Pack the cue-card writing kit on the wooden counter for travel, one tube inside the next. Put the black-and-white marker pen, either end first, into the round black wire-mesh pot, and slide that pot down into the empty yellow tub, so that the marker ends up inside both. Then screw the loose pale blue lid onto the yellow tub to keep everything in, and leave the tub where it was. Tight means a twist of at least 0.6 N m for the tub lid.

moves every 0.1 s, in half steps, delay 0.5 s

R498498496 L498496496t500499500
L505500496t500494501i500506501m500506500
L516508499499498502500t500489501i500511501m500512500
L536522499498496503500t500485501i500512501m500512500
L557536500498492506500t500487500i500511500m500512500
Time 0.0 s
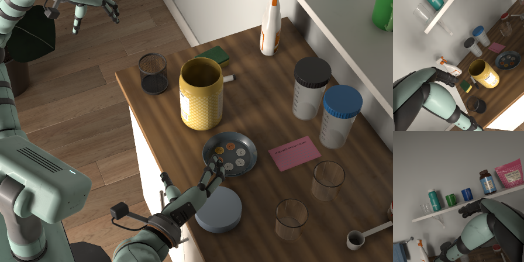C554 R493731393499525597593466510081t513490603i518589604m503590605e507752288 L436750506500600500408500460081t513510603i518411604m503411605e369762496

L574548500497490508500t500488500i500511500m500512500
L588556498494490508500t500488500i500511500m500512500
L593560499494488508500t500494500i500510500m500511500
L593560502494488508500t500495500i500505500m500505500
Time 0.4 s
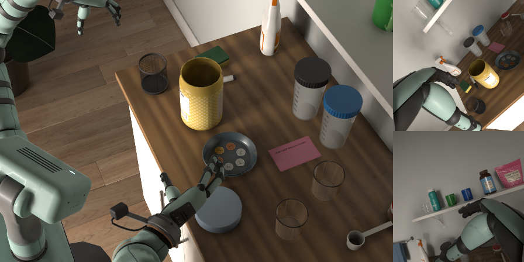C554 R493731393499525597593466510081t513490603i518589604m503590605e507752288 L439752506499600499409499459072t513503604i518419606m503418605e369762496

L592562501494488508500t500499500i500501500m500501500
L589562501495488506500t500490498i500506499m500502499
L582558503496490505500t500499500i500502500m500501500e580476487
L570556507498492503500t500495499i500505499m500503499
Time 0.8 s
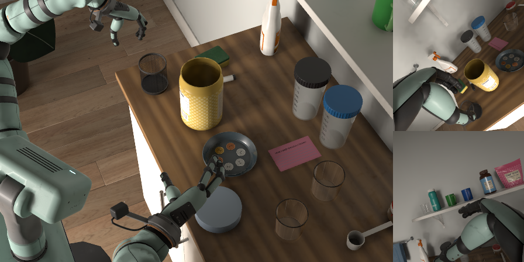C554 R493731393499525597593466510081t513490603i518589604m503590605e507752288 L457763506492600495413490452043t513488605i518432606m503432605e374755495

L554554510499494502500t500503500i500498500m500501500
L539550511t500502500
L526544512
L517534510i500499500
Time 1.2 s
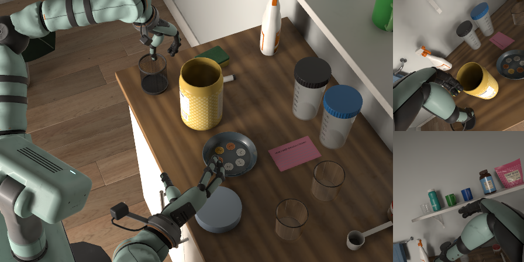C554 R493731393499525597593466510081t513490603i518589604m503590605e507752288 L477777507484598490418481446033t513482604i518438605m503436605e389743491

L511524508
L506516505
L504506501500500500500
hold
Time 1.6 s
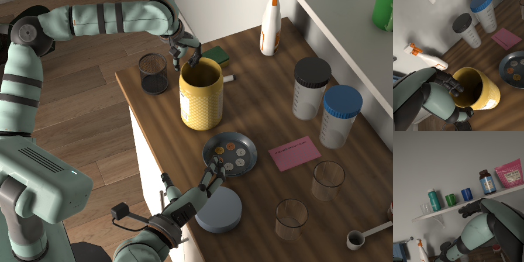C554 R493731393499525597593466510081t513490603i518589604m503590605e507752288 L488790510482598488421479443033t513483604i518438605m504438605e403742489

hold
L497496498
hold
hold
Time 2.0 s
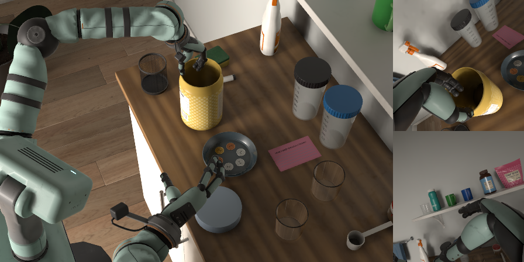C554 R493731393499525597593466510081t513490603i518589604m503590605e507752288 L491795512483598488420479443034t513484604i518437605m504438605e406744489

L495494496
hold
hold
hold
Lt500514501i500509501m500510501
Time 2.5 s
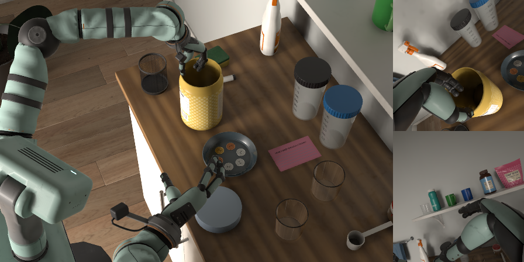C554 R493731393499525597593466510081t513490603i518589604m503590605e507752288 L491795512483598488420479443034t513484604i518437605m504438605e407744489

Lt500519501i500516497m500516494
Li500517495m500516493
Li500517494m501516492
Lt500503499i499516492m501514490
Li499514492m501513490
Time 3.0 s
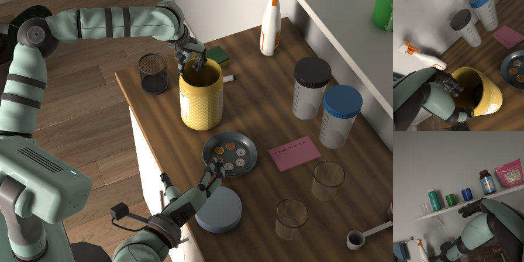C554 R493731393499525597593466510081t513490603i518589604m503590605e507752288 L490795511483598488420479443034t513484604i518437605m504438605e406744489

Li499509493
Li500505494m500504496
hold
hold
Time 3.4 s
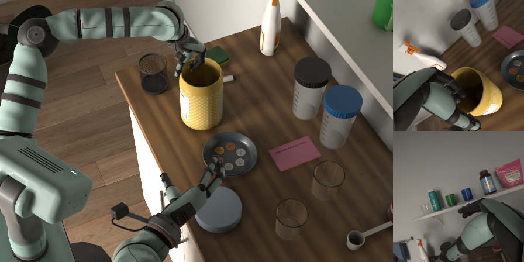C554 R493731393499525597593466510081t513490603i518589604m503590605e507752288 L490795511483598488420479443033t512502605i518457601m504457598e406744489

Li500501499
hold
hold
L497500498
L497506498
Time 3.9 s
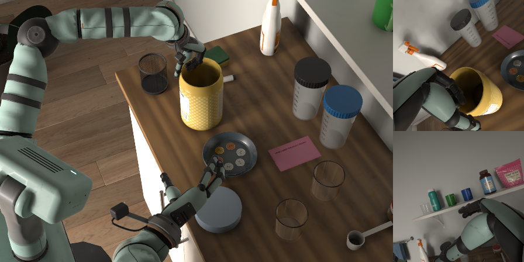C554 R493731393499525597593466510081t513490603i518589604m503590605e507752288 L490795511483598488420479443021t513502604i517470591m504468589e406744489

L498516499
L497526500
L496532499
L497532498
L495528496
L494522495
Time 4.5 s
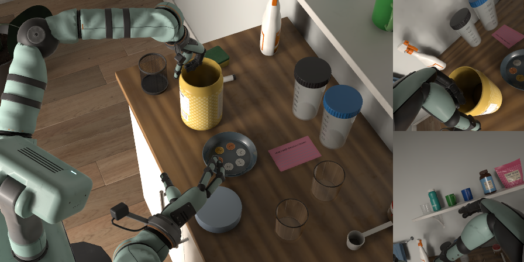C554 R493731393499525597593466510081t513490603i518589604m503590605e507752288 L490796511483598488420479443021t513503604i517471590m504468589e406744489

L494514495
L494508495
Li500497503
Li500497503
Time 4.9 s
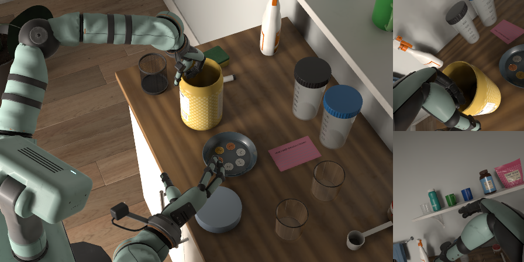C554 R493731393499525597593466510081t513490603i518589604m503590605e507752288 L490804511483598488420479443021t513503604i517471590m504468589e406746490

Li500499501
hold
Lt500491500i500501499
Lt500478500
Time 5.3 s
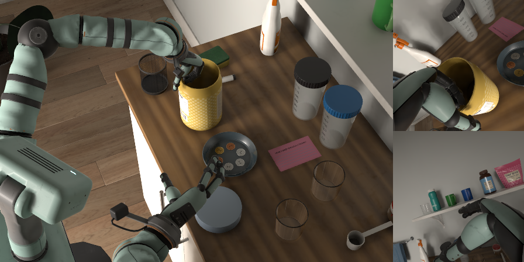C554 R493731393499525597593466510081t513490603i518589604m503590605e507752288 L489807511483598488420479443020t513503604i517472589m504468589e406746491

Lt498475501
Lt500476500
Lt501478498
Lt503476495
Lt503473492i499501499m501502499
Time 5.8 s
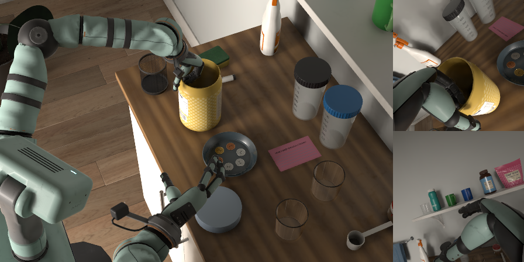C554 R493731393499525597593466510081t513490603i518589604m503590605e507752288 L489807511483598488420479443020t513501604i517470591m504468589e405746491

Li499503498m501503498
Li498506496m501506497
Lt502476492i497509493m501508495
Li498510491m500510493
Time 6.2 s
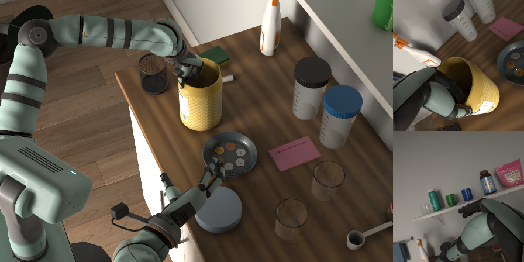C554 R493731393499525597593466510081t513490603i518589604m503590605e507752288 L489807511483598488420479443000t511479606i517470590m504468589e405746491

Lt501475492i499511490m500510492
hold
hold
L497490498
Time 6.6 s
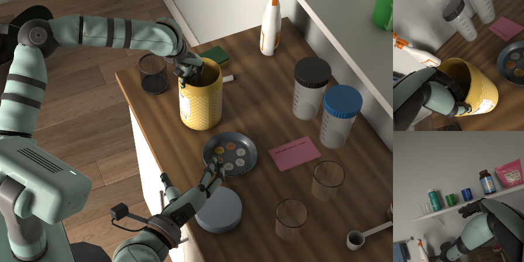C554 R493731393499525597593466510081t513490603i518589604m503590605e507752288 L489807511483598488420479443000t512476606i517467592m505466590e406746491

L496482495
L494470491
L489462482
L480468463
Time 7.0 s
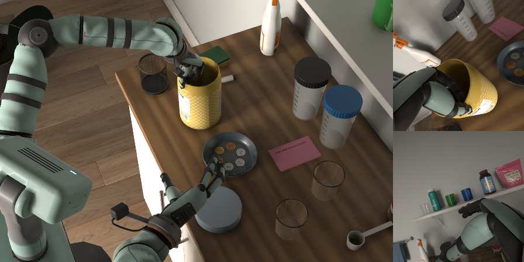C554 R493731393499525597593466510081t513490603i518589604m503590605e507752288 L489807511483598488420479443000t512478606i517469592m504469589e406746491

L470480446e468498503
L463490435
R498496499 L459494427
L459496425
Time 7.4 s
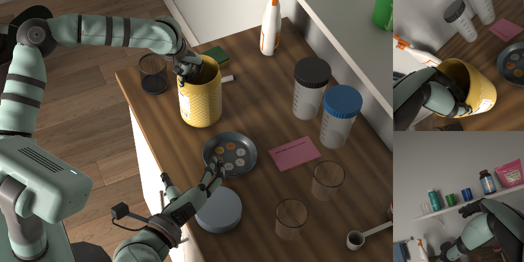C554 R493731393499525597593466510081t513490603i518589604m503590605e507752288 L489804510483598488420479443000t512478606i517469591m504469590e404745490

L460498426
L465508437
L473518453
L484524471
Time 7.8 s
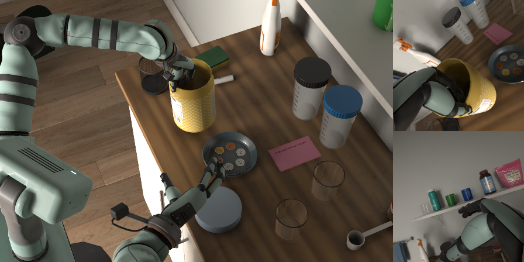C554 R493731393499525597593466510081t513490603i518589604m503590605e507752288 L483800500483598488420480443000t512478606i517469591m504469589e397745491

L492526487
L496520495
L498510499
L498502499
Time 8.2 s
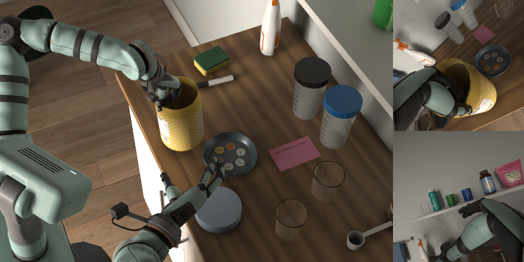C554 R493731393499525597593466510081t513490603i518589604m503590605e507752289 L475801485483598489420480443000t512478606i517469591m504469589e390745491

hold
hold
hold
hold
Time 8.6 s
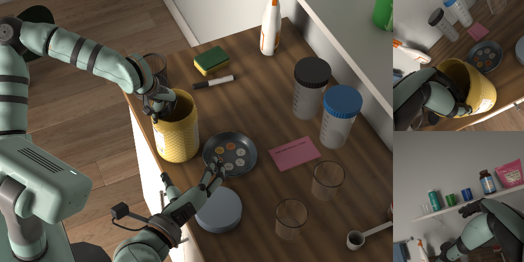C554 R493731393499525597593466510081t513490603i518589604m503590605e507752289 L473807481483598488420479443000t512478606i517469591m504469589e390745492

hold
L498498499
hold
L498498499
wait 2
Lt501486497i500501499m500500499
Lt500499500i500501500m500501500
Lt500501500i500499500m500499500
Lt500502500i500499501
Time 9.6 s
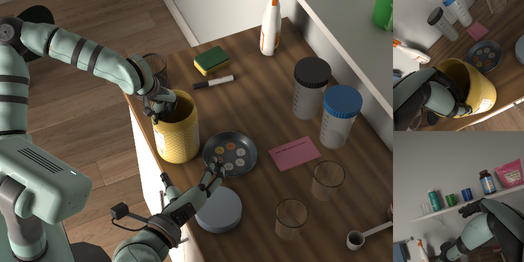C554 R493731393499525597593466510081t513490603i518589604m503590605e507752289 L473807481483598488420479443000t512478606i517469591m504469589e390745492

Lt500502500i500498501m500498501
Lt500503499i500496502m500496502
Lt501506499i501480510m500483510
Lt501509499i503471512m499478512
Lt501508499i501472510m499476511
Li501479504m500481507
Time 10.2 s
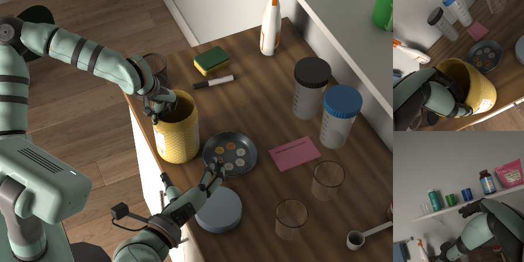C554 R493731393499525597593466510081t513490603i518589604m503590605e507752289 L473807481483598488420479443000t512480606i517468592m504468589e390745492

Lt500502499m500485503
Li499495501m500491502
Lm500495501
hold
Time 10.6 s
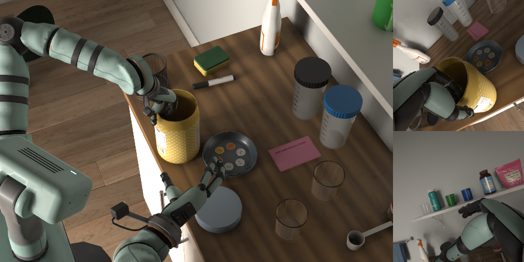C554 R493731393499525597593466510081t513490603i518589604m503590605e507752289 L473807481483598488420479443019t512485605i517452601m504455598e390745492

Li500501500m500499500
hold
L500492500
L505486504
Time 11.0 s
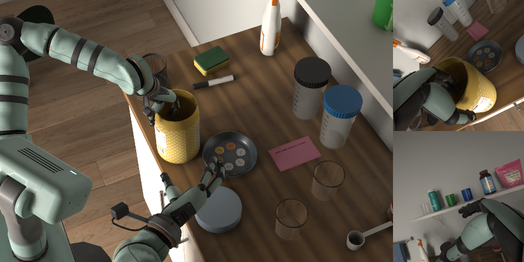C554 R493731393499525597593466510081t513490603i518589604m503590605e507752289 L473807481483598488420479443044t513490604i518432605m504434605e390745492

L506470505
L505446504t500499500
L503434500e500494497
L501434498
L498444499
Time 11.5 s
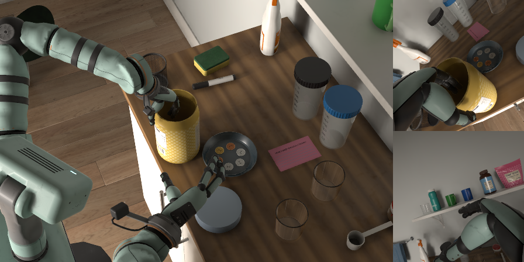C554 R493731393499525597593466510081t513490603i518589604m503590605e507752289 L473807481483598488420479443045t513490604i518432606m504432605e390745492

L498462499
L500478497
hold
L498496499
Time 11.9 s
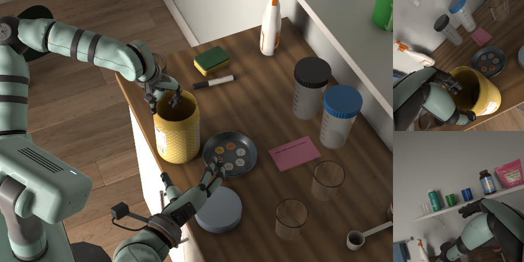C554 R493731393499525597593466510081t513490603i518589604m503590605e507752288 L474795482483598488420479443045t513490604i518432606m504432605e390744491

hold
hold
Lt500501500i500499500
Lt500505501i499493501m500508498
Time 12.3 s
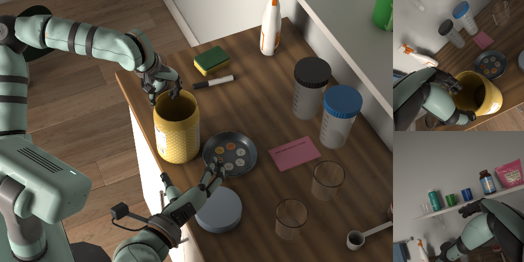C554 R493731393499525597593466510081t513490603i518589604m503590605e507752288 L475789482483598488420479443045t513489604i518432606m504432605e390742490

Lt500512501i497486500m500524483
Lt500518500i496482499m501530466
Lt500516498i496485497m502522462
Lm502510476
Lt500505499
Lm500500495
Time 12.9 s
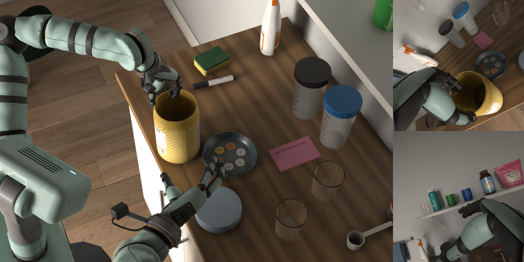C554 R493731393499525597593466510081t513490603i518589604m503590605e507752288 L475789482483598488420479443047t513492605i517428606m504436604e390742490

hold
hold
L498496503501498498500
L495492521501492496500
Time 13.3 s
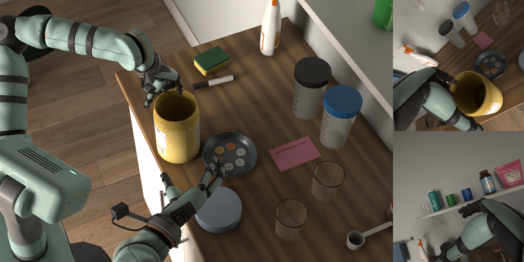C554 R493731393499525597593466510081t513490603i518589604m503590605e507752288 L475789482483598488420479443058t513508604i513412604m505463567e390742490

L492486551501478488500
L483480587504464481500e464518508
L472482619505452474500e452528512
L462490641504442468500e449548519
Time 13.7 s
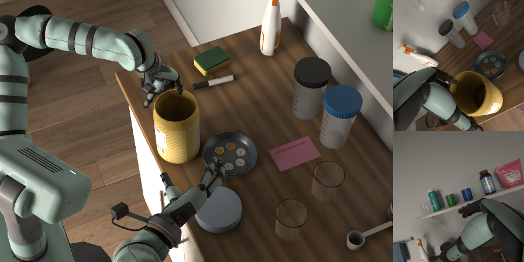C554 R493731393499525597593466510081t513490603i518589604m503590605e507752288 L475789482483598488420479443061t513510603i513411603m505463562e390742490

L457508652501436466500e454566525
L458532651498436466500e463582530
L470558637497438468500e480592530
L494582612495444469500e509598532
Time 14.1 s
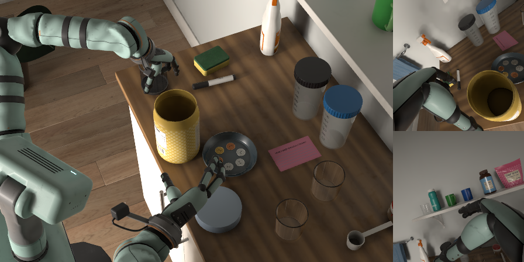C554 R493731393499525597593466510081t513490603i518589604m503590605e507752288 L473786497497599488432489427061t513510603i513411603m505463562e385745491

L521596583495454474500e529596529
Re500500500 L550598550495464479500e551592525
L575588520500474483500e567582520
L586572499505484486500e576562514
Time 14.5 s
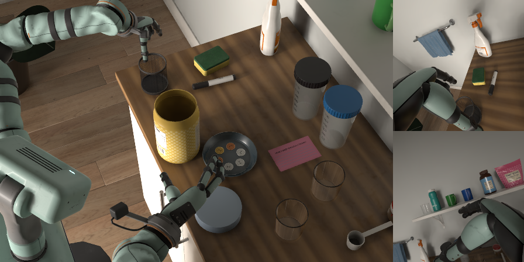C554 R493731393499525597593466510081t513490603i518589604m503590605e507752288 L465790531527596491471499404061t513510603i513411603m505463562e375760497

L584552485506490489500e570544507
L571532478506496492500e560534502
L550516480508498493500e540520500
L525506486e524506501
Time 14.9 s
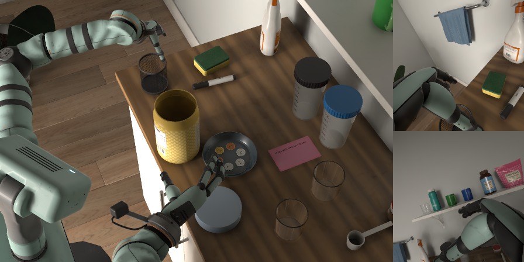C554 R493731393499525597593466510081t513490603i518589604m503590605e507752288 L473811547546589497502496400061t513510603i513411603m505463562e380780503

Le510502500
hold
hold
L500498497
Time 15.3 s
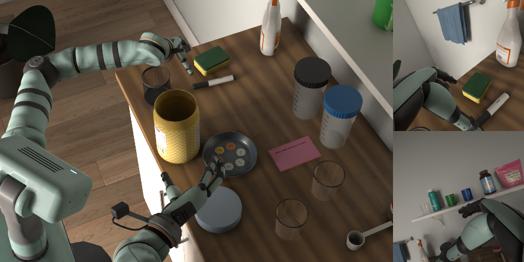C554 R493731393499525597593466510081t513490603i518589604m503590605e507751288 L490822545551586503508499400061t513510603i513411603m505463562e395791505

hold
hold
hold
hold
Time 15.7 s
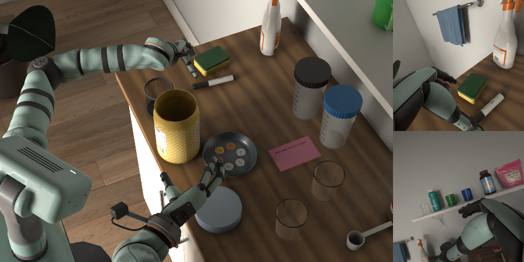C554 R493731393499525597593466510081t513490603i518589604m503590605e507752288 L492822544553585505509500400061t513510603i513411603m505463562e398792505

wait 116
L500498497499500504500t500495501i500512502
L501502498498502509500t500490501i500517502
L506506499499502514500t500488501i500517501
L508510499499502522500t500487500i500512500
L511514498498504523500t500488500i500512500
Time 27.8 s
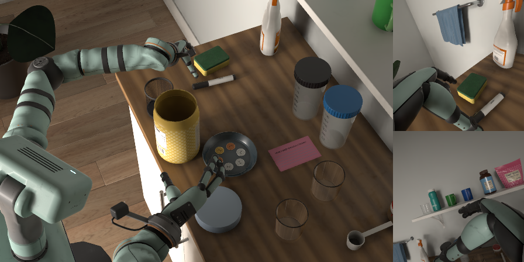C554 R493731393499525597593466510081t513490603i518589604m503590605e507752288 L492822544553585505509500400061t513510603i513411603m505463562e398792505

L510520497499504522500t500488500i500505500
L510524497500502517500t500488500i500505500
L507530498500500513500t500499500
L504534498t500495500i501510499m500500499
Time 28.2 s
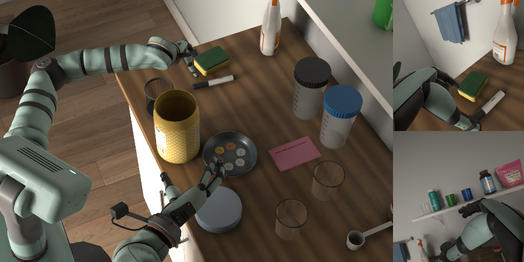C554 R493731393499525597593466510081t513490603i518589604m503590605e507752288 L493824544547588504508500400045t513502605i513426605m505463562e401792505

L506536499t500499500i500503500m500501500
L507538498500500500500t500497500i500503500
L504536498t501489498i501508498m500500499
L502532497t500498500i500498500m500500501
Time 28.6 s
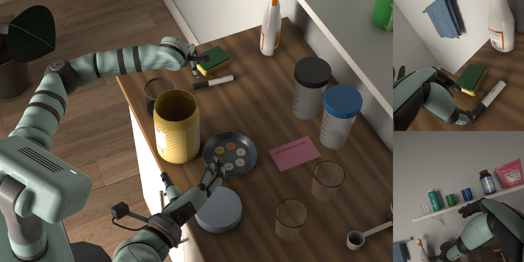C554 R493731393499525597593466510081t513490603i518589604m503590605e507752288 L495829544532595501505500400026t513488605i513435605m505463562e409794504

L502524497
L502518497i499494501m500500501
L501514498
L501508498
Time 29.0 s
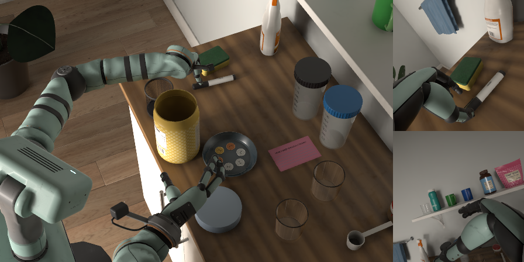C554 R493731393499525597593466510081t513490603i518589604m503590605e507752288 L497838544529596502506500400021t513485605i513440605m505464562e412799503

L500504497
hold
hold
hold
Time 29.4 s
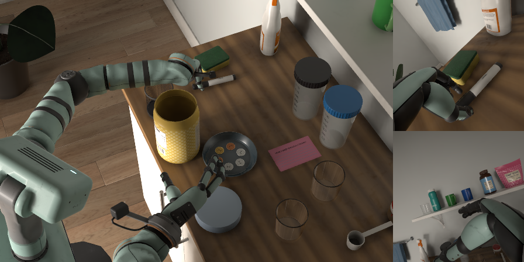C554 R493731393499525597593466510081t513490603i518589604m503590605e507752288 L498845544529596502506500400018t513482605i513439605m505464563e413802502

L498496499
Lt500496500i500502500
Lt500494500i500504500
Li500504500
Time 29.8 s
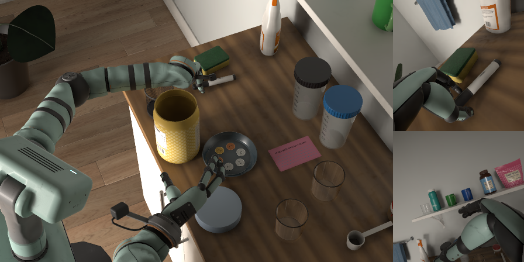C554 R493731393499525597593466510081t513490603i518589604m503590605e507752288 L498847544529596502506500400019t513483605i513439605m505464562e413803501

Lt500495500i500504500
Lt500495500i500504500
Li500504500
Lt500495500i500505500
Lt500494498i500506498m500500499
Lt501486495i502513495m500500497
Lt502480492i503519493
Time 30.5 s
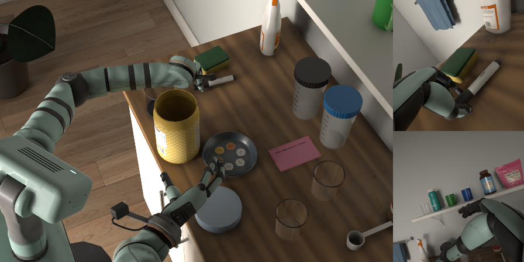C554 R493731393499525597593466510081t513490603i518589604m503590605e507752288 L498847544529596502506500400012t513478605i513442605m505464562e413803501

Lt502482493m500500497
Lt502482493m500500497
hold
Lm500500497
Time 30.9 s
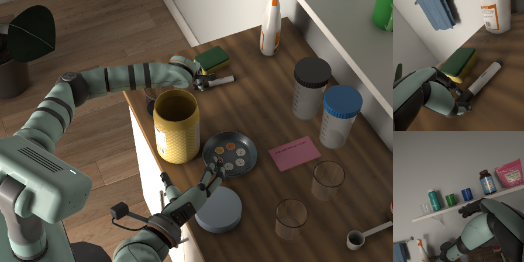C554 R493731393499525597593466510081t513490603i518589604m503590605e507752288 L498847544529596502506500400008t513475605i513444606m505464562e413803501

hold
hold
Lt502484494m500500498
hold
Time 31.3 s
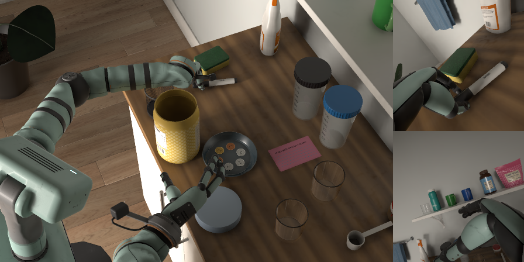C554 R493731393499525597593466510081t513490603i518589604m503590605e507752288 L498847544529596502506500400004t513471604i513447605m505464558e413803501

hold
L500486497m500499498
L500472497500502500500
L497452498503504502500
L497434498505510506500
L496420495511522516500
L493414492519534524500
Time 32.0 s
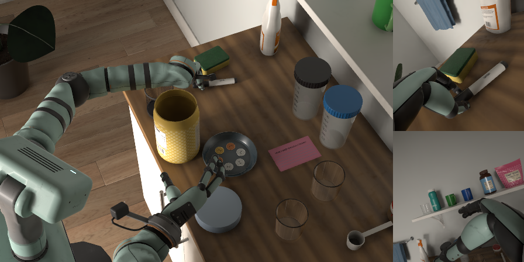C554 R493731393499525597593466510081t513490603i518589604m503590605e507752288 L498847544529596502506500400004t513471604i513447605m505464554e413803501

L493410492524544528500
L494410491525548531500
L493410490526548532500
L490412490528548533500
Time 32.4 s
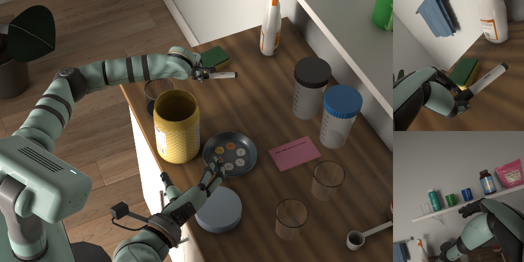C554 R493731393499525597593466510081t513490603i518589604m503590605e507752288 L498835544526597503499503400004t513471604i513447605m505463553e413799502

L487418488526550532500
L479428485526550532500e478460503
L470440480526548532500
L462452477526548532500
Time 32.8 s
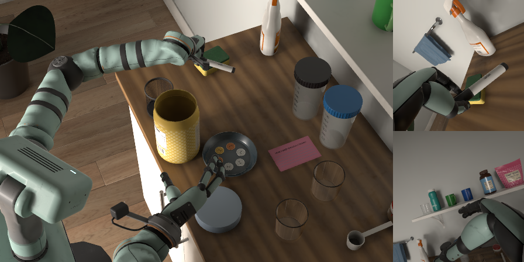C554 R493731393499525597593466510081t513490603i518589604m503590605e507752288 L496819543509599514469516406004t513471604i513447605m505463553e411790504

L450468473526548532500
L441478469525548533500
L436486465525548533500
L436492465523546532500
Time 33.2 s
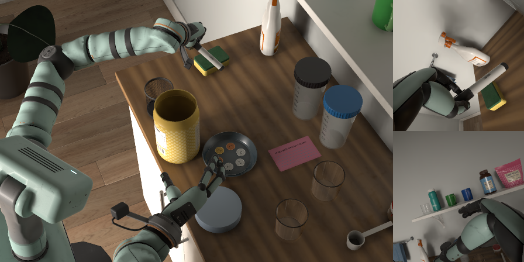C554 R493731393499525597593466510081t513490603i518589604m503590605e507752288 L492800541493593537429521433004t513471604i513447605m505463553e407781505

L441494469521542528500
L447496474518536523500
L464498481511524518500
L478498489506514512500
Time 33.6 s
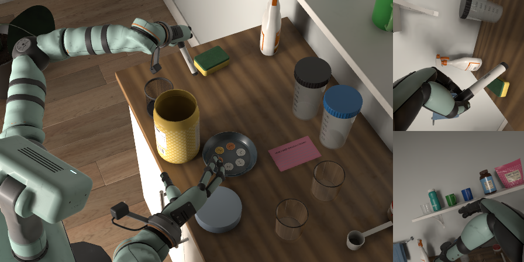C554 R493731393499525597593466510081t513490603i518589604m503590605e507752288 L481793536489580559406510468004t513471604i513447605m505463553e393773504

L489498494
L495498496500502500500
hold
hold
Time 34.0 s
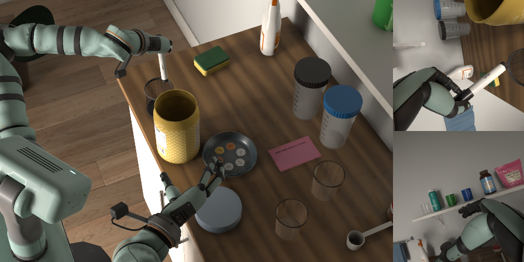C554 R493731393499525597593466510081t513490603i518589604m503590605e507752288 L469792530494567574400494498004t513471604i513447605m505463553e376760498

hold
hold
L498494499
hold
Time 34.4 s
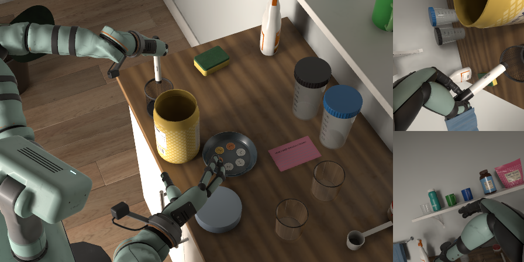C554 R493731393499525597593466510081t513490603i518589604m503590605e507752288 L467792530495565576400491502004t513471604i513447605m505463553e373756495

hold
hold
L497504498
L497514498502500501500
L497528498504500501500
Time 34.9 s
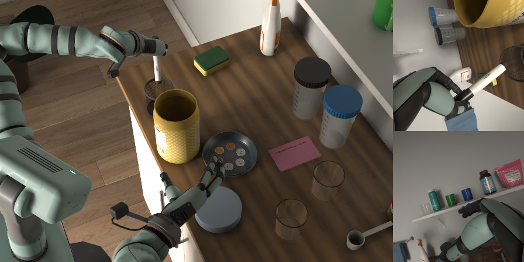C554 R493731393499525597593466510081t513490603i518589604m503590605e507752288 L467792530495565575400491502004t513471604i513447605m505463553e373756495

L497542498506498499500
L497554498
L498560493503500500500
L498562489
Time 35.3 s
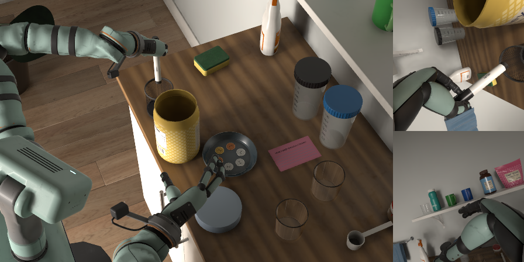C554 R493731393499525597593466510081t513490603i518589604m503590605e507752288 L467793530495565576400491502004t513471604i513447605m505463553e373756495

L498560489
L500552490t501484494i503518493
L499542492
L498532493
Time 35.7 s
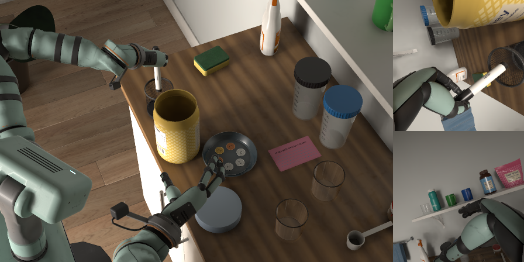C554 R493731393499525597593466510081t513490603i518589604m503590605e507752288 L467804530495563577400491501004t513471604i513447605m505463553e374757496

L498524493
L499516494
L498506496
L498500496
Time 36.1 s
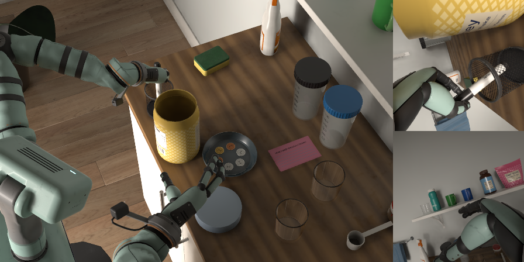C554 R493731393499525597593466510081t513490603i518589604m503590605e507752288 L467817528495563578400491501004t513471604i513447605m505463553e376763499

L500498497
hold
hold
Lt501488496i502514496
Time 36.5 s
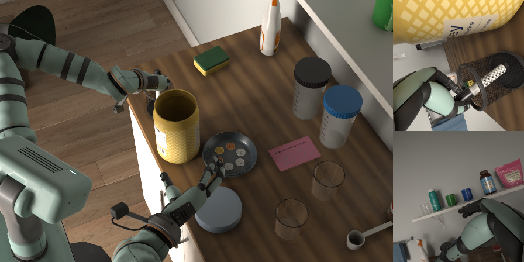C554 R493731393499525597593466510081t513490603i518589604m503590605e507752288 L467823527495563578400491501004t513471604i513447605m505463553e377766500

Lt501496499i501505499
Lt500501500i500499500
Lt500501500i500499500
Lt500501500i500498500
Lt500502500i500498500
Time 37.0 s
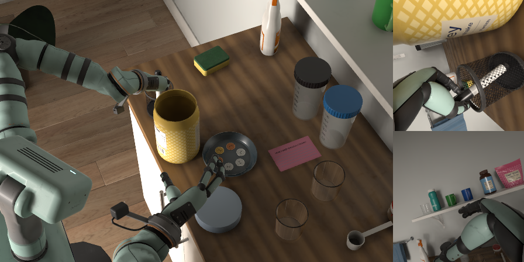C554 R493731393499525597593466510081t513490603i518589604m503590605e507752288 L467823527495563578400491501004t513471604i513447605m505463553e377766500

Lt500508500i500494500m500500501
Lt500510500i500492500m500501505
Li500495500m500500505
Lm500500505
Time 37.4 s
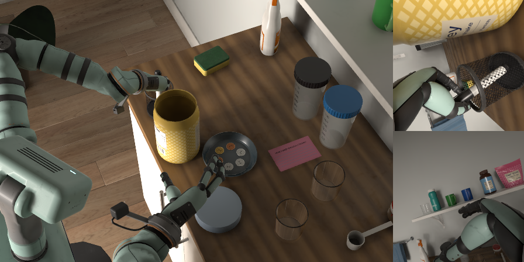C554 R493731393499525597593466510081t513490603i518589604m503590605e507752288 L467823527495563578400491501007t513473604i513445605m505463553e377766500

Lm500500505
hold
Lm500500503
L498490493m500500502
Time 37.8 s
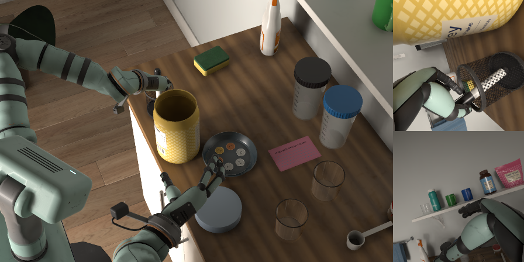C554 R493731393499525597593466510081t513490603i518589604m503590605e507752288 L467823527495563578400491501013t512477604i513441605m505463553e377766500

L498480489
L500466483498500499500
L499458477496498499500
L497464480483494503500
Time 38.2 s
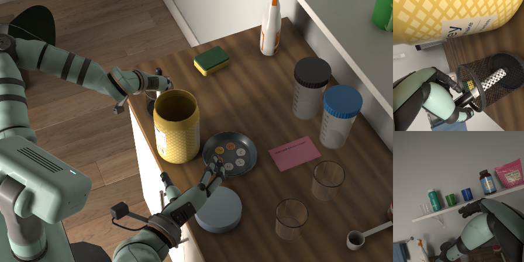C554 R493731393499525597593466510081t513490603i518589604m503590605e507752288 L467823527495563578400491501021t512484604i513437605m505463561e377766500

L494478488468492503500
L492492497450488503500
L489504504440484503500
L488508506438482504500
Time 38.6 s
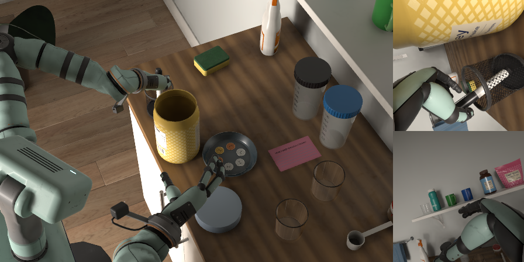C554 R493731393499525597593466510081t513490603i518589604m503590605e507752288 L467819525495563577400491501021t512484604i513437605m505463562e377764499

L489510504436484505500
L490510503442486504500
L492508501452488502500
L493504500466490502500
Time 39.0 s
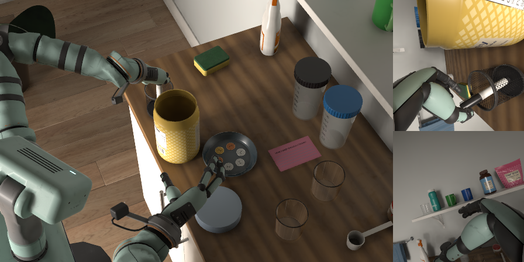C554 R493731393499525597593466510081t513490603i518589604m503590605e507752288 L466815522489579560401488497021t512484604i513437605m505463562e376761498

L496502499479494502500
hold
hold
hold
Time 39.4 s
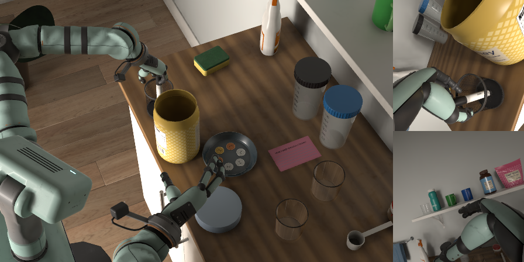C554 R493731393499525597593466510081t513490603i518589604m503590605e507752288 L463819523481597517402482492021t512484604i513437605m505463562e378764500

Lt500516501i505509501m499503504
Lt500518501i505517496
Lt500516500i504517495m500503504
Li500517494m500502505
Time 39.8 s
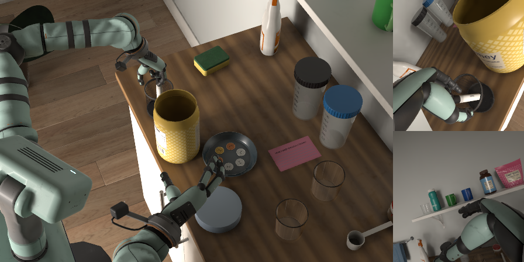C554 R493731393499525597593466510081t513490603i518589604m503590605e507752288 L463820522480598498403479491021t512484604i513437605m505463562e379766501

Li499516491m500502505
Li499514492m500502505
L497496498i499509493m500501505
Li500505495m500501505
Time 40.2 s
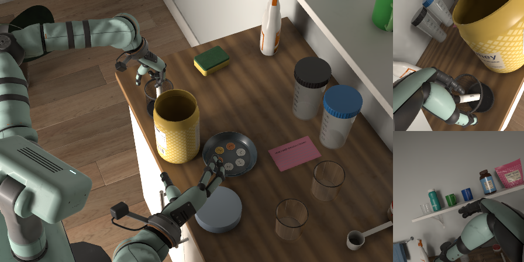C554 R493731393499525597593466510081t513490603i518589604m503590605e507752288 L463820522479598498403479491027t512497605i517449604m505466566e379766501

Lm500501505
Li500501498m500500505
Lm500500506
Lm500500506
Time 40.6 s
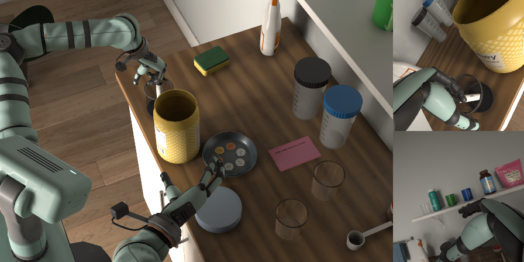C554 R493731393499525597593466510081t513490603i518589604m503590605e507752288 L463820522479598498403479491022t512502605i517466595m505468571e379766501

Lm500500505
L500500497m500500505
L500506497m500499505
L497512498
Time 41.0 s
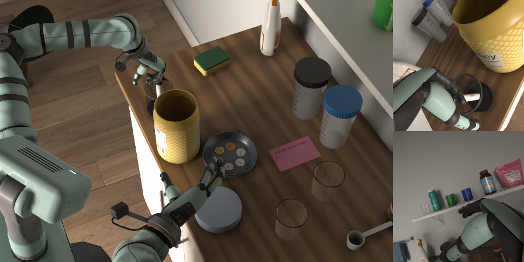C554 R493731393499525597593466510081t513490603i518589604m503590605e507752288 L462820522479598498403479491020t512502605i517470591m505469577e379766501

L497518498
L497524498
L497528498
L495524496
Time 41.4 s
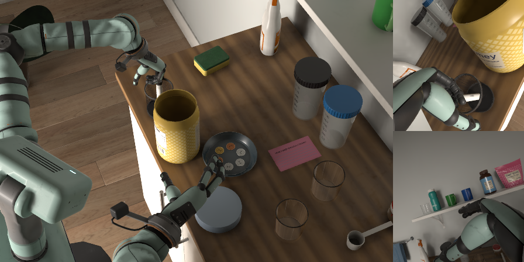C554 R493731393499525597593466510081t513490603i518589604m503590605e507752288 L462820522479598498403479491020t512502604i516470590m505469584e379766501

L492518497
L492512497
L494508498i501495505
hold
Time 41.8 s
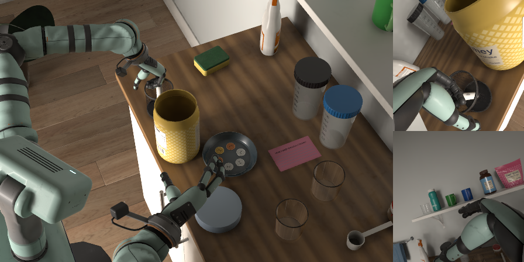C554 R493731393499525597593466510081t513490603i518589604m503590605e507752288 L462826522479598498403479491020t512502604i516470590m505468588e379767501

Li500499500
Li499501499m499500501
hold
Lt500496500
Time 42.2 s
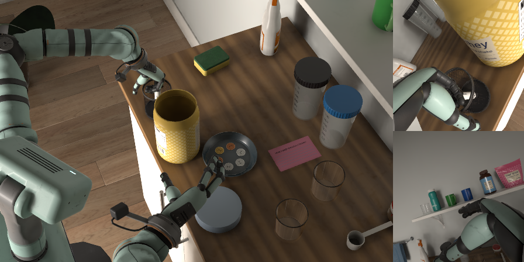C554 R493731393499525597593466510081t513490603i518589604m503590605e507752288 L461830522479598498403479491020t512502604i516471590m505468588e379768501

Lt500484500i500501500
Lt500471500m501500500
Lt500471499
Lt501476498
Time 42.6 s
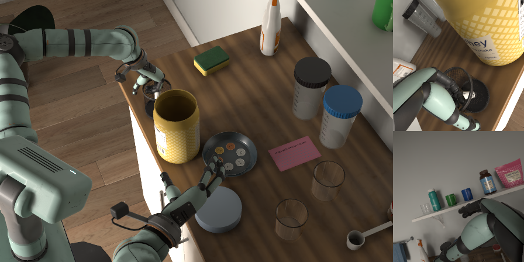C554 R493731393499525597593466510081t513490603i518589604m503590605e507752288 L461830522479598498403479491021t512502605i517469591m505468588e379768501

Lt501475495m500501499
Lt501472493i500502498m500502497
Li500504496m499504496
Lt500474492i501507493m499507494
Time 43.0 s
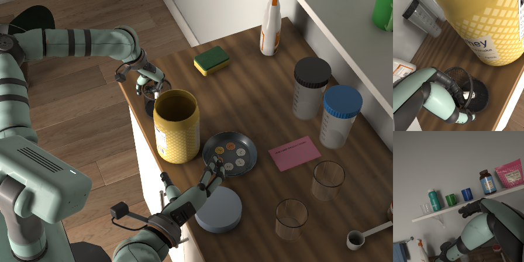C554 R493731393499525597593466510081t513490603i518589604m503590605e507752288 L461830522479598498403479491002t512484605i516471590m504468589e379768501

Lt499475492i501510491m499510492
Li501511489m500510493
hold
hold
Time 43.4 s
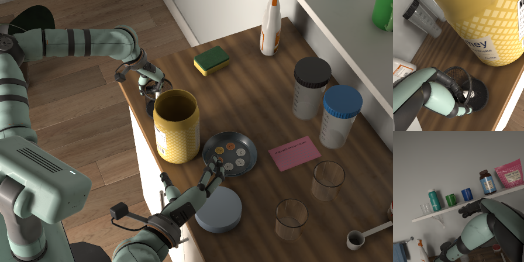C554 R493731393499525597593466510081t513490603i518589604m503590605e507752288 L461830522480598498403479491000t512478606i517467592m504465590e379768501

L497488498
L497474498
L500452497500498500500
L500430497500494500500
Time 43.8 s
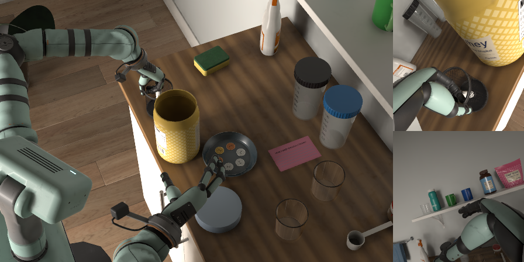C554 R493731393499525597593466510081t513490603i518589604m503590605e507752288 L461830522479598498403479491000t512478606i517468592m504467590e379768501

L500410497500490500500
L500396497500488500500
L498392496498488499500
L497392498498488499500
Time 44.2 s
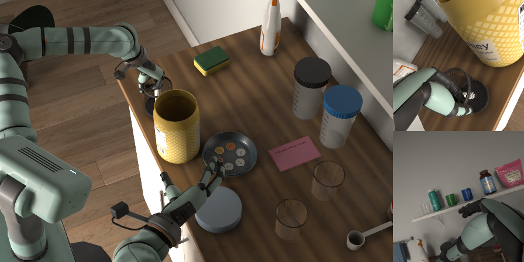C554 R493731393499525597593466510081t513490603i518589604m503590605e507752288 L461827522479598498403479490000t512479606i517468591m504467590e379767501

L498394499500488500500
L501396496500486500500
L504406488500486500500
L509422477500486500500
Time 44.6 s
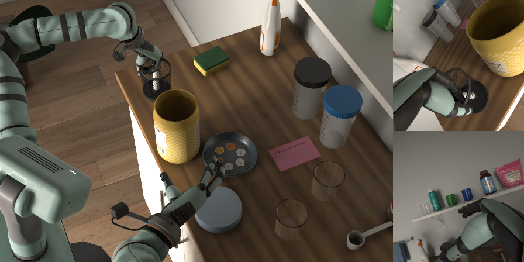C554 R493731393499525597593466510081t513490603i518589604m503590605e507752288 L461807522480598496404479483000t511479606i517468591m504467590e378763499

L520452453500484500500
L528480431501482498500
L533494422501480498500
L534498421500480500500
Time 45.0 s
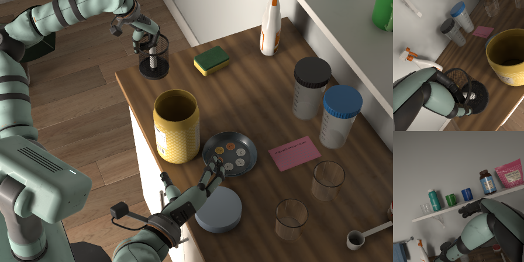C554 R493731393499525597593466510081t513490603i518589604m503590605e507752288 L461785522481598494406480473000t510479606i517468590m504468590e381762500

L535500419498482499500
L536500422498482499500
L531498428498482499500
L525498439498486499500
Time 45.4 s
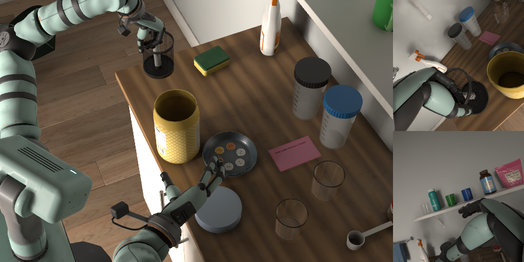C554 R493731393499525597593466510081t513490603i518589604m503590605e507752288 L466777511482598492410481461000t510479606i517469590m504468590e387762501

L517498457498490499500
L507498473
L502496487501498498500
hold
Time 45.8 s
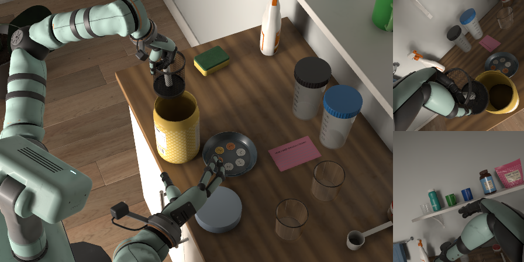C554 R493731393499525597593466510081t513490603i518589604m503590605e507752288 L474777494484598489416481449000t510479606i517469590m504468590e395762502

hold
L498504499
L498510499
L500520500
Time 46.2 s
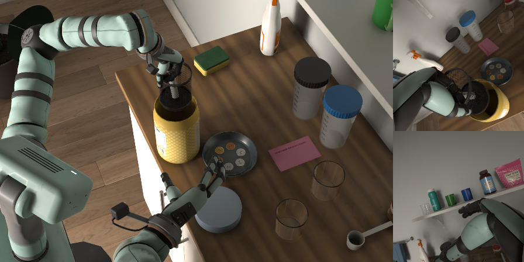C554 R493731393499525597593466510081t513490603i518589604m503590605e507752288 L478778486485598488420481443000t510480606i517469590m504468590e402761502

L500528500
L500534500
L498540499
L498546499
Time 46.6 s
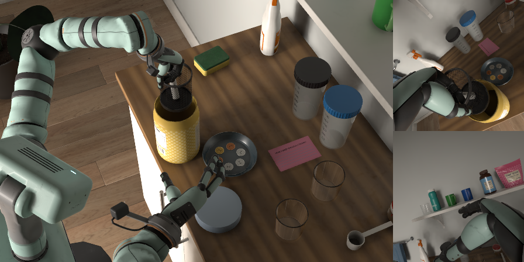C554 R493731393499525597593466510081t513490603i518589604m503590605e507752288 L478779486486598488420481443000t510479606i517469590m504468590e402761502

L497550498
L497554498499500502500
L498558499
L500558497
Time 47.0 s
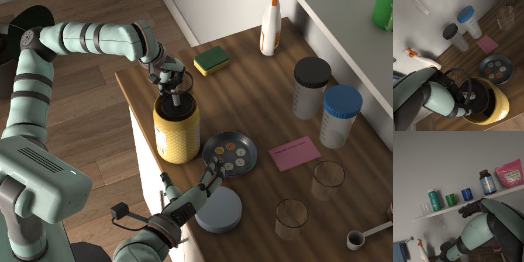C554 R493731393499525597593466510081t513490603i518589604m503590605e507752288 L478786486485598488420481443000t510479606i517469590m504468590e400764503

L498556499
L498554499499500502500
L498552499
L501550498499500502500
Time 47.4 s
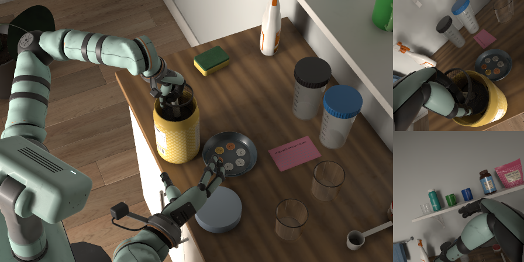C554 R493731393499525597593466510081t513490603i518589604m503590605e507752288 L478797486485598488420481443000t510480606i517469590m504468590e398768504

L503546500499500502500
L502540501499500502500
L500532500499500502500
L500524500
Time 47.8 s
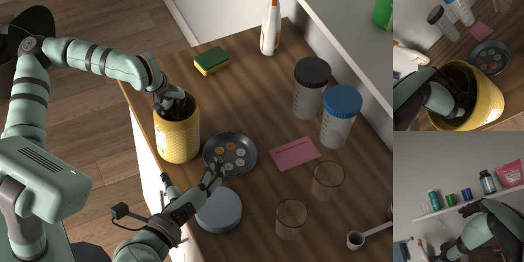C554 R493731393499525597593466510081t513490603i518589604m503590605e507752288 L478812487484598487420479443000t510480606i517469590m504468590e397772505

L498518499
L498510499500500500500
L500504497
L500500497
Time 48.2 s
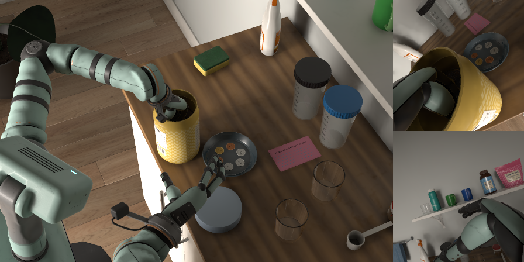C554 R493731393499525597593466510081t513490603i518589604m503590605e507752288 L479823487482597486421477444000t510480606i517469590m504468590e397777505

hold
hold
Lt502491498i500497504m500495507
Lt502513498i500495506m500489510
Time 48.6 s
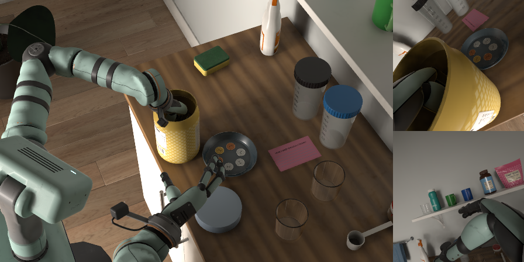C554 R493731393499525597593466510081t513490603i518589604m503590605e507752288 L479827487482597485421477444000t510480606i517469590m504468590e397779505

Lt503511497i499494506m500486510
Lt504510497i499493505m500485509
L498498499t500505499i499497504m500495505
Lt499496501i500500503m500501503
Lt498494501i501501502m499507501
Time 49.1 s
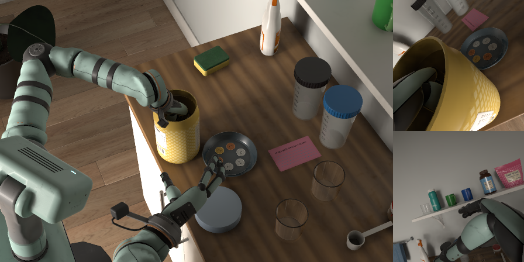C554 R493731393499525597593466510081t513490603i518589604m503590605e507752288 L479827487481597485421476444000t510480606i517469590m504468590e398779505

Lt499493501i501498503m499504502
Lt500494500i501497503m500500502
Lt500495500i500496503m500498501
Li500496503m500498500
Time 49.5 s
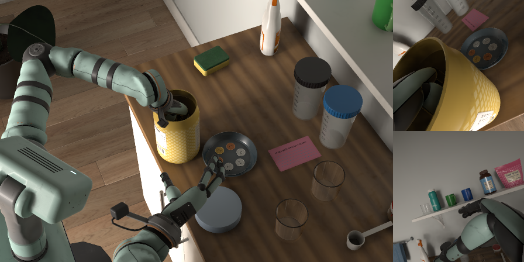C554 R493731393499525597593466510081t513490603i518589604m503590605e507752288 L479827487482597485421477444020t514489603i516461598m504452603e398779505

Lt500497500i500496502
L498496499
L498490499
L500482500
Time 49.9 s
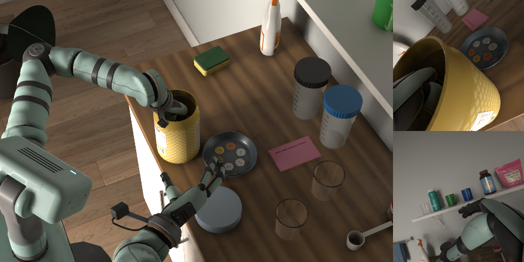C554 R493731393499525597593466510081t513490603i518589604m503590605e507752288 L479827487482597485421477444013t512484604i517460601m503457605e398779505

L501468498
L501454498
L500436500
L498422499
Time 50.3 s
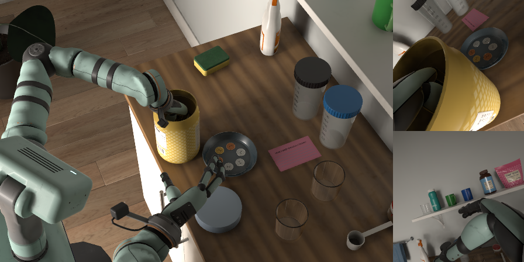C554 R493731393499525597593466510081t513490603i518589604m503590605e507752288 L479827487482597485421477444012t512479604i517455605m503455605e397779505

L498416499
L497416498
L490434493
L483456490503500500500
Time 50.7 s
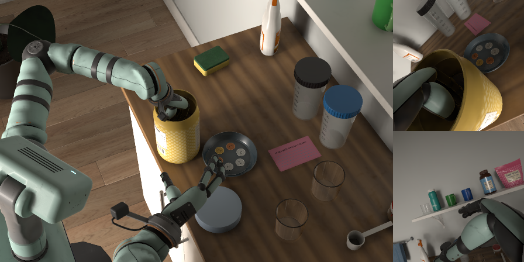C554 R493731393499525597593466510081t513490603i518589604m503590605e507752288 L479819487482597485421477444012t512479604i517454605m503455605e398777505

L478476486
L476488485503500500500
L483494490
L490496493501500498500
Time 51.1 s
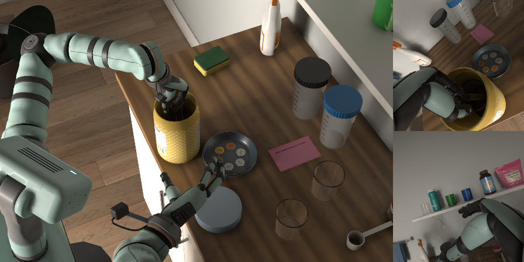C554 R493731393499525597593466510081t513490603i518589604m503590605e507752288 L479802487482597485421477444012t512479604i517454605m503455605e399770504

L494498495
L497498498
hold
hold
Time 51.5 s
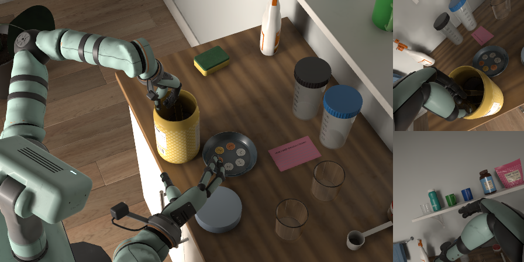C554 R493731393499525597593466510081t513490603i518589604m503590605e507752288 L475798485482598488420479443012t512479604i517454605m503455605e396766503

Li501499501
Lt500506501i501490502m500496501
Lt500523501i501468501m499478503
Lt500540494i500452494m500454497
Lt500544486i500447483m500446489
Lt500533484m501456484
Lt500518487i500480487
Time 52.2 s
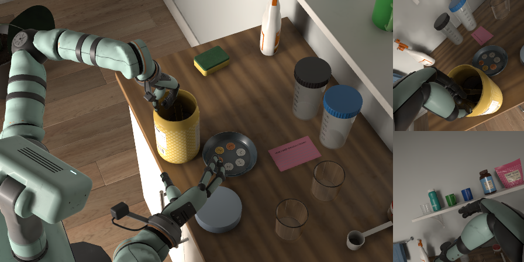C554 R493731393499525597593466510081t513490603i518589604m503590605e507752288 L474798484483598488420479443012t512479604i517454605m503455605e395766503

Lm500488492
Lt500503497
L498494499
L498484499
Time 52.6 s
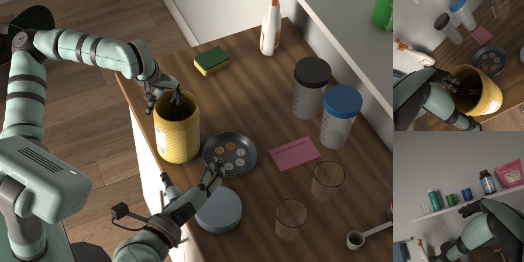C554 R493731393499525597593466510081t513490603i518589604m503590605e507752288 L474798484483598488420479443081t513513602i518410602m503416605e395766503

L499472494
L510462480501504498500
L524462461501508498500
L544476431502514497500
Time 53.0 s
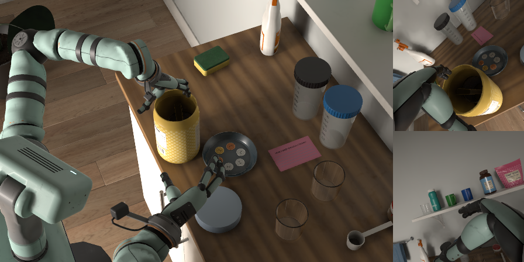C554 R493731393499525597593466510081t513490603i518589604m503590605e507752288 L474798484483598488420479443081t513530589i518390589m503390591e395766503

L559490407502520494500
L566496397502522494500
L566498397503522492500
L561502401502522491500e603518469
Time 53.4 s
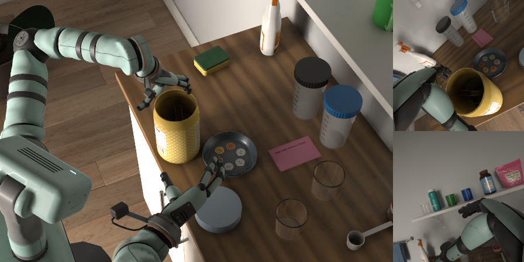C554 R493731393499525597593466510081t513490603i518589604m503590605e507752288 L475793483483598488420480444081t512531589i518390589m503389591e397765503

L555512409500520493500
L544532428500518493500
L533554445500518493500
L521576465500518493500
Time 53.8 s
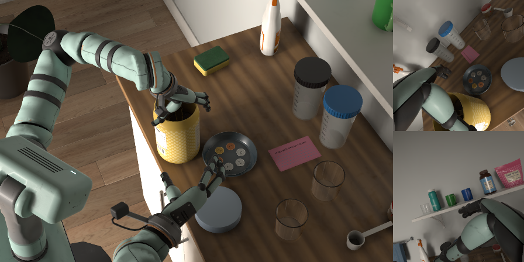C554 R493731393499525597593466510081t513490603i518589604m503590605e507752288 L487790465485599492412483455081t512531589i518390589m503389591e417765501

L511592481500516493500
L508600486501514496500e502594501
L505598486501514496500e498594496
L504588488501512496500e492582497
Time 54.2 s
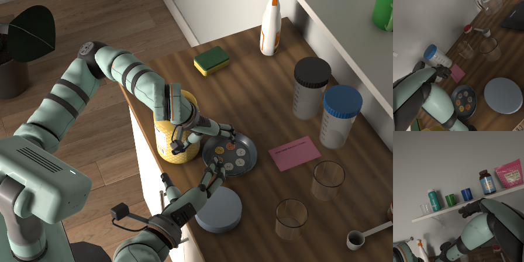C554 R493731393499525597593466510081t513490603i518589604m503590605e507751288 L499793447488599496406487467081t512531589i518390589m503389591e436769494

L503574490501510496500e489568494
L500552493501508496500
L498528496
L498512496501502498500
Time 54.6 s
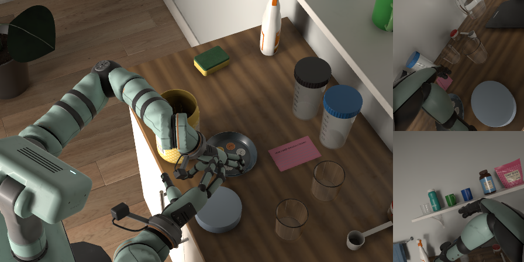C554 R493731393499525597593466510081t513490603i518589604m503590605e507751288 L504813440492600498402491481081t512531589i518390589m503389591e440786493

hold
hold
hold
hold
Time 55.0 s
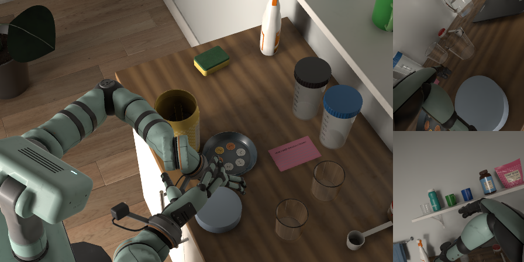C554 R493731393499525597593466510081t513490603i518589604m503590605e507751288 L505829438494600499401494488081t512531589i518390589m503389591e438800492

hold
L498498503
hold
hold
hold
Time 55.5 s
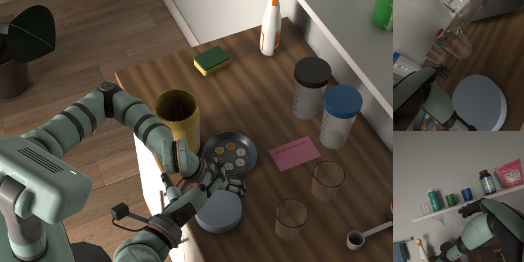C554 R493731393499525597593466510081t513490603i518589604m503590605e507752288 L505832437495600500401495490081t512531589i518390589m503389591e438802492

Lt502497504i503500501m500505507
Lt502497505i503500502
Li502500501m500506507
Lt501497503i501498499m500501503
Lt500498502i500496498m500498501
Li500497498m500496500
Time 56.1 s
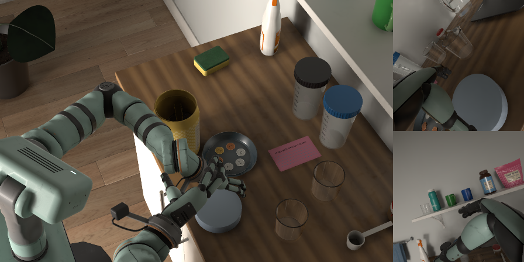C554 R493731393499525597593466510081t513490603i518589604m503590605e507752288 L505832438495600500401495490081t512531589i518390589m503389591e437802492

Li500497498m500496500
Lm500495499
Lm500495499
Lm500494498
hold
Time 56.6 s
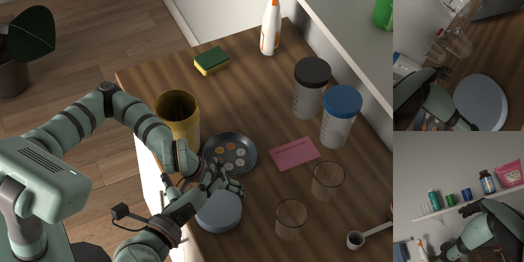C554 R493731393499525597593466510081t513490603i518589604m503590605e507752288 L505832438495600500401495490081t514527595i521386589m503392598e437802492

hold
L498500499
L498504499
L497512498
L497520498
L498526499
L498530499
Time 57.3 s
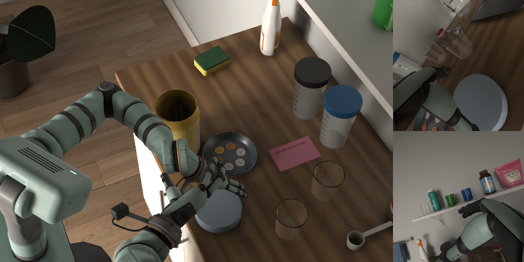C554 R493731393499525597593466510081t513490603i518589604m503590605e507752288 L505832438495600500401495490081t514526596i521385587m503383596e437802492

L497528498
L496524499
L498518499
L498514499
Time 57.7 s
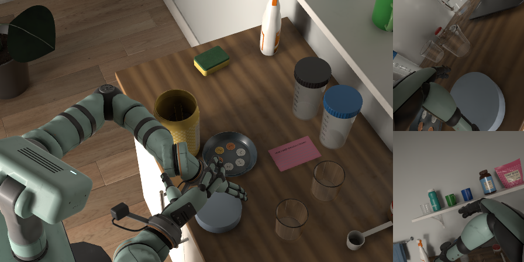C554 R493731393499525597593466510081t513490603i518589604m503590605e507752288 L505835437495600500401495490081t514526596i521385587m503383596e437804492

L497508500
L497504500
hold
Lm501499499
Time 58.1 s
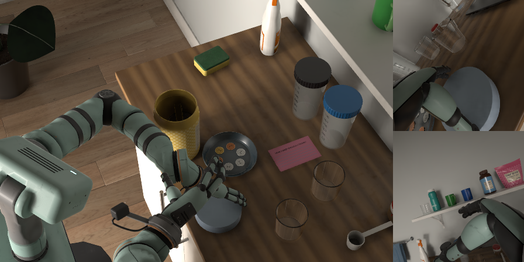C554 R493731393499525597593466510081t513490603i518589604m503590605e507752288 L505843437495600500401495490081t514526596i521385587m503383596e436808491

hold
Lm501499499
Lt500498501m500501500
Lt499494503
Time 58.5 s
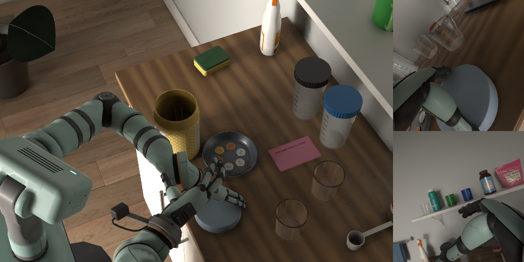C554 R493731393499525597593466510081t513490603i518589604m503590605e507752288 L505845437495600500401495490081t514526596i521385587m503383596e435810490

Lt498492504
Lt501493504
Lt502494503
Lt502492504m500501501
Lt502492503
Lt502492503
Lt502492503i501501501
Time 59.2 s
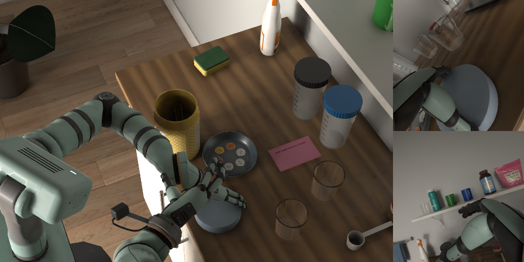C554 R493731393499525597593466510081t513490603i518589604m503590605e507752288 L505845437495600500401495490081t513522598i521385587m504383595e435810490

Lt502494503m499501502
Li501502502
hold
hold
L498494499
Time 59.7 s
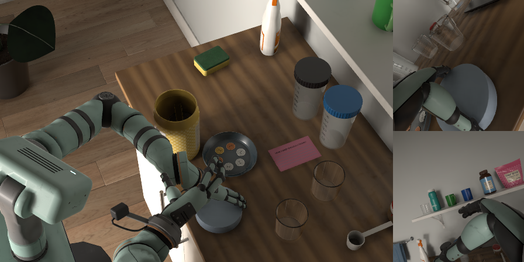C554 R493731393499525597593466510081t513490603i518589604m503590605e507752288 L505845437495600500401495490081t516517601i521384587m504382595e435810490

L498486499
L498472499t500495502i499500500m501499499
L499456502500498500500i499499499
L495440506500490500500t499496502i498499499m502499499
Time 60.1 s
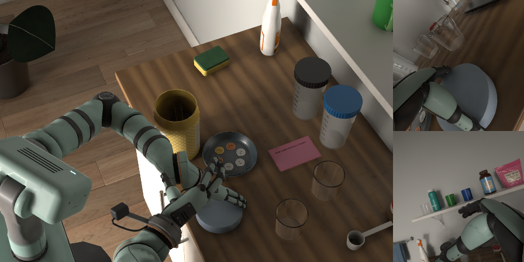C554 R493731393499525597593466510081t513490603i518589604m503590605e507752288 L505845437495600500401495490081t517516601i522384587m503380595e435810491

L490426510500484500500i499499499m502499499
L487412518500478500500t499497501i499500500
L486402522500472500500t498497501i501501500
L486398522500470500500
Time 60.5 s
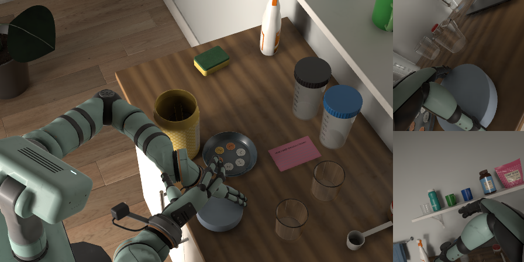C554 R493731393499525597593466510081t513490603i518589604m503590605e507752288 L505841437495600500401495489081t517515602i522384587m503380594e436808491

L485398524499470502500e503412502
L485398524500468503500e497410500
L485402526502468501500e492412497
L480416537500466500500
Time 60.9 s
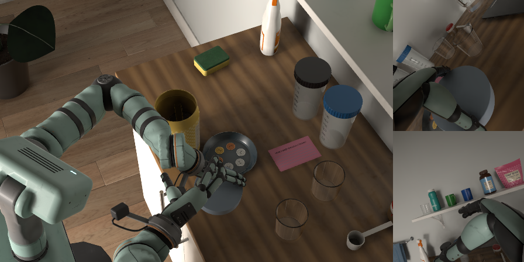C554 R493731393499525597593466510081t513490603i518589604m503590605e507752288 L504824441495600499403495476081t517513603i520383586m505377592e438796493

L473436547499464502500
L465460561500462503500
L458480573502460501500
L456492579502458501500
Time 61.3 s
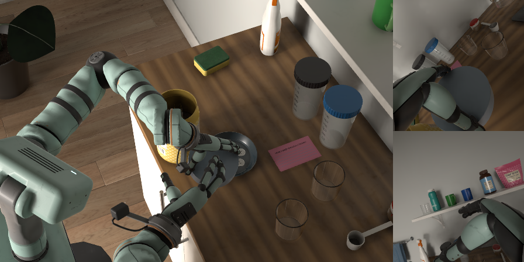C554 R493731393499525597593466510081t513490603i518589604m503590605e507752288 L501802446495600498412495453081t515512603i521385586m505377592e438776494

L454496583499458502500
L454496583499458502500e446494512
L456498579500460503500
L464504565502470501500
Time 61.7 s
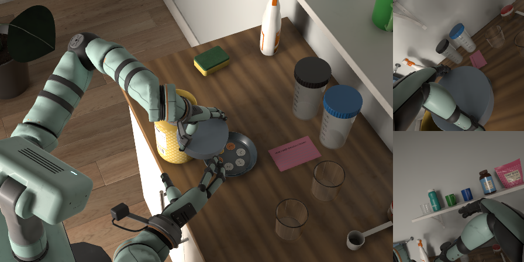C554 R493731393499525597593466510081t513490603i518589604m503590605e507752288 L495791458496600496428494431081t515512603i522385586m505377591e430761496

L472508549502480501500
L482506531
L491504516502498501500
L495500504
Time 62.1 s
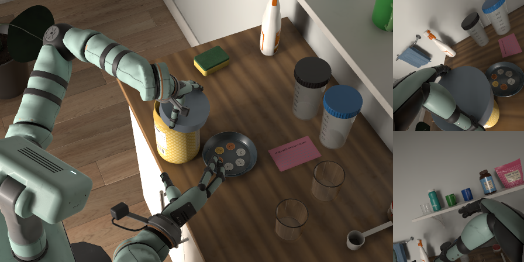C554 R493731393499525597593466510081t513490603i518589604m503590605e507752288 L485790476497600493454493411081t515512603i522385586m505377591e416757499

hold
L498498499
L498498499
hold
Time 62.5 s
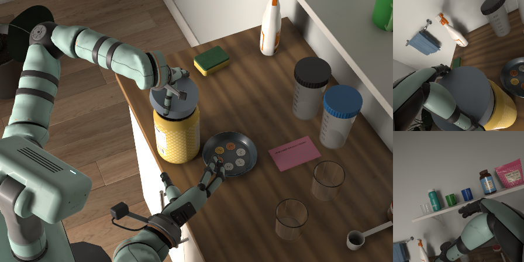C554 R493731393499525597593466510081t513490603i518589604m503590605e507752288 L480792486497600493466493406081t515512603i522385586m505377591e408758501

Rt500497499i500504498m500501499
Rt500490495i500511494m500507496
Rt499485491i500517489m500515491
Rt500483488i500518488m500517489
Rt500488490i500514490m500512492
Rt500493493i500509492m500509493
Ri500507493
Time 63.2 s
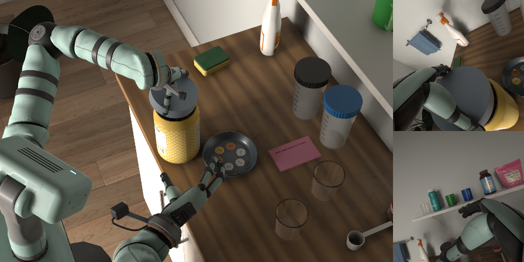C554 R493731393499525597593466510081t513489603i518590604m503590605e507752288 L480793486497600494466493406081t515512603i522385586m505377591e407758501

Rt500498498i500506493
hold
hold
R495504504499496504500i500499499
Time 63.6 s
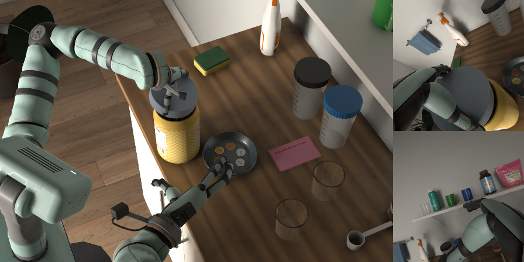C554 R493731393499525597593466510081t512471591i518606595m503607594e507752288 L480793486497600494466493406081t515512603i522385586m505377591e407758501

R490516517496490512500e510506510
R482534534492480524500e515508521
R472552549487470540500e522514531
R456566559484460555500e525518543
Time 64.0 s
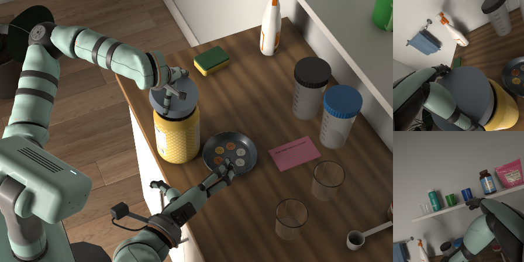C554 R493731393499525597593466510081t512469589i518611589m503611591e507752288 L480793486497600494466493406081t515512603i522385586m505377591e407758501

R440574565482454571500e531526553
R424574566482450589500e529528561
R412568562480450605500e528536570
R407556558478456621500e528544580
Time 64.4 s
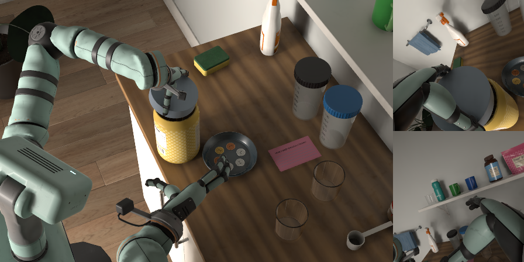C554 R491736397488527595595476519081t512469589i518610589m503611591e509753291 L480793486497600494466493406081t515512603i522385586m505377591e407758501

R414540559474462635500e525554583
R431528563469472643500e519556586
R455524571463486647500e511562590
R481534583459498646500e503568590
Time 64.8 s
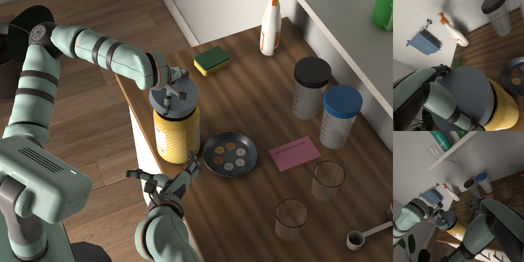C554 R474753413439516578576538552081t512469589i518610589m503611591e515757303 L480793486497600494466493406081t515512603i522385586m505377591e407758501

R502554591454510640500
R520582594448522631500
R523610587445530618500
R521632573443534600500
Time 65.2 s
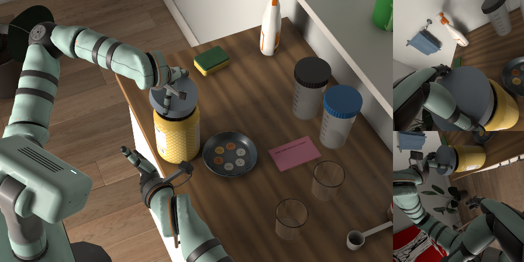C554 R458760427435458564490587548081t512469589i518610589m503611591e521767321 L480793486497600494466493406081t515512603i522385586m505377591e407758501

R517642555447536582500e474544558
R508640536448538566500e475534551
R501626518455534551500e473532543
R498606506463528537500e478524533
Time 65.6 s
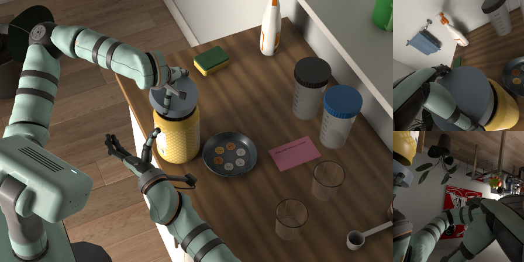C554 R461774448499448585416547528081t512469589i518610589m503611591e520782340 L480793487497600494466493406081t515512603i522385586m505377591e407758501

R496578499472522524500e484514525
R497546498482514514500e490508517
R498518496492506507500e495500506
Re499498502
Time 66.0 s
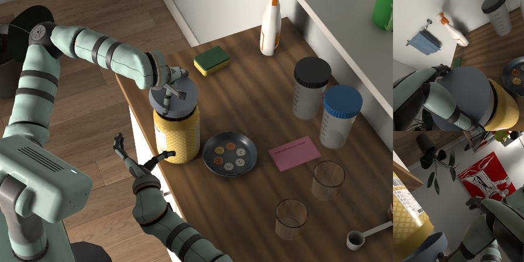C554 R466806460542495591409507542081t512469589i518610589m503611591e514793353 L480793487497600494466493406081t515512603i522385586m505377591e407758501

hold
hold
hold
hold
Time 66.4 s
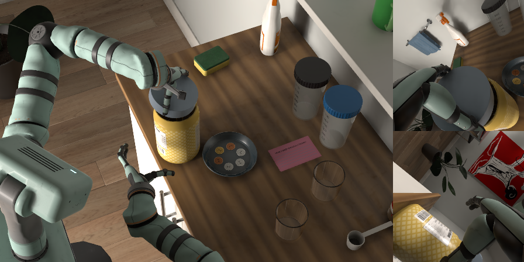C554 R466822461552518583415500553081t512469589i518610589m503611591e511797359 L480793487497600494466493406081t515512603i522385586m505377591e407758501

hold
R498492496
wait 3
R502498504 L498496496500500497500
R505498514 L498498496498500493500
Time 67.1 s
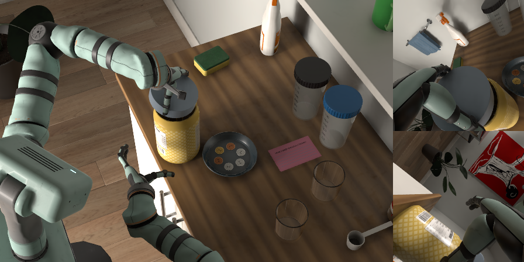C554 R466823460553519583416500554081t512469589i518610589m503611591e511797359 L480793487497600494466493406081t515512603i522385586m505377591e407758501

R510496527 L499502494497498488500
R515498541 L499504494494498481500
R518498546 L498504493493498475500
R519498544 L498506493493498475500
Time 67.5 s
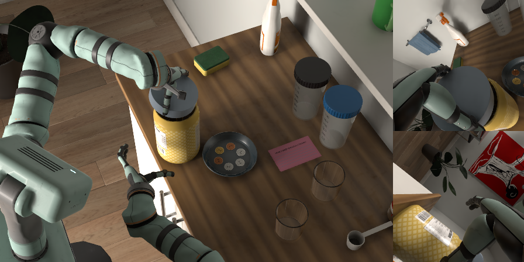C554 R466822460553519583416500554081t512469589i518610589m503611591e511797359 L480793487497600494466493406081t515512603i522385586m505377591e407758501

R521496538 L498510493495500484500
R522496534 L499514494497500490500
R520496530 L501516496
R518496526 L500518497
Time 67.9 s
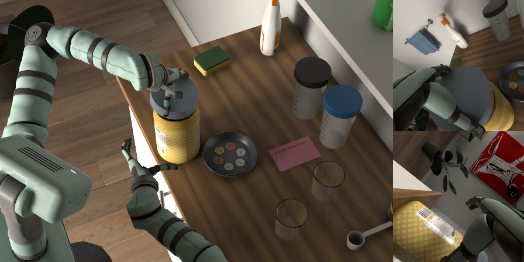C554 R468822465553519583416500554081t512469589i518610589m503611591e509796362 L480794486504600491466493406081t515512603i522385586m505377591e403759502

R515496521 L498520496
R513498517 L498522496
R509498514 L498520496
R506496512 L498516496
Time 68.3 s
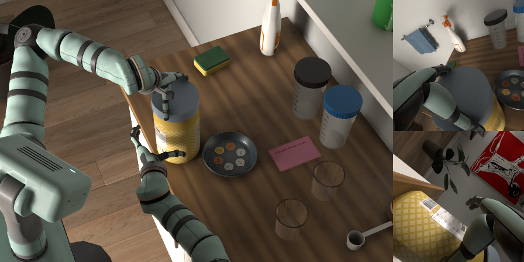C554 R473822477553519583416500554081t512469589i518610589m503611591e506796366 L480797485519597487466494406081t515512603i522385586m505377591e397761502

R504496505 L500510497
R503496502 L500506497i500501502
L500506497t499497501i499501502
hold
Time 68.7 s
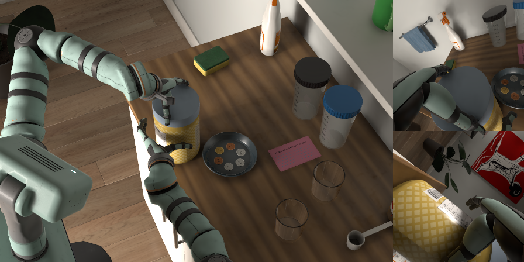C554 R477822482553519583416500554081t512469589i518610589m503611591e504795369 L480802485520597487466494406081t515512603i522385586m505377591e397763503

Lt498498501
hold
hold
L498504499499508502500
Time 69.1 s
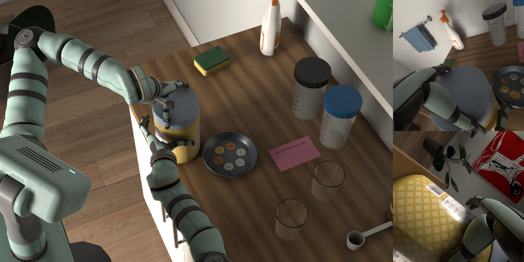C554 R478822484553519583416500554081t512469589i518610589m503611591e503796370 L480804485520597487466495406081t515513603i522383585m505376590e397764503

L496502499499518502500
L494502501497536500500
L494504501497552500500
L492504501499566502500
L492504504499574502500
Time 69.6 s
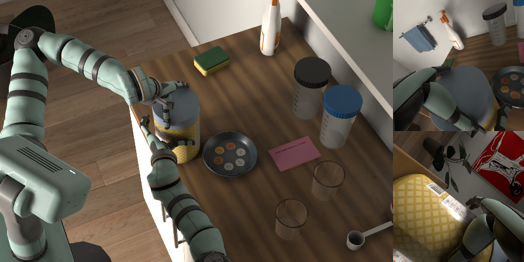C554 R478822484553519583416500554081t512469589i518610589m503611591e503796370 L480804485520597488465496406081t515513602i522382585m505376590e397764503

L494502505497578500500
L495502506497578500500
L497502508499578502500
L498502509499578502500
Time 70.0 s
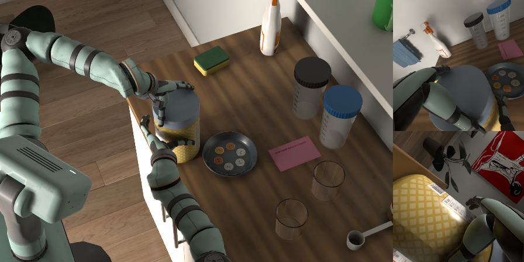C554 R478822485553519583416500554081t512469589i518610589m503611591e503795370 L479805486515597482438495421081t515514602i521382584m505375590e389763502

L500504507499578502500
L500504507499578502500
L502504507499578502500
L504504505499578502500
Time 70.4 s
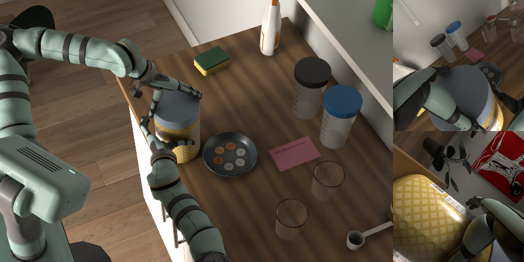C554 R478822484553519583416500554081t512469589i518610589m503611591e503796370 L477805487502597477405495468081t515513602i521382584m505375590e381761500

L504504505499570502500
L503502502500560503500
L503502500502544501500
L501502498502528501500
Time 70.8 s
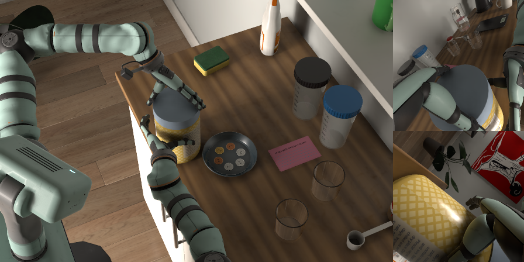C554 R478822484553519583416500554081t512469589i518610589m503611591e503795370 L477805490489597480404495526081t515513602i521382584m505375590e386765502

L498502499
hold
L497502498502502501500
hold
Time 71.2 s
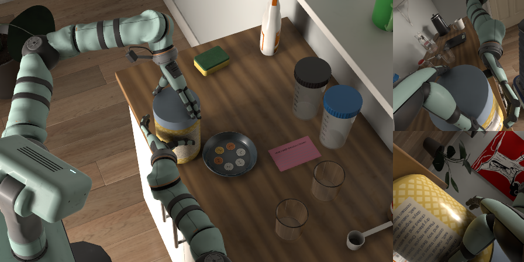C554 R478822485553519583416500554081t512469589i518610589m503611591e503795370 L478805492481597486427496568081t515514602i521382584m505375590e399772505

Lt500505498i501500500m500500501
Lt499507497i501500500m501500500
Lt500507497i500500501m500501501
Lt500505497
L498500496t500503498i499501501
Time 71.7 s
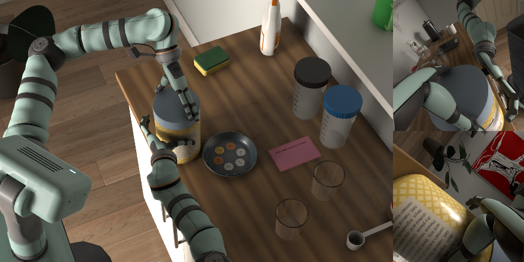C554 R478822484553519583416500554081t512469589i518610589m503611591e503795370 L478805492480597488433496574081t515514602i521382584m505375590e403773505

Lt499503498
Lt499503498
Lt500503499
hold
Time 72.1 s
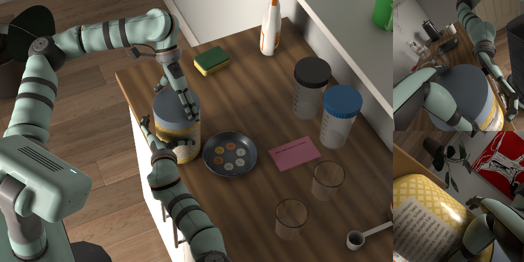C554 R478822485553519583416500554081t512468589i518610589m503611591e503795370 L478805492480597488433496574081t515519600i522380583m505374588e403774505

Lt500502499
Lt499503498
hold
Lt499503498
L497498498t499485506i497518514m499521513
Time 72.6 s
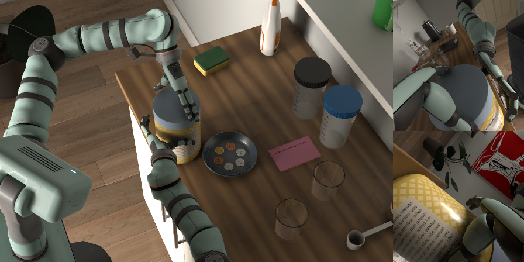C554 R478822485553519583416500554081t512468589i518610589m503611591e503795370 L478805492480597488433496574081t514522598i522381583m505374589e403774505

L497492498t499480508i496526518m499539517
L498482499i496525517
L498476499505492504500t500490504i497524514m500523508
L500470497507478500500t499485507i498517509m501513503
L501474496511452496500t499488505i499512505m501506501
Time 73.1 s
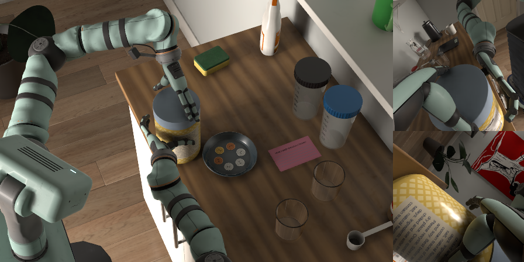C554 R478822485553519583416500554081t512468589i518610589m503611591e503795370 L478805492480597488433496574081t514524597i522381583m505374589e403774505

Rm500498501 L502478491515428494500t500500501i500503501m500503501
R499496494500500500500m500498501 L502482487518414493500t500503499i500501500
R499496494 L504484485519408491500
L505488486517406490500i500498499m500501500
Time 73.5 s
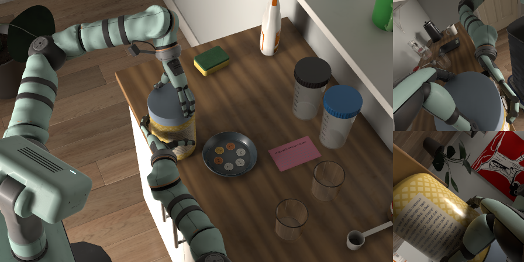C554 R478822484553519583416500554081t512469589i518610589m503611591e503795370 L478802491480597488432496573081t514520599i519398598m503400602e403772504

L506490489513406492500i500496499
L506492492511404496500
L505494494510404497500
L504496495507404498500
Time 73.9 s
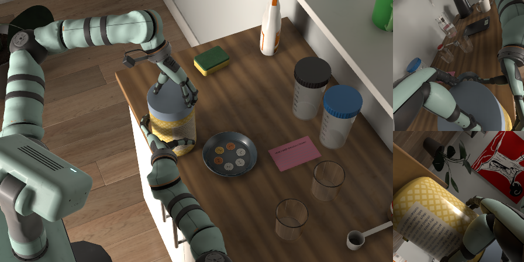C554 R478822485553519583416500554081t512469589i517610589m503611591e503795370 L480798491489599491405492530081t513508604i518413605m503410605e391766503

L501498496506404499500
L501498496504408501500e579474491
L501498496503416500500
L500502497503436500500
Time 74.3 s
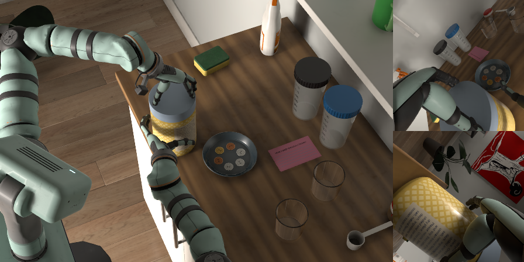C554 R478822485553519583416500554081t512469589i517610589m503611591e503795370 L481796489497600497409496459081t513510603i518413605m503411605e390762502

L498508499503460502500
L497514498502480501500
L498516496e510498497
L498514496e507500498
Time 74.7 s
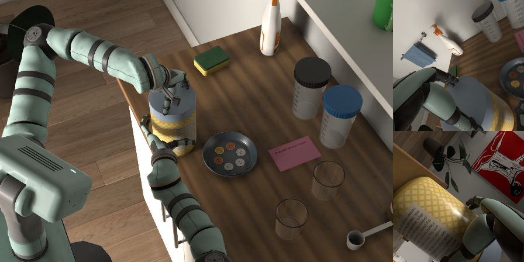C554 R478823485553519583416500554081t512469589i517610589m503611591e503795370 L482797489500600499459499409081t513510603i518412604m503411605e405760502

L498518496499500502500e504504501
L500518500
L500518500m500503503
L499518502493508502500m500504503
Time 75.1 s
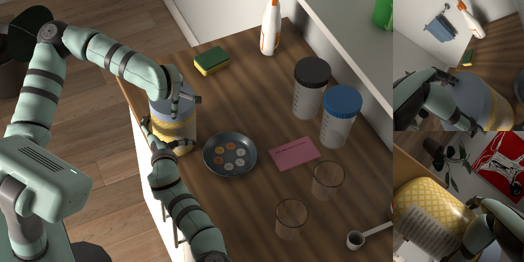C554 R479822485553519583416500554081t512469589i517610589m503611591e503795370 L482799489500600500492500400081t513510603i518412604m503411605e413756499

L499516502492518501500m500506503
L497516500492534501500m500508504
L498516499490550503500m501509504
L500516497489562502500m503511504
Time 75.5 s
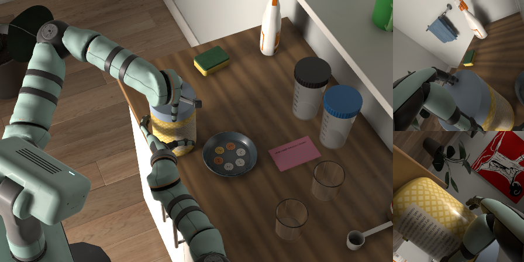C554 R478822484553519583416500554081t512469589i517610589m503611591e503795370 L482800489501600503492503400081t513510603i518411604m503407603e414754499

L500516497489572502500m503513504
L500516497489576504500i501502501m504515505
L500516497489576504500m504517505
L499518494489576504500m504518505
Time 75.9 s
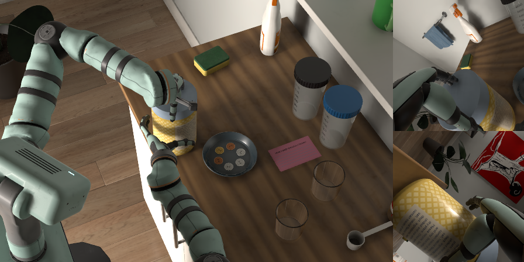C554 R478822484552519583416500553081t512469589i517610589m503611591e503796370 L482800489501600505479505402081t513510603i517410604m501405603e411757500

L499518494491576506500i500503501m504520504
L500516497491574506500m504522504
L497516498492574507500m504523504
L496518499494574508500m503522504
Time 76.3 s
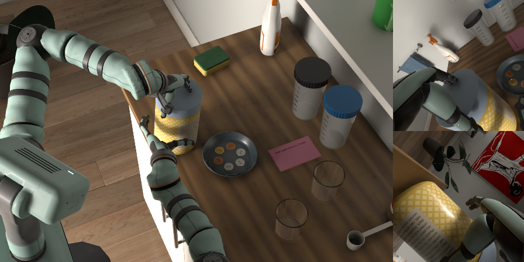C554 R478822484553519583416500553081t512469589i517610589m503611591e503796370 L482800489501600504440504420081t513511603i517410604m501403603e398761502

L496518499494576508500m502522503
L496518499496576509500i499501500m502522503
L497518500497574510500i499500500m502522503
L497518500499574512500i499499500m501521503
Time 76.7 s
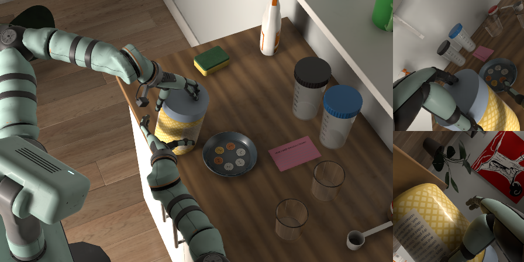C554 R478822484553519583416500553081t512469589i517610589m503611591e503796370 L482800489503600503404504471081t513511603i519411604m503405604e387761501

L496518499500574510500m501519502
L496518499501568508500i500499500
L496520502503558510500m500515502
L496518502504542508500m500513502
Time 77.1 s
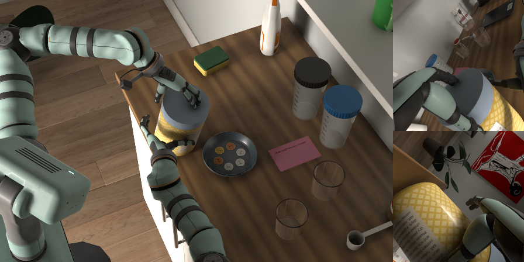C554 R478822484553519583416500554081t512469589i517610589m503611591e503795370 L482800489505600501404504526081t513510603i518413605m505409605e386762501

L496518502504526508500m500511503
L498518503506512509500m501510503
L497518500m501509503
Rt500501500 Lm501509502
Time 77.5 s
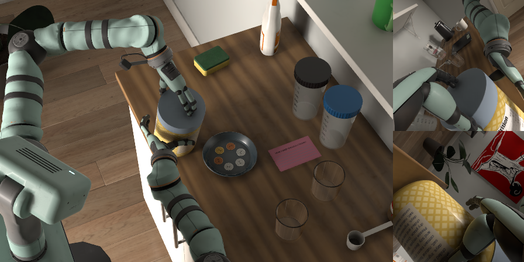C554 R478822484553519583416500554081t512468589i517610589m503611591e503795370 L482800488504600498430504572081t513511603i517412604m505415605e394767504

L496518502505502506500m501509502
hold
Lm502508502
Lm502508502
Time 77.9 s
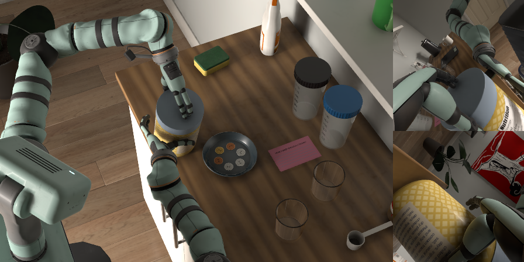C554 R478822484553519583416500554081t513468589i517610589m503611591e503795370 L482800488503600497447504585081t513511603i518411604m503414606e399770504

L498512503m502507502
L499506502
L497502500m501507502
Rt499501501 L497500500
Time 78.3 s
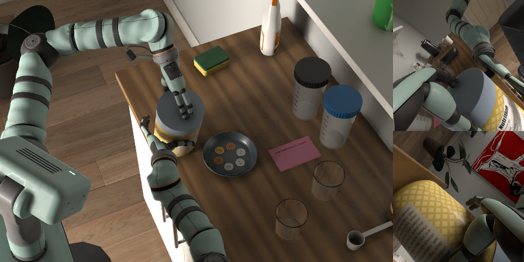C554 R478822484553519583416500554081t514469588i517610589m503611591e503796370 L482800488503600497447504585081t513511603i518411604m503413606e399770504

R498496499 L497500500m500505501
R497496500 L496500502m500503501
R496498502t500499500 L492502507m500502500
R495498504 L490502510m500501500
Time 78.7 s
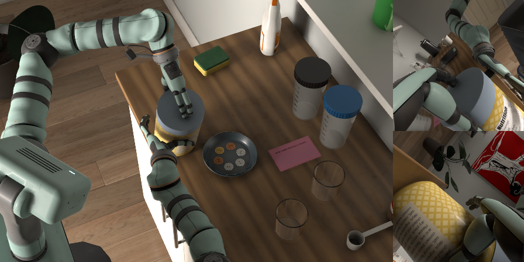C554 R478822484553519583416500554081t514469588i517610589m503611591e503796370 L481800489502600497447503585081t513511603i518411604m504413606e400770504

R495498506 L489500514m499500500
R494496508 L488500516
R494496508 L487500518m500499500
R494498508 L487502518m500499500
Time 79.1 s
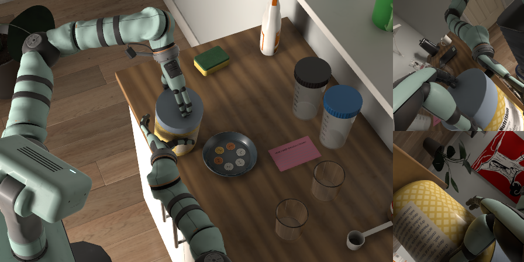C554 R478822485553519583416500554081t513469589i517610589m503611591e503795371 L481800489501600498447502585081t513511603i518411604m504415607e400769504

R494498508 L488502516m501498500
R495496506 L490502517
R495496506 L491502516m501499500e503510502
R495498506 L490502513e505516504
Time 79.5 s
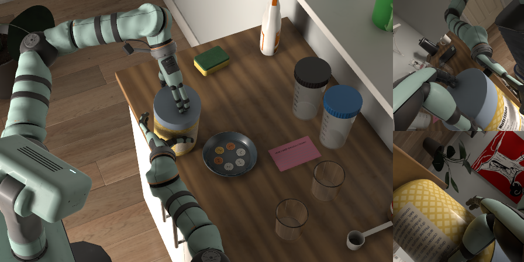C554 R477822487552519583416500553081t513468589i517610589m503611591e501795372 L479799493501600499447501585081t513511603i518411604m503414606e399769504

L491502508e503512502
R497496500 L495500504e502508501
L498492499e510510503
L500484497e510514503
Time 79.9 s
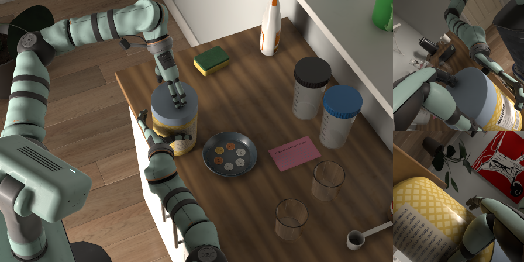C554 R476822489553519583416500554081t513468589i517610589m503611591e499795374 L477800497501600499447501585081t513511603i518411604m503411606e397769504

L498474496e515516504
Re497502500 L498470496m499500500e518522503
L500480497e518516503
L498492499e512508501
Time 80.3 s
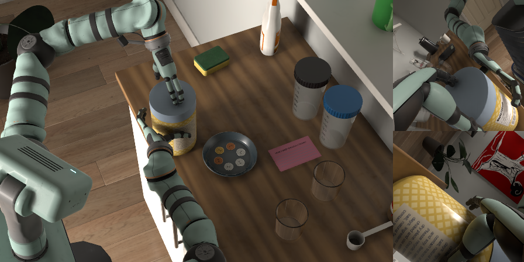C554 R476823490553519583416500554081t513468589i517610589m503611591e498796375 L475800500501600499447501585081t513511603i518411604m504410605e397771504

hold
L498496496
hold
hold
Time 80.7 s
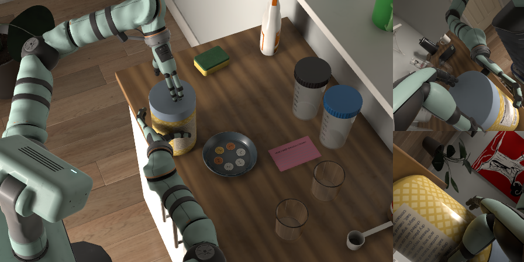C554 R476822491553519583416500554081t513468589i517610589m503611591e498796375 L476795500500600500447501585081t513511603i518411604m504411606e399774505

hold
L499498494
hold
hold
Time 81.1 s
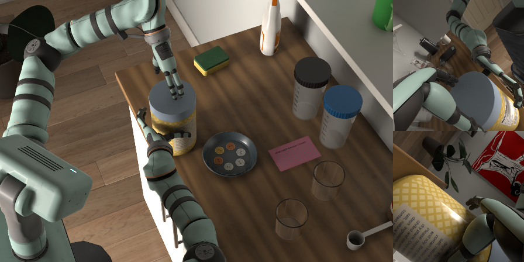C554 R476822491553519583416500553081t513468589i517610589m503611591e498796375 L475795500500600500447500585081t513511603i518411604m503411606e399775505

L498496496
hold
L501496496500494500500t500495501i500504501m500505499
L501498496500484500500
L500498493500468500500t500495501m500504500
L502496491502446501500t500495501i500503501m500500501
L504496488502428501500t500499500i500501500m500501500
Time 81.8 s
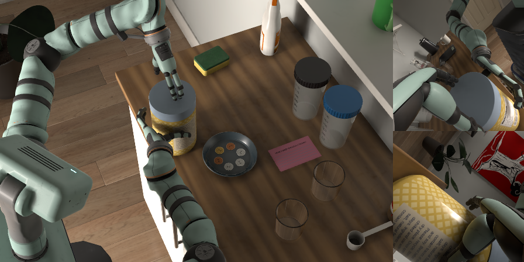C554 R476822491553519583416500554081t513468589i517610589m503611591e498796375 L475795499500600500447500585081t513511603i518411604m503411606e399775505

L505496486501416498500i500501500
L507498488501408498500
L507498488498406499500
L506498489500406497500
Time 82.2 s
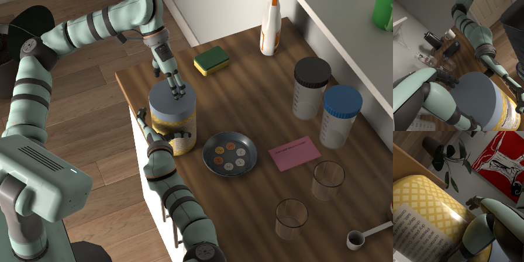C554 R476822491552519583416500553081t513468589i517610589m503611591e498796375 L476795499500600500437500577078t513506604i517415605m503415605e396774505

L504500491501408498500
L503500492500408500500
L504500495500406500500
L502500497503406500500
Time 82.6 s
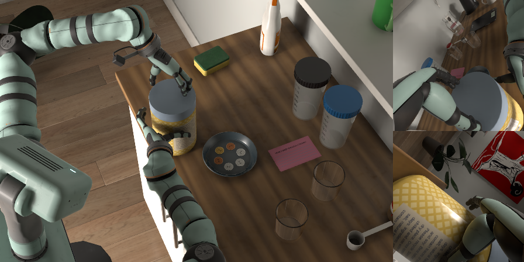C554 R476822491553519583416500553081t513468589i517610589m503611591e498796375 L477795497499600501403499526076t513505604i517416605m503416605e385767502

L501500496502406501500
L501500496502414501500
L500498497503428502500
L500498497503446502500
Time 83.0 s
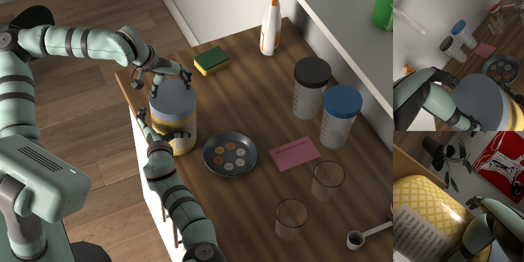C554 R476822491552519583416500553081t513468589i517610589m503611591e498796375 L478796495499600499410499457076t513505604i518416605m503416605e386765502

L500498497502464501500
L498498496502480501500
L497496498502492501500
hold
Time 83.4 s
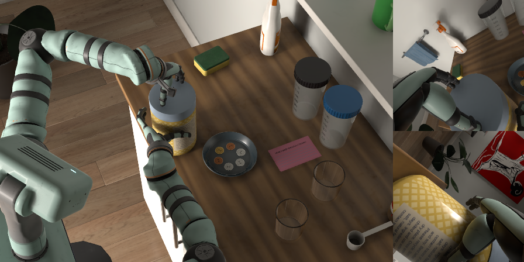C554 R476822491553519583416500554081t513468589i517610589m503611591e498796375 L479797495501600499459499409076t513505604i518416605m503416605e401765503

hold
hold
L499498494
R501496498 L499500494
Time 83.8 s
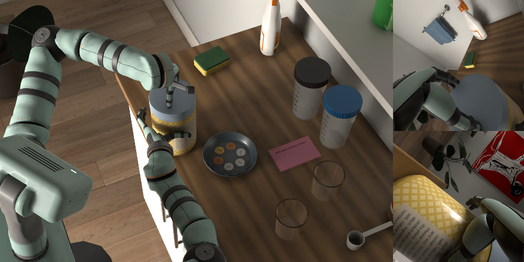C554 R476822491553519583416500554081t513468589i517610589m503611591e498796375 L479797496501600500487500401076t513505604i518416605m503416605e408762502

R500498500 L500504497
L498508499
R498496499 L498512496
L498512496
L498512496
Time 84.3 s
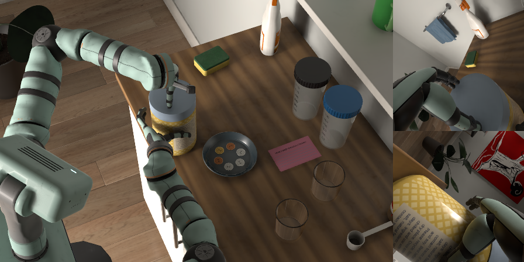C554 R476822491553519583416500554081t513468589i517610589m503611591e498796375 L479797496500600500489500401076t513505604i518416605m503416605e408761502

L500514497m500501501
L500516497m500501502
L500518500
L501518498497506500500
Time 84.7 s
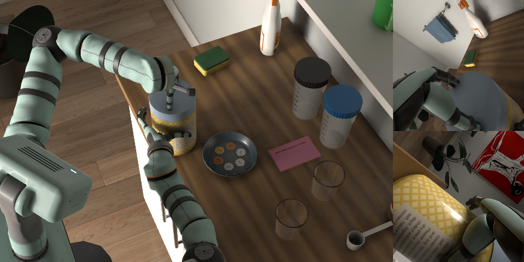C554 R476823491553519583416500554081t513468589i517610589m503611591e498796376 L479800496500600500489500401076t513505604i518416605m503416605e408763502

L500518497499514502500
L500518497498526503500m501501502
L500518497496536502500t499500500
L500518497497546500500
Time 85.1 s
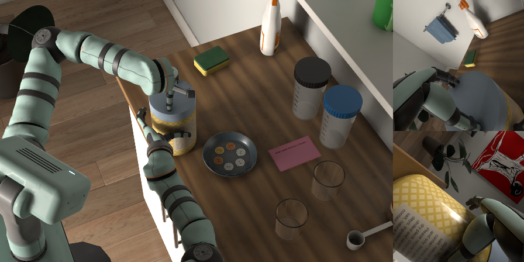C554 R476822491553519583416500554081t513468589i517610589m503611591e498796376 L479800495501600501489501401076t513505604i518416605m503415604e408763502

L500518497497554500500t498501501m502502503
L500518497496556502500
L500518497496554502500
L500518497496550502500
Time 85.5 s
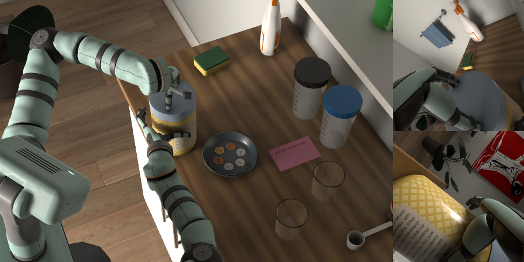C554 R476822491553519583416500554081t513468589i517610589m503611591e498796376 L479800496500600501478501402076t513505604i517416605m503416604e406764503

L500518497496544502500
L500518497496532502500t500501500
L500518497495520504500
L500518497495510504500
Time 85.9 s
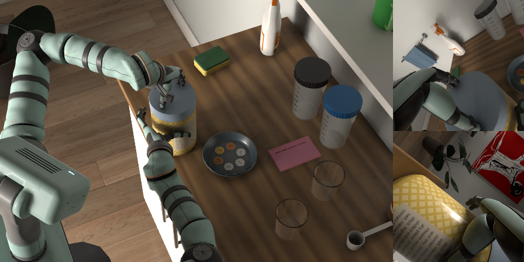C554 R476822491553519583416500554081t513468589i517610589m503611591e498796376 L479800496501600502444502417076t513505605i517416605m503416605e397767504

Li500501500m501500501
Lt501496501i500504501m500501500
Lt501491501i500506501m500503500
Lt501488502i500507501m500504500
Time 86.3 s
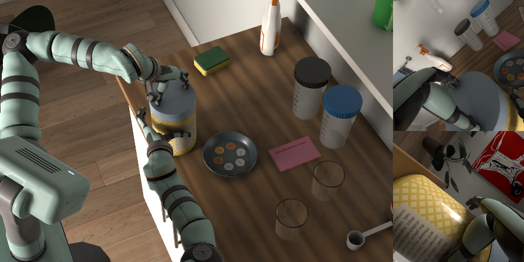C554 R476822491553519583416500553081t513468589i517610589m503611591e498796376 L479800495501600502423502437076t512505605i517416605m504416606e389766503

Lt501489502
Lt501491502i500504501
R502500501 Lt501493501i500502500m500503501
Lt501495501
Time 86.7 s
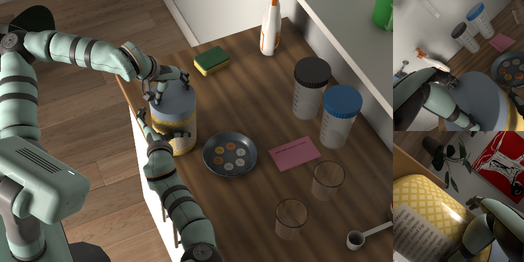C554 R476822491553519583416500554081t513468589i517610589m503611591e498796376 L479800495502600502419502441076t512505605i517417606m503416605e388766503

Lt501494501
Lt501495501
Lt501496500i500501500
L500518497499500502500t501498500i500499500m501502501
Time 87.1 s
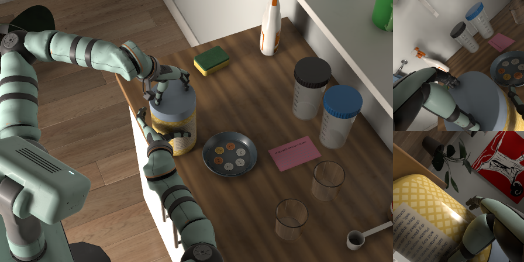C554 R476822491553519583416500554081t513468589i517610589m503611591e498796376 L479800495501600501419501442074t512504605i517419606m503415604e388766503

L500520497500500500500
L500520497500502500500t501498500
L498520499500506500500t501498501
L498520499500512500500i501499500
L500520497500520500500t501499501m501501501
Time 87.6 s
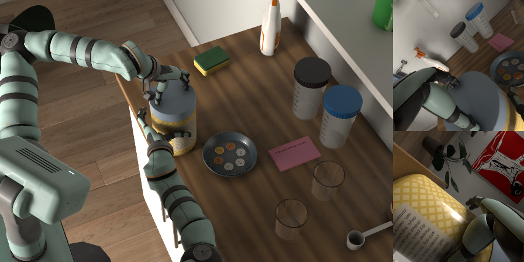C554 R476823491553519583416500554081t513468589i517610589m503611591e498796376 L479800495501600501419501442075t512504605i517419605m503415604e388766503

L500520497500526500500
L498520499500530500500i500499500
L498520499499532502500t501498500
L498520496499530502500t500497500i500501500
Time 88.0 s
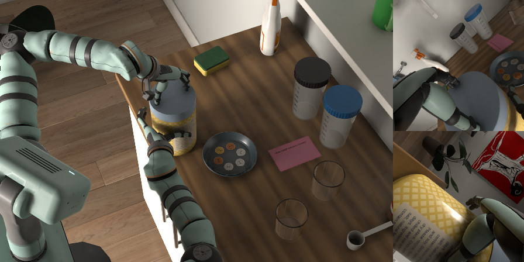C554 R476823491553519583416500554081t513468589i517610589m503611591e498796376 L479800495501600501417502444075t512505604i517419606m503416604e388766503

L500520497498522499500t500496500m501502501
L498520499498516499500
Lt501497501
L498520499500504500500i500499500m501501501
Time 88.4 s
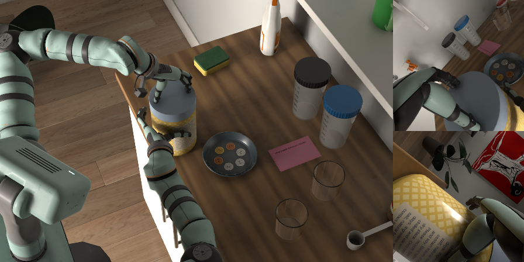C554 R476823491553519583416500553081t513468589i517610589m503611591e498796376 L479800495501600501408502461075t512505605i518418606m503416604e385765502

Lt501498501
hold
hold
R500498503t500505505i500494505m500494505 Lt501499500
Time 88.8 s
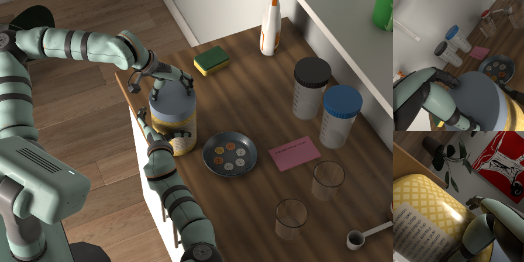C554 R476823491553519583416500554081t513468589i517610589m503611591e498796376 L479800495501600501403502475076t512505604i518418605m503416604e383764501

R502498504t500511509i500489509m500489509
R503498502t500511509i500489509m500488509
Rt500502502i500488508m500487508
Rt499496495i500490506m500491505 L498520499
Rt499501499i500498500m500499499
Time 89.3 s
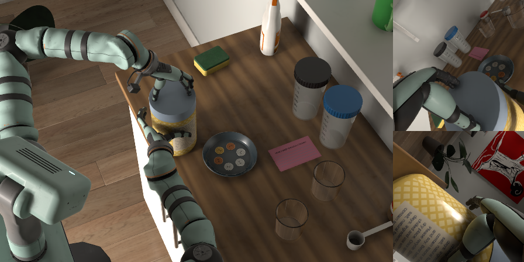C554 R476823491553519583416500554081t513468589i517610589m503610591e497796376 L479800495501600501403502476076t512505605i518418606m503416604e383764501

Rt499504502i500501499m500501498 L498520499500502500500
Rt499512507i500498500m500499499 L498520499500506500500
Rt499509505i500498501m500498501 L498520499498514499500t500499500
Rt499504502i500497502m500496502 L498520499500520500500
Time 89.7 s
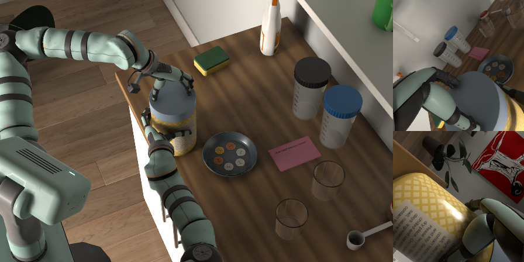C554 R476822491553519583416500554081t514474595i517598599m503599601e497796376 L479800495501600501403502476076t512505604i518418606m503416604e383764501

Rt499503501i500495502m500495502 L498520499500524500500
Rt499504502i500493503m500493502 L500520500498526499500
Rt499505503i500492504m500493503 L500520500498524499500e498498499
L498520499500522500500
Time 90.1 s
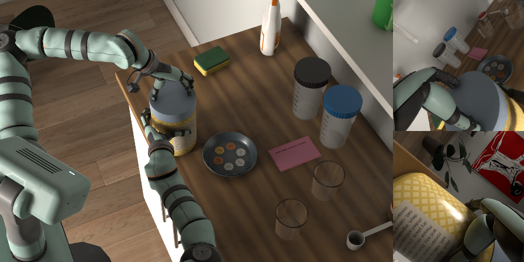C554 R476823491552519583416500553081t514477596i517598599m503599600e497796376 L479800495501600501402501480076t513505604i518417606m503416604e383764501

Rt498506503i500491504m500492503 L498520499500518500500
Rt498508503 L498520499498512499500
hold
Rt498510504i500490504m500492502
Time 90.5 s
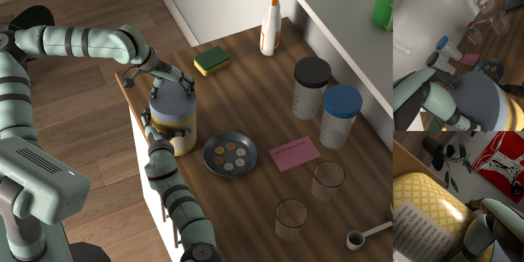C554 R476822491552519583415500553081t514479597i518597599m503598600e497796376 L479800495502600500400502497076t513506604i518417606m502416604e382764501

L500520500500502500500
Rt498511504i500488504m500490502
hold
Rt499513505i500487504
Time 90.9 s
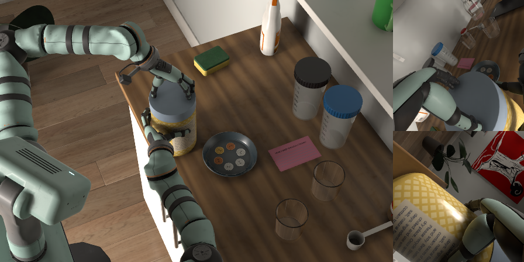C554 R476822491552519583415500553081t514479598i518597600m503598601e497796376 L479800495502600500400502506076t515506604i517417605m502416604e383764501

R504498505t499514505i499486504m501489502
R504498508t499515505
Rt498517506i499485505 L499520502500506500500
R505500506 L499520502500510500500
Rt498519506i499484505m500488502 L500520500500516500500
L500520500498522499500
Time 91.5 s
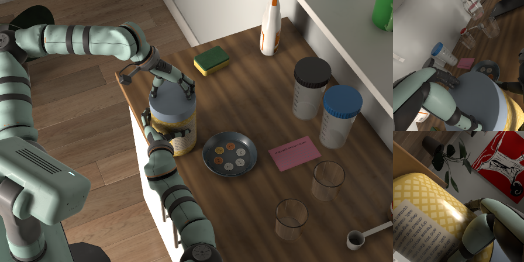C554 R476822491553519583416500554081t514480598i518597600m503598601e497796376 L479800495501600501400501507077t515506604i517417605m502416604e383764501

Rt498521507i499483505 L499520502498524499500
Rt498522507i499482505m500487503 L500520503500524500500
Rt499523507i499481505 L499520504500518500500
Rt499525507 L500520503497512500500
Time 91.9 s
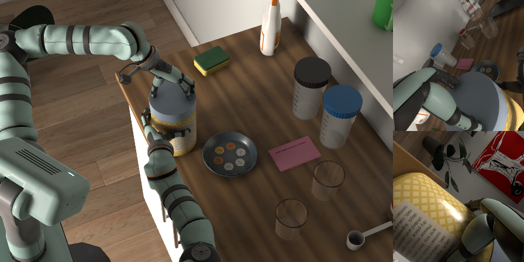C554 R476822491553519583416500554081t514479598i518596600m504597601e497796376 L479800495501600501400501509076t515506604i517417605m502416604e383764501

L499520502497508500500
Rt499527507i500480505m500486502
L500520503500504500500
Rt499529507i500478505m500485502 L500520503
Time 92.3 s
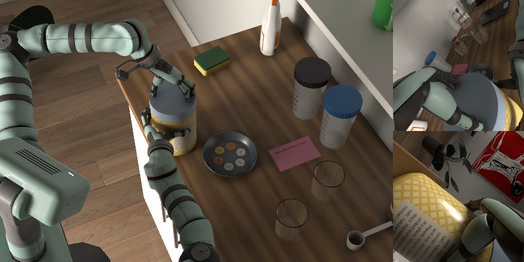C554 R476822492553519583416500554081t514479598i518596600m504597601e497796377 L479800495502600501403501524077t518506604i517417605m502416604e384766502

hold
R506500505t499531507i499477505m500484502
R507500508
L499520502500506500500
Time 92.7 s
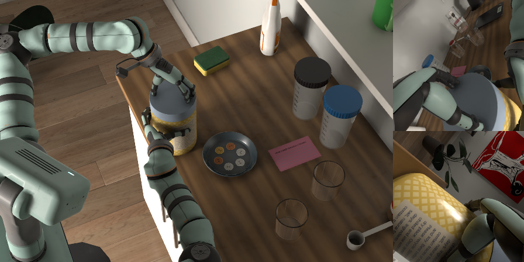C554 R476822492553519583416500554081t514480598i518596600m504597602e497796377 L479800495502600501404501529077t518506604i517417605m502416604e385766502

R507498508 L500520503500510500500
L500520503499516502500
L498520503499520502500
L499520502497522500500
L499520502498524499500
L500520503500520500500
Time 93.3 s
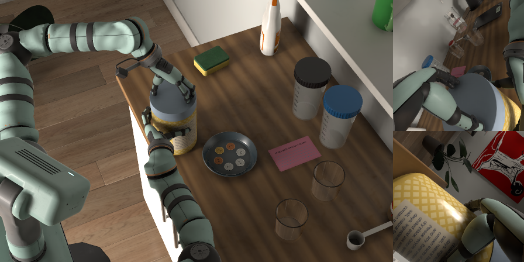C554 R476822492553519583416500554081t514480598i518596600m503597602e496796377 L479800495502600502405501530077t517506604i517417605m502415604e385766502

L499520504500512500500
hold
hold
L500522503
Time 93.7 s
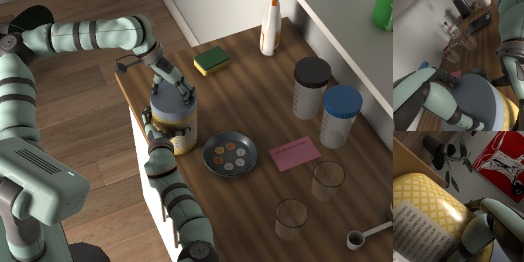C554 R476822493553519583416500554081t514480598i518596600m504597602e496796377 L479800494502600500409501542078t519506604i517417605m501415604e387768503

L500522503500506500500
L500522503500508500500
Rt498530507 L499522504500510500500
L499522504500514500500
L499522504497520500500
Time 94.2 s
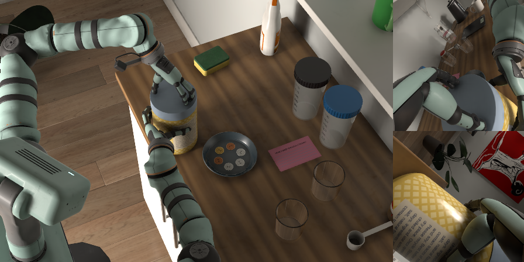C554 R477822493553519583416500554081t514480598i518596600m504597602e496796377 L479800495502600501412501547078t520506604i517417605m502415604e388769503

L499522504497524500500
L499522504500522500500
L499522504500518500500
L500522503500512500500
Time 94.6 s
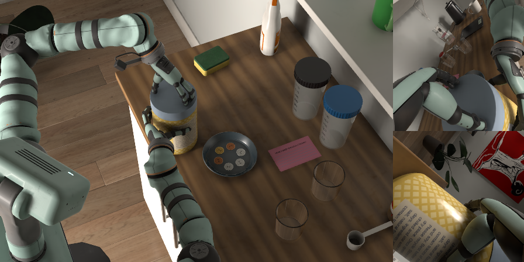C554 R476822493553519583416500554081t514480598i518596600m504597602e496796377 L479800495502600502414501550078t520506604i517417605m502415604e388769503

L500522503500508500500
R504500501
hold
hold
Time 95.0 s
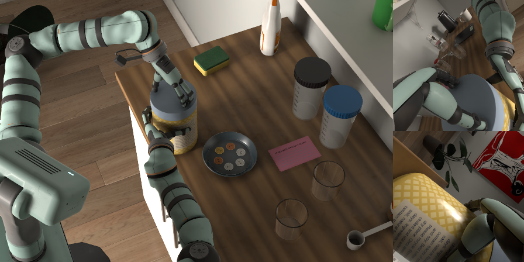C554 R477822493553519583416500554081t514480598i518596600m504597602e496796377 L478800495502600501420501560078t521506604i517417605m501415604e390771504

R505498504
R506498505 L500524503500504500500
L500524503500508500500
L499524504500512500500
Rt497529507i500476505 L501524506500518500500
L501524506499526502500
L501524506499528502500
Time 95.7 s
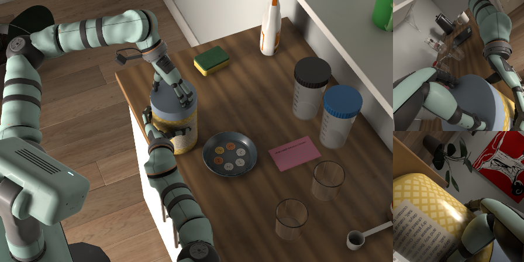C554 R477822493553519582416500554081t514480598i518596600m503597602e496796377 L478800495502600502423501563079t521507604i517417605m502415604e391771504

Rm501483502 L501524506499528502500
L499524504499522502500
L500524503500516500500
hold
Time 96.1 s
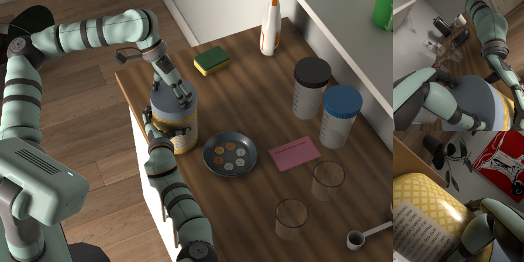C554 R477822493553519582416500554081t514480598i518596600m504597602e496796377 L478800495503600502426501568079t521507604i517416605m501415604e392772504

hold
R506500505
L501524506500506500500
R506500505 L501524506500508500500
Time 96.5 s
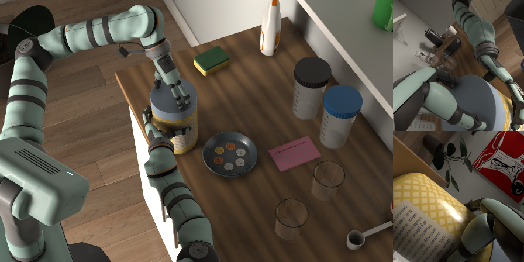C554 R477822493553519582416500554081t514480598i518595600m504597602e496796377 L478800495503600501438501579080t522508604i517416605m501415604e396774505

L501524506500512500500
L501524506499520502500
L501524506499526502500
L502524507500528500500
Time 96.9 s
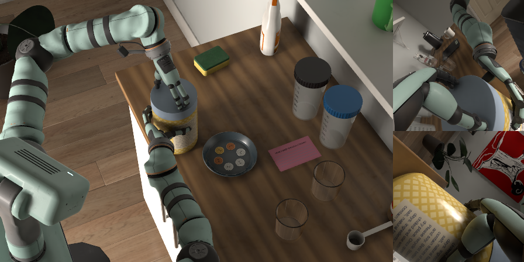C554 R477822493553519582416500555081t514480598i518595600m504597602e496796378 L478800495504600502440501580080t521508604i517416605m501415604e396774505

L501524506500528500500
L501524506499522502500
L501524506499516502500
hold
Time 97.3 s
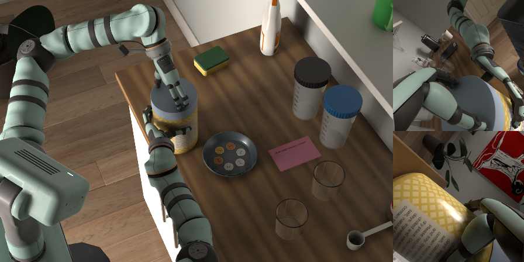C554 R477822493554519582416500555081t514480598i518595600m504597602e496796378 L478800495504600502445501584080t522508604i517416605m501415604e397775505

hold
L502526504
L502528504500506500500
L501528506500508500500
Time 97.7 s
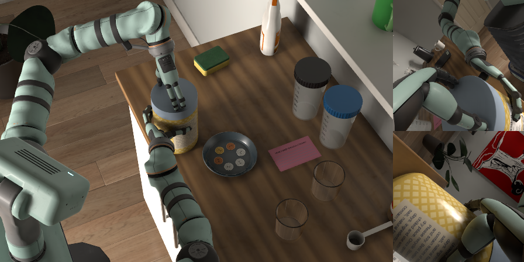C554 R477822493554519582416500555081t514480598i518595600m504597602e496796378 L478800495505600501459501591081t522508603i517416605m501415604e401776505

L502528507500512500500
L504528505499516502500e514526501
L504528505499518502500e522542501
L502528507499516502500e524548501
L501528506500512503500e523548499
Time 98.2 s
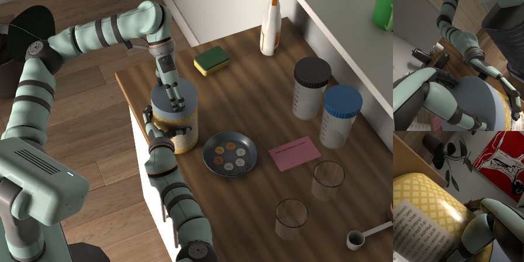C554 R477822493554519582416500555081t514480598i518595600m504597602e496796378 L478800495505600501461501592081t522509603i517416605m501415604e401776505

Le516536499
L502528507499506502500
hold
hold
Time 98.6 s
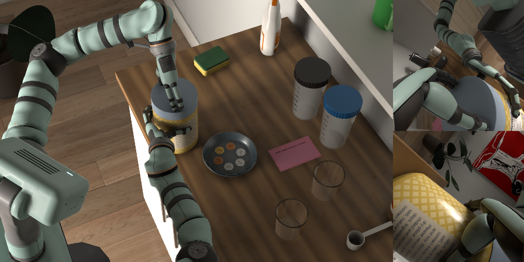C554 R477822493554519582416500555081t514480598i518595600m504597602e496796378 L478800495506600501468501595081t522509603i516415605m501415604e404779505

R504500501t500514505i499489504m500491502
R503500500t500501500i500500501m500500501
R502500497t499499499i500501499m500501499 L502522504499502502500
R500500497t499498499i500501499m500501499 L502514504499496502500
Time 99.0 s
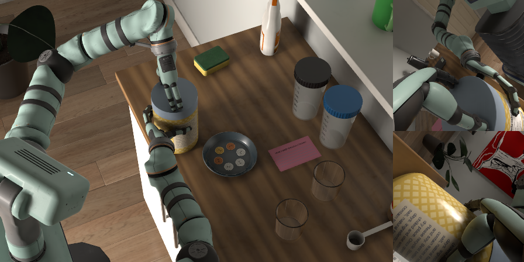C554 R477822493554519582416500555081t514480598i518595600m504597602e496796378 L478800495506600501470501596081t522509603i516415605m501415604e407784505

R500500497t499497498i500500499m500501498 L502506504500492500500
R496498492t500497498i500502498m500502498 L500496503500488500500
R488496479t500492493i500508494m500509493 L500484500502480501500
R479492465t500492492i500512491m500511491e518488486 L499472494500474500500
R468484449 L496464492500478500500t499500500i500499500
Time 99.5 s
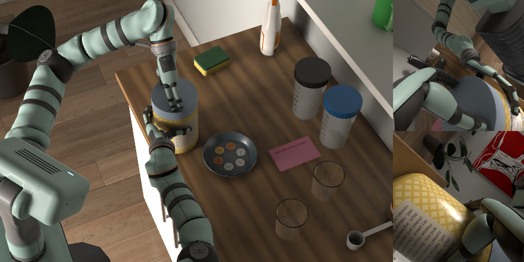C554 R477822493553519582416500554081t515480598i518598600m504599602e496796377 L478800495506600501470501595081t521509603i517415605m502415604e406784505

R462478437t499498497 L490462490502486497500i500499500
R468472429497502500500i499502498m499502498 L473472475508490489500
R478466422495502504500 L452484457514490481500
R496460418491504508500 L439490445519492474500e394492489
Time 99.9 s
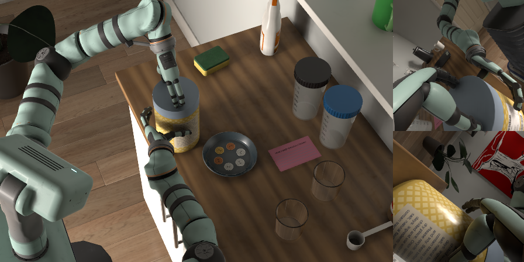C554 R476823491553519583416500554081t514473593i518602596m504604597e498796376 L478799497505600502457501590076t513505604i518417605m504416605e404783505

R517452413486508512500 L436498438520494473500e405522484
R532446407482510514500 L443510443520494473500e425560487
R541444401479510515500 L452526454519494474500e448586486
R544442401479512515500 L472548477515494479500e465586484
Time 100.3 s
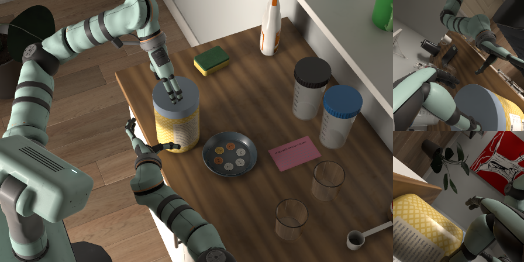C554 R469818477553521582416500554081t513469589i518610590m504611591e504791370 L474792493510599507447500585077t512505604i518416605m504417605e397779505

R544442401478512516500 L492570494511494486500e476588482
R545440399478512516500 L503582502510494487500e481592476
R542440399478512516500 L508586506510496487500e488596469
R538446409481510516500 L510586507511496488500e491598461
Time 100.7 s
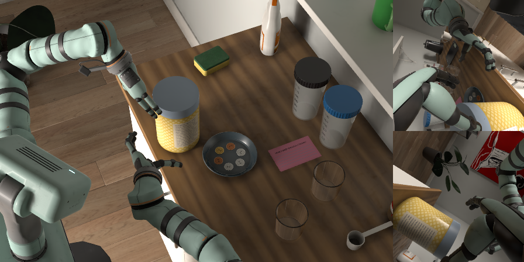C554 R473808457555534576419499559081t513469589i518610590m503611591e513778357 L462793482531592523442499581077t512506604i518416605m504417605e377784503

R534452421482510514500 L510586507511494488500e491598451
R526462442487508510500 L509576504508494489500e492588447
R515476464492504507500 L506566505507496490500e496574448
R509486482 L506548505506498495500
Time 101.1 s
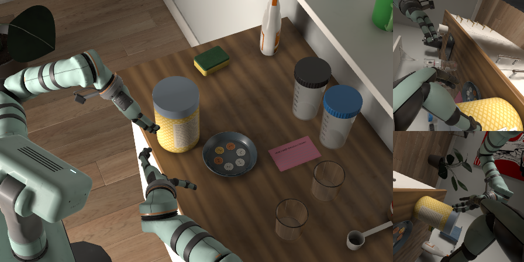C554 R483796434556552565424499565081t513469589i517610590m503611591e516756336 L462809481541585533438499579077t512505604i518416605m504417605e370804498

L504528501504498495500
L500512500
L498502499
hold
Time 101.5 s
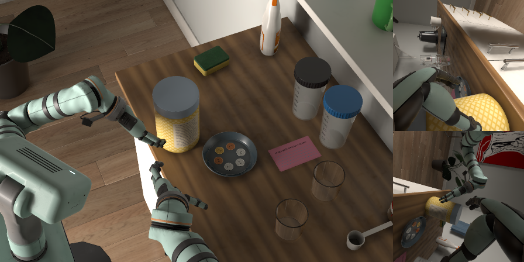C554 R489788419554563556428500570081t513469589i517610590m503611591e509739315 L464827483547579540435500576077t512505604i518416605m504417605e368825488

hold
hold
hold
R498498496 L498498499
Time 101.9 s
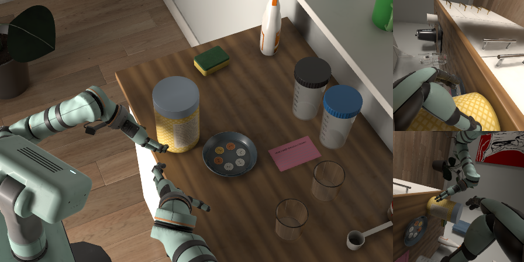C554 R490787418554564555429500570081t513469589i517610590m503611591e507737312 L465833484549577542435501576077t512505604i518416605m504417605e367833481

hold
R498498496
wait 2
L503496500
L508496503
L512498507
L518496509
L525496513
L527496517
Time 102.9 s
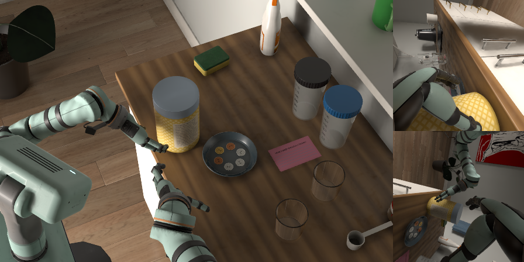C554 R489787417554564555429500570081t513469589i517610590m503611591e507737312 L465833484549577542435500576077t512505604i518416605m504417605e367833481

L528496523e532502511
L530496530e534502511
L529496534e534498511
L528496536m499500500e533496512
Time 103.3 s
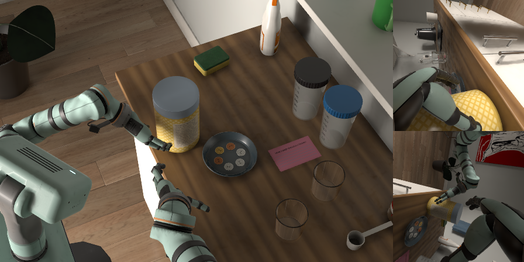C554 R489787417554564555429500570081t513469589i517610590m503611591e507737312 L468833486549577542435500576077t512505604i518416605m504417605e370833483

L531498535e535496513
L531496535e536496512
L528494533
L524496528
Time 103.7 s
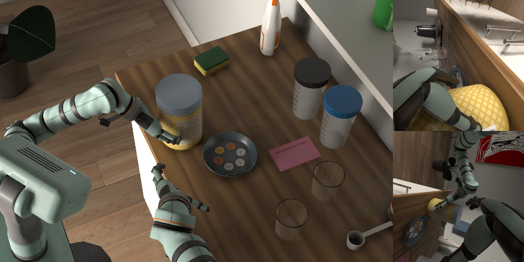C554 R489787417554564555429500570081t513469589i517610590m503611591e507737312 L475833492549577541435500576077t512506604i518416605m504417605e377832486

L521498523
L516496519
L510496513m501500500
L505496506
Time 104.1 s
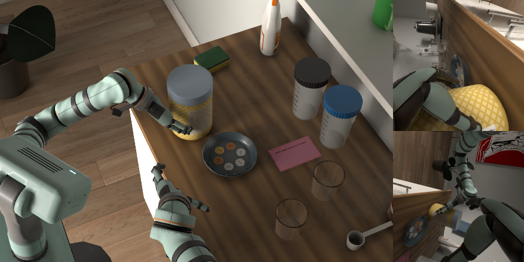C554 R489787417554564555429500570081t513469589i517610590m503611591e507737312 L482833500549577541435500576077t512506604i518416605m503416605e384831489

L502496501
hold
L500496497
hold
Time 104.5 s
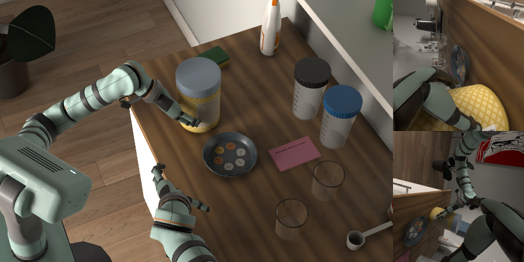C554 R489787417554564555429500570081t513469589i517610590m503611591e507737312 L487833506549577541435501576077t512506604i518416605m503416605e389830490

hold
Lt500499500
Lm499500500
Lt500499501
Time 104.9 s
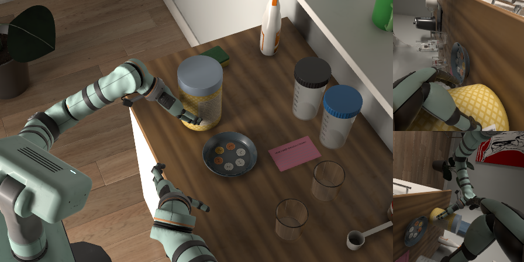C554 R489787417554564555429500570081t513469589i517610590m503611591e507737312 L488833507549577542435500576077t512506604i518416605m504416605e390830490

hold
hold
hold
Lt500499500
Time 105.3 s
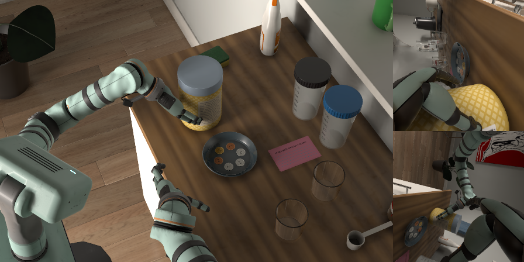C554 R489787417554564555429500570081t513469589i517610590m503611591e507737312 L488833507549577542434500576077t513506604i518416605m504416605e390830490

Lt500504499i500496499m500496500
L495494494t500511496i500491497m500489498
L487492488t500512494i500491496m500489497
L477488478t500508496m500493498
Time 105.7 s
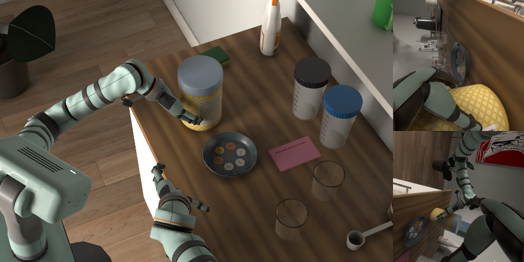C554 R489787417554564555429500570081t513469589i517610590m503611591e507737312 L488833507549577542434500576077t513505605i518416605m503416605e390830490

L468484469t500503498i500497498
L462472464e468494499
L457460461e468486503
L455446459e464472511
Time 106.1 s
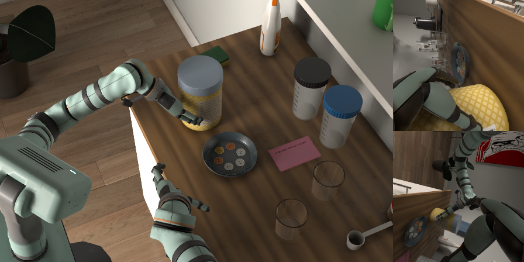C554 R489787417554564555429500570081t513469589i517610590m503611591e507737312 L487833507549577542434500576081t513508604i518412605m503412605e390830491

L454436458e465460517
L454430458e467454518
L455432459e471454516
L460440463e476458512
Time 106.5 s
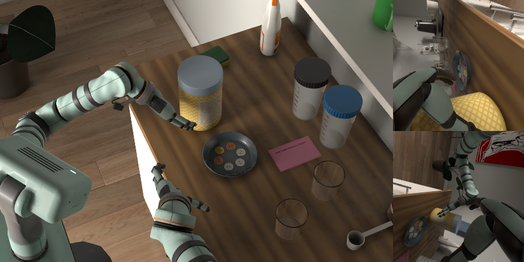C554 R489787417554564555429500570081t513469589i517610590m503611591e507737312 L481830501549576542434500575081t513516600i518406601m503405603e383829490

L470452470e483464510
L480466480e490474507
L487478488e496486505
R500498497
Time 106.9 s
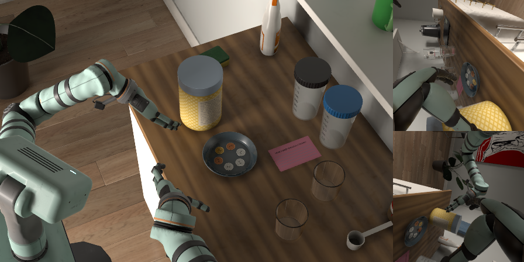C554 R489787417554564555429500570081t513469589i517610590m503611591e507737312 L471817493549576542434500575081t513516600i518406601m503405603e375821493

L498494496
hold
hold
hold
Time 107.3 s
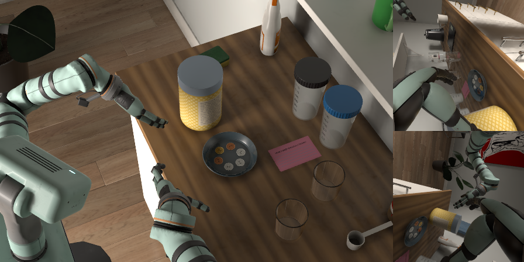C554 R489787417554564555429500570081t513469589i517610590m503611591e507737312 L464807487549576542434500575081t513516600i518406601m503405603e371813495

hold
hold
hold
hold
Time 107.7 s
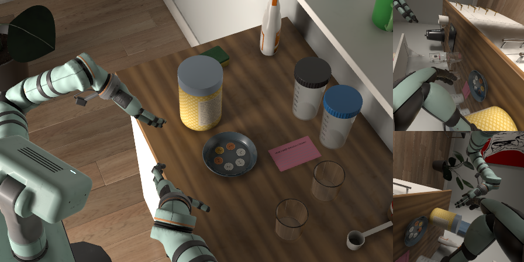C554 R489787417554564555429500570081t513469589i517610590m503611591e507737312 L463806486549577542434500575081t513516600i518406601m503405603e370813495

hold
hold
hold
hold
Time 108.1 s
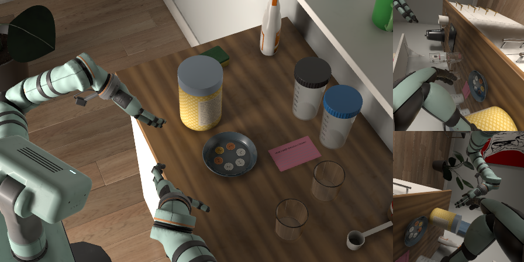C554 R489787417554564555429500570081t513469589i517610590m503611591e507737312 L463806486549577542434500576081t513516600i518406601m503405603e370813495

hold
hold
hold
hold
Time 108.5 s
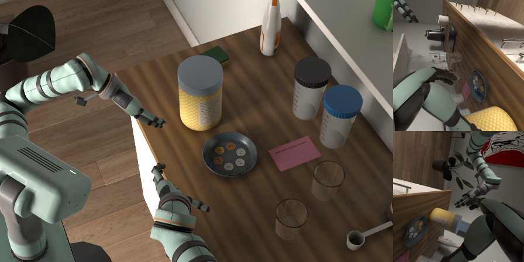C554 R489787417554564555429500570081t513469589i517610590m503611591e507737312 L463806486549577542434500576081t513516600i518406601m503405603e370813495

done
